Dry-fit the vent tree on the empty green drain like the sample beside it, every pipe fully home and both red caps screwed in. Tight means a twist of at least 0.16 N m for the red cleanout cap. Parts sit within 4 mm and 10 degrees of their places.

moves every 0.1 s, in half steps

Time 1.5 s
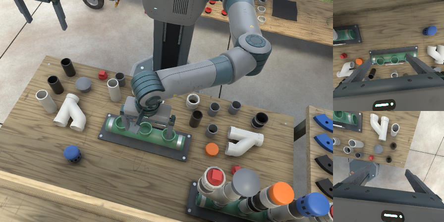C562 R398678435500600500402500521128e359632507 L498694333500600500402500520128e572637374

R502498502 L502498502
R502494502 L502496502
R502488502e500488498 L502488502e494492499
R502476502e500476498 L502476502e496480499
R502462502e500460498 L503460504e496464499
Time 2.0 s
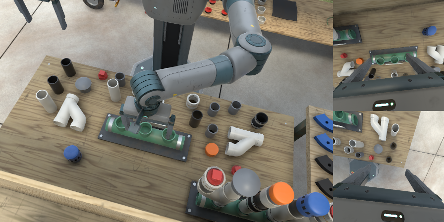C562 R398676435500600500402500521128e359631507 L498693333500600500402500521128e572636374

R503448504e502448498 L505448503e496452501
R503436504e501442496 L503436504e494444501
R502426502e503436495 L502428502e492440502
R504430501e501438494 L502430502e492442502
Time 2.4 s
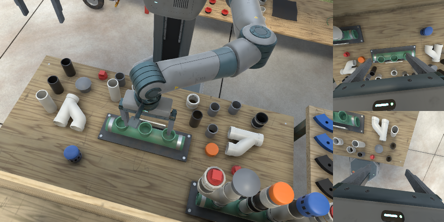C562 R398668435500600500402500521128e359623507 L498684333500600500402500520128e572627374

R502436502e501438496 L502436502e494444501
R502440502e501440496 L502440502e494444499
R502440502e502438498 L502440502e494444499
R502442502e499440496 L502442502e496444499
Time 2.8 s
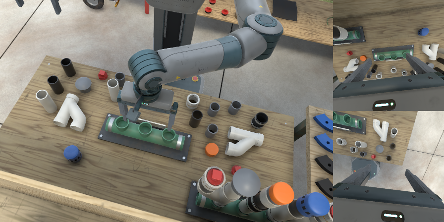C562 R398658435500600500402500521128e359613506 L498674333500600500402500520128e572618374

R503440504e500440498 L502440502e496444499
R503436504e499438496 L502436502e494442499
R502434502e501436496 L502436502e494440499
R504436501e501436496 L503436504e494440501
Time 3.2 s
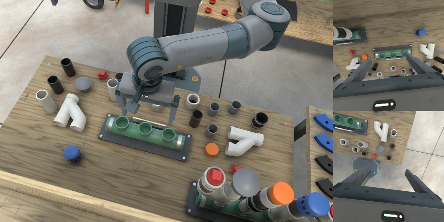C562 R398648435500600500402500521128e359604507 L498665333500600500402500520128e572608374

R504442501e501440496 L503442504e496444501
R502444502e502442498 L502444502e496448499
R502442502e500442498 L504442501e496446499
R502438502e500438498 L504438501e494444499
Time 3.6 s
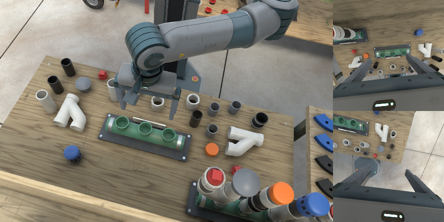C562 R398639435500600500402500521128e359595507 L498656333500600500402500520128e572599374

R503436504e501438496 L503438504e494442499
R503436504e501436496 L503436504e494442501
R503438504e501440496 L503440504e494444499
R502448502e500442498 L502448502e496448499
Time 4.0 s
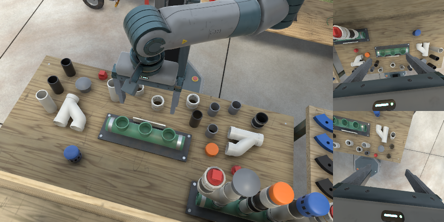C562 R398630435500600500402500521128e359585507 L498646333500600500402500520128e572590374

R504460501e500452498 L502460502e496456499
R504474501 L502474502
hold
hold
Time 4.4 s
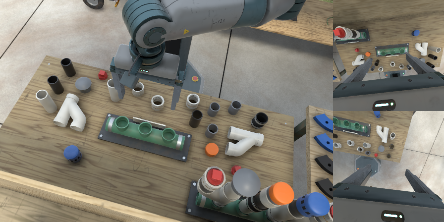C562 R399625435500600500402500521128e359579507 L498642333500600500402500520128e572584374

hold
hold
R502496502 L505498503
R503500493 L512498510
R503510483 L524504517500502500500
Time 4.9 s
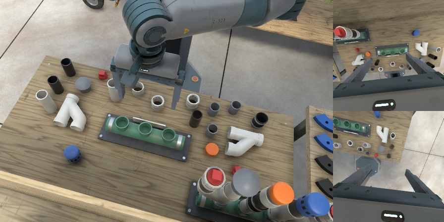C562 R398625435500600500402500521128e359579507 L498641334500600500402500520128e573584374

R505534466e499500467 L541524530500506500500
R506562452502500500460 L558548541500510500460
R506590440504500499460 L572574550500518500460
R505608434506502499460 L579590557500526502460
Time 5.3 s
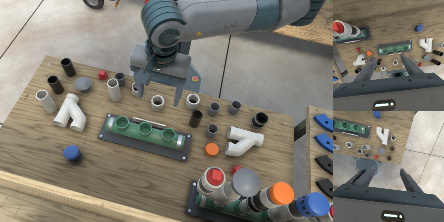C562 R399633428500600501402500521088e359579501 L505647339500600500403501525090e583587373

R505616434506502499479 L582600559500532502478
R505620434506502499500e505516417 L582604560502534502500
R505622434506502499500e506530411 L580604561502536500500
R505624434508502498500e507536407 L581604563502536500500e584556513
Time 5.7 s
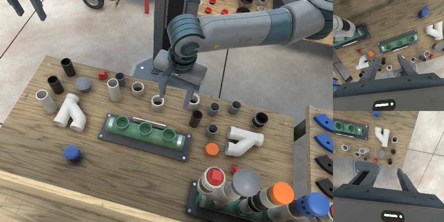C562 R399654416501600507402500522067e359581489 L519666349500600500410500544068e599597374

R504624432508502498500e514532399 L580606561500536500500e584554519
R505624434508502498500e518528400 L582606560500536500500
R505624434506502499500e523530397 L582606560500536500500
R505624434506502499500e527534396 L580608561502536500500
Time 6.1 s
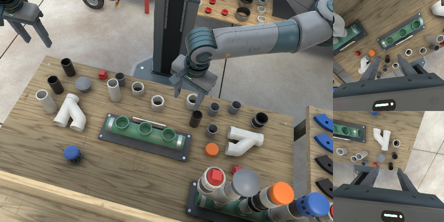C562 R399672407503599512403500523067e361585474 L530681357500600499419500559068e613605377

R504624432506502499500e531538395 L580606561502536500500
R504624432506502499500e537546392 L580606559502536500500
R504624432506502499500e543552391 L580606559500536500500
R504624432506502499500e546560396 L580608559500536500500
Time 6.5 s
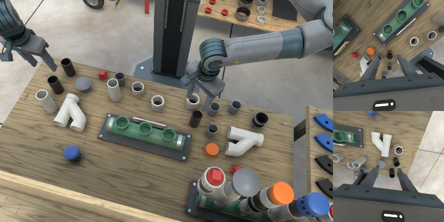C562 R400694394504599517403500524067e367592458 L544700367500600500434500575068e624614382

R504622432506502499500e550566400 L580608561500536500500
R504622432506500499500e555574403 L578606561500536500500
R504622432506502499500e562582403 L578606561500536500500e539534531
R502622432506502499500e568590406 L580606559500536500500e556548545
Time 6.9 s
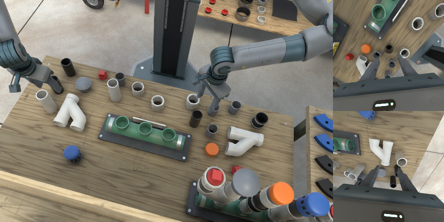C562 R401713384505598521403500524067e375603442 L556717376500600500450500587068e634622388

R503622434506502499500 L580606559500534502500e555548548
R503620434506502499500 L578604559502532502500
R504610440 L571594555500526500500
R503596448502500500500 L563584548500520500500
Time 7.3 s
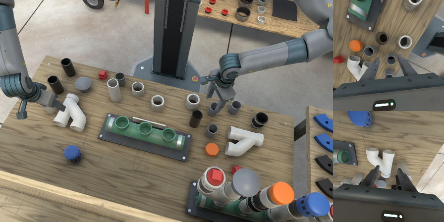C562 R401732373507597525403500525067e386618429 L568734385500600500465500594068e643629395

R502574459 L549564537
R502552469 L534546528500506500500
R500530482 L520526516
R500514492
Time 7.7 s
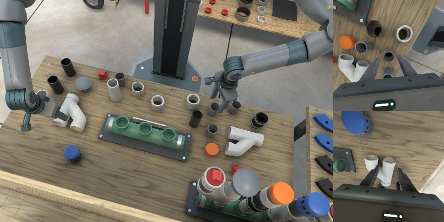C562 R401741369507596525403500525067e395629424 L573741388500600500469500595068e647633400

L503504505
hold
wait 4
R501496504 L500496502
L501496504
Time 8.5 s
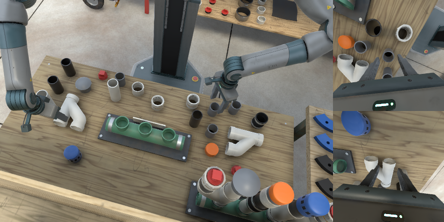C562 R401741368506597525403500525067e396629423 L573741389500600500469500595068e647633400

hold
R499496504
hold
hold
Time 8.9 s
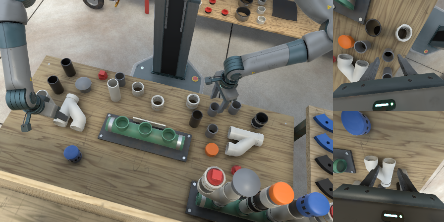C562 R401741368506597525403500525067e395629424 L573741389500600500469500595068e647633400

hold
L498514500
L496530499
L496548499
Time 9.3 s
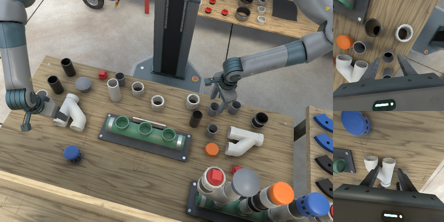C562 R401741368506597525403500525067e395629424 L573743389500600500469500595068e647634400

L498556498
L500554500
L500544502
L500526502
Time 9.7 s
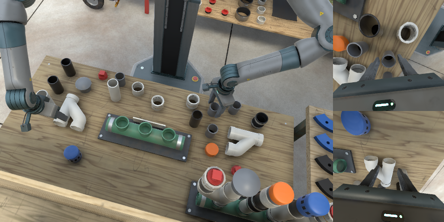C562 R401741368506597525403500525067e395629424 L573752389500600501469499595068e644639400

L500512502
hold
hold
L500498502500500500460
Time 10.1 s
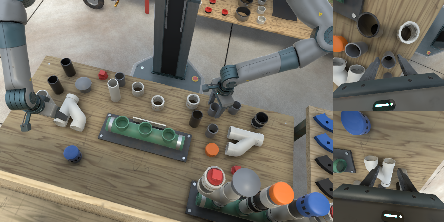C562 R401741368506597525403500525067e395629424 L573753389500600500469500595068e644640400

L500498502500500500460
L500498502500500500460
L500498500500500500490
L500496500500500500490
L500480500500500500490
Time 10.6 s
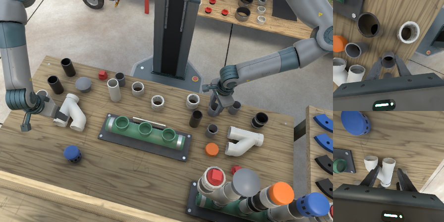C562 R401741368506597525403500525067e395629424 L573753388500600501469499595047e644640400

L498458500e503476493
L491426496e506458489
L480398490e502444481
L460384474500502500500
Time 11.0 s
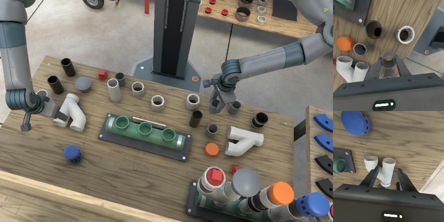C562 R401741368506597525403500525067e395629424 L571742387500600500469500595047e645634399

L440382459
R500498502 L419398443500504498500
L402416431
L390438423
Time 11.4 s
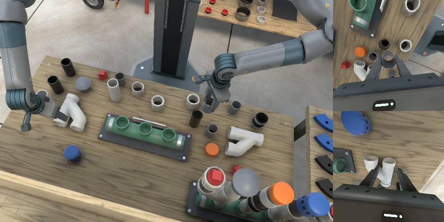C562 R401741368506597525403500525067e395629424 L561728380500600500471500596047e638627392

L385454418500502500500
L380468415e383490439
L380476415498502500500
L378484413
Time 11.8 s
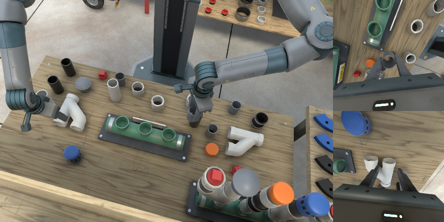C562 R401741368506597525403500525067e395629424 L543722366501600501471499596047e621625382

L378490415498502500500
L388498421
L402506431498502502500
L428516450
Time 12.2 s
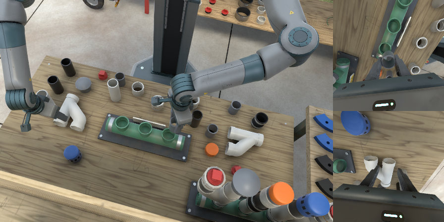C562 R401741368507597525403500525067e395629424 L523722352501600501472499596047e602627376

L454522467
L478520484
L491512494
hold
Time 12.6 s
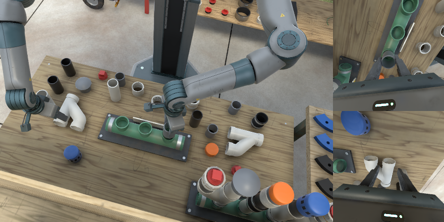C562 R401741368507597525403500525067e395628424 L518725349500600500473500596047e595629376

hold
hold
R502510502 L502502502
R502524502 L504506501
R502544502502500502500 L504510501
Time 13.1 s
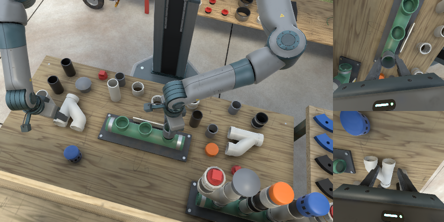C562 R401742368507597525403500525067e396630423 L518725349500600500473500596047e595630376

R502558502 L504512501
R502562502 L502512502e492504500
R501558504 L502514502
R503546504 L502516502
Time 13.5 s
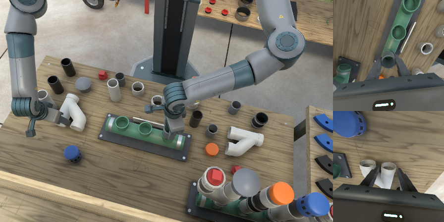C562 R401751368506596526403500525067e402638422 L519727348500600500473500596047e594630376

R503534504 L503518504
R503520504 L500520502
R500508502500500500460 L500526502
R500502502500500500460 L500522500
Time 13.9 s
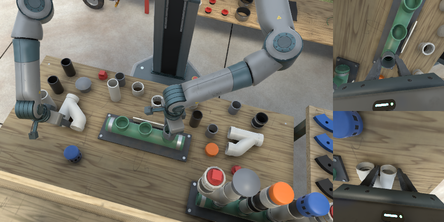C562 R401757368506596526403500525056e405643421 L519731349500600500473500596047e593632376

R503498504500500500460 L500516502
R503498504498500500490 L500510502
R503498504500500500490
R503498504500500500490
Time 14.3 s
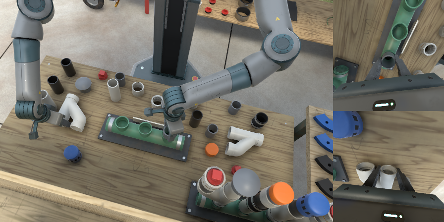C562 R401757368506596526403500525057e405643421 L519733349500600500473500596047e593633376

hold
hold
R500498502
hold
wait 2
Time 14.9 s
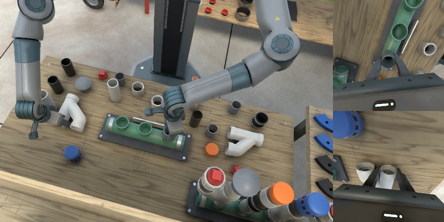C562 R401757368506596526403500525057e406643421 L519733349500600500473500596047e593634376

R503480504 L500500502500500500520
R504458501498500502500 L502496502
R516426499495502507500e456424503 L502482502
R528400498490504512500e446396503 L507466503
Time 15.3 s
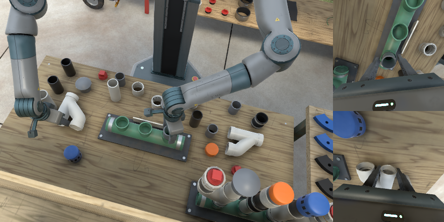C562 R402751368504597524403498525057e401638422 L518732348500600500473500596067e593633376

R546388494484508520500e446392507 L526460509499498504500
R558386492477510527500e457390509 L552466516497494507500
R571390489472510532500e477400499 L587482523495488513500
R579394486469508535500e494418491 L614496529493480518500
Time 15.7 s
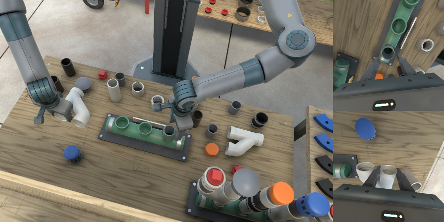C562 R410734366489599512406486531057e393619423 L526727350496600498469500595067e602630377

R589398484465506536500e509430484 L632510534492476522500
R592400481462504534500 L640520536491474524500
R598400480460502533500 L640526536489474527500
R602400479460500533500 L638532536489474525500
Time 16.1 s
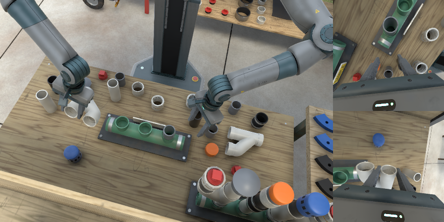C562 R424719363470595492410475536057e395607421 L548731355484598492456500590067e629631387

R608402477459496531500 L625536533488476523500
R615404476459492529500 L610542528490480519500
R619408475458490525500 L582542522491486514500e572508562
R625412474455486522500 L554542515e538510537
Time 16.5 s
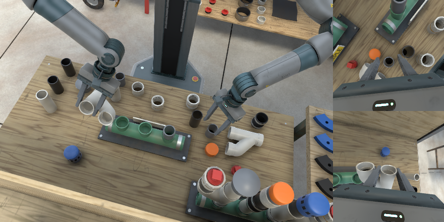C562 R442704358456585470413469539057e407599412 L565737360475595484447500585067e649633402

R630420475455484518500 L528530508497496505500
R634426474454482514500
R638434475453482510500 L505506503
R642440476453480508500
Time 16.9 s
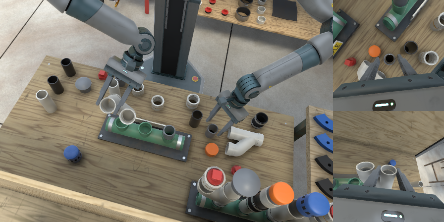C562 R461694354454572448412472539057e423597404 L567740360474595483446500584067e652634405

R644450476452478504500
R643460478451478500500e622514466
R641470479450478496500e623520472
R637476480451478492500e622526479
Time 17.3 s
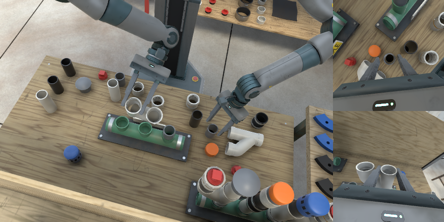C562 R483687350460555426408480535057e443599398 L568741360474595483446500584067e651634405

R637482480453480489500e613544484
R635486482454480487500
R630494485460482486500
R620504487467486489500
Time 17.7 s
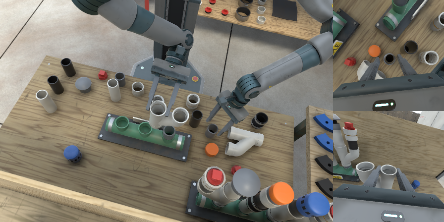C562 R507685346472534410404495528057e460606396 L568741360474595483446500584067e652634405

R592514491478490492500
R564524495
R535520499
hold
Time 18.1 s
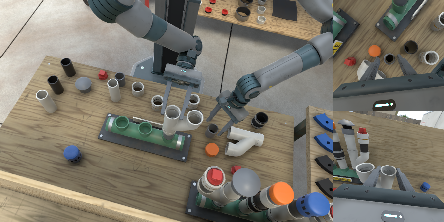C562 R518689345476529407403499525056e471613397 L568741360474595483446500584067e651634405

hold
R499500504500500498500
R499498504
hold
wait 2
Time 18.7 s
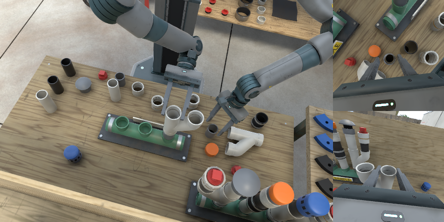C562 R518689345476529407403500525056e471613397 L568741360474595483446500584067e651634405

hold
R496498503
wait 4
R496498503
R492500502498502498500
R492504502
R495506503
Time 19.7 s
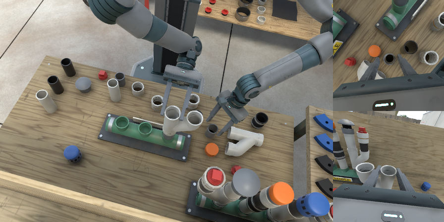C562 R518689345476528407403500525056e471614397 L568741360474595483446500584067e651634405

R496506503
R499508504500502500500
R498510502
R498512502
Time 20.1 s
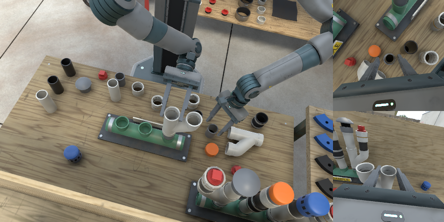C562 R517691345475528407403500526056e472616397 L568741360474595483446500584067e651634405

R498514502
R498516502
R499514504
R499514504
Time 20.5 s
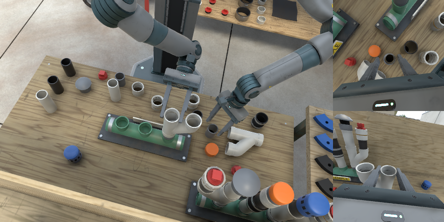C562 R517694345475528407404500526056e472618398 L568741360474595483446500584067e651634405

R499512504
R498512502
R498508502
hold
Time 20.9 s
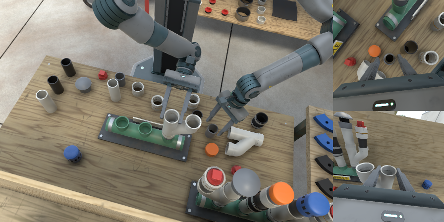C562 R517696345475528407404500526056e473619398 L568741360474595483446500584067e651634405

hold
hold
R496502503502500500510 L496514501
R496500503 L496528501
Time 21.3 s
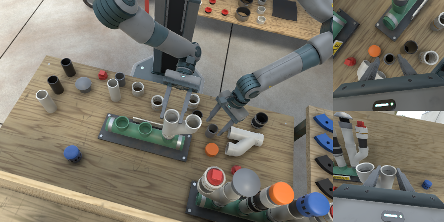C562 R517696345475528407404500526066e473619398 L568741360474595483446500584067e651635404

R498496502 L496546503502500498500
R499492504 L496554503
R503480514 L497552505
R503466526 L499542504
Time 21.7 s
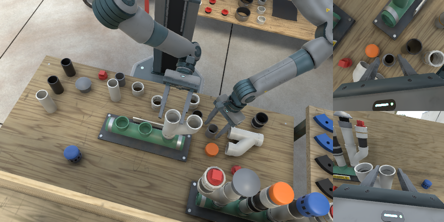C562 R517696345475529408404500526067e473619398 L567749360475595484446500584067e648639404

R502452540 L498524502
R495448552502500500500 L498512502498500500460
R471462565511504496500 L498502502498500500460
R446480575521508494500 L498498502498500500460
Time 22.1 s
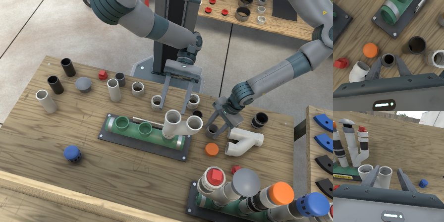C562 R517689352475530408404500526066e471614397 L567752360474595484446500584047e647641404

R424500577532514489500e427464495 L498498502500500500490
R414516577540516486500e420464498 L498494502500500500490
R412524576544518485500e408466501 L498480500500500500490
R410530576545518482500 L498460500500498500500
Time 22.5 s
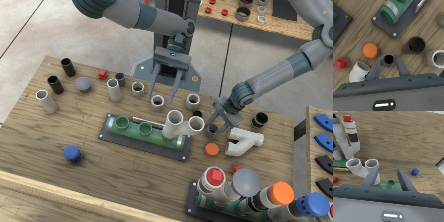C562 R505690364471549418406501533066e459608396 L567752360474595484446500584047e648641404

R412532576547520482500 L498426500500494500500
R409532574547520480500 L496396499500490500500
R411534574546518478500 L491372498502484502500e527442501
R411534574545518478500 L489360494503480504500e524438499
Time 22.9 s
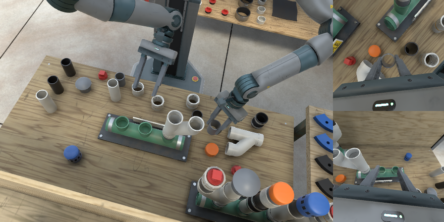C562 R491695375470571436410501543066e440606399 L567739360475595482442500582047e651634405

R413536573544518476500e356516544 L484354491503476504500e515440495
R415536571544518476500e354520555 L480354490503474504500e511444494
R417540573544518475500e356520563 L472352485503474504500e499446486
R419542570541518473500 L468354482503474504500e494446481
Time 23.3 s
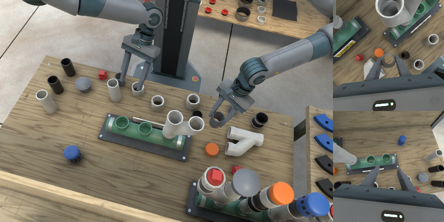C562 R479700385474585455414500551066e418608406 L565719358475595480433498574047e654625404

R421546572541518471500 L463356479503474504500e482448473
R423550569541518471500 L458360476502474502500e475450466
R428556566541518471500 L451362471500474502500e463448459
R433562561539518471500 L444370467501476504500
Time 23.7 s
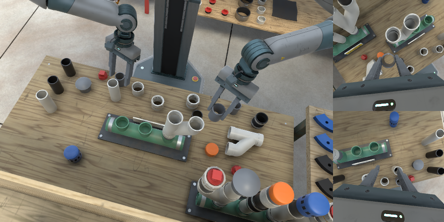C562 R465709397486597480420500560066e397611419 L558694354477595478422495562047e651617400

R444570555535516472500 L437390462501476504500
R452574545528514476500 L430416457501478504500
R468568531519510482500 L425458456500482502500
R480558521 L427492456500486502500
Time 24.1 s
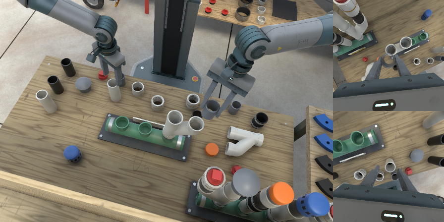C562 R457720404499600498425500566066e386617430 L548679347478595476415494552047e642611392

R492536512 L444520469
R497518505 L465530481
L484524493
R501500504500500500500 L496514499498498500500
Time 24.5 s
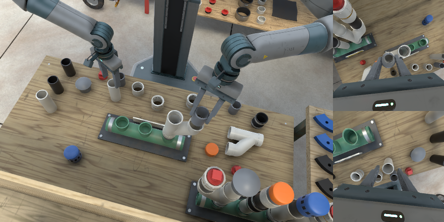C562 R456725405501600500426501567066e385620432 L541683343479595476413493549047e635614387

L498504502
R500498502
hold
hold
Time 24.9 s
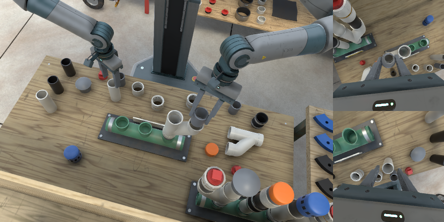C562 R456725405501600500426501567066e385620432 L540684342479594475413493548047e635614387

hold
hold
R502498502
hold
hold
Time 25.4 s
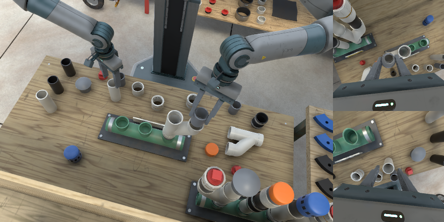C562 R457725405501600500426501567066e385620431 L540684342479594475413493548047e635614387

hold
R502516502 L500502498
R503532504500500502500 L501506496
R501552504 L499510496
R500560502 L500512498
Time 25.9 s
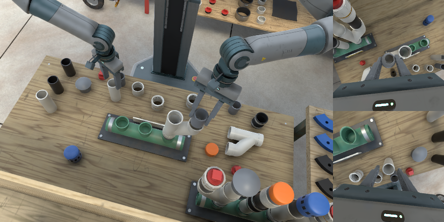C562 R457728405500600500426500567066e386623431 L540685342479594475413493548047e635615387

R500556502e515532493 L500514500
R500544502 L500514502
R500528502 L498516502
R500514502500500500460 L498518502e498506498
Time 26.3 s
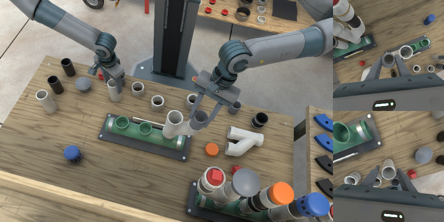C562 R457737405500600500426500567066e388627430 L540687341479594475413493548047e634616387

R500504502500500500460 L498520502
R500500502500500500460 L498520502
R498500502500500500490 L498518502
R498498502500500500490 L498516502
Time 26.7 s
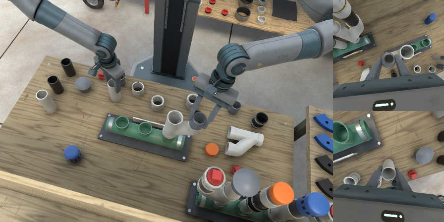C562 R457738405500600500426500567047e388628430 L540690342479594475413493548047e634617387

R498498502500500500490
hold
hold
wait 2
R502484500 L500502502498500500520
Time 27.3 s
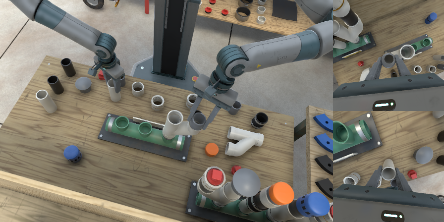C562 R457738405500600500426500567047e388628430 L540692342479594475413493548047e634618387

R505466495500502500500 L500498502
R520442477500510500500 L500482502
R534428458500518500500 L505458503
R552418436500530500500 L522434510502504500500
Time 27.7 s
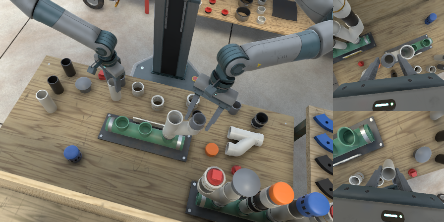C562 R459731402500600500428500570047e389624428 L540690341479594474413493549067e634617387

R563414419500540500500 L544424517504508499509
R571414408500546500500e561460440 L578434529505514497500
R574416405498550500500e569462439 L607458543507522494500
R576420402498550500500e573464440 L628488553509528492500
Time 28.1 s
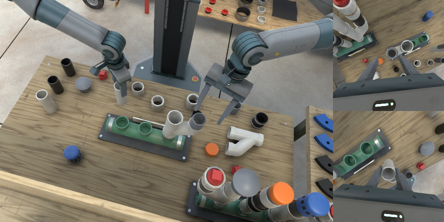C562 R469718389500600501446499584047e397618420 L549680345479595478416494554076e643611392

R577422400498550498500e576468443 L635514560510530490500
R579426398498550498500 L635538562510532488500
R578432396498550498500 L631556560510532488500
R577446398498548500500 L626570557508532488500
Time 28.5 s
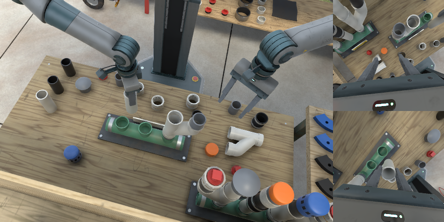C562 R481707372500600500471500596047e410613411 L571684354481597486426495567076e658611405

R575464400498546500500 L622580554508532488500e557510568
R564492415498540500500 L615590552507532486500
R551518432498530498500 L610598548507532486500
R530536459498520498500 L606604547505530487500
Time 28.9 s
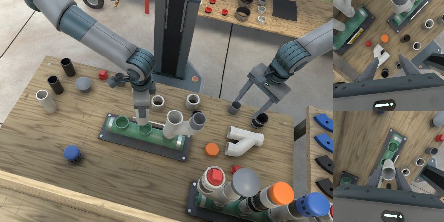C562 R491703359500600501492499600047e424613404 L588696361484598492437496577076e666613416

R515540476 L604608546505530487500
R506528491 L599612543505532487500
L596614541503532485500
L594616540503532485500
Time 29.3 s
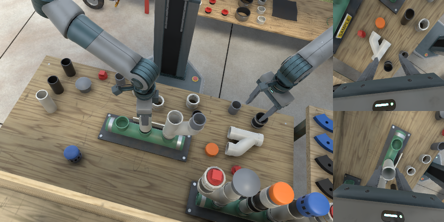C562 R495709355500600500498500600047e428617403 L606716368491600498453497588076e670617422

L592614540501530485500
L585606537501526487500e502524510
L574594532500520490500e501516506
R497498505 L558574525501512494500e498516502
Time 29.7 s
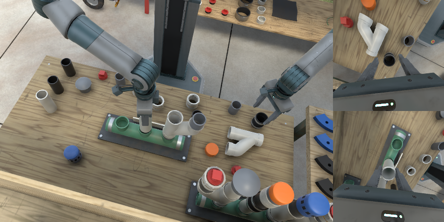C562 R495709354500600500498500600047e428618403 L620734373498600500466499594076e671621425

L543554518
L525530513
hold
hold
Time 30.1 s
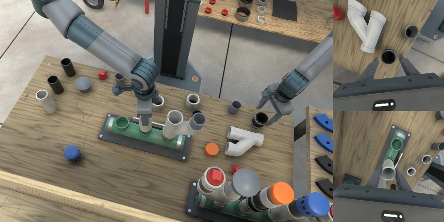C562 R495709355500600500498500600047e428618403 L625741376499600501469499595076e672622426

L498498502
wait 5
R496496503 L496496503
hold
hold
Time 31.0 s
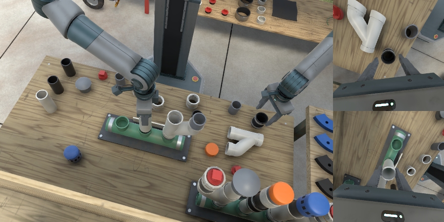C562 R494709355500600500498500600047e428617403 L625741376499600500469499595076e672622426

hold
R498498502
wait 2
R496500503
R496504503
R494506501
R494508501500502502500
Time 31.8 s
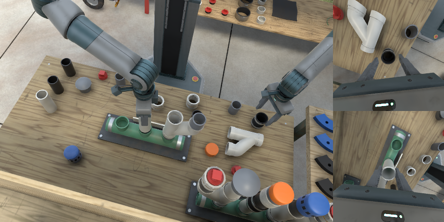C562 R494710355500600500498500600047e427618403 L625741376499600500469499595076e672622426

R496508501
R498508502
R498508502500500500500
R498510502
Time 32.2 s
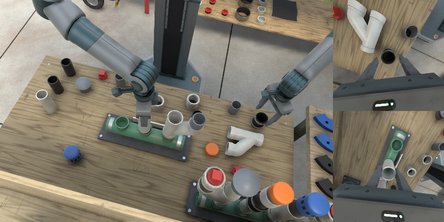C562 R494712355499600500499500600047e428619403 L625741376499600500469499595076e672622426

R498512502
R498514502
R499518504
R498498502
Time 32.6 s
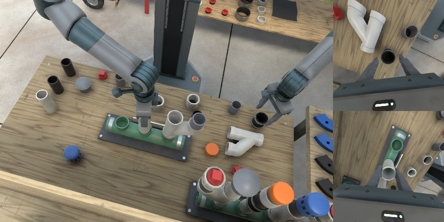C562 R494712355499600500499500600047e429619403 L625741376499600500469499595076e672622426

hold
hold
hold
hold
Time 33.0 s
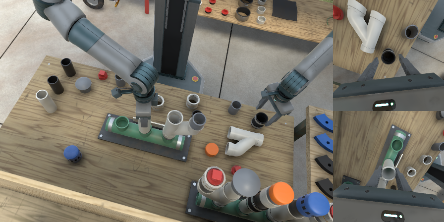C562 R494712354500600501499499600047e428619403 L625741376499600501469499595076e672622426

hold
R497492505
R497486505
R499480504500498500500
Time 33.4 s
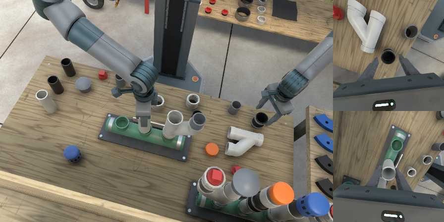C562 R494712355500600500499500600047e428619403 L625741376499600500469499595076e672622426

R499480504
hold
R498490502
hold
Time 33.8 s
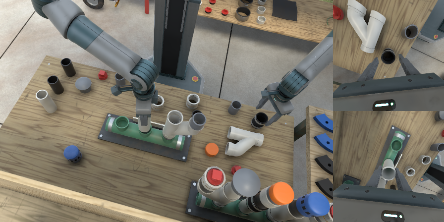C562 R494710355500600500498500600047e428618403 L625741376499600500469499595076e672622426

hold
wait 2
R501500504
R501504504
R503506504
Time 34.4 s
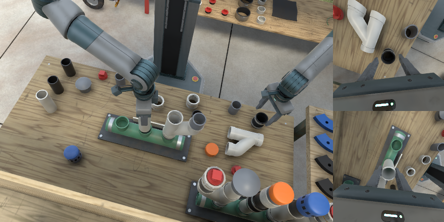C562 R494710355500600500498500600047e428618403 L625741376499600500469499595076e672622426

R500506502
R500506502
R498506502
R499510504
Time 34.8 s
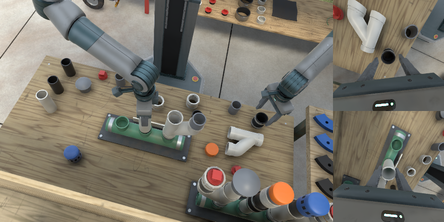C562 R494711355500600500498500600047e428619403 L625741376499600500469499595076e672622426

R498512502
R498514502
R498514502
R499514504
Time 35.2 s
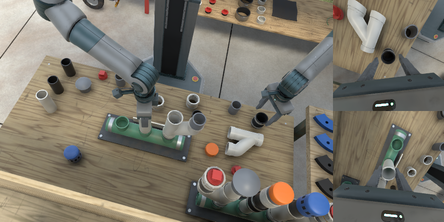C562 R494713355500600500498500600047e429620403 L625741376499600500469499595076e672622426

R498514502
R498514502
R498514502
R498514502
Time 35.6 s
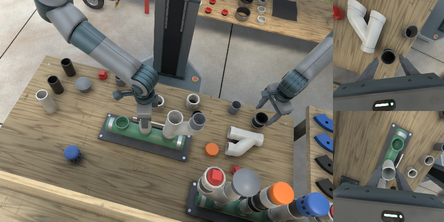C562 R494716355500600500498500600047e429622403 L625741376499600500469499595076e672622426

R498512502
hold
hold
hold
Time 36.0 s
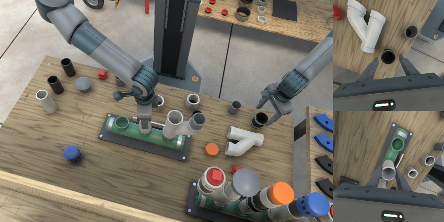C562 R494717355500600500498500600047e429623403 L625741376499600500469499595076e672622426

R498502502500500500520 L502514500
R498498502 L504530499500500498500
R499480504 L504550499
R497458505 L502558502
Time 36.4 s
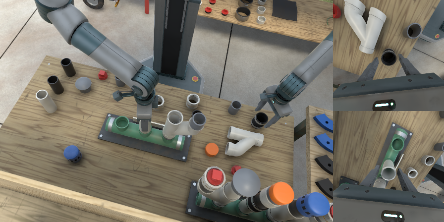C562 R494717355500600500498500600067e429623403 L625745375500600500469499595076e671624425

R494432511 L501554504
R488414523498502500500 L498542502
R479418545500504500500 L498526502
R469436566500508500500 L498512502498500500460
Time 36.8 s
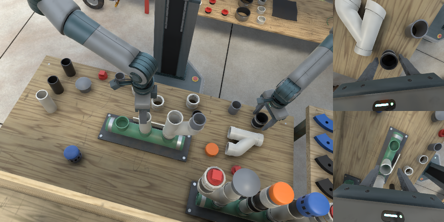C562 R493705359500600499499501600067e425615404 L626753375500600500469500595076e668628422

R458472591500508500500 L498502502500500500460
R449504609500510500500 L498498502500500500460
R443534620502510500500 L500498502500500498490
R444554622502512500500e424526545 L498494502500500498490
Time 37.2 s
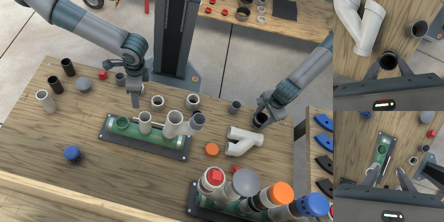C562 R486704372500600499504501600067e412614409 L626753375500600500469500595057e668628422

R443566620502512500500 L498480502500500500490
R447572617502512500500 L496460503500500500500
R447576617502510500500 L491426504500502500500
R449580617502510500500 L481398506500504500500
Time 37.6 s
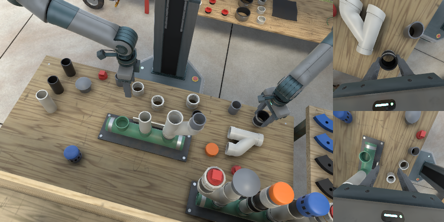C562 R478715390500600499510501599067e401620417 L625749376500600500469500595057e669626424

R446580615500510500500 L462380512500508500500
R446580613500512500500 L441376519500510500500
R446580613500512500500e448556562 L417386525500514500500e503468493
R448578611500512500500 L400398529500516500500
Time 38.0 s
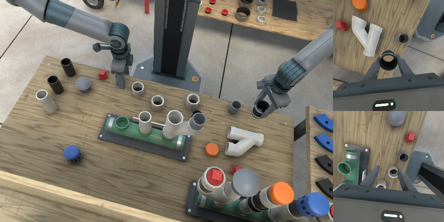C562 R468730410500600499517501599067e392629426 L616728378500600500475500597057e673620427

R454572602 L385416534500516500500
R460562590500506500500 L373430537500516500500
R468550572 L367442536500516500500
R476536552 L362452535502518500500
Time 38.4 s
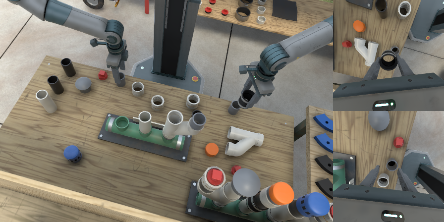C562 R462740424500600499520501598067e386637436 L596717383500600499483501599057e668619420

R484522532 L359456528502518502500e425514407
L355460522502518502500e409514398
L355460512500516502500e399510397
L355462502500516500500e390510396
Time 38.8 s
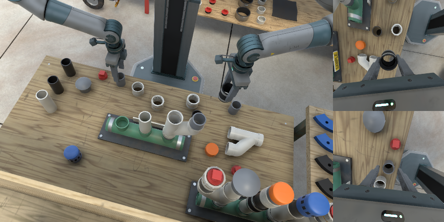C562 R461742426500600499520501598067e385639438 L574711386500600500493500600057e656621405

L355462491500516500500e376506397
L356462483500518500500
L355462473500518500500
L358464466498516502500
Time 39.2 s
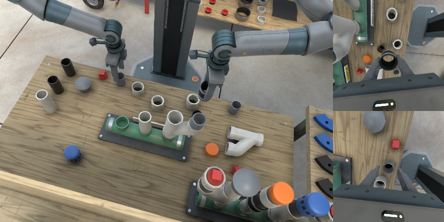C562 R461742426500600499520501598067e385639438 L554706383501600501501499600057e637622390

L360466458498516502500
L363466453498516502500
L366466446498518500500
L368468444500516500500e363482453
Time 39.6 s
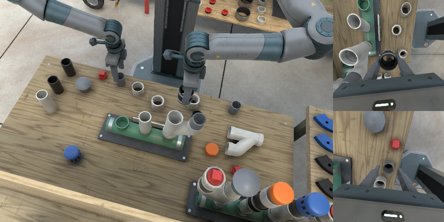C562 R461742426500600499520501598067e385639438 L530701375500600500511500599057e616621379

L367470440498516500500
L366472438498516502500
L368476438498516502500
L371478439498516502500
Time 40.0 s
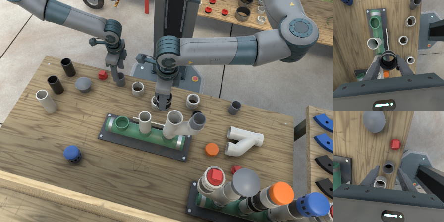C562 R460742426500600499520501598067e385639438 L509697365500600501520499598057e595619374

L382486443498512500500
L396494450498508500500
L423506463
L448514476
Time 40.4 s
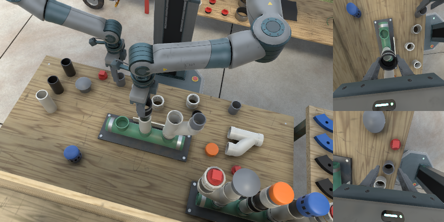C562 R460742426500600499520501598067e385639438 L494696358501600501524499597057e577618373

L473514487
hold
hold
L502500502
hold
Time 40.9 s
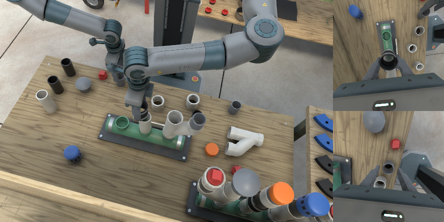C562 R460742426500600499520501598067e385639438 L490698356500600500524500597057e573620373

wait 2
R502498502
R504498501 L506498501
L508498500
hold
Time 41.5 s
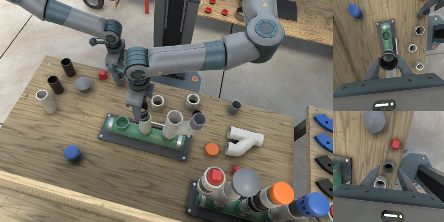C562 R461742426500600499520501598067e385639438 L490698356500600500524500597057e573620373

hold
hold
hold
R504514501 L511498502500502498500
R504528501 L518500500
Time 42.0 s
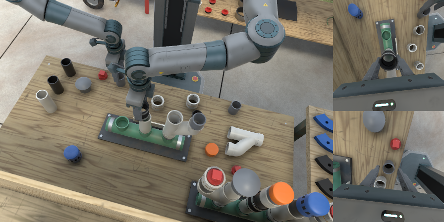C562 R461742426500600499520501598067e385640438 L491698356500600500524500597057e574620373

R505546503502500500500e512524498 L524502497499500496500e506494501
R505554503e514528499 L522506497
R502552502e512526500 L516508499
R500542502e511522502 L508510500
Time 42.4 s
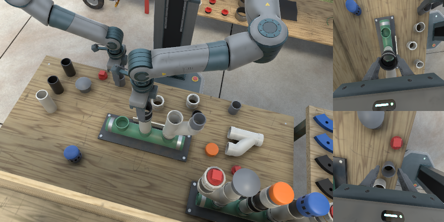C562 R461751426500600501520500598067e387644438 L494700355502600500524500597057e575619373

Re506514501 L504512501
R500512502498500500460 L502512502
R502502502498500500460 L502516502
R502500502500500500460 L502518502
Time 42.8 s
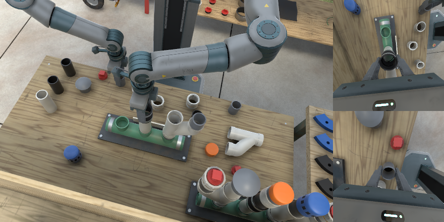C562 R461753426500600500520500598047e388646439 L494702355502600500524500597057e575621373

R502498502500500500490 L502520502
R502498502500500500490 L502522502
R502498502500500500490 L502520502
L503516504
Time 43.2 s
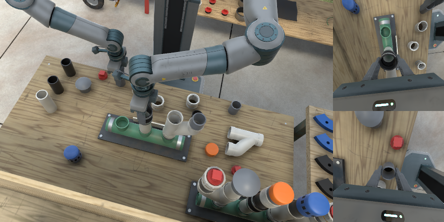C562 R461753426500600500520500598047e388646439 L494706355502600500524500597057e575623373

L503510504
hold
hold
hold
hold
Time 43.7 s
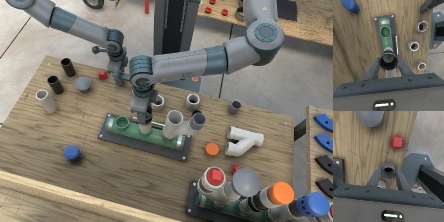C562 R461753426500600500520500598047e388646438 L494706355502600500524500597057e575624373

R502482500 L502502502500500498520
R501464496500502500500 L502498502
R503436483500508500500 L502484502
R505416464500514500500e494446479 L505460503
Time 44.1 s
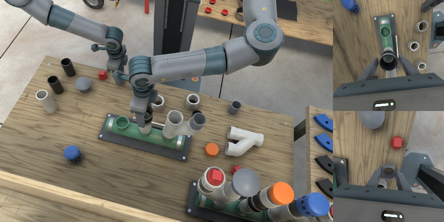C562 R461748425500600500522500597047e387644438 L494706355503600500524500597077e575624373

R511408436500520500500 L511430506500498500500
R514410411498526500500 L527410511500492500491
R518422390500530500500 L551402518500486502500
R519432377500534500500 L577406525500480502500e585444497
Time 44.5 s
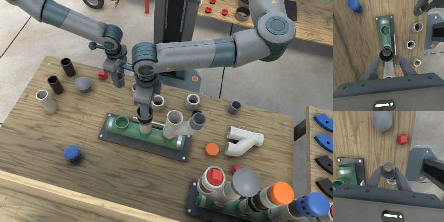C562 R463734411500600500536500593047e387635433 L498693356502600499520500598068e579617372

R520442373500534500500 L603426534500478502500
R520450369498534500500 L621450540500476500500
R521456367498534500500e550474447 L628486545502474500500
R521460365498534500500e554476446 L628518545502474500500
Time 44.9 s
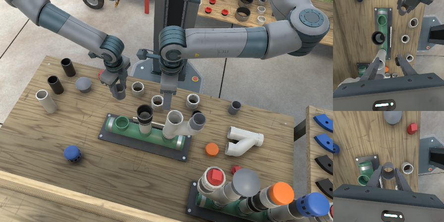C562 R466728393500600500550500586047e393630426 L514685361501600499509501600068e597611373

R521466365498534500500 L621550542502474500500
R519470365498532500500 L612572538502474500500
R517480378498528500500 L602588536500474500500
R515490395498522500500 L593600534502474500500
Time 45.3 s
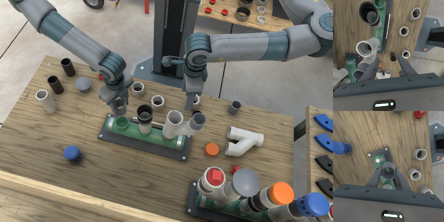C562 R469723370500600501566500575047e403627418 L534697368501600500493500600068e615617378

R510504422498514500500 L582608532500474500500e569558537
R508512449498508500500 L575614527500474500500e561558536
R503512473 L565620525500474500500e548560535
R500508490498502500500 L555620521500474500500
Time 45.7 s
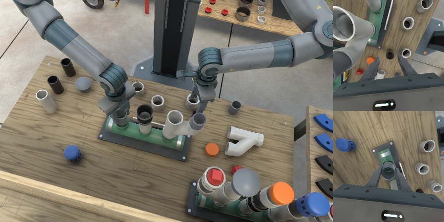C562 R470724361500600500570500572047e409629414 L544713371501600500480500598068e626626384

L543614518500478500500
L529602512500484500500
L516580509
L507558505
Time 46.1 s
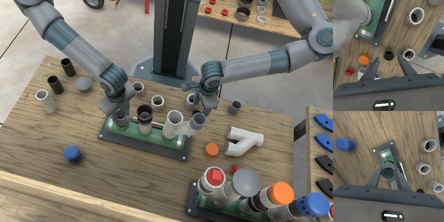C562 R470725361500600500570500571047e409629414 L550731373501600501470500595068e629635388

L503534504498498500500
hold
hold
hold
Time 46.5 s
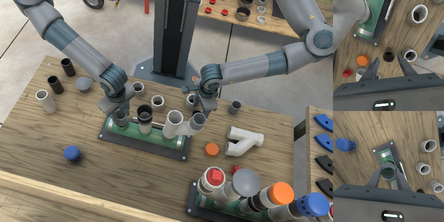C562 R470725361500600500570500571047e409629414 L551734373501600500469500595068e629638389

hold
hold
L498498502
R498498502 L496498501
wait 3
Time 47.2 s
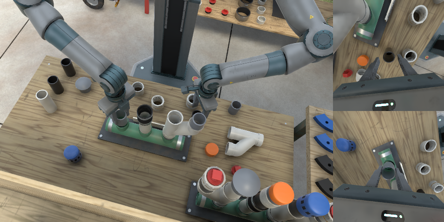C562 R470725361500600500570500571047e409629414 L550734373501600500469500595068e628638389

L498498502
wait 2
R499502504 L501514504
R499506504502500500500 L501530504500500502500
R499510504 L501550504
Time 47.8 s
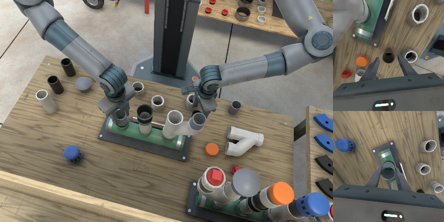C562 R470726361500600500570500571047e409629414 L550737373500600500469500595068e628639389

R501510504 L500558502
R500512502 L499556504
R500512502 L500544502e486520501
R498516502 L499526504
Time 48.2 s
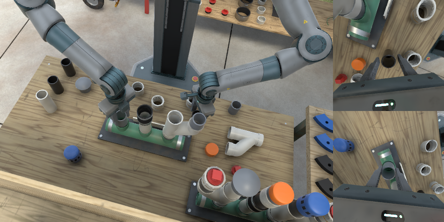C562 R470728361500600501570500571047e410631414 L550746374500600501469499595068e627644390

R498518502 L500512502498500500460
R498522502 L498502500498500500460
R498522502 L500500502500500500460
R500520502 L500498502500500500490
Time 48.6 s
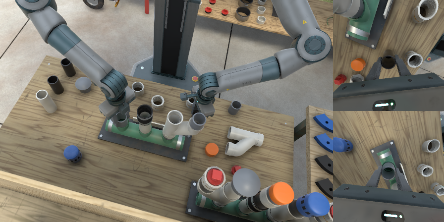C562 R470731361500600501570499571047e411633414 L550746374500600500469500595047e626644390

R500516502 L500498502500500500490
R500510502 L500498502500500500490
hold
hold
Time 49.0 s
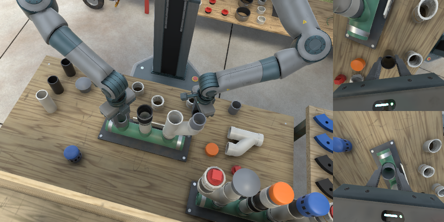C562 R470733361500600500570500571047e411634414 L551746374500600500469500595047e626644390

hold
hold
R498500502500500500520 L498480500
R498496502 L498458500
R499484504 L496422499
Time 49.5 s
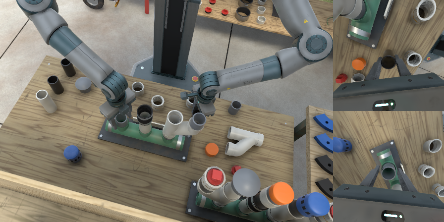C562 R470733361500600500570500571067e411634414 L550743373500600500469500595047e627643390

R495468507 L496392499500500502500
R482462522 L491368496
R463464540 L488356492503502504500e510424481
R440476566 L481352486
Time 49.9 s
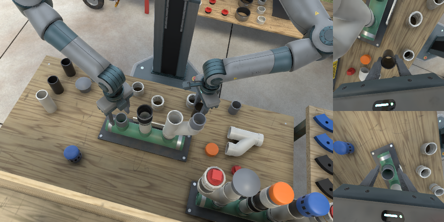C562 R468728363500600500570500571067e407631415 L550727372498600500469499595047e630634389

R422484586 L476350483503504504500
R408494599500498500500e403482571 L470352476
R403498604e402484580 L466352472503502504500
R404504606e405486585 L462356467
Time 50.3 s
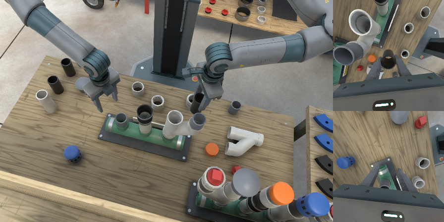C562 R453727379500600500569501572067e392628426 L545701368496600502471497596047e630622385

R404508606502498500500e411490590 L457358462503502504500
R404510606e416492595 L452364455503502504500
R404510606502498500500e419490601 L444370446503502504500
R404512608500498500500e424490606 L436392438503502504500
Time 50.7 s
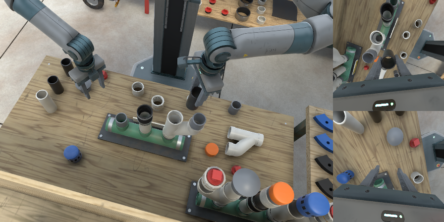C562 R438729395500600500569500573067e378626441 L537680360494600503472495596047e624611381

R404512608500498500500 L428416431
R404512608 L426456430
R404512606500498500500 L429488433500502502500
R404512606 L447518450
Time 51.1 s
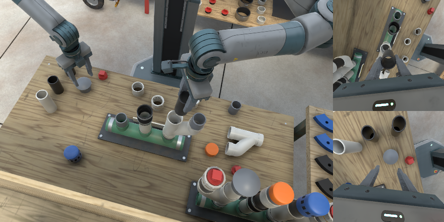C562 R422731412500600499568500573067e367624460 L525672349494600505473493596047e611606376

R406510606500498500500 L465530469498500502500
R408510605 L485526487
R411510602
R418508595502498502500e473474604
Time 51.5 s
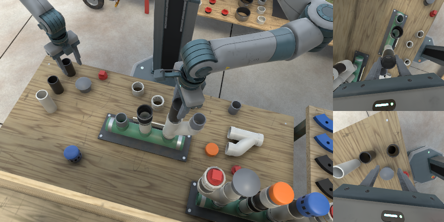C562 R407733428501600499567500574067e359622480 L522676347493600504473494596047e606609375

R427508581e481476586
R444506563
R458504545
R478502529500500500500
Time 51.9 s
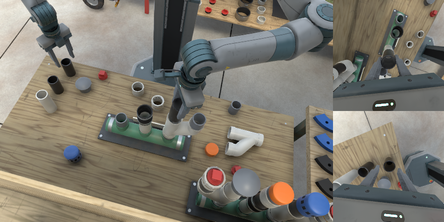C562 R398734437500600500567500574067e357618493 L522676346493600504473494596047e606609375

hold
R499498506
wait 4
L505498503
R504496501
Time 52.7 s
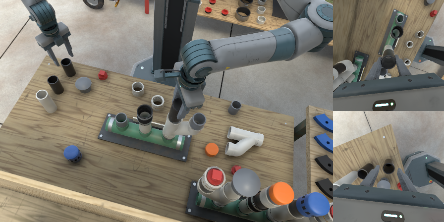C562 R397734439500600500567500574067e356618495 L522676346493600504473494596047e606609375

hold
hold
hold
hold
R502514502 L502504502
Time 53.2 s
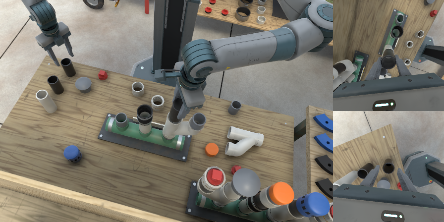C562 R398734438500600500567500574067e356618495 L522677347493600504473494596047e607609375

R504532501 L503508504
R505552503 L503512504
R505560503 L503512504
R502556502 L503512504
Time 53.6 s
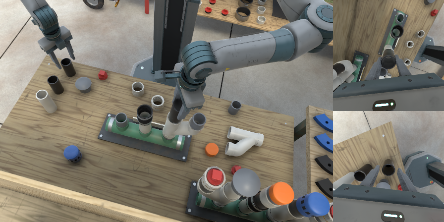C562 R398741438500600500567500574067e357621492 L522678347493600504473494596047e607610375

R502544502 L503514504
R502526502 L501516504e498506500
R502512502498500502460 L501518504e498506500
R502502502498500502460 L500520502
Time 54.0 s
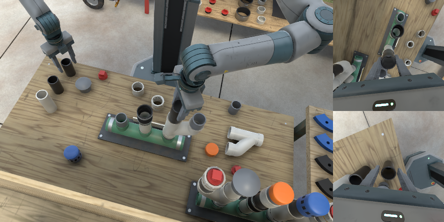C562 R398746439500600500567500574067e358624490 L522680347493600504473494596047e607611375

R502500502500500500460 L500522502
R502500502500500500490 L500520502
R502500502500500500490 L500516502
R502498502500500500490 L502510502
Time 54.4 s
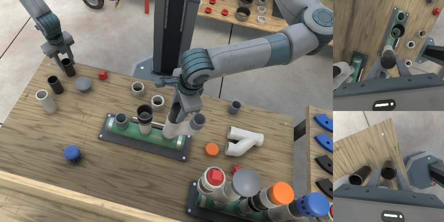C562 R398746439500600500567500574047e358624489 L522684347493600504473494596047e606613375

hold
hold
hold
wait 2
R504482499 L503502504500500500520
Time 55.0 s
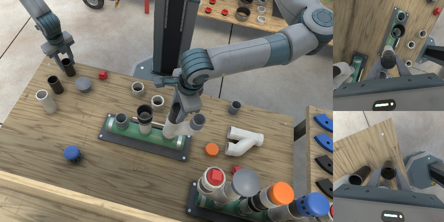C562 R398746439500600500567500574047e358624489 L522684347493600504473494596047e606613375

R507464496 L505498503
R523436481 L507482503
R542416467 L513464501
R561400450e502474459 L534450505498506498500
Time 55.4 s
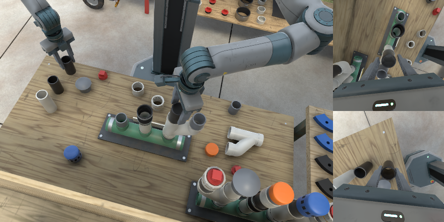C562 R400739436500600500567500574047e357621490 L522683347493600504473494596067e607612375

R574396442 L559446510494510493500
R580396434 L587454515488520484500
R584396431 L606464517483524477500
R585398429500502500500 L614480519479528470500
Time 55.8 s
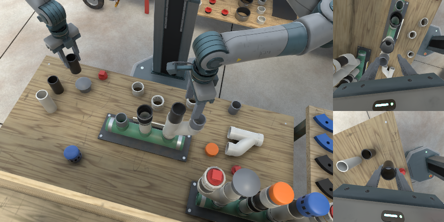C562 R414721425500600500567500574047e359618481 L535675349501600498483503598067e614607377

R585400429 L617492521479528466500
R587402429 L616508519478528464500e543474518
R589404426e538470390 L616524519480526461500
R590408424e545462384 L616542519481522459500
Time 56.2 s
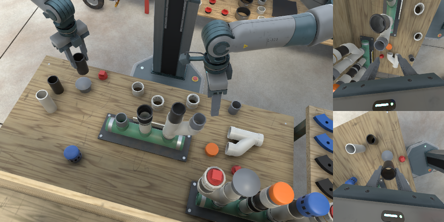C562 R427706413500600500568500574047e363614466 L553677351519597484499516599067e622603381

R592410422 L612554517483518457500
R596416421500502500500 L608566516482514455500
R597420418 L602574518484512452500
R599426418 L594582517486510452500
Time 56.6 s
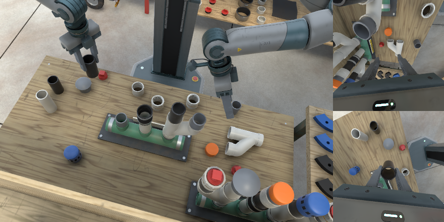C562 R440695402500600500568500573047e371608448 L568686354538589474511523597067e625606382

R601432416 L588588518490508451500e460538484
R602438413 L581592518492504451500e440538478
R606444410 L575594515496502450500e425544475
R608452410498502500500 L566598515498500449500
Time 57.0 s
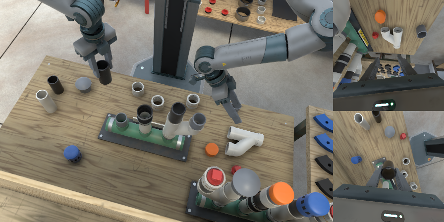C562 R458684386500600500568500573047e384604431 L583702356561573469521523595067e618612379

R609458408 L560598512502498449500
R612466409e610480410 L550598514504498450500
R611472407 L542598514508496449500
R611478407 L533598513510496451500
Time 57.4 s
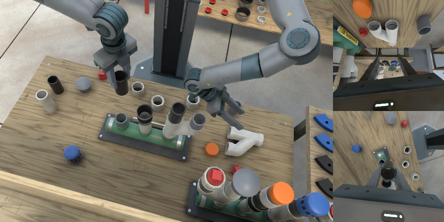C562 R475679371499600500569500572047e401601416 L591718358580554472525514596067e605626377

R609484408 L527596511513496454500
R601494416 L518594508512496461500
R589504426 L514590507512498469500
R565514448 L508576507508498480500
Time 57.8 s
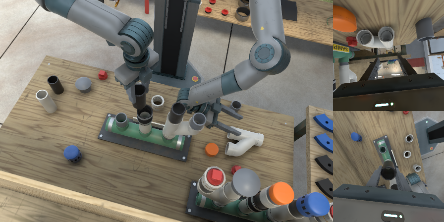C562 R491678358499600501569500572047e419601406 L594734359590537477524502597067e591643379

R542520465 L503560505e455554520
R521518483 L501534504
hold
R502504500500502500500
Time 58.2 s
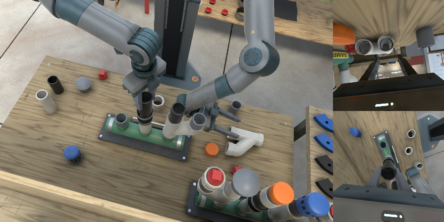C562 R495681354500600500569501572047e425603403 L595740359591534478524500597067e586650382

hold
hold
L500498502
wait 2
R497498505 L498498502
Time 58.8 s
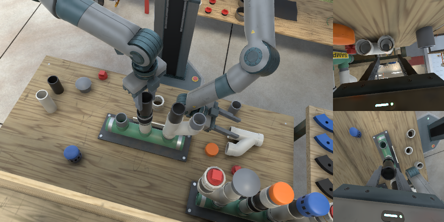C562 R495681354499600500570500572047e426603403 L595740359591535477524500597067e586650382

L496498503
R497498505
hold
hold
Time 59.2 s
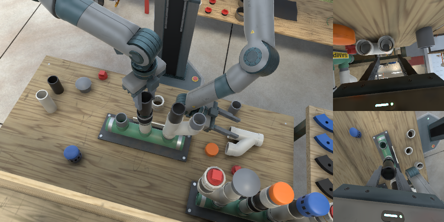C562 R495681354499600500570500572047e426603403 L594740359591535477524500597067e586650382

hold
R499500504 L502508502500500498500
R499504504500500498500 L504522499
R497508505 L506540499
R498512502 L504554499500500498500
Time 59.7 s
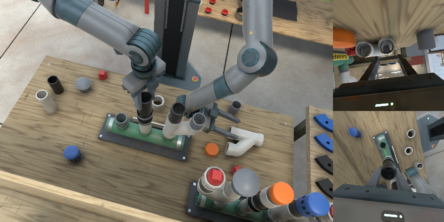C562 R494682355500600500570500572047e425604403 L595742359591534478524500597067e584652383

R498512502 L502558502
R498514502 L500554502500502498500
R498516502 L500544502
R499518504 L498534502
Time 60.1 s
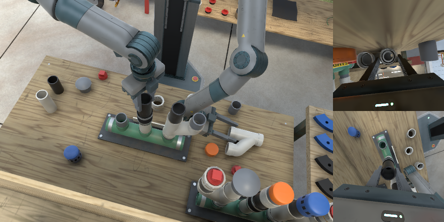C562 R494684355500600500570500572047e425605403 L595752359592533477524499597067e581660387

R499520504
R500522502 L500508502500500500460
R500520502 L500502502498500500460
R500516502 L498500502500500500460
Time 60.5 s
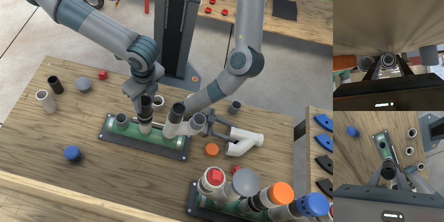C562 R494687355500600500570500572047e425607403 L595754359592533477524499597057e579662388

R500510502 L498500502500500500490
L498500502500500500490
L498500502500500500490
hold
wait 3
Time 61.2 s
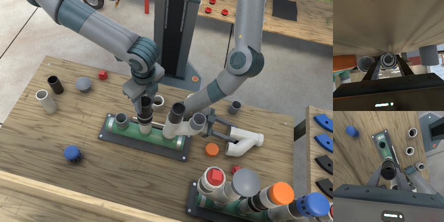C562 R494689355500600500570500572047e425608403 L595754359592533477524499597057e579662388

R500500502500500500520 L498482502
R500496502 L498460502500502502500
R498482502 L496424503499504504500e533434462
R496468509 L495392507500508508500e549406453
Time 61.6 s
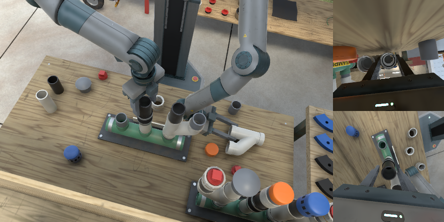C562 R494689355500600500570500572067e425608403 L595750359591534476525499597057e582658386

R481466526 L487374515503516516500e565384450
R463478549 L478366523506524521500e576374455
R440500574 L468372531512530526500e574376464
R422518594500498500500 L457380540512532530500e568384474
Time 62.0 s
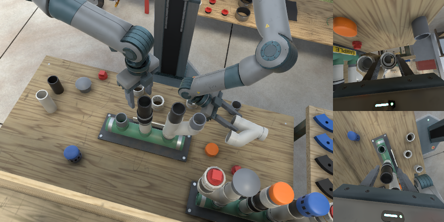C562 R489685362500600500570500572067e419605406 L591729362581547466539500592057e594639378

R412534606 L448392552514534530500e556398482
R407542611 L439402562516534529500e545414489
R407546613 L432416574518536529500e529428492
R407548611 L425428583520536528500e517440492
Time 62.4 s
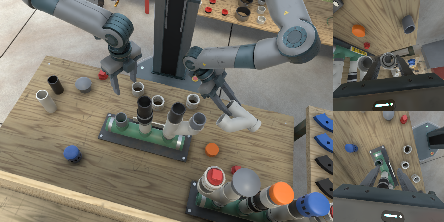C562 R474692379500600499569501572067e402608415 L582714371564563457556500583057e602624376

R406550608502498500500 L421444590522536528500
R401554604 L416454595524536528500
R396556597e411526590 L410464598524536526500
R392556588e410522598 L404470600526536525500
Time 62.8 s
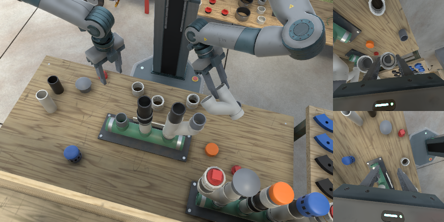C562 R458701394500600500568500573067e386612429 L568707385545577455571500570057e602618375

R386558581e419520601 L399472593527536523500
R383560574 L391472584529536522500
R378560562500498500500 L382470570529538522500
R375560555 L375470555531538520500
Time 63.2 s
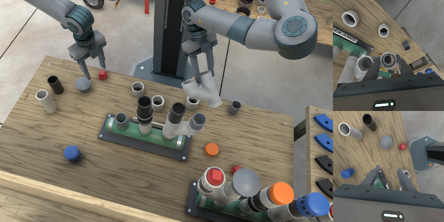C562 R442709404501600500568500573067e373615446 L554703397528587460582499557057e595616373

R371560545 L370470533531538520500
R369560538500498502500e451506600 L366470516532538518500
R367560530 L368470495534536517500
R367560520 L369470480534536515500
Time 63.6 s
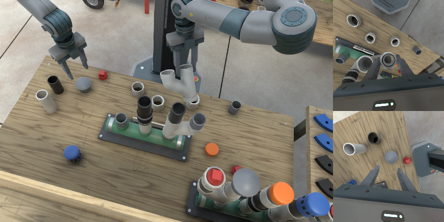C562 R419720411501600500567499574067e364617463 L531699400512596474593498536057e590609372

R366560516 L374470465534536515500
R368558511 L378470454533538513500
R375554508 L384472445535538511500
R391546506 L389472437535538509500
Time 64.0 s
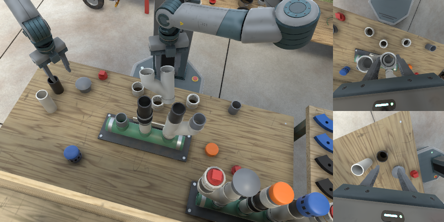C562 R398730412500600501567499574067e360619474 L512695393503600492599498517057e588604372

R415536505e495502517 L392474433536536507500
R438526505 L394474432536536507500
R464514501 L396476434536536505500
L398476433535536503500
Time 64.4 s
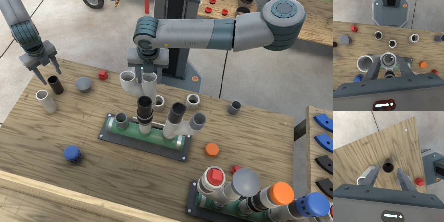C562 R388734412500600500567500574067e360619477 L495691382502599513600499497057e579605372

L398480433533534499500
L400482433528532498500
L404488434522526499500
R503498504500498500500 L412494439516520501500
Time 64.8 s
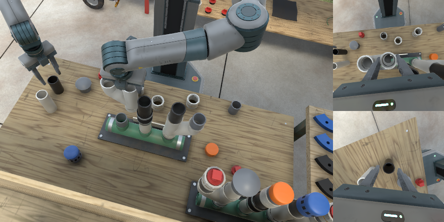C562 R388734412500600500567500574067e359619477 L479689372506596529598499480057e560610374

L431506451510512500500
L452514465
L474516481
R502496502
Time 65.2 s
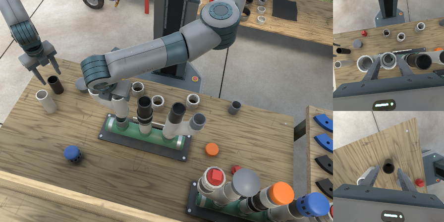C562 R388734413500600500567500575067e359619477 L471691366508595532597500476057e544614378

hold
hold
hold
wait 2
R504498501 L504496501
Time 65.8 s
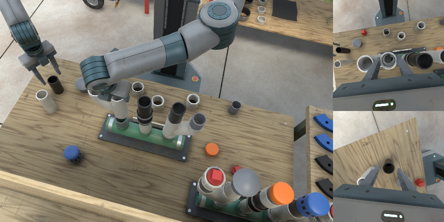C562 R388734413500600500567500575067e359619477 L471692365508595531597500476057e543614379

R506496501 L506496501e492496502
hold
hold
hold
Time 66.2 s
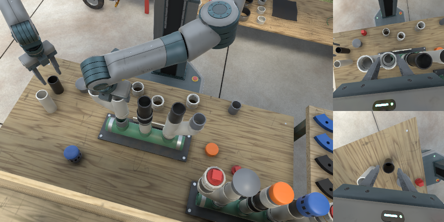C562 R388734412500600500567500575067e360619477 L471692365508595531597500476057e543613378

hold
R503514504 L502498498
R503532504 L500500492498502502500
R501550504 L499502486
R500558502 L499502486496502503500
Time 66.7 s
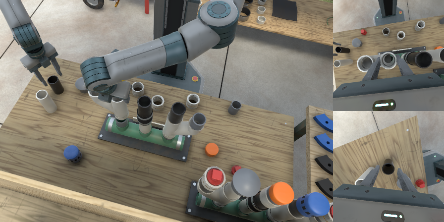C562 R388738413500600500567500575067e360621476 L471692364508595531597500476057e543614379

R502554502 L500504488
R502544502 L502504491
R505526503498500500500 L504506497
R502512502498500502460 L504508499
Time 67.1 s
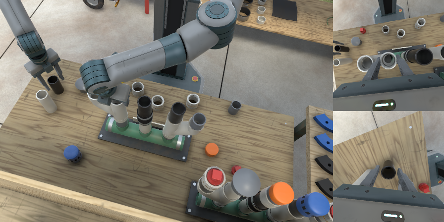C562 R388746413500600500567499575067e362625473 L471693362507595530597500475057e542614379

R502502502498500500460 L502510502
R502500502500500500460 L502512502
R502498502500500500490 L502516502
R502498502500500500490 L502518502
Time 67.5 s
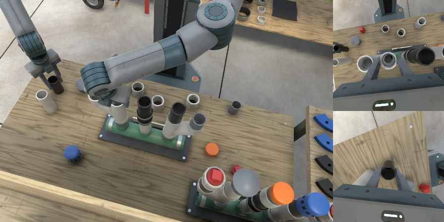C562 R388746413500600500567500575047e362625473 L471695362507595530597500475057e542616379

R502498502500500500490 L502520502
L503520504
L503518504
L503514504
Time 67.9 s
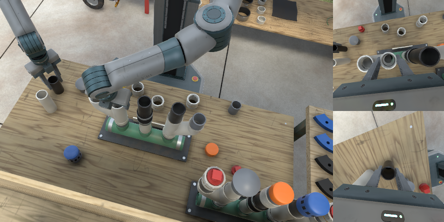C562 R388746413500600500567500575047e362625473 L470699362507595530597500475057e541618380

L503508504
hold
hold
R502480502 L502502502500500500510
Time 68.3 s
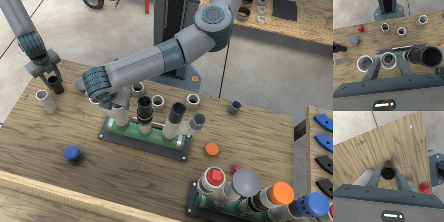C562 R388746413500600500567500575047e362625473 L470700362507595529597500475057e541619380

R506458499 L502498502
R518426488 L503482504
R534400477498502500500e493460497 L505460505e500476498
R550378465 L507434513498496500500e516458490
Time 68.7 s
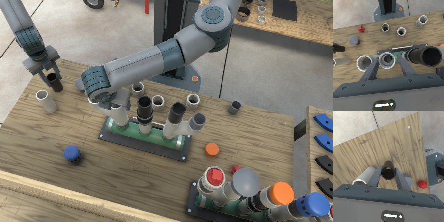C562 R390738411500600500567500574047e361621475 L470698362508595529597500475067e541618380

R558368457500502498500 L509420525496490501510e534446485
R564366454 L514426548492482502500e550448477
R567368451501502496500 L518444574490476502500e571456477
R569370451 L523480601490470502500e575472478
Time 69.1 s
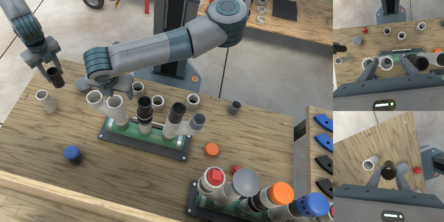C562 R399718404501600499567500574047e361613472 L472688368505596526598500483077e549609376

R571372448499502496500 L528510617488466502500
R574374446 L529546621488462500500
R579378440499502496500 L528570615488460500500
R585384437 L526590603488460501500
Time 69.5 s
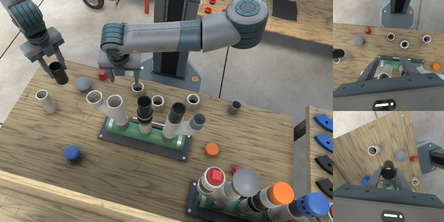C562 R409701396503600499568499573047e363607464 L475690383500598520600500499077e559608374

R590390432499502496500 L524604593487460499500e504544501
R597402427e548456408 L522612583487460499500e493550506
R602412423499502496500 L520616577487460497500
R608428418 L519620572487460497500
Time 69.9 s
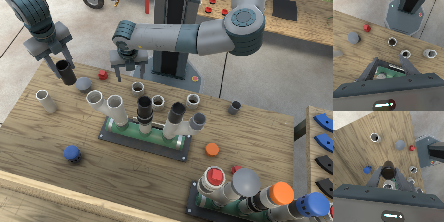C562 R423684385505600499569498573047e369600451 L478707397498599512598500521077e560615374

R613444415499502496500 L519624570487460497500
R608466420 L517626564487460495500
R597482429498502498500 L517624560487462495500
R575502448 L515614552489468494500
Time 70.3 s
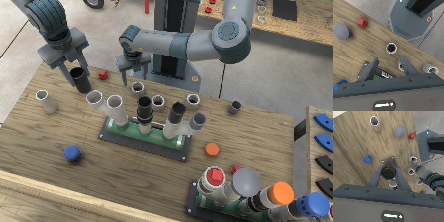C562 R441676371506600499570496572047e381597435 L481729409499600504590499544077e555629377

R550514467 L513600544491476496500
R527516484 L510578531493484497500e482558522
Re512504487 L508558519e489540517
R506504499 L504534511498496500500
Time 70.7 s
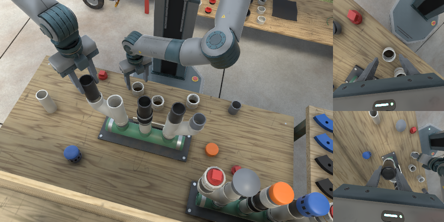C562 R447678367506600498570497571047e385599429 L483742414500600500585500553077e551639381

L503516505
R504498501
hold
hold
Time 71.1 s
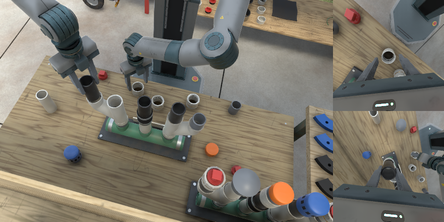C562 R448678366506600498570497571047e386598429 L483746415500600500584500554077e551641382

hold
R501502504 L504514499
R501506506502500498500 L504530499
R501510506 L506548499
R503510504 L504556501
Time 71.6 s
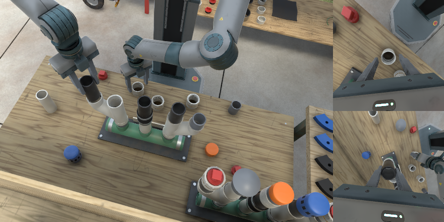C562 R447679367507600498570496572047e385599430 L483750414500600500584500554077e551643383

R502510502 L502552500
R502512502 L502542502500500502500
R504516501 L502526500
R504518501 L502512502500500500460
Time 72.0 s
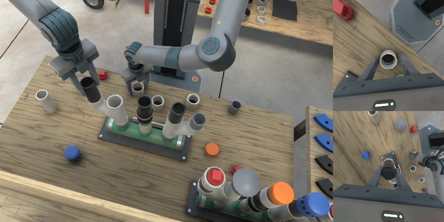C562 R447681367508600499570496571047e385600429 L483757414500600500584500554077e551648385

R504520501 L502504502500500500460
R505522503 L500498502500500500460
R505520503 L502498502500500500490
R504516501 L502498502500500500490
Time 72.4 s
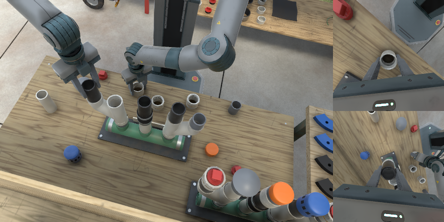C562 R448685367508600499570496571047e386602429 L483758414500600500584500554057e551649385

R502510502 L502498502500500500490
R502504502
hold
hold
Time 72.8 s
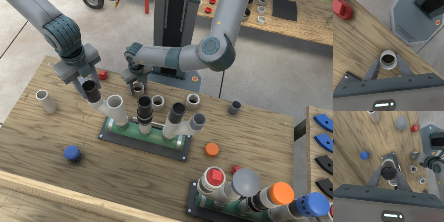C562 R448686367508600498570496571047e386603429 L483758414500600500584500554057e551649385

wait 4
L500498500
hold
hold
hold
R503500504500500502520 L502480500
R503496504 L502458500
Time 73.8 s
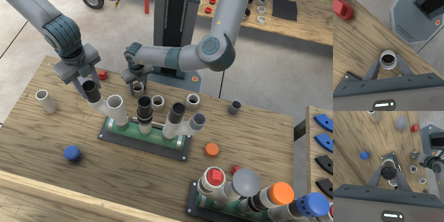C562 R448686367507600499570496571061e386603429 L483757414500600500584500554057e551648385

R501482504 L502422491500498500500e509444474
R497468507 L505392485500496500500
R486468523 L506368472500494500500
R473480545 L509358465500492500500
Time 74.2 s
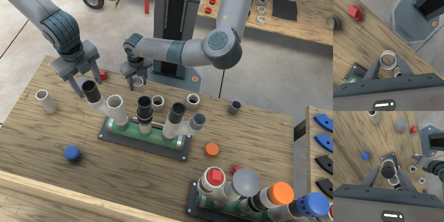C562 R447683368507600499570496571067e385601430 L484740411500600500583500556057e553638381

R456506571 L511356455500490500500
R442530592500498502500e441510572 L511356447500490500500
R430552605501498504500 L510356443500490500500e539394471
R424564608501498504500 L512356438500490500500
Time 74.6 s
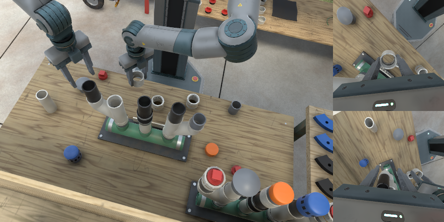C562 R437687381506600498569497572067e376602440 L485718403499600500580501561057e559623375

R418572597501498504500 L511358434500490500500
R409578582501498504500 L514362430500490500500
R398582558501498504500 L515366425500490500500
R388586540503496505500e468530564 L516370419500490500500
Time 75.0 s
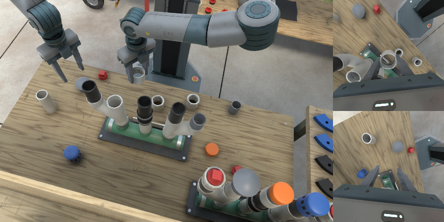C562 R422700394504600499569498573067e367608455 L487696391499600500576501565057e566607373

R381586517 L516374411500490500500
R378584501501498506500 L516382403500490500500e537426500
R378582485501498506500 L520396390500490500500
R381578476499498506500 L521412383500490500500
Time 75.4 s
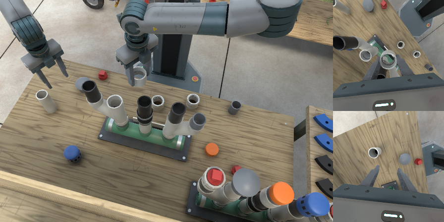C562 R403714394502600500568499574067e364612462 L489679376500600500572500569057e572596372

R390570470 L521436383500492500500
R403560467499498504500 L519458394498494500500
R425546473 L516488419
R446532479 L512508449
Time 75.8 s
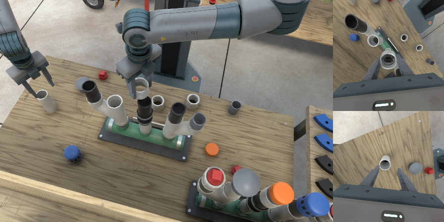C562 R388724389500600501567499574067e365617461 L491672359500600500570500571057e575593373

R469518488 L509514474498498500500
hold
R496500499 L504502497
hold
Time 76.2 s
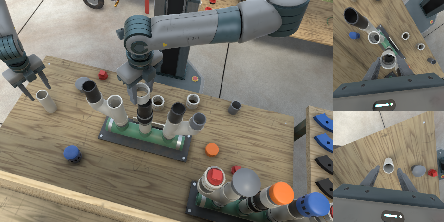C562 R385725387500600500567500574067e365618461 L492674357500600500570501572057e576594372

hold
R502498502
R502500502
R505514503 L509498496502500500500
R505530503 L516500488
R505548503 L521502485
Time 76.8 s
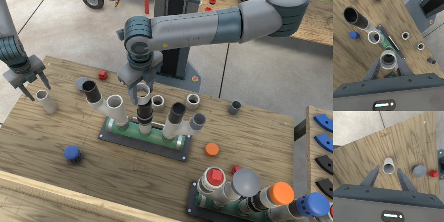C562 R385727388500600500567500574067e365619460 L492674356500600500570500572057e576595372

R502558502e514528481 L519504486502500502500
R502554502e514524481 L512506491
R500544502 L507506496
R503526504 L504508501
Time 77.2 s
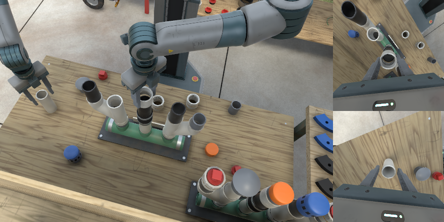C562 R385736387500600500567500574067e367623458 L495676354499600501570500572057e578596372

R503512504500500500460 L503512504
R502502502500500500460 L503516504
R502498502500500500460 L502520502e492508500
R502498502500500500490 L502520502
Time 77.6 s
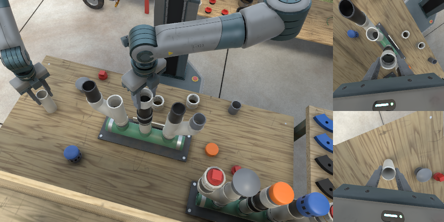C562 R385738388500600500567500574047e368624457 L495678354499600501570500572057e578597372

R502498502498500500490 L502520502
R502498502498500500490 L502518502
L502516502
L502510502
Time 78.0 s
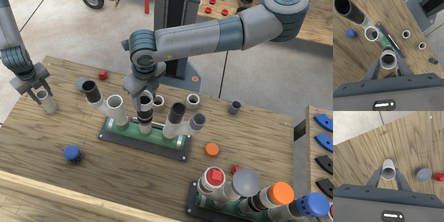C562 R385738388500600500567500574047e368624457 L495681354499600501570500572057e577598372

hold
hold
hold
hold
R504482501 L502502502500500500520
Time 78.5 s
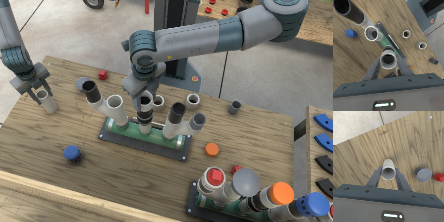C562 R385738388500600500567500574047e368624457 L495682354499600501570500572057e577598372

R510464500 L503496504
R531436500 L503480504
R555416501500500498500 L507456503
R582404503 L523432495500498500500
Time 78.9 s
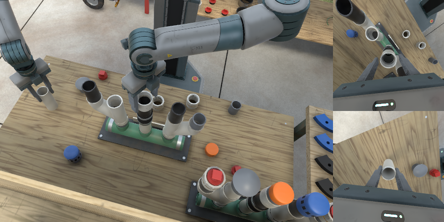C562 R388731387500600499567501574047e366620459 L495680354500600501570500572077e577597372

R597398504 L544418487500496500476
R607400504502502498500e506458478 L578424473500490500500e562460505
R613400505 L605440464500484500500e588468508
R617402504501502496500 L627464455500478500500e602480511
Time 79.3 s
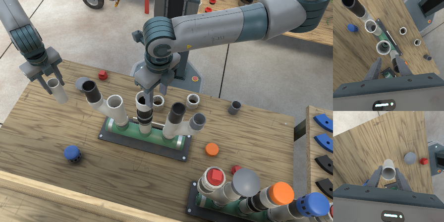C562 R406713388501600499567500574047e366614457 L506668350499600501565500576053e586591373

R619404504 L639484451500476500500e607492514
R619404504499502496500 L643502452500474500500
R617406504 L643518452500474500500
R617406504 L641532452500472500500
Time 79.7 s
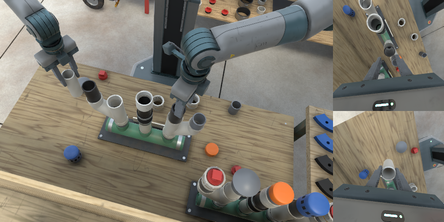C562 R422701388502600499568499573047e369608452 L525667343499600501556500583053e604590376

R617406504499500496500 L639544452500474500500e590532522
R619406504 L635556453500474498500e583534524
R619406502501502496500 L631566454500474498500e570534522
R618406500 L626576455500474498500
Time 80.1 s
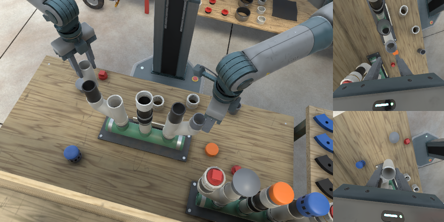C562 R443684388504600499568498573047e374601443 L549677334499600501542499591053e619595379

R617406494499502496500e561448428 L620584459500474498500
R614406486 L614588460500474500500
R610408477 L611596463498474500500
R595416464500502498500 L607602463498472498500
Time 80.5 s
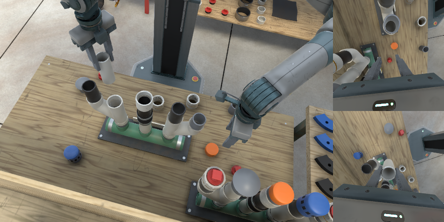C562 R461670385505600498569498572047e384593432 L567691327499600501528499596053e628603383

R575428448 L601608467498472498500
R544448425499502496500 L593614468498474498500e509556506
R514470409 L586618470500474498500
R494496403 L576624474498474498500
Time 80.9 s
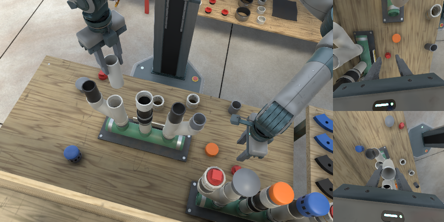C562 R468662374507600499570496572047e393589424 L582710322499600501514499599053e632612385

R483516410 L565630478498474498500
R484530432 L556636482498474498500
R489532457 L544636487498476500500
R494526481 L533630491498480500500e456582495
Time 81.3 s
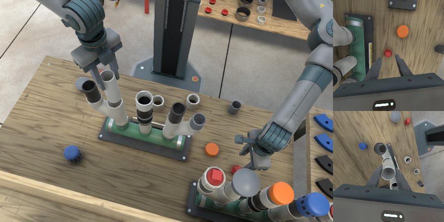C562 R466666363507600499570496572047e397592420 L590729319500600501501499600053e629624386

L520616496498486500500
L512592498
R498500502 L504566501
L502538502
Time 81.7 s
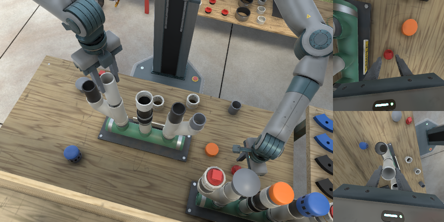C562 R466668362507600498570497572047e397593420 L593746318499600501495499600053e624634385

hold
hold
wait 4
R496498503 L497496505
hold
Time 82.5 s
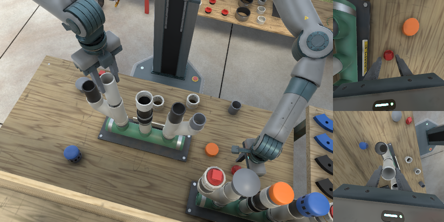C562 R466668362507600498570497572047e397593419 L593748318499600500495500600053e623636386

hold
hold
hold
R499502504502500500500 L500502502500494498500
R499506504 L500510500500490498500
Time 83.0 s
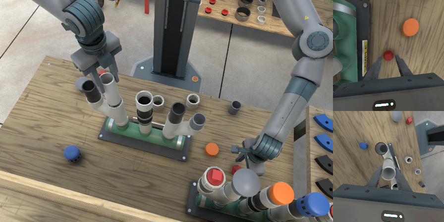C562 R466668362507600498570497572047e397593420 L593748318499600500495500600053e623636386

R499510504 L500522500500486498500
R498512502 L500530502500486500500
R498512502 L500532502
R500514502e505508495 L498528502
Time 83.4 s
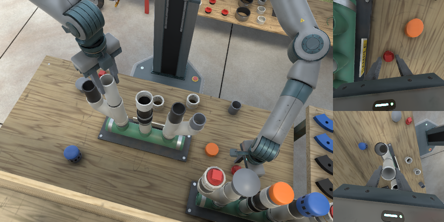C562 R465670362507600499570496572047e397595419 L593752318500600500488500599053e620639385

R500516502e505508495 L500518502
R500518502e505510495 L501510504500500498460
R500520502e505512495 L498502502500500498460
R500522502e505514495 L498498502500500498465
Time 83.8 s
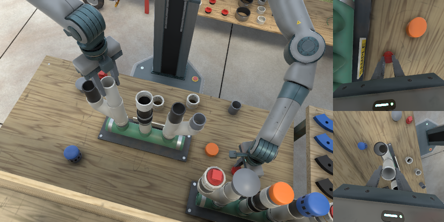C562 R466673362507600499570496572047e397596419 L593755318500600500487500599025e618641386

R500520502
R500516502
hold
R499504504
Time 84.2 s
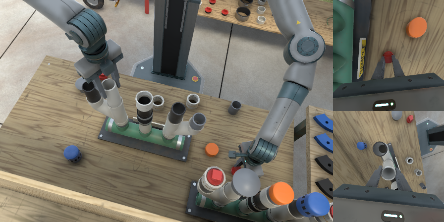C562 R466676362507600499570496572047e398597419 L593755318501600500487500599025e618641385

hold
hold
hold
R498502502500500500520 L499480504
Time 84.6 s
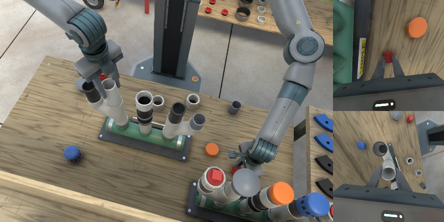C562 R466676362507600499570496572047e397597419 L593755318501600500487500599025e618641385

R498496502 L495462507500498500500
R497484505 L488438521500492500500e535452499
R494466509 L478424541500484500500
R479458525 L467424566500472502500
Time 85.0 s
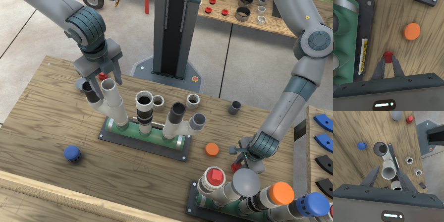C562 R466674362507600499570496572067e397596419 L591746321501600500482500598025e623635386

R462462545500500500526 L457434589500462502500
R439476570 L448448603500454502500
R421496590500500502500 L443460608502452500500
R410518605 L439470611502450500500e527476511
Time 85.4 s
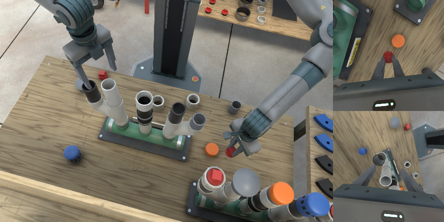C562 R458670371507600499570496572093e389594427 L584739334500600499462501593025e633627389

R406536608501498504500 L440478613502450500500e518482507
R412556604503498504500 L440482613500450502500
R419572599e432534586 L440486613500450502500
R425586591503498504500e441540580 L442490612502450502500
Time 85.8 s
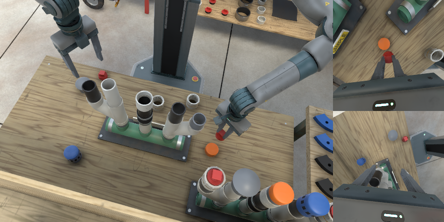C562 R443679388505600499569497572093e376598441 L574736353500600499437501577025e637624390

R428596587e448544576 L442492612502448502500
R433606581501498504500e457548568 L442492612502448500500
R438612576501498504500 L440492613500448500500
R441618572501498504500 L442494612500450500500
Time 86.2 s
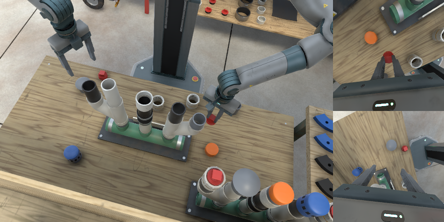C562 R432696401503600500568498573093e368605453 L564735370501600500418501557025e637627391

R444620567 L442496612500450502500
R448622562501498504500 L442500612500450502500
R453626559 L441504610500452502500
R458628554501498504500e494554528 L446508603500458500500
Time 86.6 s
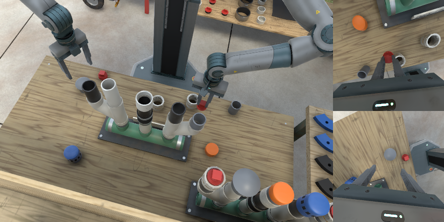C562 R425713409502600500568498574093e364614462 L556735386500600499407500536025e634633391

R461630547e498554521 L452514592500466500500
R471620537e504552509 L464520571500478500500
R479608527498498502500e508550500 L476524550502488502500
R488586519e509538494 L488518529
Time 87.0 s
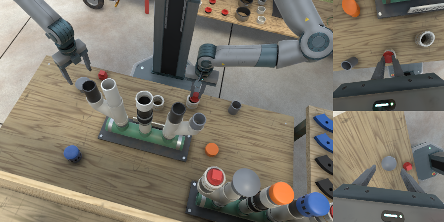C562 R419735416501600501567499574093e364623464 L549738399500600500402500521025e628641390

R494564511e512534489
R497538507
hold
R500504502
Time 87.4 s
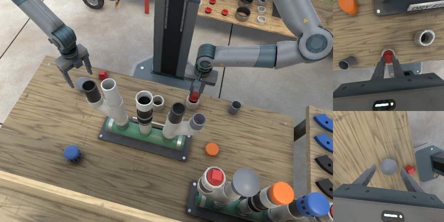C562 R418741417500600500567500574093e365627464 L549739400500600500402500521025e628642390

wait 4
R504498499 L502500500
hold
hold
L502500502
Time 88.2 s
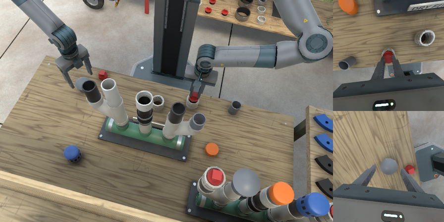C562 R418741416500600500567500574093e366627463 L549739399500600500402500521025e628642390

hold
hold
R503512504 L503502504
R505526503 L503508505
R505544503 L503512505
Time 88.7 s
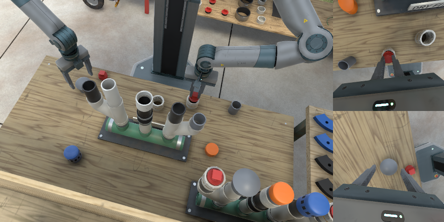C562 R419743416500600500567500574093e366628463 L549740399500600500402500521025e628642391

R505552503 L501514506
R503548504 L501514504
R500538502 L500514502
R500524502 L500512502e493502497
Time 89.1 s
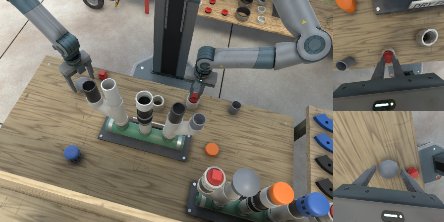C562 R419751417500600500567500574093e368632462 L549743400500600500402500521025e628644391

L500512502
hold
L502504502
hold
R500498502500500500460
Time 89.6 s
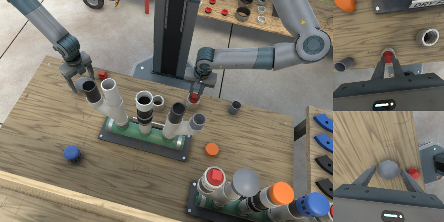C562 R419752417500600500567500574093e368633461 L549744400500600500402500521025e627644391

R500498502500500500460
R502498502500500500460
R502498502500500502490
R502498502500500502490
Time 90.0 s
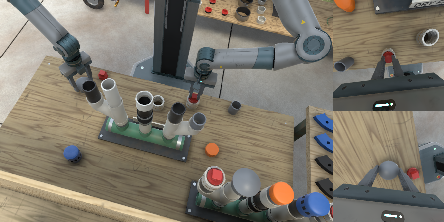C562 R419752417500600500567500574073e368633461 L549744400500600500402500521025e627644391

R502498502500500500490
hold
hold
hold
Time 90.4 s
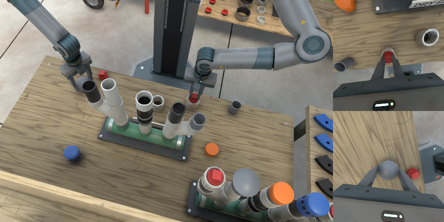C562 R419752417500600500567500574073e368633461 L549744400500600500402500521025e627644391

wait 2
R500482500 L502506502498514500500
R502462500e494476499 L502510502498534500500
R505428495e488460502 L502510502498574500500
R512402489e484446503 L502510502498608500500
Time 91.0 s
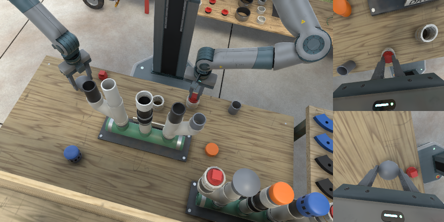C562 R419748417500600500567500574073e367630462 L549744400500600500406500535025e627643390

R518380480500502500500e486442501 L502510502498634500500
R524368470e491442494 L502510502498646500500
R530364465500502498500e495438487 L500510502498650500500
R535364460 L500510502498652500500
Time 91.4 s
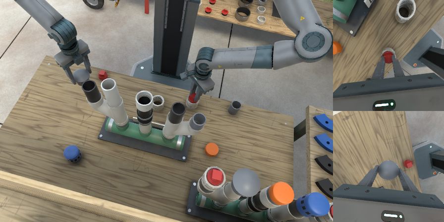C562 R422732413500600500567500574073e365621462 L549744400500600500446500584025e622635385

R538366457 L501510504498652500500e448446464
R540366455502502498500 L501510504498652502500e442442465
R543366452502502498500 L501510504498652502500
R543368450499502496500 L503510505500652500500
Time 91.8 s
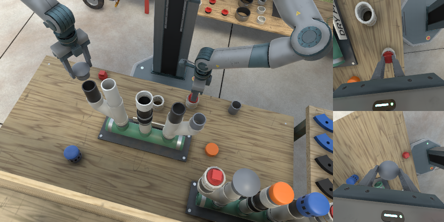C562 R428708405502600500568499573073e366612458 L549744400499600500533500594025e614625379

R547370449 L503508505500652500500
R548372447 L503508505500652500500e416440471
R552374444500502498500e532440446 L505508505500652500500e424448477
R553376440e537438443 L505508505500652500500e449472488
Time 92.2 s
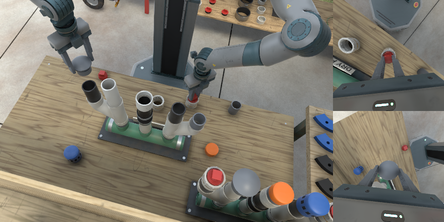C562 R435688397503600499569498573073e369603451 L548744400499600501592501540025e602615374

R556380435500502498500e542438438 L507508505500652500500e472488494
R561384432e548442437 L507508505498652500500e490500500
R566392427500500498500e555446431 L507508505498652502500e494506501
R571398422499502496500e562448428 L507508503498652500500e500508500
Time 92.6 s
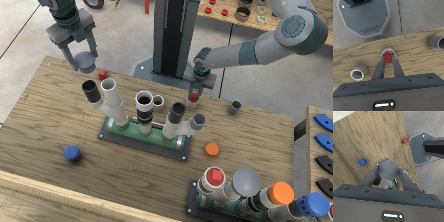C562 R444670386504600499569498572073e376593441 L548744400499600501592501461025e598613374

R574410415 L509508502500652500500e496508501
R577420410 L508508500500650500500e496508501
R572440415 L508508500500650500500e496502499
R566458425498500498500 L506508501498646500500e496504499
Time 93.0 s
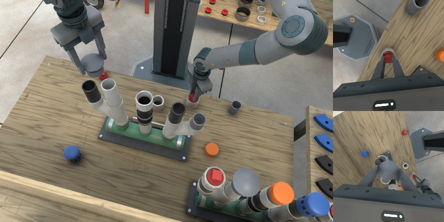C562 R455657373506600499570496572073e387586430 L549744400500600501535501406025e598612374

R552484444 L506504501498622500500e500504500
R535504464 L504500501498592500500e502500500
R521512481 L504498499500554500500
L502498500500528500527
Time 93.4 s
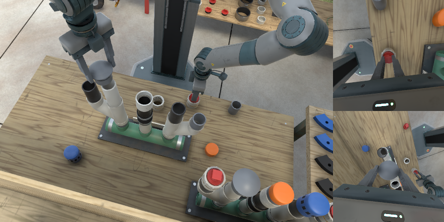C562 R462656365507600499570496572073e394586423 L549744400500600501480501402025e598612374

hold
hold
hold
hold
hold
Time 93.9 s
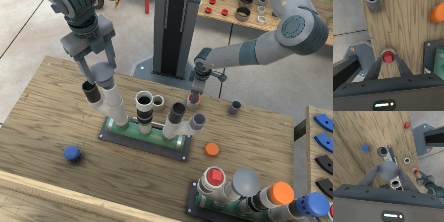C562 R462657365507600498570497572073e394586423 L549744400500600501475501403052e598612373

hold
hold
hold
R499498504
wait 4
R509498496
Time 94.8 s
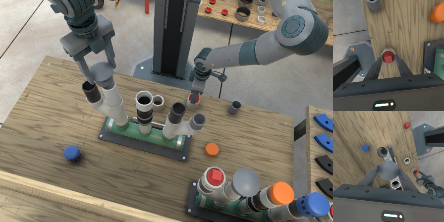C562 R462657365507600498570496572073e394586423 L549744400500600501475501403052e598612373

R514500491498500498500
R519502486
R516504488
R511506492
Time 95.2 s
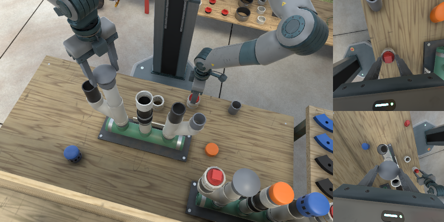C562 R464657363507600498570497572073e396587422 L549744400500600501475501403052e598612373

R505510497
R504512501
R503514504
R503516504
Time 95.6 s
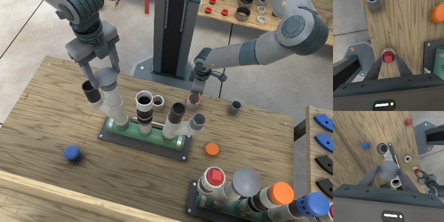C562 R465659362507600498570497572073e397588421 L549744400500600501475501403052e598612373

R502518502
R502520502
R502522502
R502520502
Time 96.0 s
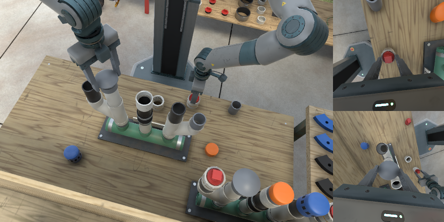C562 R465663362507600498570497572073e397590420 L549744400500600501475501403052e598612373

R502516502
R500510502
hold
hold
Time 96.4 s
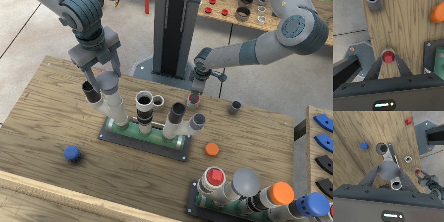C562 R465664362507600498570496572073e397591420 L549744400500600501475501403052e598612373

L500500502
R500504502
hold
R501504504500500500520 L500498502500498500500
R501502504 L500498502500484500500e526520507
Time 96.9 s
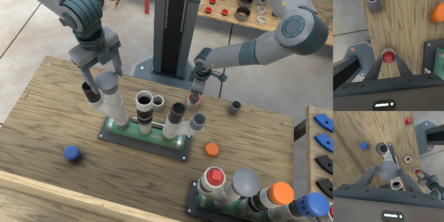C562 R465665362507600498570496572093e397591420 L549744400500600501475501403052e598612373

R498494502 L498496502500464500500e556540515
R496474503 L499496504500428500500e599578532
R495456503 L501496504500394500500e616602547
R478448503500494500500 L504498501500370500500
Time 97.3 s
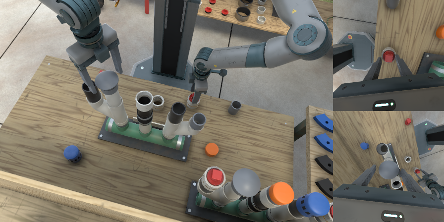C562 R465661362508600498570496572093e396590421 L549744400500600501514501401052e609622377

R457450501500488502500 L506498501500358500500
R431470500501476504500 L504500499500354500500
R412496500503466505485 L500500500500354498500
R406518499504456507500 L498500500500354498500
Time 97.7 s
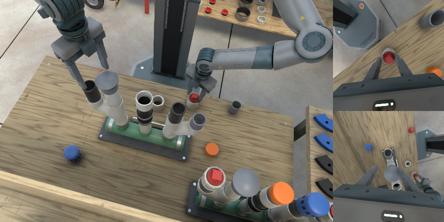C562 R454657362506600499560497580078e393588424 L549744400500600501580501440052e621634384

R405534497504450507500 L498498500500354498500
R410542498504448509500e481520514 L500498502500352500500
R414546498504448509500 L502498502500352500500
R416548497502448510500 L502500502500352500500
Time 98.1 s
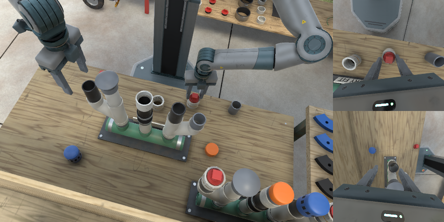C562 R440664361501600503535497593078e389591427 L549744400499600501599501516052e627642390

R418550497502448510500 L500500502500352498500
R418552497500448510500 L500500502500354498500
R419554494500448510500 L500498502500354498500
R423556492498448511500 L500498502500354500500
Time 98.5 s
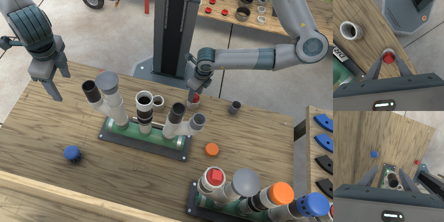C562 R429671360496600503511497599078e385595430 L549744400499600501565500576052e630650396

R427560491498448511500 L500498502500352500500
R428562488498448511500 L500500502500352500500e509544535
R432566486498446511500 L500500500500352498500
R439570480496446511500 L500500500500352498500
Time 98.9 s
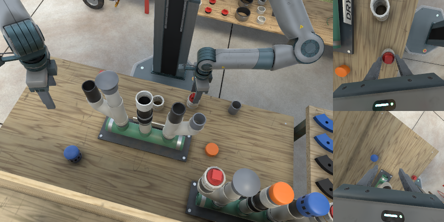C562 R416682358490599500479498598078e383600432 L549744400499600500481500598052e633658402

R444574477496448509500 L500498500500352498500
R453578473496448509500 L502498502500352500500
R463580469494448509500 L502498502500354500500e502546538
R474582465493448508500 L503500504500354500500
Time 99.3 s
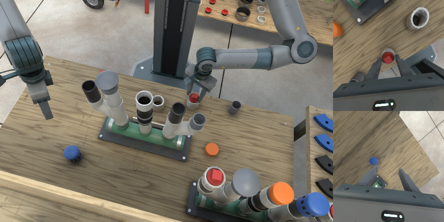C562 R409695353486599494452498588078e383606432 L549744400500600500416500555052e633665408

R488582462491448508500 L500500502500354500500
R499582457491448508500 L500500502500352498500
R511580457491446508500 L500498502500352498500e491548543
R521578453491446506500 L500498502500352500500
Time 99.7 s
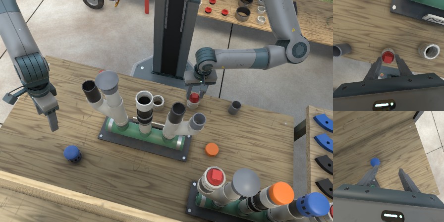C562 R408708346485598486429499571078e385613430 L549744400500600501402501478052e632673415

R529576453491448506500 L502498502500352500500
R535576454491448504500 L502500502500352500500e486550550
R537574453491448504500 L502500502500358500500
R536576456491448504500 L500500502500382498500
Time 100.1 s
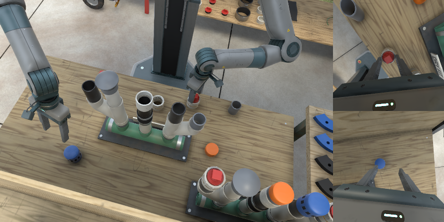C562 R413721338488597478412500548078e390621426 L549744400500600501447501415052e631681423

R536578456491448504500 L500500502500412498500
R536584458490454502500 L500498502500448498500
R533586460492462502500 L500498502500474500460
R526576470492476502500 L500498502498492500460
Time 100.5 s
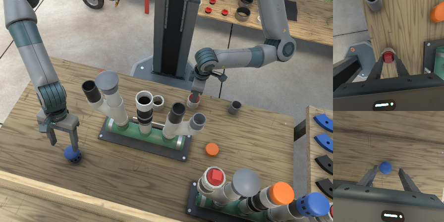C562 R419734332493596472403500525078e396630423 L549744400500600501475501403027e629685427

R518560480496486501500 L500500502498498500460
R511536492
R504516497498498500500
hold
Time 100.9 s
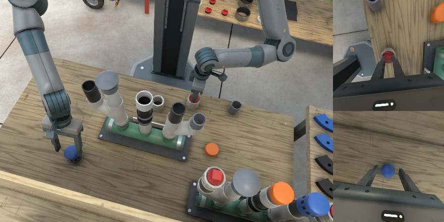C562 R420740330494595470402500521078e401635421 L549744400500600501475501403025e629686428

hold
hold
R500512502 L500506502500516500500
R500528502 L500510502500536500500
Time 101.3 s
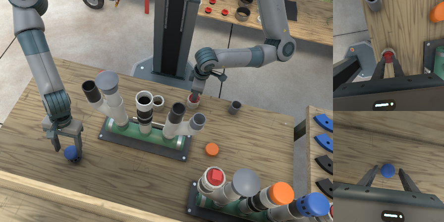C562 R420741330494595470402500521078e401636421 L549744400500600501472501404025e629685427

R503546504 L500512502500576500500e511470467
R502556502 L500512502500610500500e517458454
R502554502 L500512502500636500500e517448445
R500542500 L500512502500648500500e515448446
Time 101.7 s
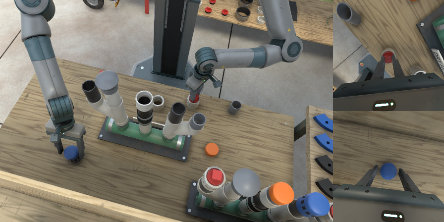C562 R420750330494595470402500521078e405641421 L549744400500600500425501434025e631680421

R500526502498500500500 L500512500500654500500e511448447
R500510502498500500460 L500512500500656500500e508450449
R500502502498500500460 L500512500500656500500e506450452
R500500502500500500460 L500512502500654500500e503452454
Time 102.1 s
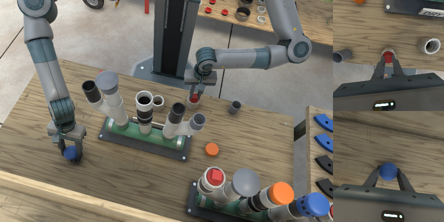C562 R420752330494595469402500521057e406643421 L549744400500600500401500511025e633671413

R500498502500500500490 L500510500500654500500e501452455
R500496500500500500490 L500510502500654500500e499452457
R500480500500500500490 L498510502500656500500e495452456
R500458500 L498510502498656502500
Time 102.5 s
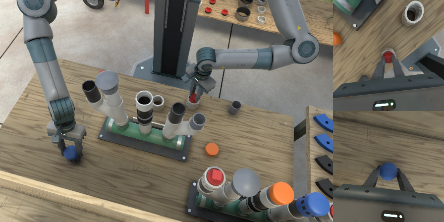C562 R420751330494595470402500521057e406643421 L549744400500600500441500581025e633663406

R500422502 L498510502500656502500
R500390502e459426500 L499510504500654502500
R501366504500500502500 L499510504500654502500
R503352504 L499510504498654502500
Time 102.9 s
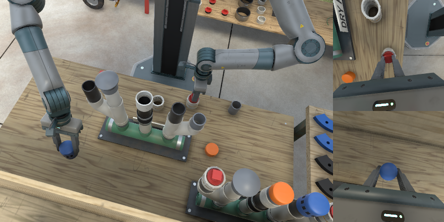C562 R420738330493595469402500521057e400633421 L549744399500600500509500600025e632656400

R509348504502500502500 L499510504500656502500e482452461
R515346505502502502500 L499510506500656502500e479450459
R526346505 L499510506500656502500
R532348506502502502500 L499510506500654502500
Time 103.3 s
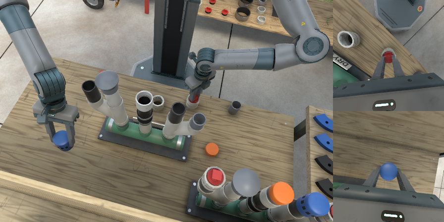C562 R423711330492595470402499522057e394618422 L549744399499600500586500551025e629647394

R544352507 L501508506500654502500
R555356509502500502500 L501508506500650502500
R568362510503500504500 L501504506500624502500
R580368512 L503500505500592500500
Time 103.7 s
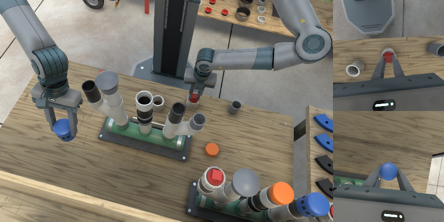C562 R431689331491595471402497522057e393606422 L549744400499600501598501479025e625640388

R593376513e539426471 L503500505500556500500
R605386515502502502500 L503500504500528500527
R613396515
R622406517502502502500
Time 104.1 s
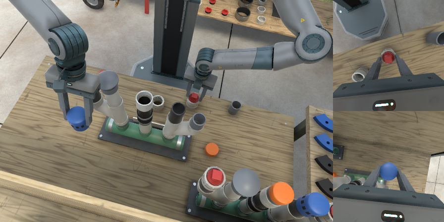C562 R447671333490595472403496523057e399594418 L549744400500600501593501462052e624638387

R626416518 L500498502
R630424518500500502500
R635434519501500504500
R641444520
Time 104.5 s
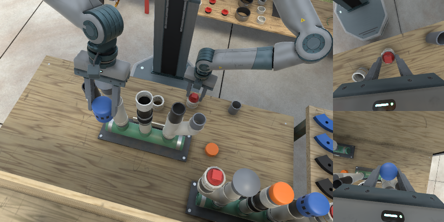C562 R468660335488595472403495523057e411586412 L549744400500600501592501462052e624638387

R645458521
R647470520502502502500
R650486522
R650498522
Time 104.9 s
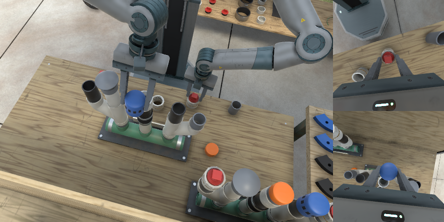C562 R491655338487596474403493524057e428583405 L549744400500600501592501462052e624638387

R650510522500500502500e628504465
R645520521e629506471
R631528520e619518475
R612534517e602526481
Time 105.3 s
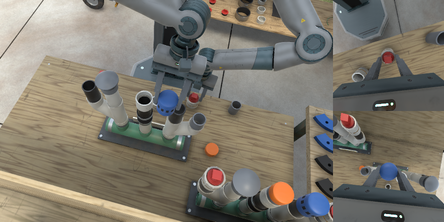C562 R514659341485595474403492524057e447583400 L550744400499600501592501462052e624638387

R581536516
R550536512
R524524507
R509514506
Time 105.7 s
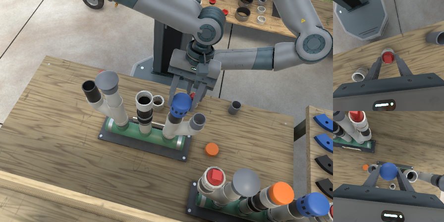C562 R522664342486595474403492524057e457587398 L549744400500600501592501462052e623638387

hold
hold
hold
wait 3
R495496503 L496498503
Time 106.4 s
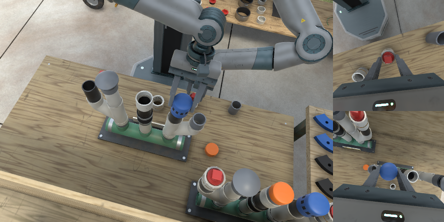C562 R523665342486595474403492524057e457587398 L549744400499600501592501462052e624638387

hold
hold
hold
hold
R500498508
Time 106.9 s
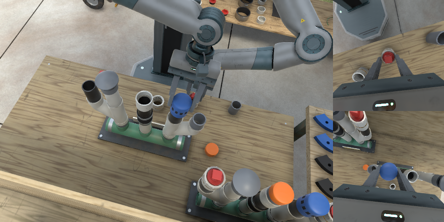C562 R522665342486595474403492524057e457587398 L549744400499600501592501462052e623638386

R501500514
R502504518
R500506518
R499510513
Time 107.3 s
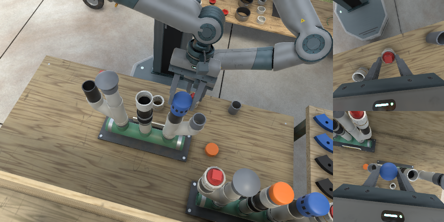C562 R523665344486595474403492524057e456587398 L549744400499600501592501462052e623638386

R498512509
R497512507 L498498502
R497514505
R497514505
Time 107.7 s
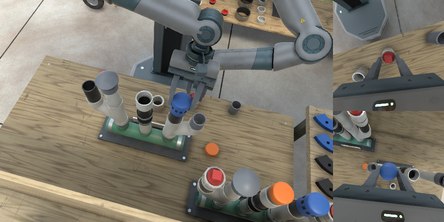C562 R523668345486595474403492524057e456588398 L549744400499600501592501462052e623638386

R497518505
R496520503
R498522502
R496520503
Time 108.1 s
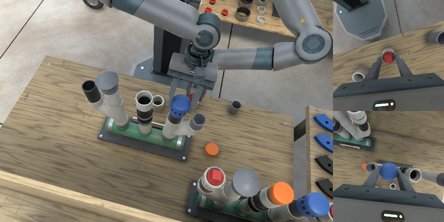C562 R522671345486595474403492524057e456590398 L549744400499600501592501462052e623638386

R497516505
R497510505
hold
R498504502
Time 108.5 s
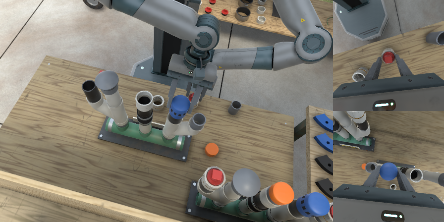C562 R522672345486595473403492524057e455591397 L549744400499600501592501462052e623638386

hold
hold
hold
R498502502500500500521 L498498502500470500500
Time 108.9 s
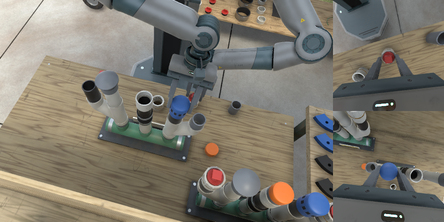C562 R522672345486595474403492524059e456591397 L549744400499600501593501462052e623638386

R498496502 L498498502500436500500e513518512
R500478502 L498498502500396500500
R504460509 L498498502500372500500
R509450533500504500500 L499498504500358500500
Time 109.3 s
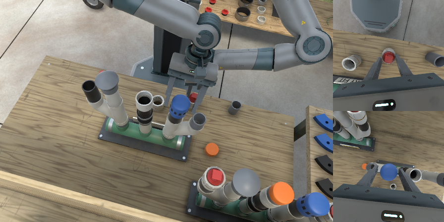C562 R523670345486595474403492524078e456590398 L549744400499600501599501515052e626642389

R515452560502508500474 L500498502500350500500
R521464592502516498500 L500498502500348500500
R520480616504522497500 L500498502500346500500e518548537
R504508628505532497500 L498498502500348498500
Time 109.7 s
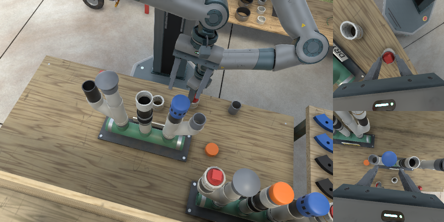C562 R526665359485596475406493532078e456585398 L549744400499600500556500583052e630650396

R480530631507536496500 L500498500500348498500
R452554624509542494500 L498500500500348500500
R432570614509544494500 L498500500500346500500
R417580603509546492500 L498500502500346500500e508546537
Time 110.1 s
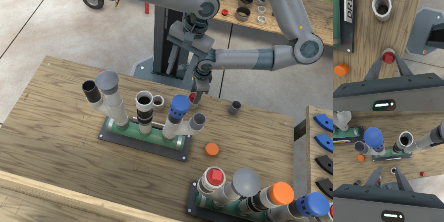C562 R520673378483597482415494552052e450587399 L549744400499600500477500597052e632658402

R407586595509546492500 L500498502500346500500
R404588588509546492500e411554513 L500498502500348500500
R401590582507546492500e406558518 L498498502502348500500
R400590578507546492500 L498498502502348500500
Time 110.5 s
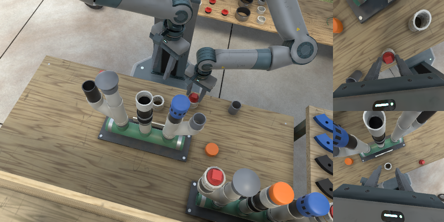C562 R505687391484598490430496571052e436595400 L549744400500600500413500549052e633666408

R397590575505546493500 L500498502500346498500
R397590573504546491500 L500500502500346498500e493548546
R397590573504546491500 L500500502500346498500
R397590573504546491500 L498498502500348500500
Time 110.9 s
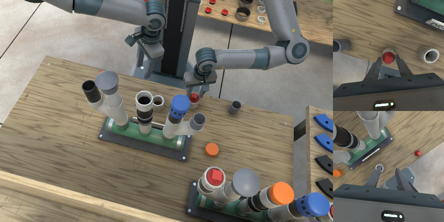C562 R489701402487599496450497586052e419606405 L549744400500600500405500468052e632674415

R398592570502544491500 L498498502500350500500
R398590570502544491500 L498498502500362500500e486548548
R400590570500544492500 L500500502500382500500
R400590568500546492500 L500500502500420498500
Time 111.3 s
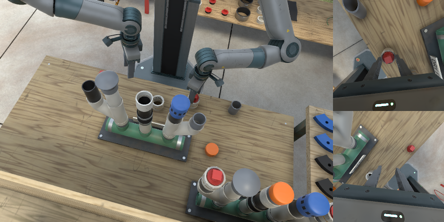C562 R473716412491600500472498596052e402618416 L549744400500600501450501413052e630681423

R400592568500546490500 L500500502500456498460
R400590568500546490500e397560613 L500498502500482498460
R398590568498546490500e403552620 L500498500498496500460
R400590568498544492500e411544621 L500498502500500500490
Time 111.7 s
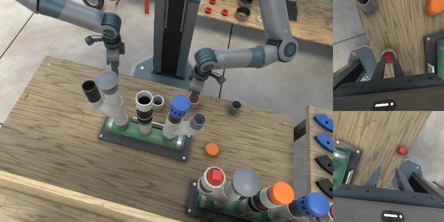C562 R457730422497600501497499600052e385628434 L549744400500600501462501408025e629684425

R402588568496540493500e418540625 L500500502500504500490
R409582562497532495500e434532612 L500504502500516500490
R419572554497522496500 L500510502500536500500
R435556542500514498500 L500510502500574500500
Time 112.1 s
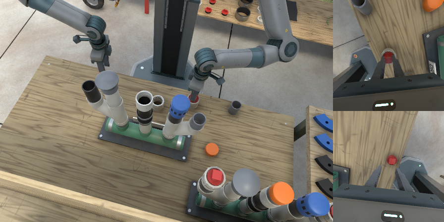C562 R443743432500600500514500599052e373634452 L549744400500600501452501412025e630683424

R453540530 L500510502498610500500e512460459
R473524518 L500510502498636500500
L502510502500648500500
L502510502500652500500
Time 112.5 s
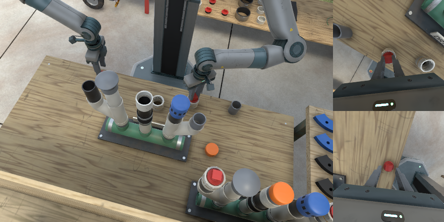C562 R438748435500600500516500599052e370635458 L549744400500600500407500463025e632676417

L502510502500654500500
L502510502498654500500e504448452
L502510502498654500500
L502510502498654500500
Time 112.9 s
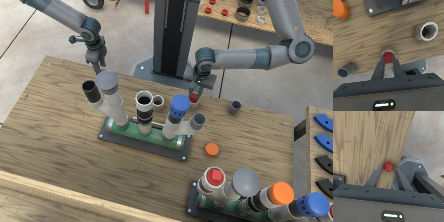C562 R438748435500600500516500599052e370635458 L549744400500600500406500534025e632668410

L502510502498656500500
L502510502500656502500
L502510502500656502500e493450458
L502510502498654502500e491450459
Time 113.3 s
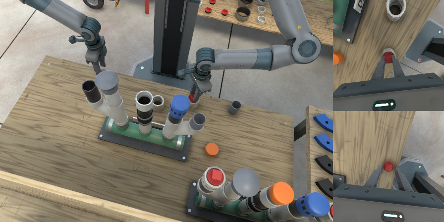C562 R438748435500600500516500599052e370635458 L549745400500600500472500596025e632660403

L502508502498654502500
L500508502498654502500
L500508502500654502500
R500498502 L500508502500656502500
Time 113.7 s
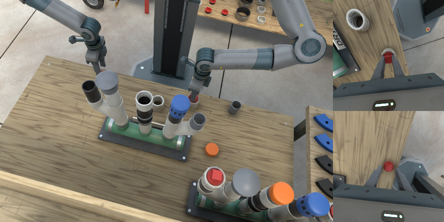C562 R438748435500600500516500599052e370635458 L549745400500600500552500586025e630652397

L500508502500656502500e478450462
L500508502500656502500e476448462
L502508502500654502500e471446461
L502508502500654502500
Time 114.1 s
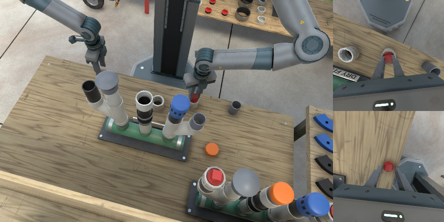C562 R438747435500600500516500599052e370635458 L549745400500600500596500529025e626644390

L502506502500650502500
L502504502500624502500
L502500502500592502500
L502498502500554502500
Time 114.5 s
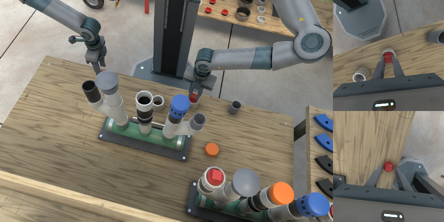C562 R438748435500600500516500599052e370635458 L549745400500600501590501457025e622637386

L503498504500528502527
hold
L501498504500504500500
L500498502
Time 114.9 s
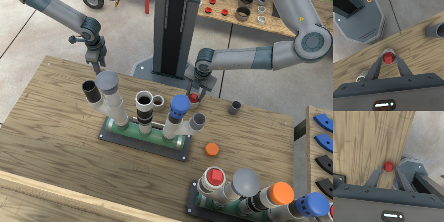C562 R438747435500600500516500599052e370635458 L549745400499600501586501450052e622635385

hold
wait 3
R502500502 L502500502
R504500501
hold
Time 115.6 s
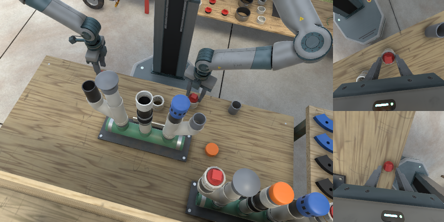C562 R438748435500600500516500599052e370635458 L549745400499600501586501450052e622635385

hold
R502498500
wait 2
L502498502500470500500
L502498502500436500500
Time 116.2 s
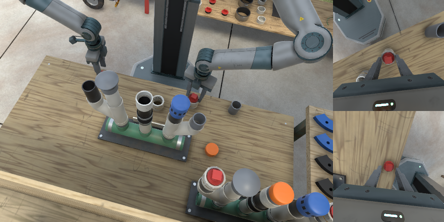C562 R438748434500600500516500599052e370635458 L549745400499600501586501450052e622636385

L502498502500396500500
L500500502500372500500
L500500502500356500500
L500500500500350500500e523550534
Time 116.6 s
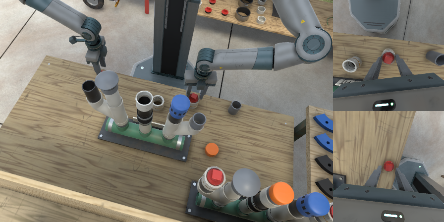C562 R438748434500600500516500599052e370635458 L549745400499600501599501511052e626642390

L502500500500348500500
L502498500500348500500
L502498502500348500500
L502498502500346498500
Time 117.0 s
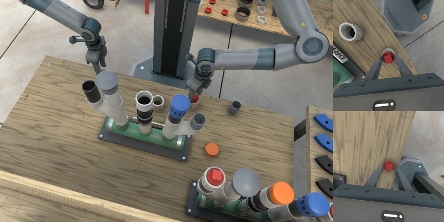C562 R438748434500600500516500599052e370635458 L549745400499600500559500580052e630650396

L502500502500346498500
L500500502500346500500e507546535
L500500502500348500500
L500498502500348500500
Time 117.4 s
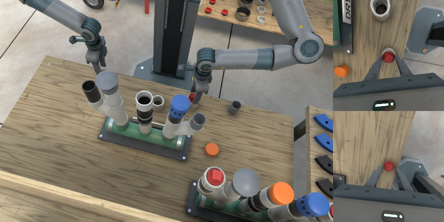C562 R438748434500600500516500599052e370635458 L549745400499600500480500598052e632658402

L500500502500348500500
L500500502500348500500
L502500502500346500500e500548541
L502498502500346500500
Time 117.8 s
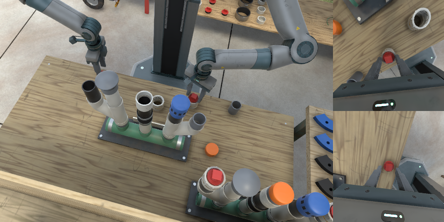C562 R438748434500600500516500599052e370635458 L549745400500600500415500552052e633666408

L502498502500346500500
L500498502500348500500
L500500502500348500500e491550547
L500500502500350500500
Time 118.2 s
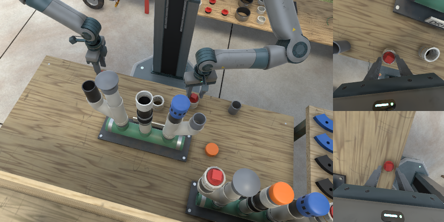C562 R438748434500600500516500599052e370635458 L549745400500600500404500472052e632674416

L502500502500362500500
L502500502500382500500
L502498502500420500500
L500498502500456500500
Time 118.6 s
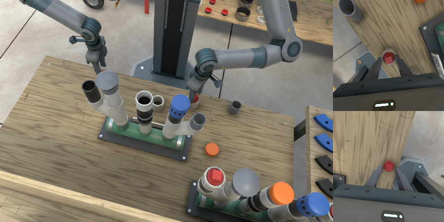C562 R438748434500600500516500599052e370635458 L549745400500600501443500418052e631681423

hold
hold
hold
L500500502500500500460
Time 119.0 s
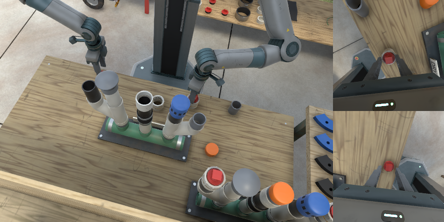C562 R438748434500600500516500599052e370635458 L549745400500600501450501414052e631681423

L500500502500500500460
L500500502500500500460
L500498500500500500490
L500498500500500500490
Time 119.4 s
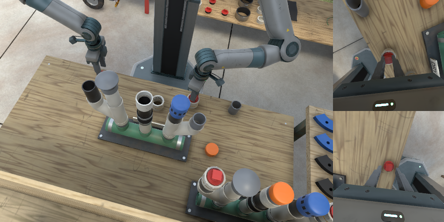C562 R438748434500600500516500599052e370635458 L549745400500600501450501414025e631681423

L500498500500500500490
hold
hold
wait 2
L502518502498516500500
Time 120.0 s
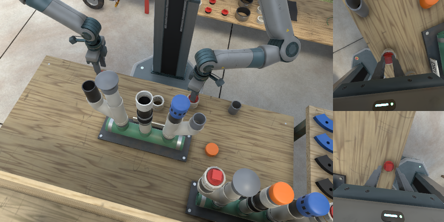C562 R438748434500600500516500599052e370635458 L549745400500600501450501414025e630682423

L502532502498536500500e502492491
L502536502498568500500e506482478
L502536502500596500500e508472468
L503534504502616500500e507468464
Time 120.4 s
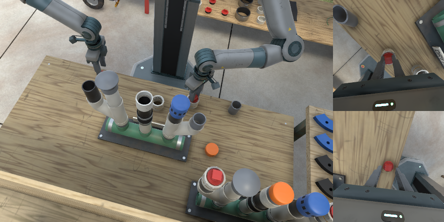C562 R438748435500600500516500599052e370635458 L549746400500600500422500437026e631678420

L503530504500626500500e507464464
L503530504500628500500e503466465
L503530504500630500500e503466465
L505530503500630500500e501466465
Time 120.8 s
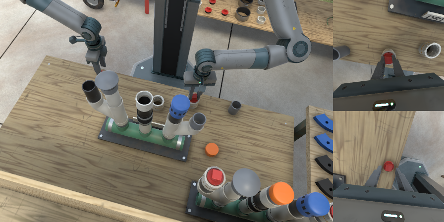C562 R438748435500600500516500599052e371635458 L549746400500600500400500492026e632671413

L505530503500630500500e499466467
L505530503500630500500e497466468
L505530503498630500500e495466468
L505530503498630500500
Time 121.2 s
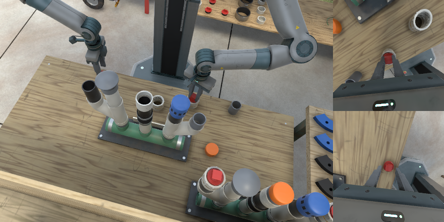C562 R438748435500600500516500599052e370635458 L549746400500600500424500565025e632665407

L505530503498630500500
L505530503498630500500
L505530503498630500500
L504530501498630502500
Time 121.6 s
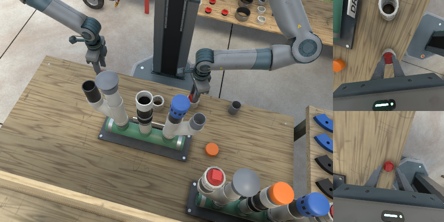C562 R438748435500600500516500599052e370635458 L548746400500600500484500599025e631658401

L506530501500630502500e488466470
L506530501500630502500e486466470
L506530501498630502500e484464471
L506530501498630502500
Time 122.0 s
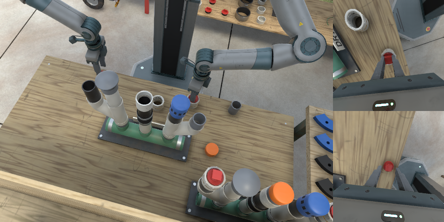C562 R438748435500600500516500599052e370635458 L549746400500600500543500590025e629651396

L504530501500630502500
L504528501500630502500
L504528499500630502500
L504528499500630502500
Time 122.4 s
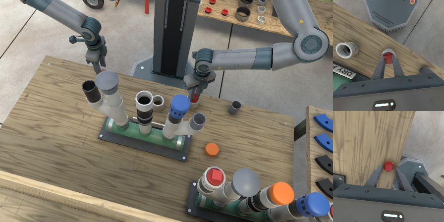C562 R438748435500600500516500599052e371635458 L549746400500600500594500533025e626644390

L504528499500626502500
L504528499500604502500
L504528499500580502500
L504528499500558502500e479488486
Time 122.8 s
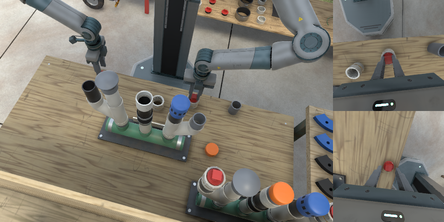C562 R438748435500600500516500599052e371635458 L549746400500600500598500479025e622638386

L504528499500548502500
L502528500500544502500
L502528500500548502500
L502528500500570502500e480494490
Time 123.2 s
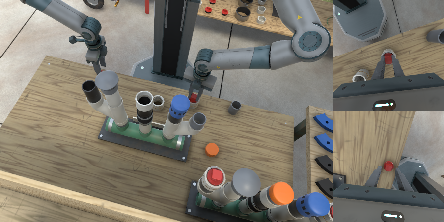C562 R438748435500600500516500599052e370635458 L549746400500600500589500455025e620635384

L502528500500596502500e484500493
L502528500500616502500e492510500
L502528500500622502500e487510499
L502500500500474500500e500500500
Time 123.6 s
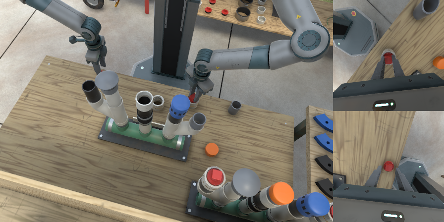C562 R438748435500600500516500599052e370635458 L549746400500600500551500414025e618633383

hold
hold
hold
hold
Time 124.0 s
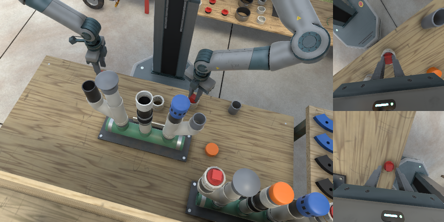C562 R438748434500600500516500599052e370635458 L549746400500600500576500435025e618633383

hold
hold
hold
hold
R501516504 L500482502
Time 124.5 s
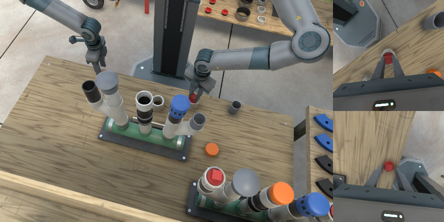C562 R438747434500600500516500599052e370635458 L549746400500600500577500436025e618633383

R501530506498502500500 L500460498
R501540506 L500428488500496500500
R503540504 L497402476500492502500
R503528504 L497380464502486502500
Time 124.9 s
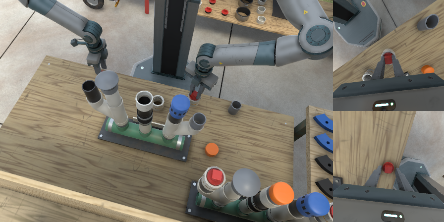C562 R438753435500600500517500599052e371638458 L549737398500600500578500438025e620627382

R502516502500500500460 L497370456502482502500
R500504502500500500460 L496364450502478502500
R500500502500500500460 L495364448502478502500
R500500502500500500475 L494364444502476502500
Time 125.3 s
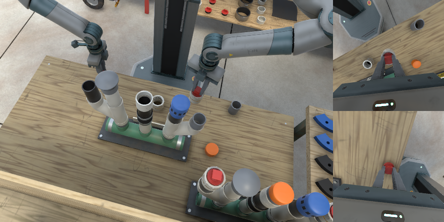C562 R438755435500600500517500599025e372640458 L548717391499600501584502446025e625612382

R500496502 L494366444503478504500
R504484501 L496366440501476504500e519418512
R509468496500498500500 L495368436501478504500e517418513
R533456483500494500500 L493370430500476502500
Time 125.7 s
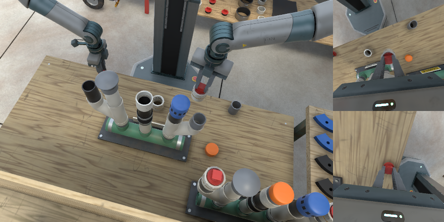C562 R439752435500600500516500599025e372639458 L547693380497600502591504459025e629599384

R559450467500486500500e532486436 L493374426500476502500
R590452451500476500500e555490403 L491380418500476502500
R612454438500466502500 L491388410501476504500
R625460431500458500500 L491400400501478504500
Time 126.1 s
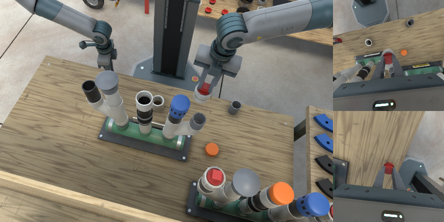C562 R450746428500600500506500600025e378637446 L546677368495600502595505470025e629588385

R630464428500456500500 L490414394501478504500
R632466427500454500500e612492379 L489434398500482502500e467476489
R632470427500456500500e619488383 L489456408500486502500e462486483
R632472427498456500500e623484393 L490484433
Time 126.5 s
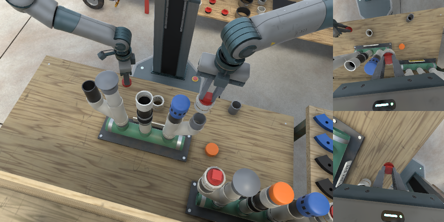C562 R470740417500600500482500598025e395636427 L544665352493600503598507480025e625584384

R632474427498456498500e623484405 L495506456498496500500
R632476427498456498500e627484414 L497512478
R630482430500456498500 L498510492
R621488434500462500500
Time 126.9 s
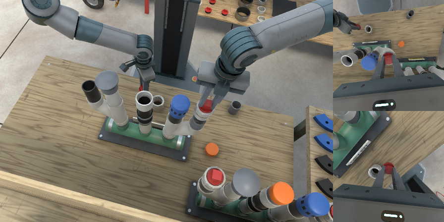C562 R494737403500600500456500590025e415634412 L543666346493600502598507482025e623585383

R607498443500468500500
R581508457498478498500
R553516471
R528516486
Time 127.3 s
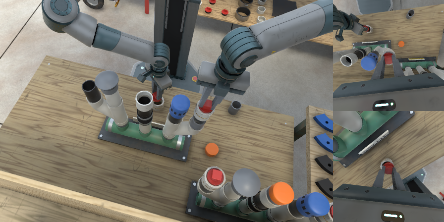C562 R506738397500600500446500584025e429634406 L544667346493600502598507482025e623585383

hold
hold
R500500500500500500500
hold
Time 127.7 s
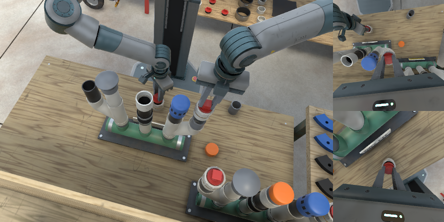C562 R507739396500600500445501584025e431636406 L543667346493600502598507482025e623585383

hold
R498498502
hold
R496498503 L497496505
R495496503 L495494505
hold
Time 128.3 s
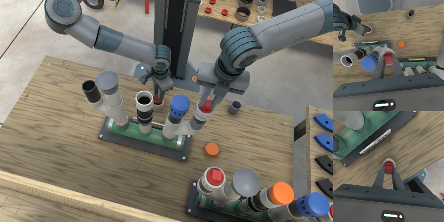C562 R507739396500600500445500584025e431636406 L543667346493600502598507482025e623585383

L496496503
hold
hold
R501504504 L497498496
R501508504 L494500491
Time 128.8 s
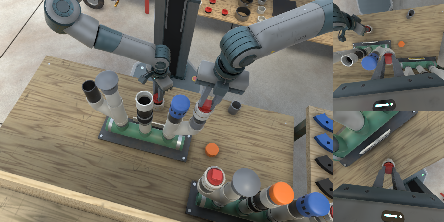C562 R507739396500600500445500584025e431635406 L543667346493600502598507482025e623585383

R501514504 L493502487500500498500
R498514502 L493504485
R498514502 L494506489498500498500
R498514502 L494508493
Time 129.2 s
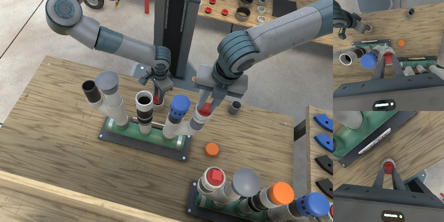C562 R507741396500600500445500584025e431637406 L542668343494600502598507482025e621586382

R498514502 L495508497
R498512502 L498510498
R498508502 L498512500
L496514503
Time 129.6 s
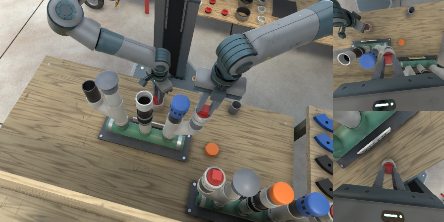C562 R507743396500600500445500584025e432638407 L542669342494600502598506481025e620587381

L496516503
L496518503
L496520503
L496520503
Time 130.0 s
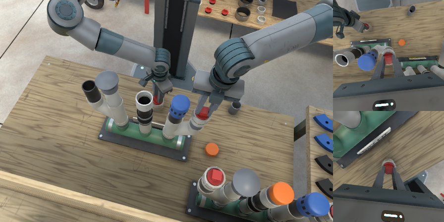C562 R507743396500600500445500584025e432639407 L542672342494600502598506481025e620588381

L496518503
L496516503
hold
hold
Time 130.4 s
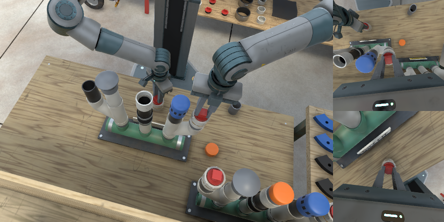C562 R507743396500600500445500584025e432639407 L541675342494600502598506481025e619590380

hold
R500506502500516500500 L498502502500500500527
R500510502500536500500 L498498502
R500510502500572500500 L501486504e496486501
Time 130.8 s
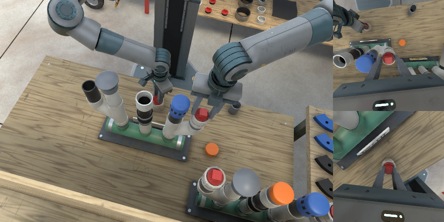C562 R507743396500600500448500586025e432639407 L541675343494600502598506481048e619590380

R499510504500604500500 L505470505e501480504
R499510504500628500500 L520460518500496498500
R499510504500638500500e489554527 L540460533500492498515
R499510504500644500500e492554528 L563476556500480498500
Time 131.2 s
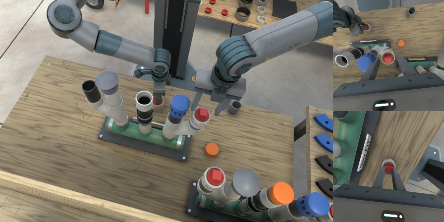C562 R507744396500600500499500600025e429646410 L543672344494600502598506482065e622587382

R499510504500644502500 L583492573500470498500
R499510504500646500500 L595512584500460498500
R499510504500646500500 L600526587500454498500
R499510504500646500500 L596542586502452498500
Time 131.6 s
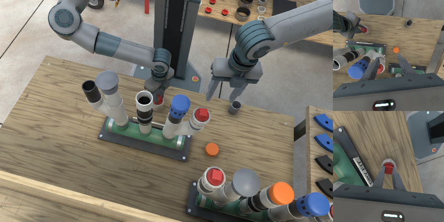C562 R507744396500600500569500572025e427654415 L556671354495600500600505498067e637586390

R499510504500644500500 L591556583502452498500
R499510504502644500500 L586570578502450498500e572536552
R498510502502644500500e504558538 L581580573502450498500e568538551
R498510502502646500500 L576588570502450498500
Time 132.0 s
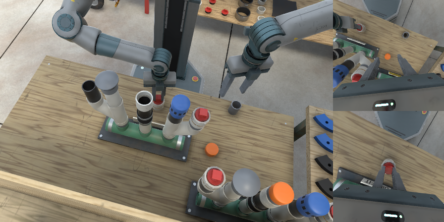C562 R507744396500600500600500503025e427663421 L570680367496600499597504525067e650592399

R498510502502646500500 L571594567502450498500
R497510505502646500500 L566600564502450498500
R497510505502646500500 L562604561502452498500
R497508505502646500500 L559608557502452498500
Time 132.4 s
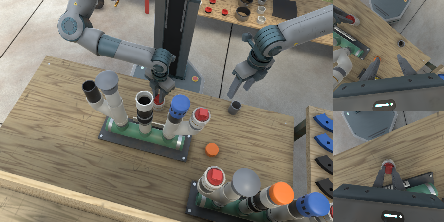C562 R508744396500600500573500432025e428672427 L582695377497600498586503550067e659600407

R497508505502640500500 L556610554502452498500
R497504505502618500500e516546538 L553614550502450498500e522550526
R496500503502588500500 L551616549502450498500
R496498503502554500500 L548618543502450498500
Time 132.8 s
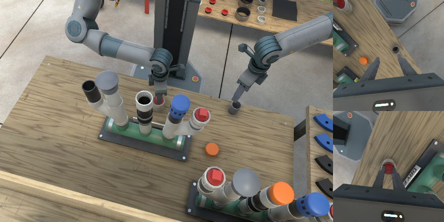C562 R507744396500600500506500400025e431680433 L592715386499600499567501574067e663609412

R498498502500528500527 L541620540502454498500
L531612532502462498500e500564508
L524602526502472500500e495562505
R498498502 L513582516500482500500
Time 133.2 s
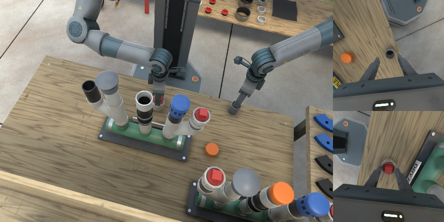C562 R507744396500600500494500400052e431681434 L598734391500600500549500587067e664618413

L508560509
L501536506
hold
L498504502
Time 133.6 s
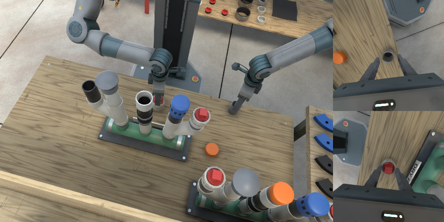C562 R507744396500600500494500400052e431681434 L599742392500600500546500589067e663623413

hold
hold
hold
R498498502500484500500 L498512500
R498498502500464500500 L500528498
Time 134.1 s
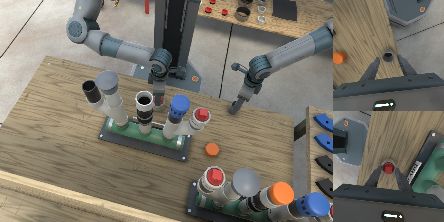C562 R507744396500600500497500400052e431681434 L599743392500600500546500589067e663623413

R498496502500426500500 L500546498
R498498502500392498500 L498554500
R500496500500368498500 L498550500
R498498502500358500500 L498540502
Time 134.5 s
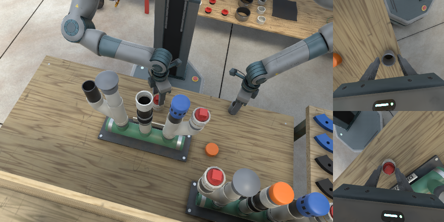C562 R507744396500600500542500409052e429675430 L599750392500600500546500589067e660627411

R498498502500354500500 L498524502
R498498502500352500500 L498512502498500498460
R498498502502352500500e494434454 L498502502498500498460
R498498502502352500500 L498500502500500500460
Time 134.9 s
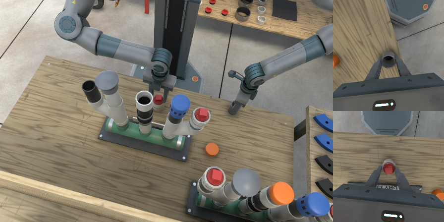C562 R507744396500600500597500477052e427666423 L599753392500600500546500589047e659629410

R498498502502352500500 L498498502500500500490
R498498502500352500500 L500496502500500500490
R498498502500352498500 L498480502500500500490
R498498502500352498500 L498458500
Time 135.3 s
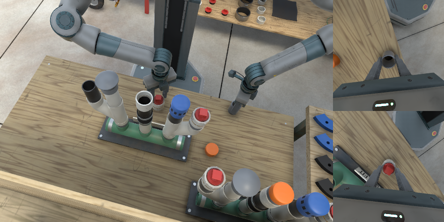C562 R507744396499600500589501545052e428656416 L599753392500600500546500589047e659629410

R498498502500352498500 L492424500500498500500
R498498502500352500500e513440465 L485394497500496500500
R498498502500352500500 L474372495500492500500
R498498502500352500500 L463362489500490500500e510440498
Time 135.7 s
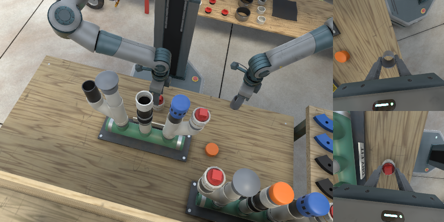C562 R507744396500600500529500596052e429648411 L597739391500600500544500590047e663622413

R498498500500352500500 L450360486500488500500
R498498502500352500500 L439362482502488500500
R498498500500352500500 L430366480502486500500
R498498502500352500500 L424370477502486498500
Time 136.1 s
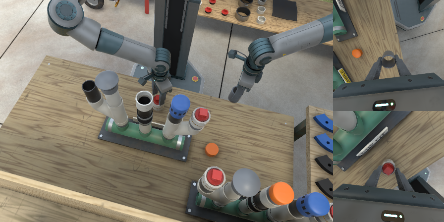C562 R507744396500600499451501587052e431639407 L588718388500600500538500593047e662614410

R498498502500352500500 L419374474500486498500
R498498502500356500500e528452478 L413378473500486500500e442448439
R498496502500380500500 L408382470500486500500
R498498502500412500500 L404384471500486500500
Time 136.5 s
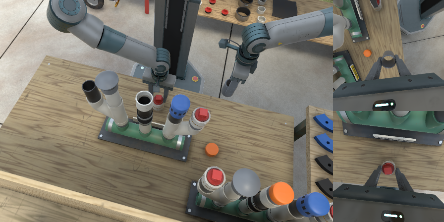C562 R507744396500600500404501529052e435632404 L576698383500600500530500595047e654606402

R498498502500448500500 L401388468500486500500
R498498502500474500460 L397390468500486500500
R498498500500490500460 L395394465500486500500
R498498502500498500460 L391398466500486500500e402440441
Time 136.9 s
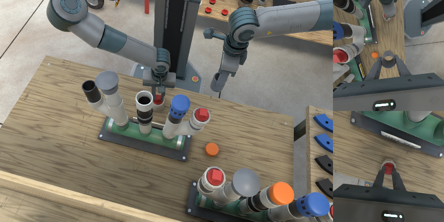C562 R507744396500600500400500506025e436630403 L558679377500600500522500598047e642597392

L386402465500484500500e396440444
L384408463500484500500e393444449
L378414462500486500500e386448452
L375422461500486500500e378454456
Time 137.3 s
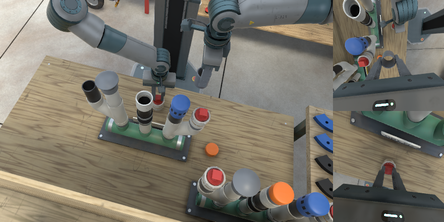C562 R507744396500600500400500506025e436630403 L542667371501600501515499599047e625588383

L371428458498486500500e375460461
L366438456498486500500e372466465
L364448457498486500500e367472471
L362458455498486502500
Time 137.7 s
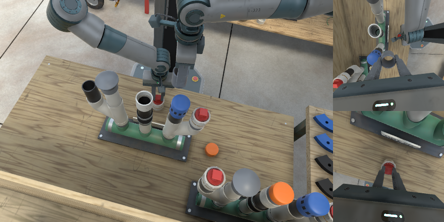C562 R507744396500600500400500506025e436630403 L519656363501600501506499600047e605582377

L362476455498486502500
L368496456498488500500
L388526464498490500500
R500498502 L415546473
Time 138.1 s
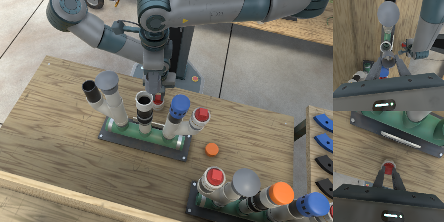C562 R507744396501600500400501506025e436630403 L499656356501600501500499600047e584582374

L448556484e445536493
L474552493498498502500e468532494
L491534498
hold
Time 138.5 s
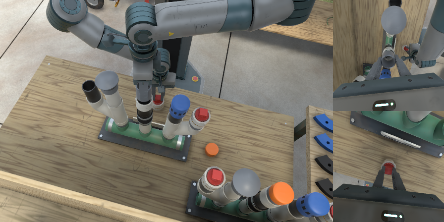C562 R507744396500600500400500506025e436630403 L494663354500600500498500600047e577586373

hold
hold
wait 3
R500498502 L500500502
R502498502 L502500502
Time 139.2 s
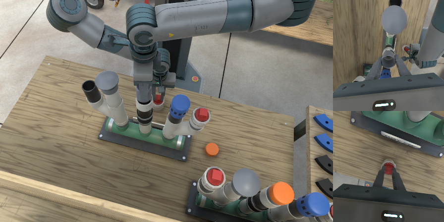C562 R507744396500600500400500506025e436630403 L494664354500600500498500600047e577587373

hold
hold
R500498502
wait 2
L499502504
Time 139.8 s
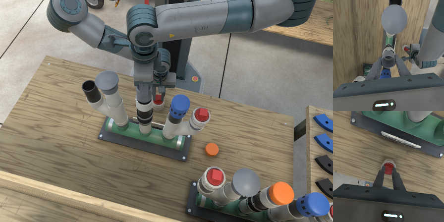C562 R507744396500600500400500506025e436630403 L495664354500600500498500600047e577587373

L499506506
L499510506
L499510506
L501512504
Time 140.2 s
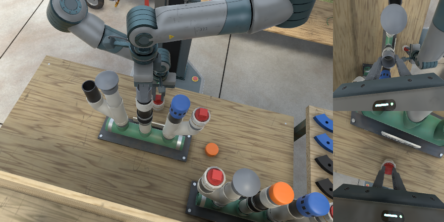C562 R507744396501600500400501506025e436630403 L495666355500600500498500600047e577588373

L501514504
L500516502
L500520502
L500522502
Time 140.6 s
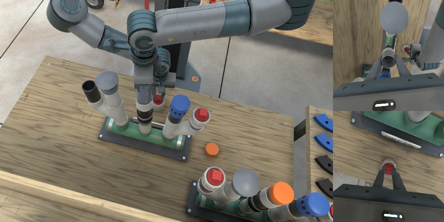C562 R507744396500600500400501506025e436630403 L495668355500600500498500600047e577589373

L501522504
L501520504
L500516502
hold
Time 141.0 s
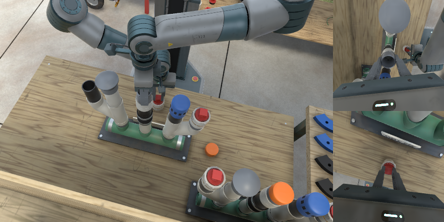C562 R507744396501600500400501506025e436630403 L495672355500600500498500600047e577592373

L498504502
hold
hold
R500504502500514500500 L500502502500500500520
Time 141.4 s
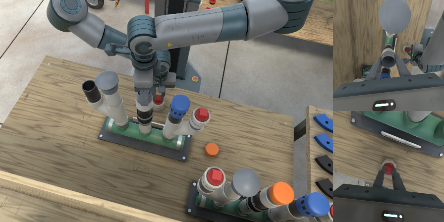C562 R507744396500600500400500506025e436630403 L495672355500600500498500600047e577592373

R500510502500536500500 L500496502
R500510502500574500500 L500480502
R498510502500608500500 L506460501
R498510502500634500500e480550521 L530440496500498500500e527466504
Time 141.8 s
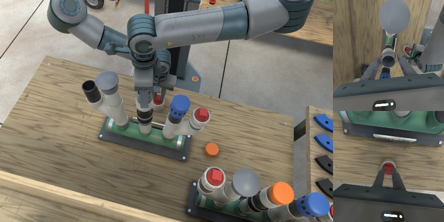C562 R507744396500600500404500528025e435633404 L495671355500600500498500600067e577591373

R498510502500646500500e478554523 L559428490500496500509e554458505
R500510502500650500500e479556525 L593424485500492500500e588456508
R500510502500652500500e479560529 L618428479500488500500e605462515
R500510502500652500500e482560530 L634440476500486500500e619472520
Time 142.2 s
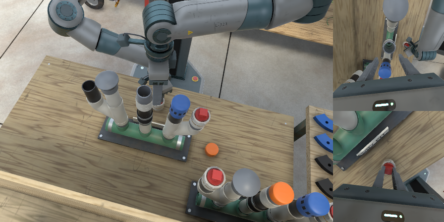C562 R507744396500600500450500587025e432640407 L504661353500600500496500600076e588584374

R500510502500652500500 L642454474502484500500e623482523
R498510502500652500500 L644478474502482500500e622496526
R498510502500652500500 L646500474502482500500e618508528
R498510502500652500500 L642528474500482498500
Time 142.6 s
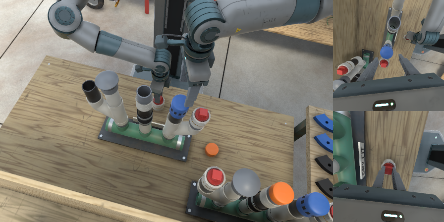C562 R507744396500600500539500592025e429649412 L528654348499600500486500599076e608582378

R498510502500652500500 L638550475500482498500
R498510502500652500500 L628572477500482498500
R498510502500652500500 L618588479500482500500
R498508502500652500500 L602604481500482500500e566554523
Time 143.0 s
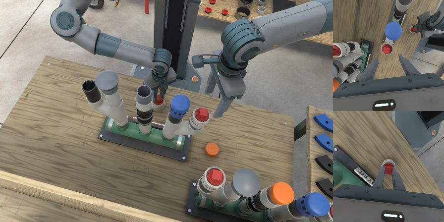C562 R508744396500600500594500535025e428658417 L549664344500600500476500597076e625588383

R498508502500652500500 L589618485500482498500
R498508502500652500500e507562542 L571628489500482498500
R496508503502652500500e509560543 L555636490500482498500
R496508503502652500500e511560545 L543642493500482500500
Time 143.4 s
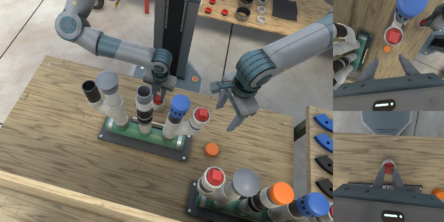C562 R508744396500600500590500456025e428668424 L562683342500600500467500594076e633598386

R496508503502652500500 L534646495500482500500
R497508505502652500500 L524648499498482500500
R497508505502648500500 L516648501498482500500
R497504505500624500500 L508648500498482500500e476582493
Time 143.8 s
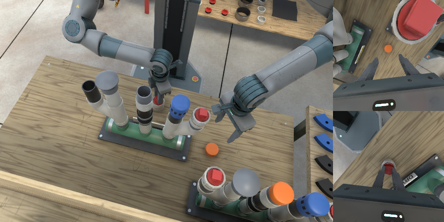C562 R508744395500600500530500405025e430677431 L567707341500600501458499591076e633610386

R497500505502592500500 L502648502498482500500e467580490
R499498504502554500500 L500650502498484500500e461578490
R499498504502528500527 L499648504498484500500e458586493
L498636502498488500500e458584496
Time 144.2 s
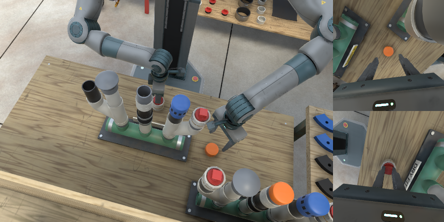C562 R507744396500600501491501400036e432682435 L568731340500600500449500586076e628622385

R499498504500498500500 L498618502500490500500e459576498
R500498502500470500500 L498592502
R498498502500436500500 L500568502
R498498500500400500500 L498540502
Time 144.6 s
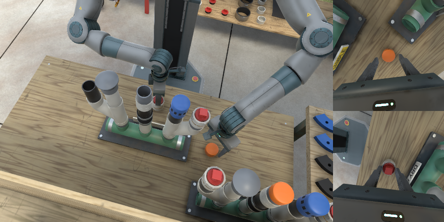C562 R508744396500600501502501400052e432681434 L568748341500600501446499584076e623632385

R498498502500372498500
R498498502500358498500e479438449
R498498502500350498500
R496498503500348500500
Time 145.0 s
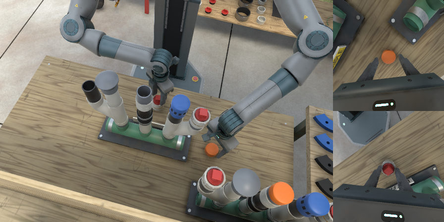C562 R508744396500600500567500426052e429672427 L568751341500600501446499584076e622634385

R498498502500348500500
R498498502500348500500
R498498502500348498500
R498498500500346498500e500436459
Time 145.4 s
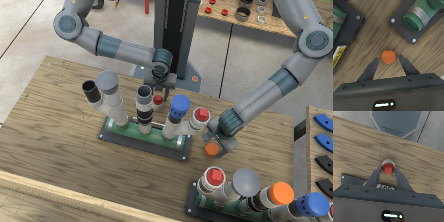C562 R508744396499600500600501500052e428663420 L568751341500600501446499584076e622634385

R498498502500346500500
R498498502500346500500
R498498502500348500500
R498498502502348500500
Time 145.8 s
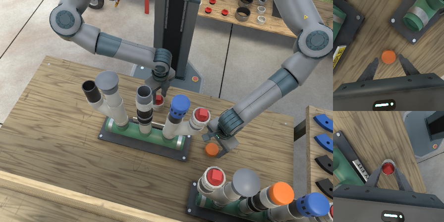C562 R508744396499600500575501567052e428653414 L568751341500600501446499584076e622634385

R498498502502348500500
R498498502500348500500e516444468
R498498500500348500500
R498498502500348500500
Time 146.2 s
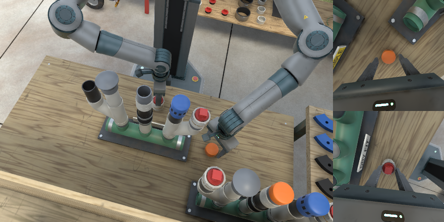C562 R508744396500600500502500600052e430644409 L568751341500600501446499584076e622634385

R498498502500346500500
R498498502500346500500
R498498502500350500500e525444474
R500496502502362500500
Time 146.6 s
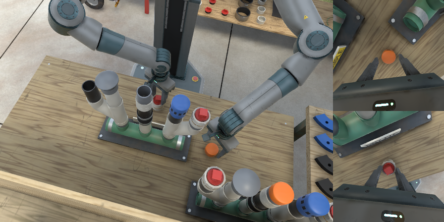C562 R508744396500600499427500569052e433636405 L568751341500600501446499584076e622634385

R498498502502382500500
R498498502500420500500
R498498502500456500500
hold
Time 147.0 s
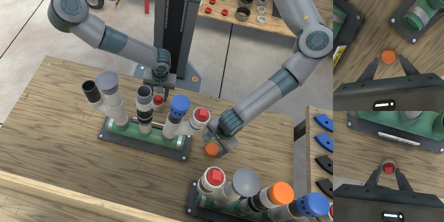C562 R508744396500600500401500513052e436630403 L568751341500600501446499584076e622634385

hold
hold
R498498502500500500460
R498498502500500500460
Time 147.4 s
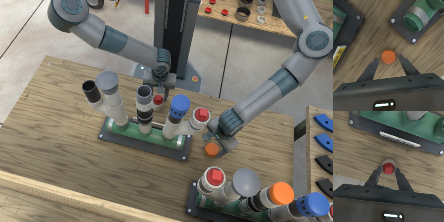C562 R508744396500600500401500511052e437630403 L568751341500600501446499584076e622634385

R498498502500500500460
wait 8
R496498503 L498496502
hold
hold
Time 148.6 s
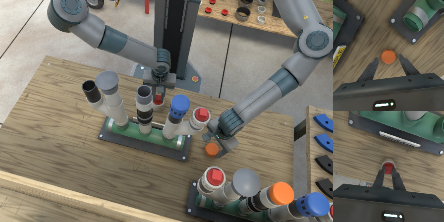C562 R507744396500600500401500511025e436630403 L568750341500600501446499584076e622634385

hold
R498504502500516500500
R498510502500536500500
R498512502500572500500 L498498502
R498512502500606500500
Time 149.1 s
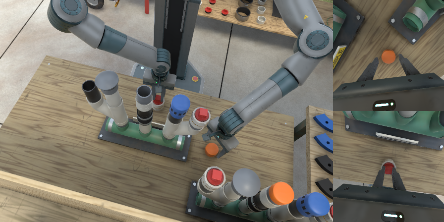C562 R507744396500600500403500526025e435632403 L568750341500600500446499584076e622634385

R498512502500630500500
R498512502500642500500
R496512503500646500500
R496510503500646500500e483556526
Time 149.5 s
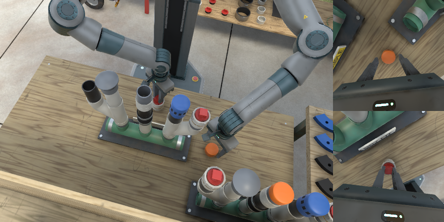C562 R508744396500600500444500583025e432639407 L567750341500600501446499584076e622634385

R496510503500646500500
R496510503500646500500
R496510503500648500500
R497510505500648500500
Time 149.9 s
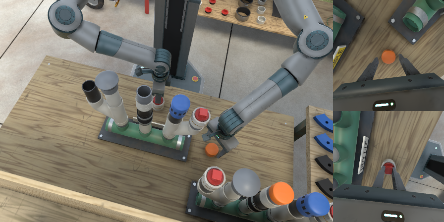C562 R507744396500600500519500598025e429647411 L568750341500600501446499584076e622634385

R497510505500648500500
R497510505500648500500e493558534
R499510504500648500500
R499510504502646500500
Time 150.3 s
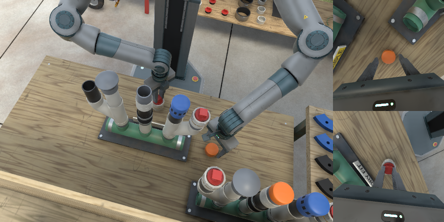C562 R507744396500600500577500563025e428656416 L567750341500600501446499584076e622634385

R499510504500646500500
R499510504500646500500
R499510504500648500500
R499510504500648500500
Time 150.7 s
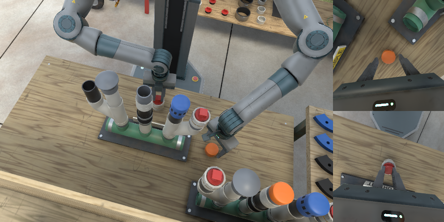C562 R507744396500600500598500481025e428665422 L567750341500600501446499584076e622634385

R499510504500648500500e509562545
R499510504500648500500
R499508504500648500500
R499508504500642500500
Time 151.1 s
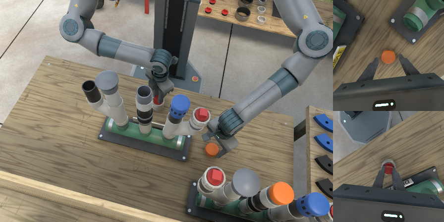C562 R507744396500600500563500422025e429674429 L567750341500600501446499584076e622634385

R499504504500618500500
R498500502500588500500
R498500502500554500500
R500500502500528500527
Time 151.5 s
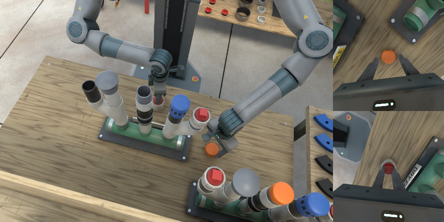C562 R507744396500600500507500400025e432681434 L568750341500600501446499584076e622634385

hold
hold
hold
R498498502500496498500
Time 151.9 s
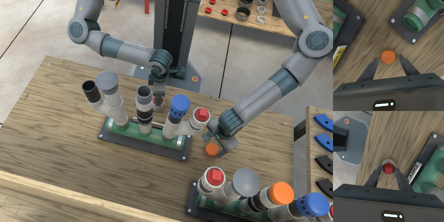C562 R507745396500600500498500400052e432682435 L567750341500600501446499584076e622634385

R498498502500470498500
R498498502500436500500
R498498502500398500500
R498498502500372500500e482440451
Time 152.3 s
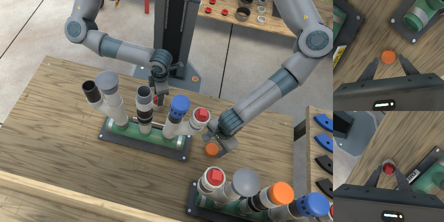C562 R507745396500600500525500403052e431679432 L567750341500600501446499584076e622634385

R498498502500358500500
R498498500500350500500
R498498502500348500500
R496498503500348498500
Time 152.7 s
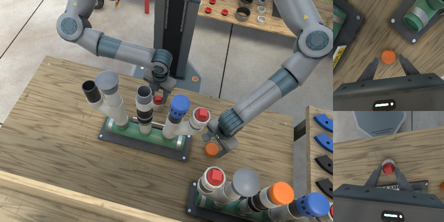C562 R507745396499600500586501449052e428669425 L567750340500600501446499584076e622634385

R498498502502348498500
R498498502502348500500
R498498500500348500500
R498498502500346500500e506436458
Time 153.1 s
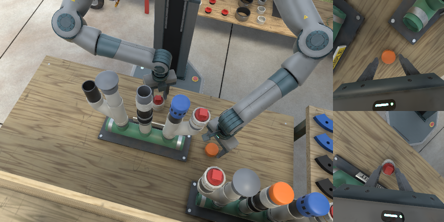C562 R507745396499600500592501539052e428660418 L567750341500600501446499584076e622634385

R498498502500346500500
R498496502500346500500
R498498502502348500500
R498498502502348500500
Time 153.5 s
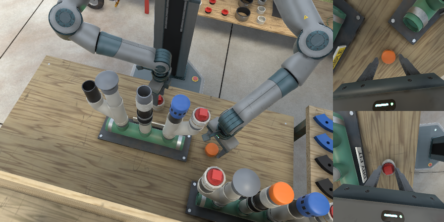C562 R507745396499600500543501590052e429650412 L567750341500600501446499584076e622634385

R498498502502348500500
R498498502500348498500e516442470
R498498502500348498500
R498498502500346500500
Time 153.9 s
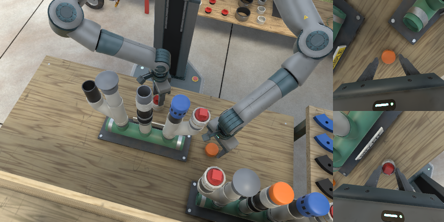C562 R507745396500600500453500588052e431641408 L567750341500600501446499584076e622634385

R498498502500346500500
R498498502500350500500
R498498502500362500500
R498498502500382500500
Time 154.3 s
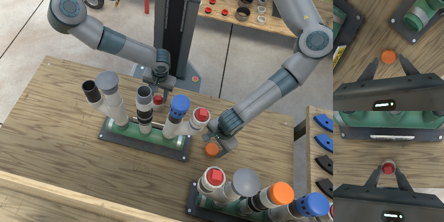C562 R507745396500600500407500536052e435634404 L568750341500600501446499584076e622634385

R498498502500420500500
R498498502500456500500
hold
hold
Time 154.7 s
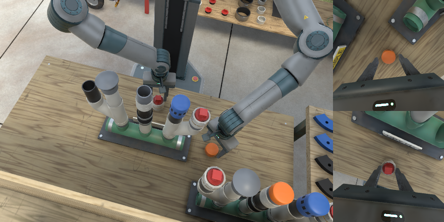C562 R507745396500600500400500502052e436630403 L567750341500600501446499584076e622634385

hold
R498498502500500500460
R500498502500500500460
R500498502500500500460
hold
R498498502
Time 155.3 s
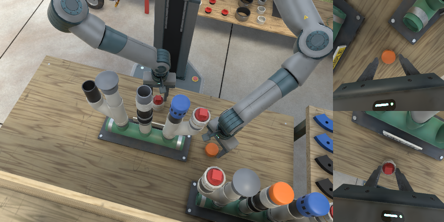C562 R507745396500600500400500501052e436630403 L567750341500600501446499584076e622634385

hold
R498498502500500500460
R498498502500500500490
R498498502500500500490
R498498502500500500490
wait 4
R498504502500516500500
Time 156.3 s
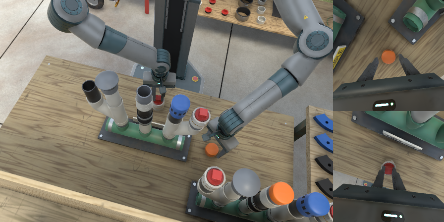C562 R507745396500600500400500501025e436630403 L567750341500600501446499584076e622634385

R498510502500536500500
R498510502500574500500
R498512502500608500500e485544517
R498512502500634500500e482550520
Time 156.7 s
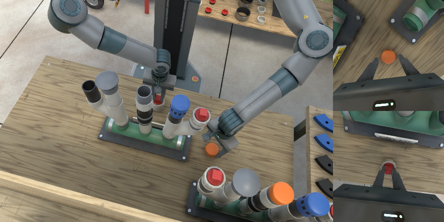C562 R507745396500600500405500531025e435634404 L568750341500600500446499584076e622634385

R498510502500646500500e481556524
R496510503500650500500e481558526
R496510503500652500500e479560529
R496510503500652500500e482560530
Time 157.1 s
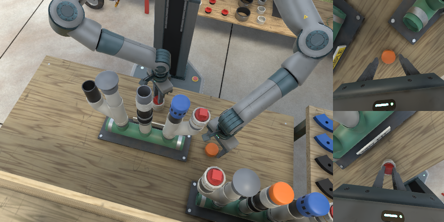C562 R507745396500600500455500589025e432641407 L567750341500600501446499584076e622634385

R496510503500652500500e484562532
R496510503500652500500e487564533
R496510503500652500500e489562533
R499510504500652500500
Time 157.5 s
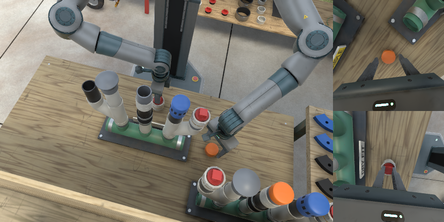C562 R507745396500600500535500594025e429649412 L567750341500600501446499584076e622634385

R499510504500652500500
R499510504500652500500
R499510504500652500500
R499510504500652500500
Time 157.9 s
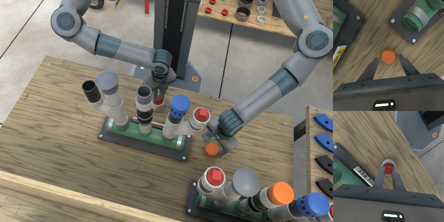C562 R507745396500600500592500539025e428659418 L567750341500600501446499584076e622634385

R499510504500652500500
R499510504500652500500e505562544
R499508504500652500500e507560543
R499508504500652500500
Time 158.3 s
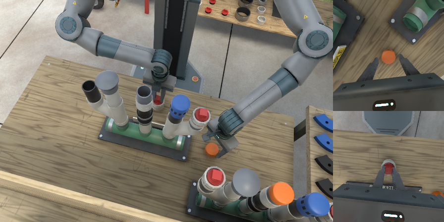C562 R507745396500600500592500460025e428668424 L567750341500600501446499584076e622634385

R499508504500652500500
R499508504500652500500
R499508504500646500500
R499504504500622500500
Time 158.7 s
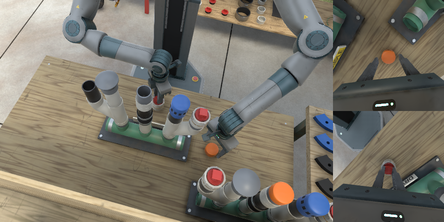C562 R507745396500600500534500406025e430678432 L567750341500600501446499584076e622634385

R499500504500592500500
R499500504500554500500
R498498502500528500527
hold
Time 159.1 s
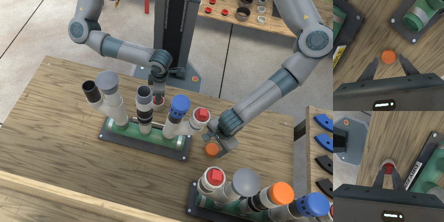C562 R507745396500600500497500400025e432683436 L568750341500600501446499584076e622634385

hold
hold
R500498502500496500500
R500500502500468500500
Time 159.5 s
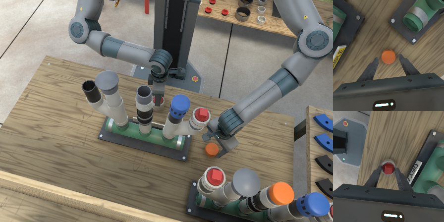C562 R507745396500600500495500400052e433683436 L567750341500600501446499584076e622634385

R500500502500436498500e486468472
R498498502500404498500
R498498502500384500500
R498498502500372500500
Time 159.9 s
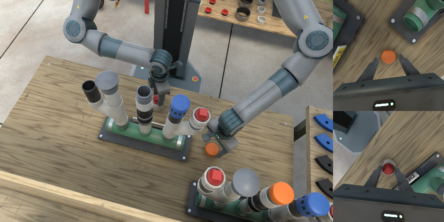C562 R507745396500600500535500406052e430677431 L568750341500600501446499584076e622634385

R498498502500366500500
R496498503500366500500
R496498503500364500500
R496498503500364500500
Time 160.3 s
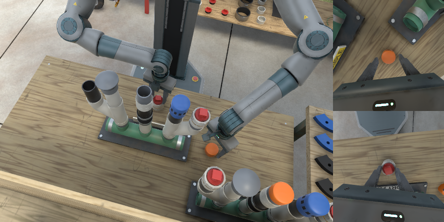C562 R507745396500600500593500462052e428669425 L567750341500600501446499584076e622634385

R498498502502364500500
R500498502502364498500e498442460
R500498502502366498500
R498498502500366498500
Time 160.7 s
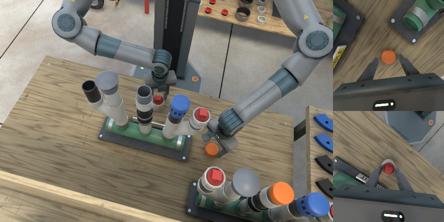C562 R507745396500600500594500534052e428660419 L568751341500600501446499584076e622634385

R498498502500366500500
R498498502500364500500
R498498502500366500500
R498498502500374500500
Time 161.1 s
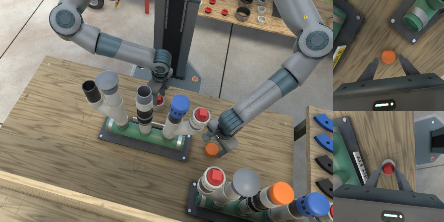C562 R507745396500600500547500588052e428652414 L567750341500600501446499584076e622634385

R498498500500388500500
R498498502500422500500e508466482
hold
hold
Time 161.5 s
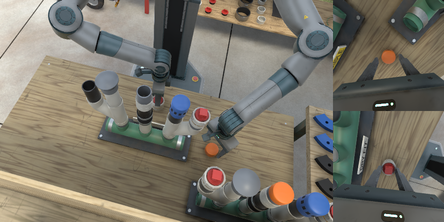C562 R507745396500600500507500600052e430647411 L568750340500600501446499584076e622634385

hold
hold
R498498502500500500460
R498498502500500500460
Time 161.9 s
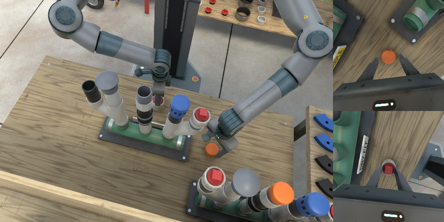C562 R507745396500600500506500600032e430646410 L567750341500600501446499584076e622634385

R498498502500500500460
R498498502500500500490
R498498502500500500490
R498498502500500500490
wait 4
R498516502500516500500
R498530502500534500500
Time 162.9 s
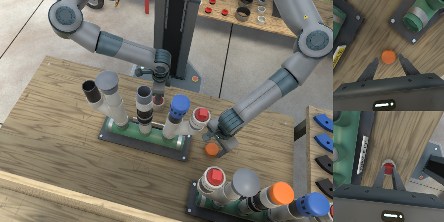C562 R507745396500600500510500600025e430646410 L567750341500600501446499584076e622634385

R498534502500564500500
R498534502500590500500
R498534502500610500500
R496530503500618500500
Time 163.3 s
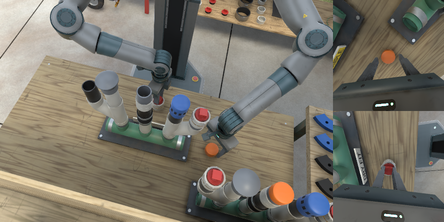C562 R507746396500600500553500585026e429652413 L567750341500600500446500584076e622634385

R496528503500622500500
R496528503500622500500e497558535
R496528503500622500500
R496528503500622500500
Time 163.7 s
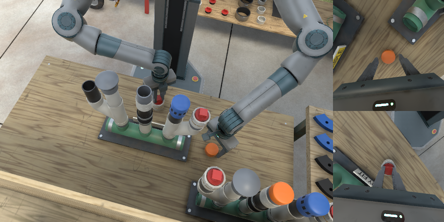C562 R507746396500600500590500543025e428659418 L567750341500600500446500584076e622634385

R496528503500622500500
R498528502500622500500
R498528502500622500500
R498528502500622500500
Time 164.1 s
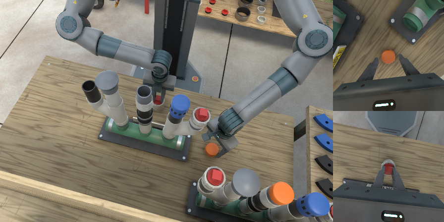C562 R507746396500600500596500471025e428667423 L567750341500600500446499584076e622634385

R498528502500622500500
R498528502500622500500e511556545
R497528505500624500500e513556544
R497528505502620500500
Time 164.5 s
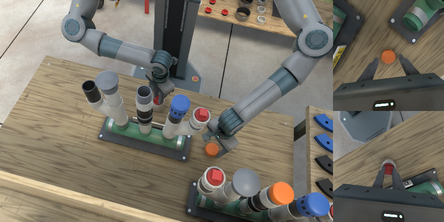C562 R508746396500600500565500424025e430674429 L567750341500600500446499584076e622634385

R498500500500466500500
hold
hold
hold
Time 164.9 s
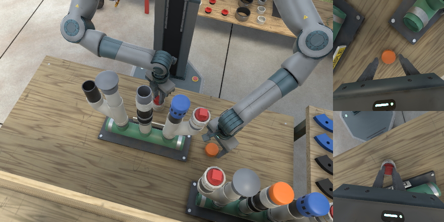C562 R508746395500600500573500432025e430674428 L568751340500600501446499584076e622635385

hold
hold
R499500504
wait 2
R498486502
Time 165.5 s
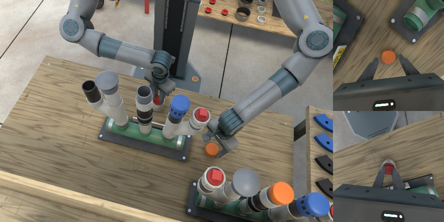C562 R508746395500600500576500435025e429673427 L568750341500600501446499584076e622634385

R498466502
R490434502500494500500
R478404503500486500500
R462382502498474500500
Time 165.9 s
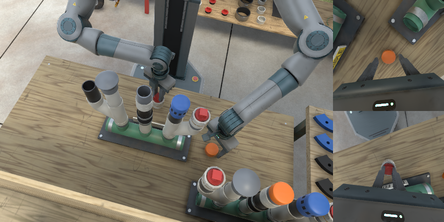C562 R507738396500600500577500437025e427669426 L568750341500600501446499584076e622634385

R449374502498462500500
R440376504498454500500
R431380504498450500500
R427382505500448500500
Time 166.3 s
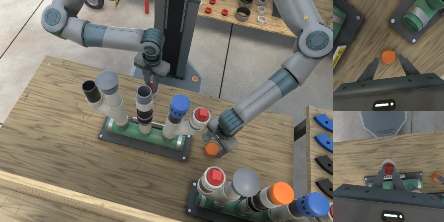C562 R498719396500600498589499455025e417658422 L567750341500600501446499584076e622634385

R423386504500448500500
R421386504498446500500
R419388505498446500500
R417390505498446500500
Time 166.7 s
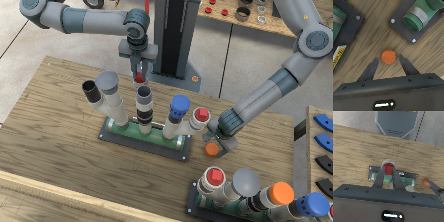C562 R486701396501600497599499483025e405645422 L567750341500600501446499584076e622634385

R417392505498448500500
R417392503498448500500
R419392503498448498500
R418392501500446498500
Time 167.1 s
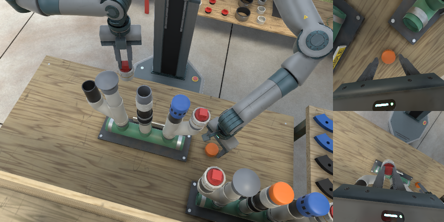C562 R473684396502600496599499512025e393632426 L567750341500600501446499584076e622634385

R416392497500446498500
R414394491500446498500e440418543
R415394485498448498500e442400545
R417398474498448498500e448408544
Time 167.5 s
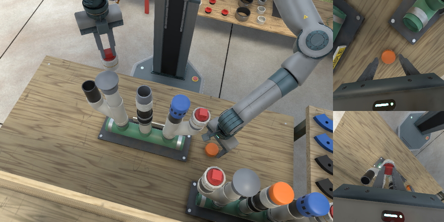C562 R462670395504600497593497537025e383619433 L567750341500600501446499584076e622634385

R418404462498448498500e461424537
R427422442500448498500
R436444419500448498500
R449476404498454500500
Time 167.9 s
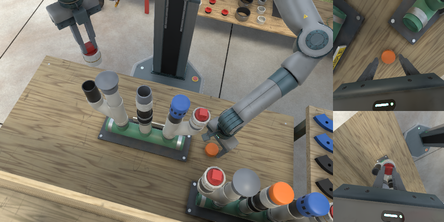C562 R449656388506600498579497561025e378609438 L567750341500600500446499584076e622634385

R462502398498462500500
R476520413498474500500
R488532441
R495530468
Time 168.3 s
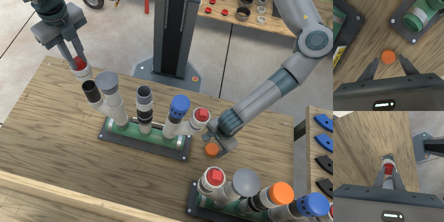C562 R443656373507600499565496576025e382609433 L567751340500600501446499584076e622634385

R499522488
hold
R500502500498500500500
hold
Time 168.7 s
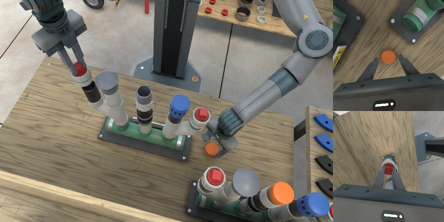C562 R443659370507600498564497577025e382611433 L567750341500600501446499584076e622634385

hold
hold
hold
R503496504
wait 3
R502498502 L500500502
R506500499 L502510502
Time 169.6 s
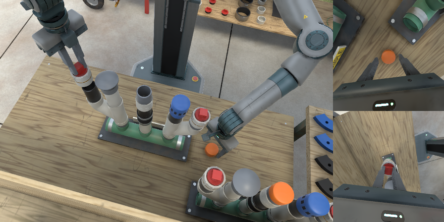C562 R443659370507600498564497577025e382611433 L567750341500600501446499584076e622634385

R511500494 L502520502
R514502489 L502532502498500500500
R516504487 L500538502
R514506489 L500536502
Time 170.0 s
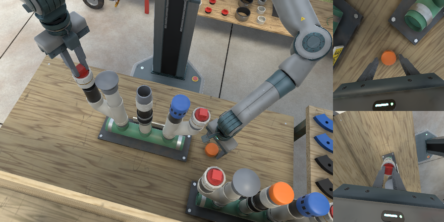C562 R444660369507600498564497577025e384611431 L568754340500600500446500584076e621637385

R511508494 L500530502
R506510499
R502510502 L500506502500500500460
R502512502 L500500502500500500460
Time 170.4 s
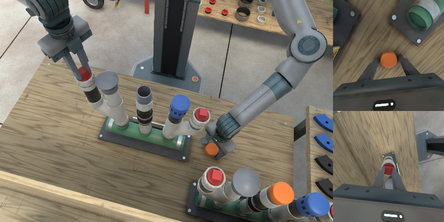C562 R446661367507600498564497577025e385612430 L568759340500600500446500584062e619640386

R502514502 L501498504500500500460
R502516502 L500498502500500500490
R502520502 L500498502500500500490
R500520502 L500498502500500500490
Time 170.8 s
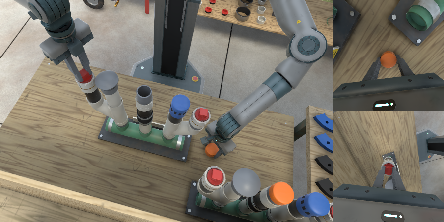C562 R446664367507600498564497577025e385614430 L568759340500600500446500584056e619640386

R501522504
R501520504
R502516502
R502510502
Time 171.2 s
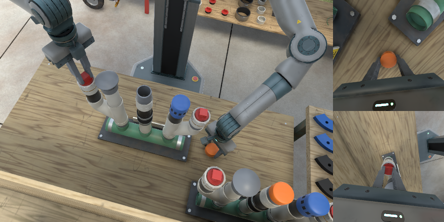C562 R446668367507600498564497577025e385615430 L568759341499600500446500584056e619640386

hold
hold
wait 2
R500502502502500500527 L500480502
R500496502 L500458502
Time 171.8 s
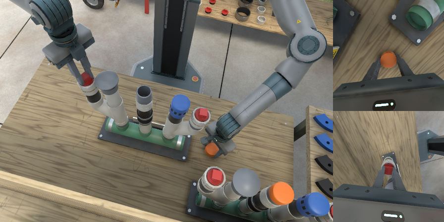C562 R447668367507600498564497577029e385616430 L568759341500600500446499584056e619640386

R499484504 L500422500
R493468506 L500392500e531436493
R473460510 L500368502e535420493
R450464517498500502500 L501354504
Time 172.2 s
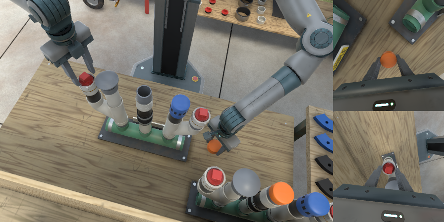C562 R446665367507600499564496577052e385614430 L568745340499600500446500584056e625631385

R417480523501500504500 L499348504
R392498529501500506500 L499346504502502498500
R374516533501500506500 L498346502e525418501
R370530535502502508500 L496346503e521418502
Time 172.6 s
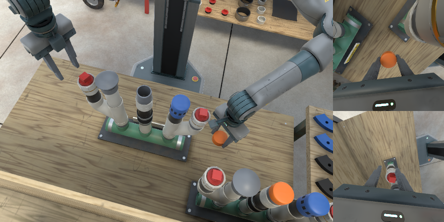C562 R431663371505600499564498577052e378613438 L568721341500600500446500584056e631618386

R384540532e456508564 L493346504e516418501
R404544528501500506500 L487346505
R434544518501500506500 L481348506500502500500
R460540513 L475350507
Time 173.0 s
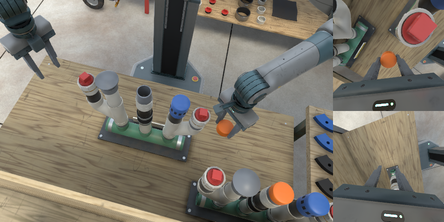C562 R414670375502600500564499576052e371614448 L566697341500600500447500585056e634605386

R481528506 L465354509e485430495
L455356509
L441362512
L428366515
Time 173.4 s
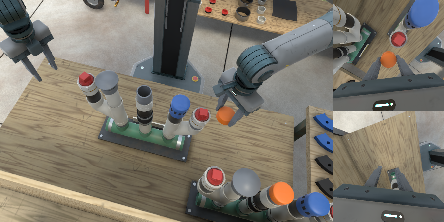C562 R412674375500600501565499576052e371616450 L559675342500600499447500585056e632594386

L413378516
L400388519500502500500e419438472
L388402521
L378414521
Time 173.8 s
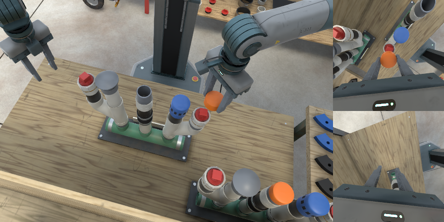C562 R412674375500600500565499576052e371616450 L545656344500600500448500585056e621584382

L370432523500502500500
L362450525e375468471
L358472526e370476474
L354494526
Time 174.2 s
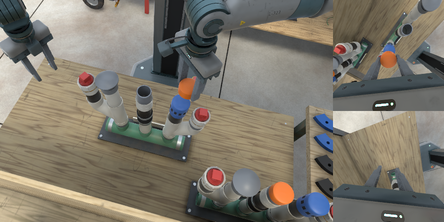C562 R412674375500600500565499576052e371615450 L523647347501600500448501586056e603578378

L356518526
L361534527
L378546523
L398550519e400530492
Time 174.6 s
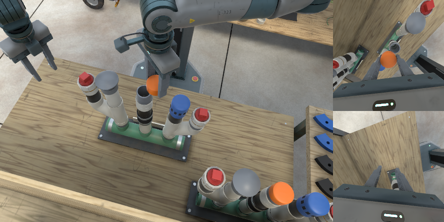C562 R412674376500600500565499576052e371615450 L501651351501600500448500586056e583580375

L430550515
L457544509
L481530506500502502500
hold
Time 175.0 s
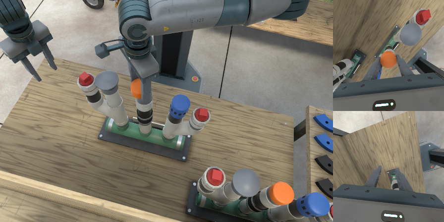C562 R412674376500600500565499576052e371615450 L491659353501600500448500586056e574584374

hold
hold
hold
hold
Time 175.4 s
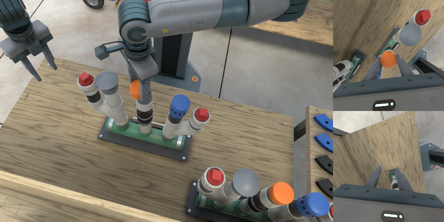C562 R412674376500600500565499576052e371615450 L491660353500600500449500586056e573584374

hold
L507498503
hold
hold
L504498501
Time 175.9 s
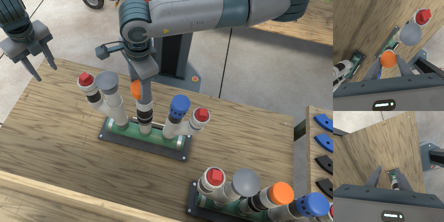C562 R412674376500600500565499576052e371615450 L491660353500600500449500586056e574584374

hold
hold
L510500508
L517500513
L522504516
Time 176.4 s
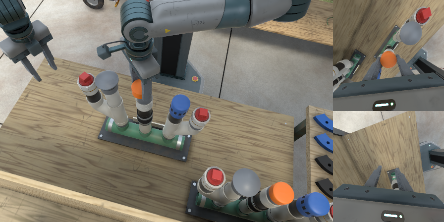C562 R412674376500600500565499576052e371615450 L492660353500600500449500586056e575584374

L519504514
L514508509
L508510507
L505512503
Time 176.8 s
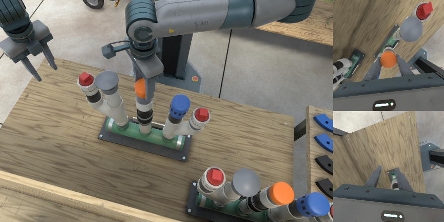C562 R412674376500600500565499576052e371615450 L494661355500600500449500586056e577585374

L503514504
L503516504
L503520504
L502522502
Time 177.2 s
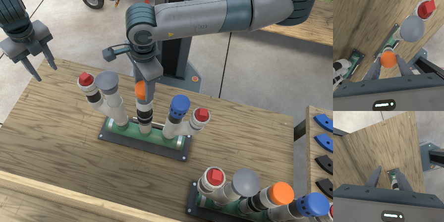C562 R412674376500600500565499576052e371615450 L494664355500600500449500586056e577587373

L502522502
L502520502
L502516502
hold
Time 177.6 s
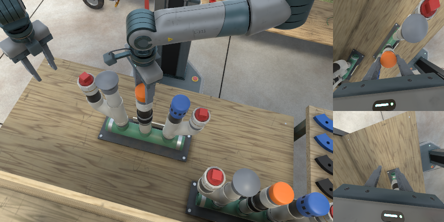C562 R412674376500600500565499576052e371615450 L494667355500600500449500586056e577589373

hold
hold
hold
L504502501500500498520
L504498501
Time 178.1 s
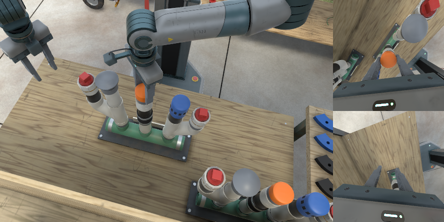C562 R412674376500600500565499576052e371615450 L494668355500600500449500586067e577589373

L504484501e492490502
L507464503e499474504
L520442500500502500500
L540428494500504500500
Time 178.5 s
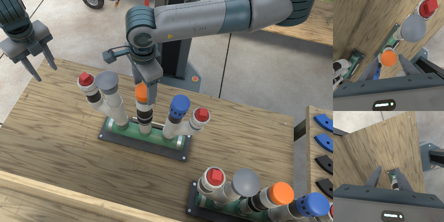C562 R412674375500600500565499576052e371615450 L495664355501600500449500586076e577586373

L570428485500508500500
L597438478500512500500
L619454473500514500500
L630466469500516500500e607490514
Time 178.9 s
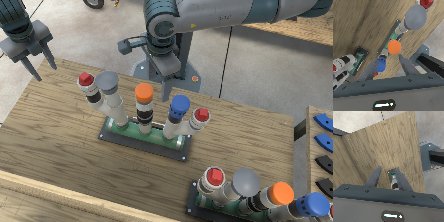C562 R412674376500600500565499576052e371615450 L507654351501600500454500589076e589581375

L636478467500516500500
L636484467500516500500
L637492469500514500500
L633496470500514500500e599512526
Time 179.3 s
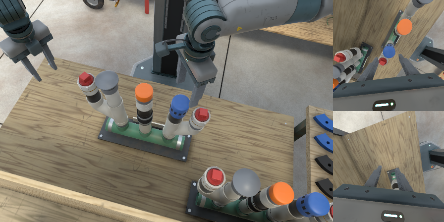C562 R412674376500600500565499576052e371615450 L528651346500600500462500592076e608581378

L623500472500512498500e585512525
L607500476500510498500e570508524
L582500483500508498500
L559498488
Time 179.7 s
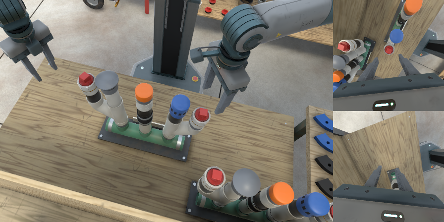C562 R412674376500600500565499576052e371615450 L546651342500600500467500595076e621583382

L536498495
hold
hold
L502498502
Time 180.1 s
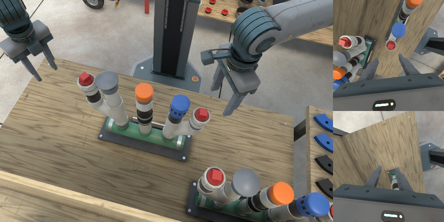C562 R412674376500600500565499576052e371615450 L550651341501600500468501595076e624583384

hold
hold
hold
hold
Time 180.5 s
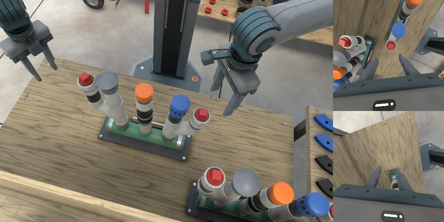C562 R412674375500600500565499576052e371615450 L550651341501600500468501595076e624583384

hold
hold
hold
hold
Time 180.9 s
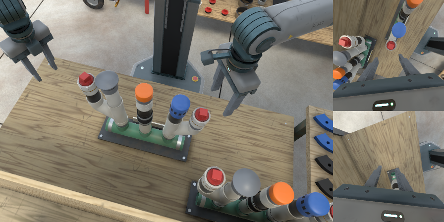C562 R412674376500600500565499576052e371615450 L550651341501600500468501595076e624583384

done
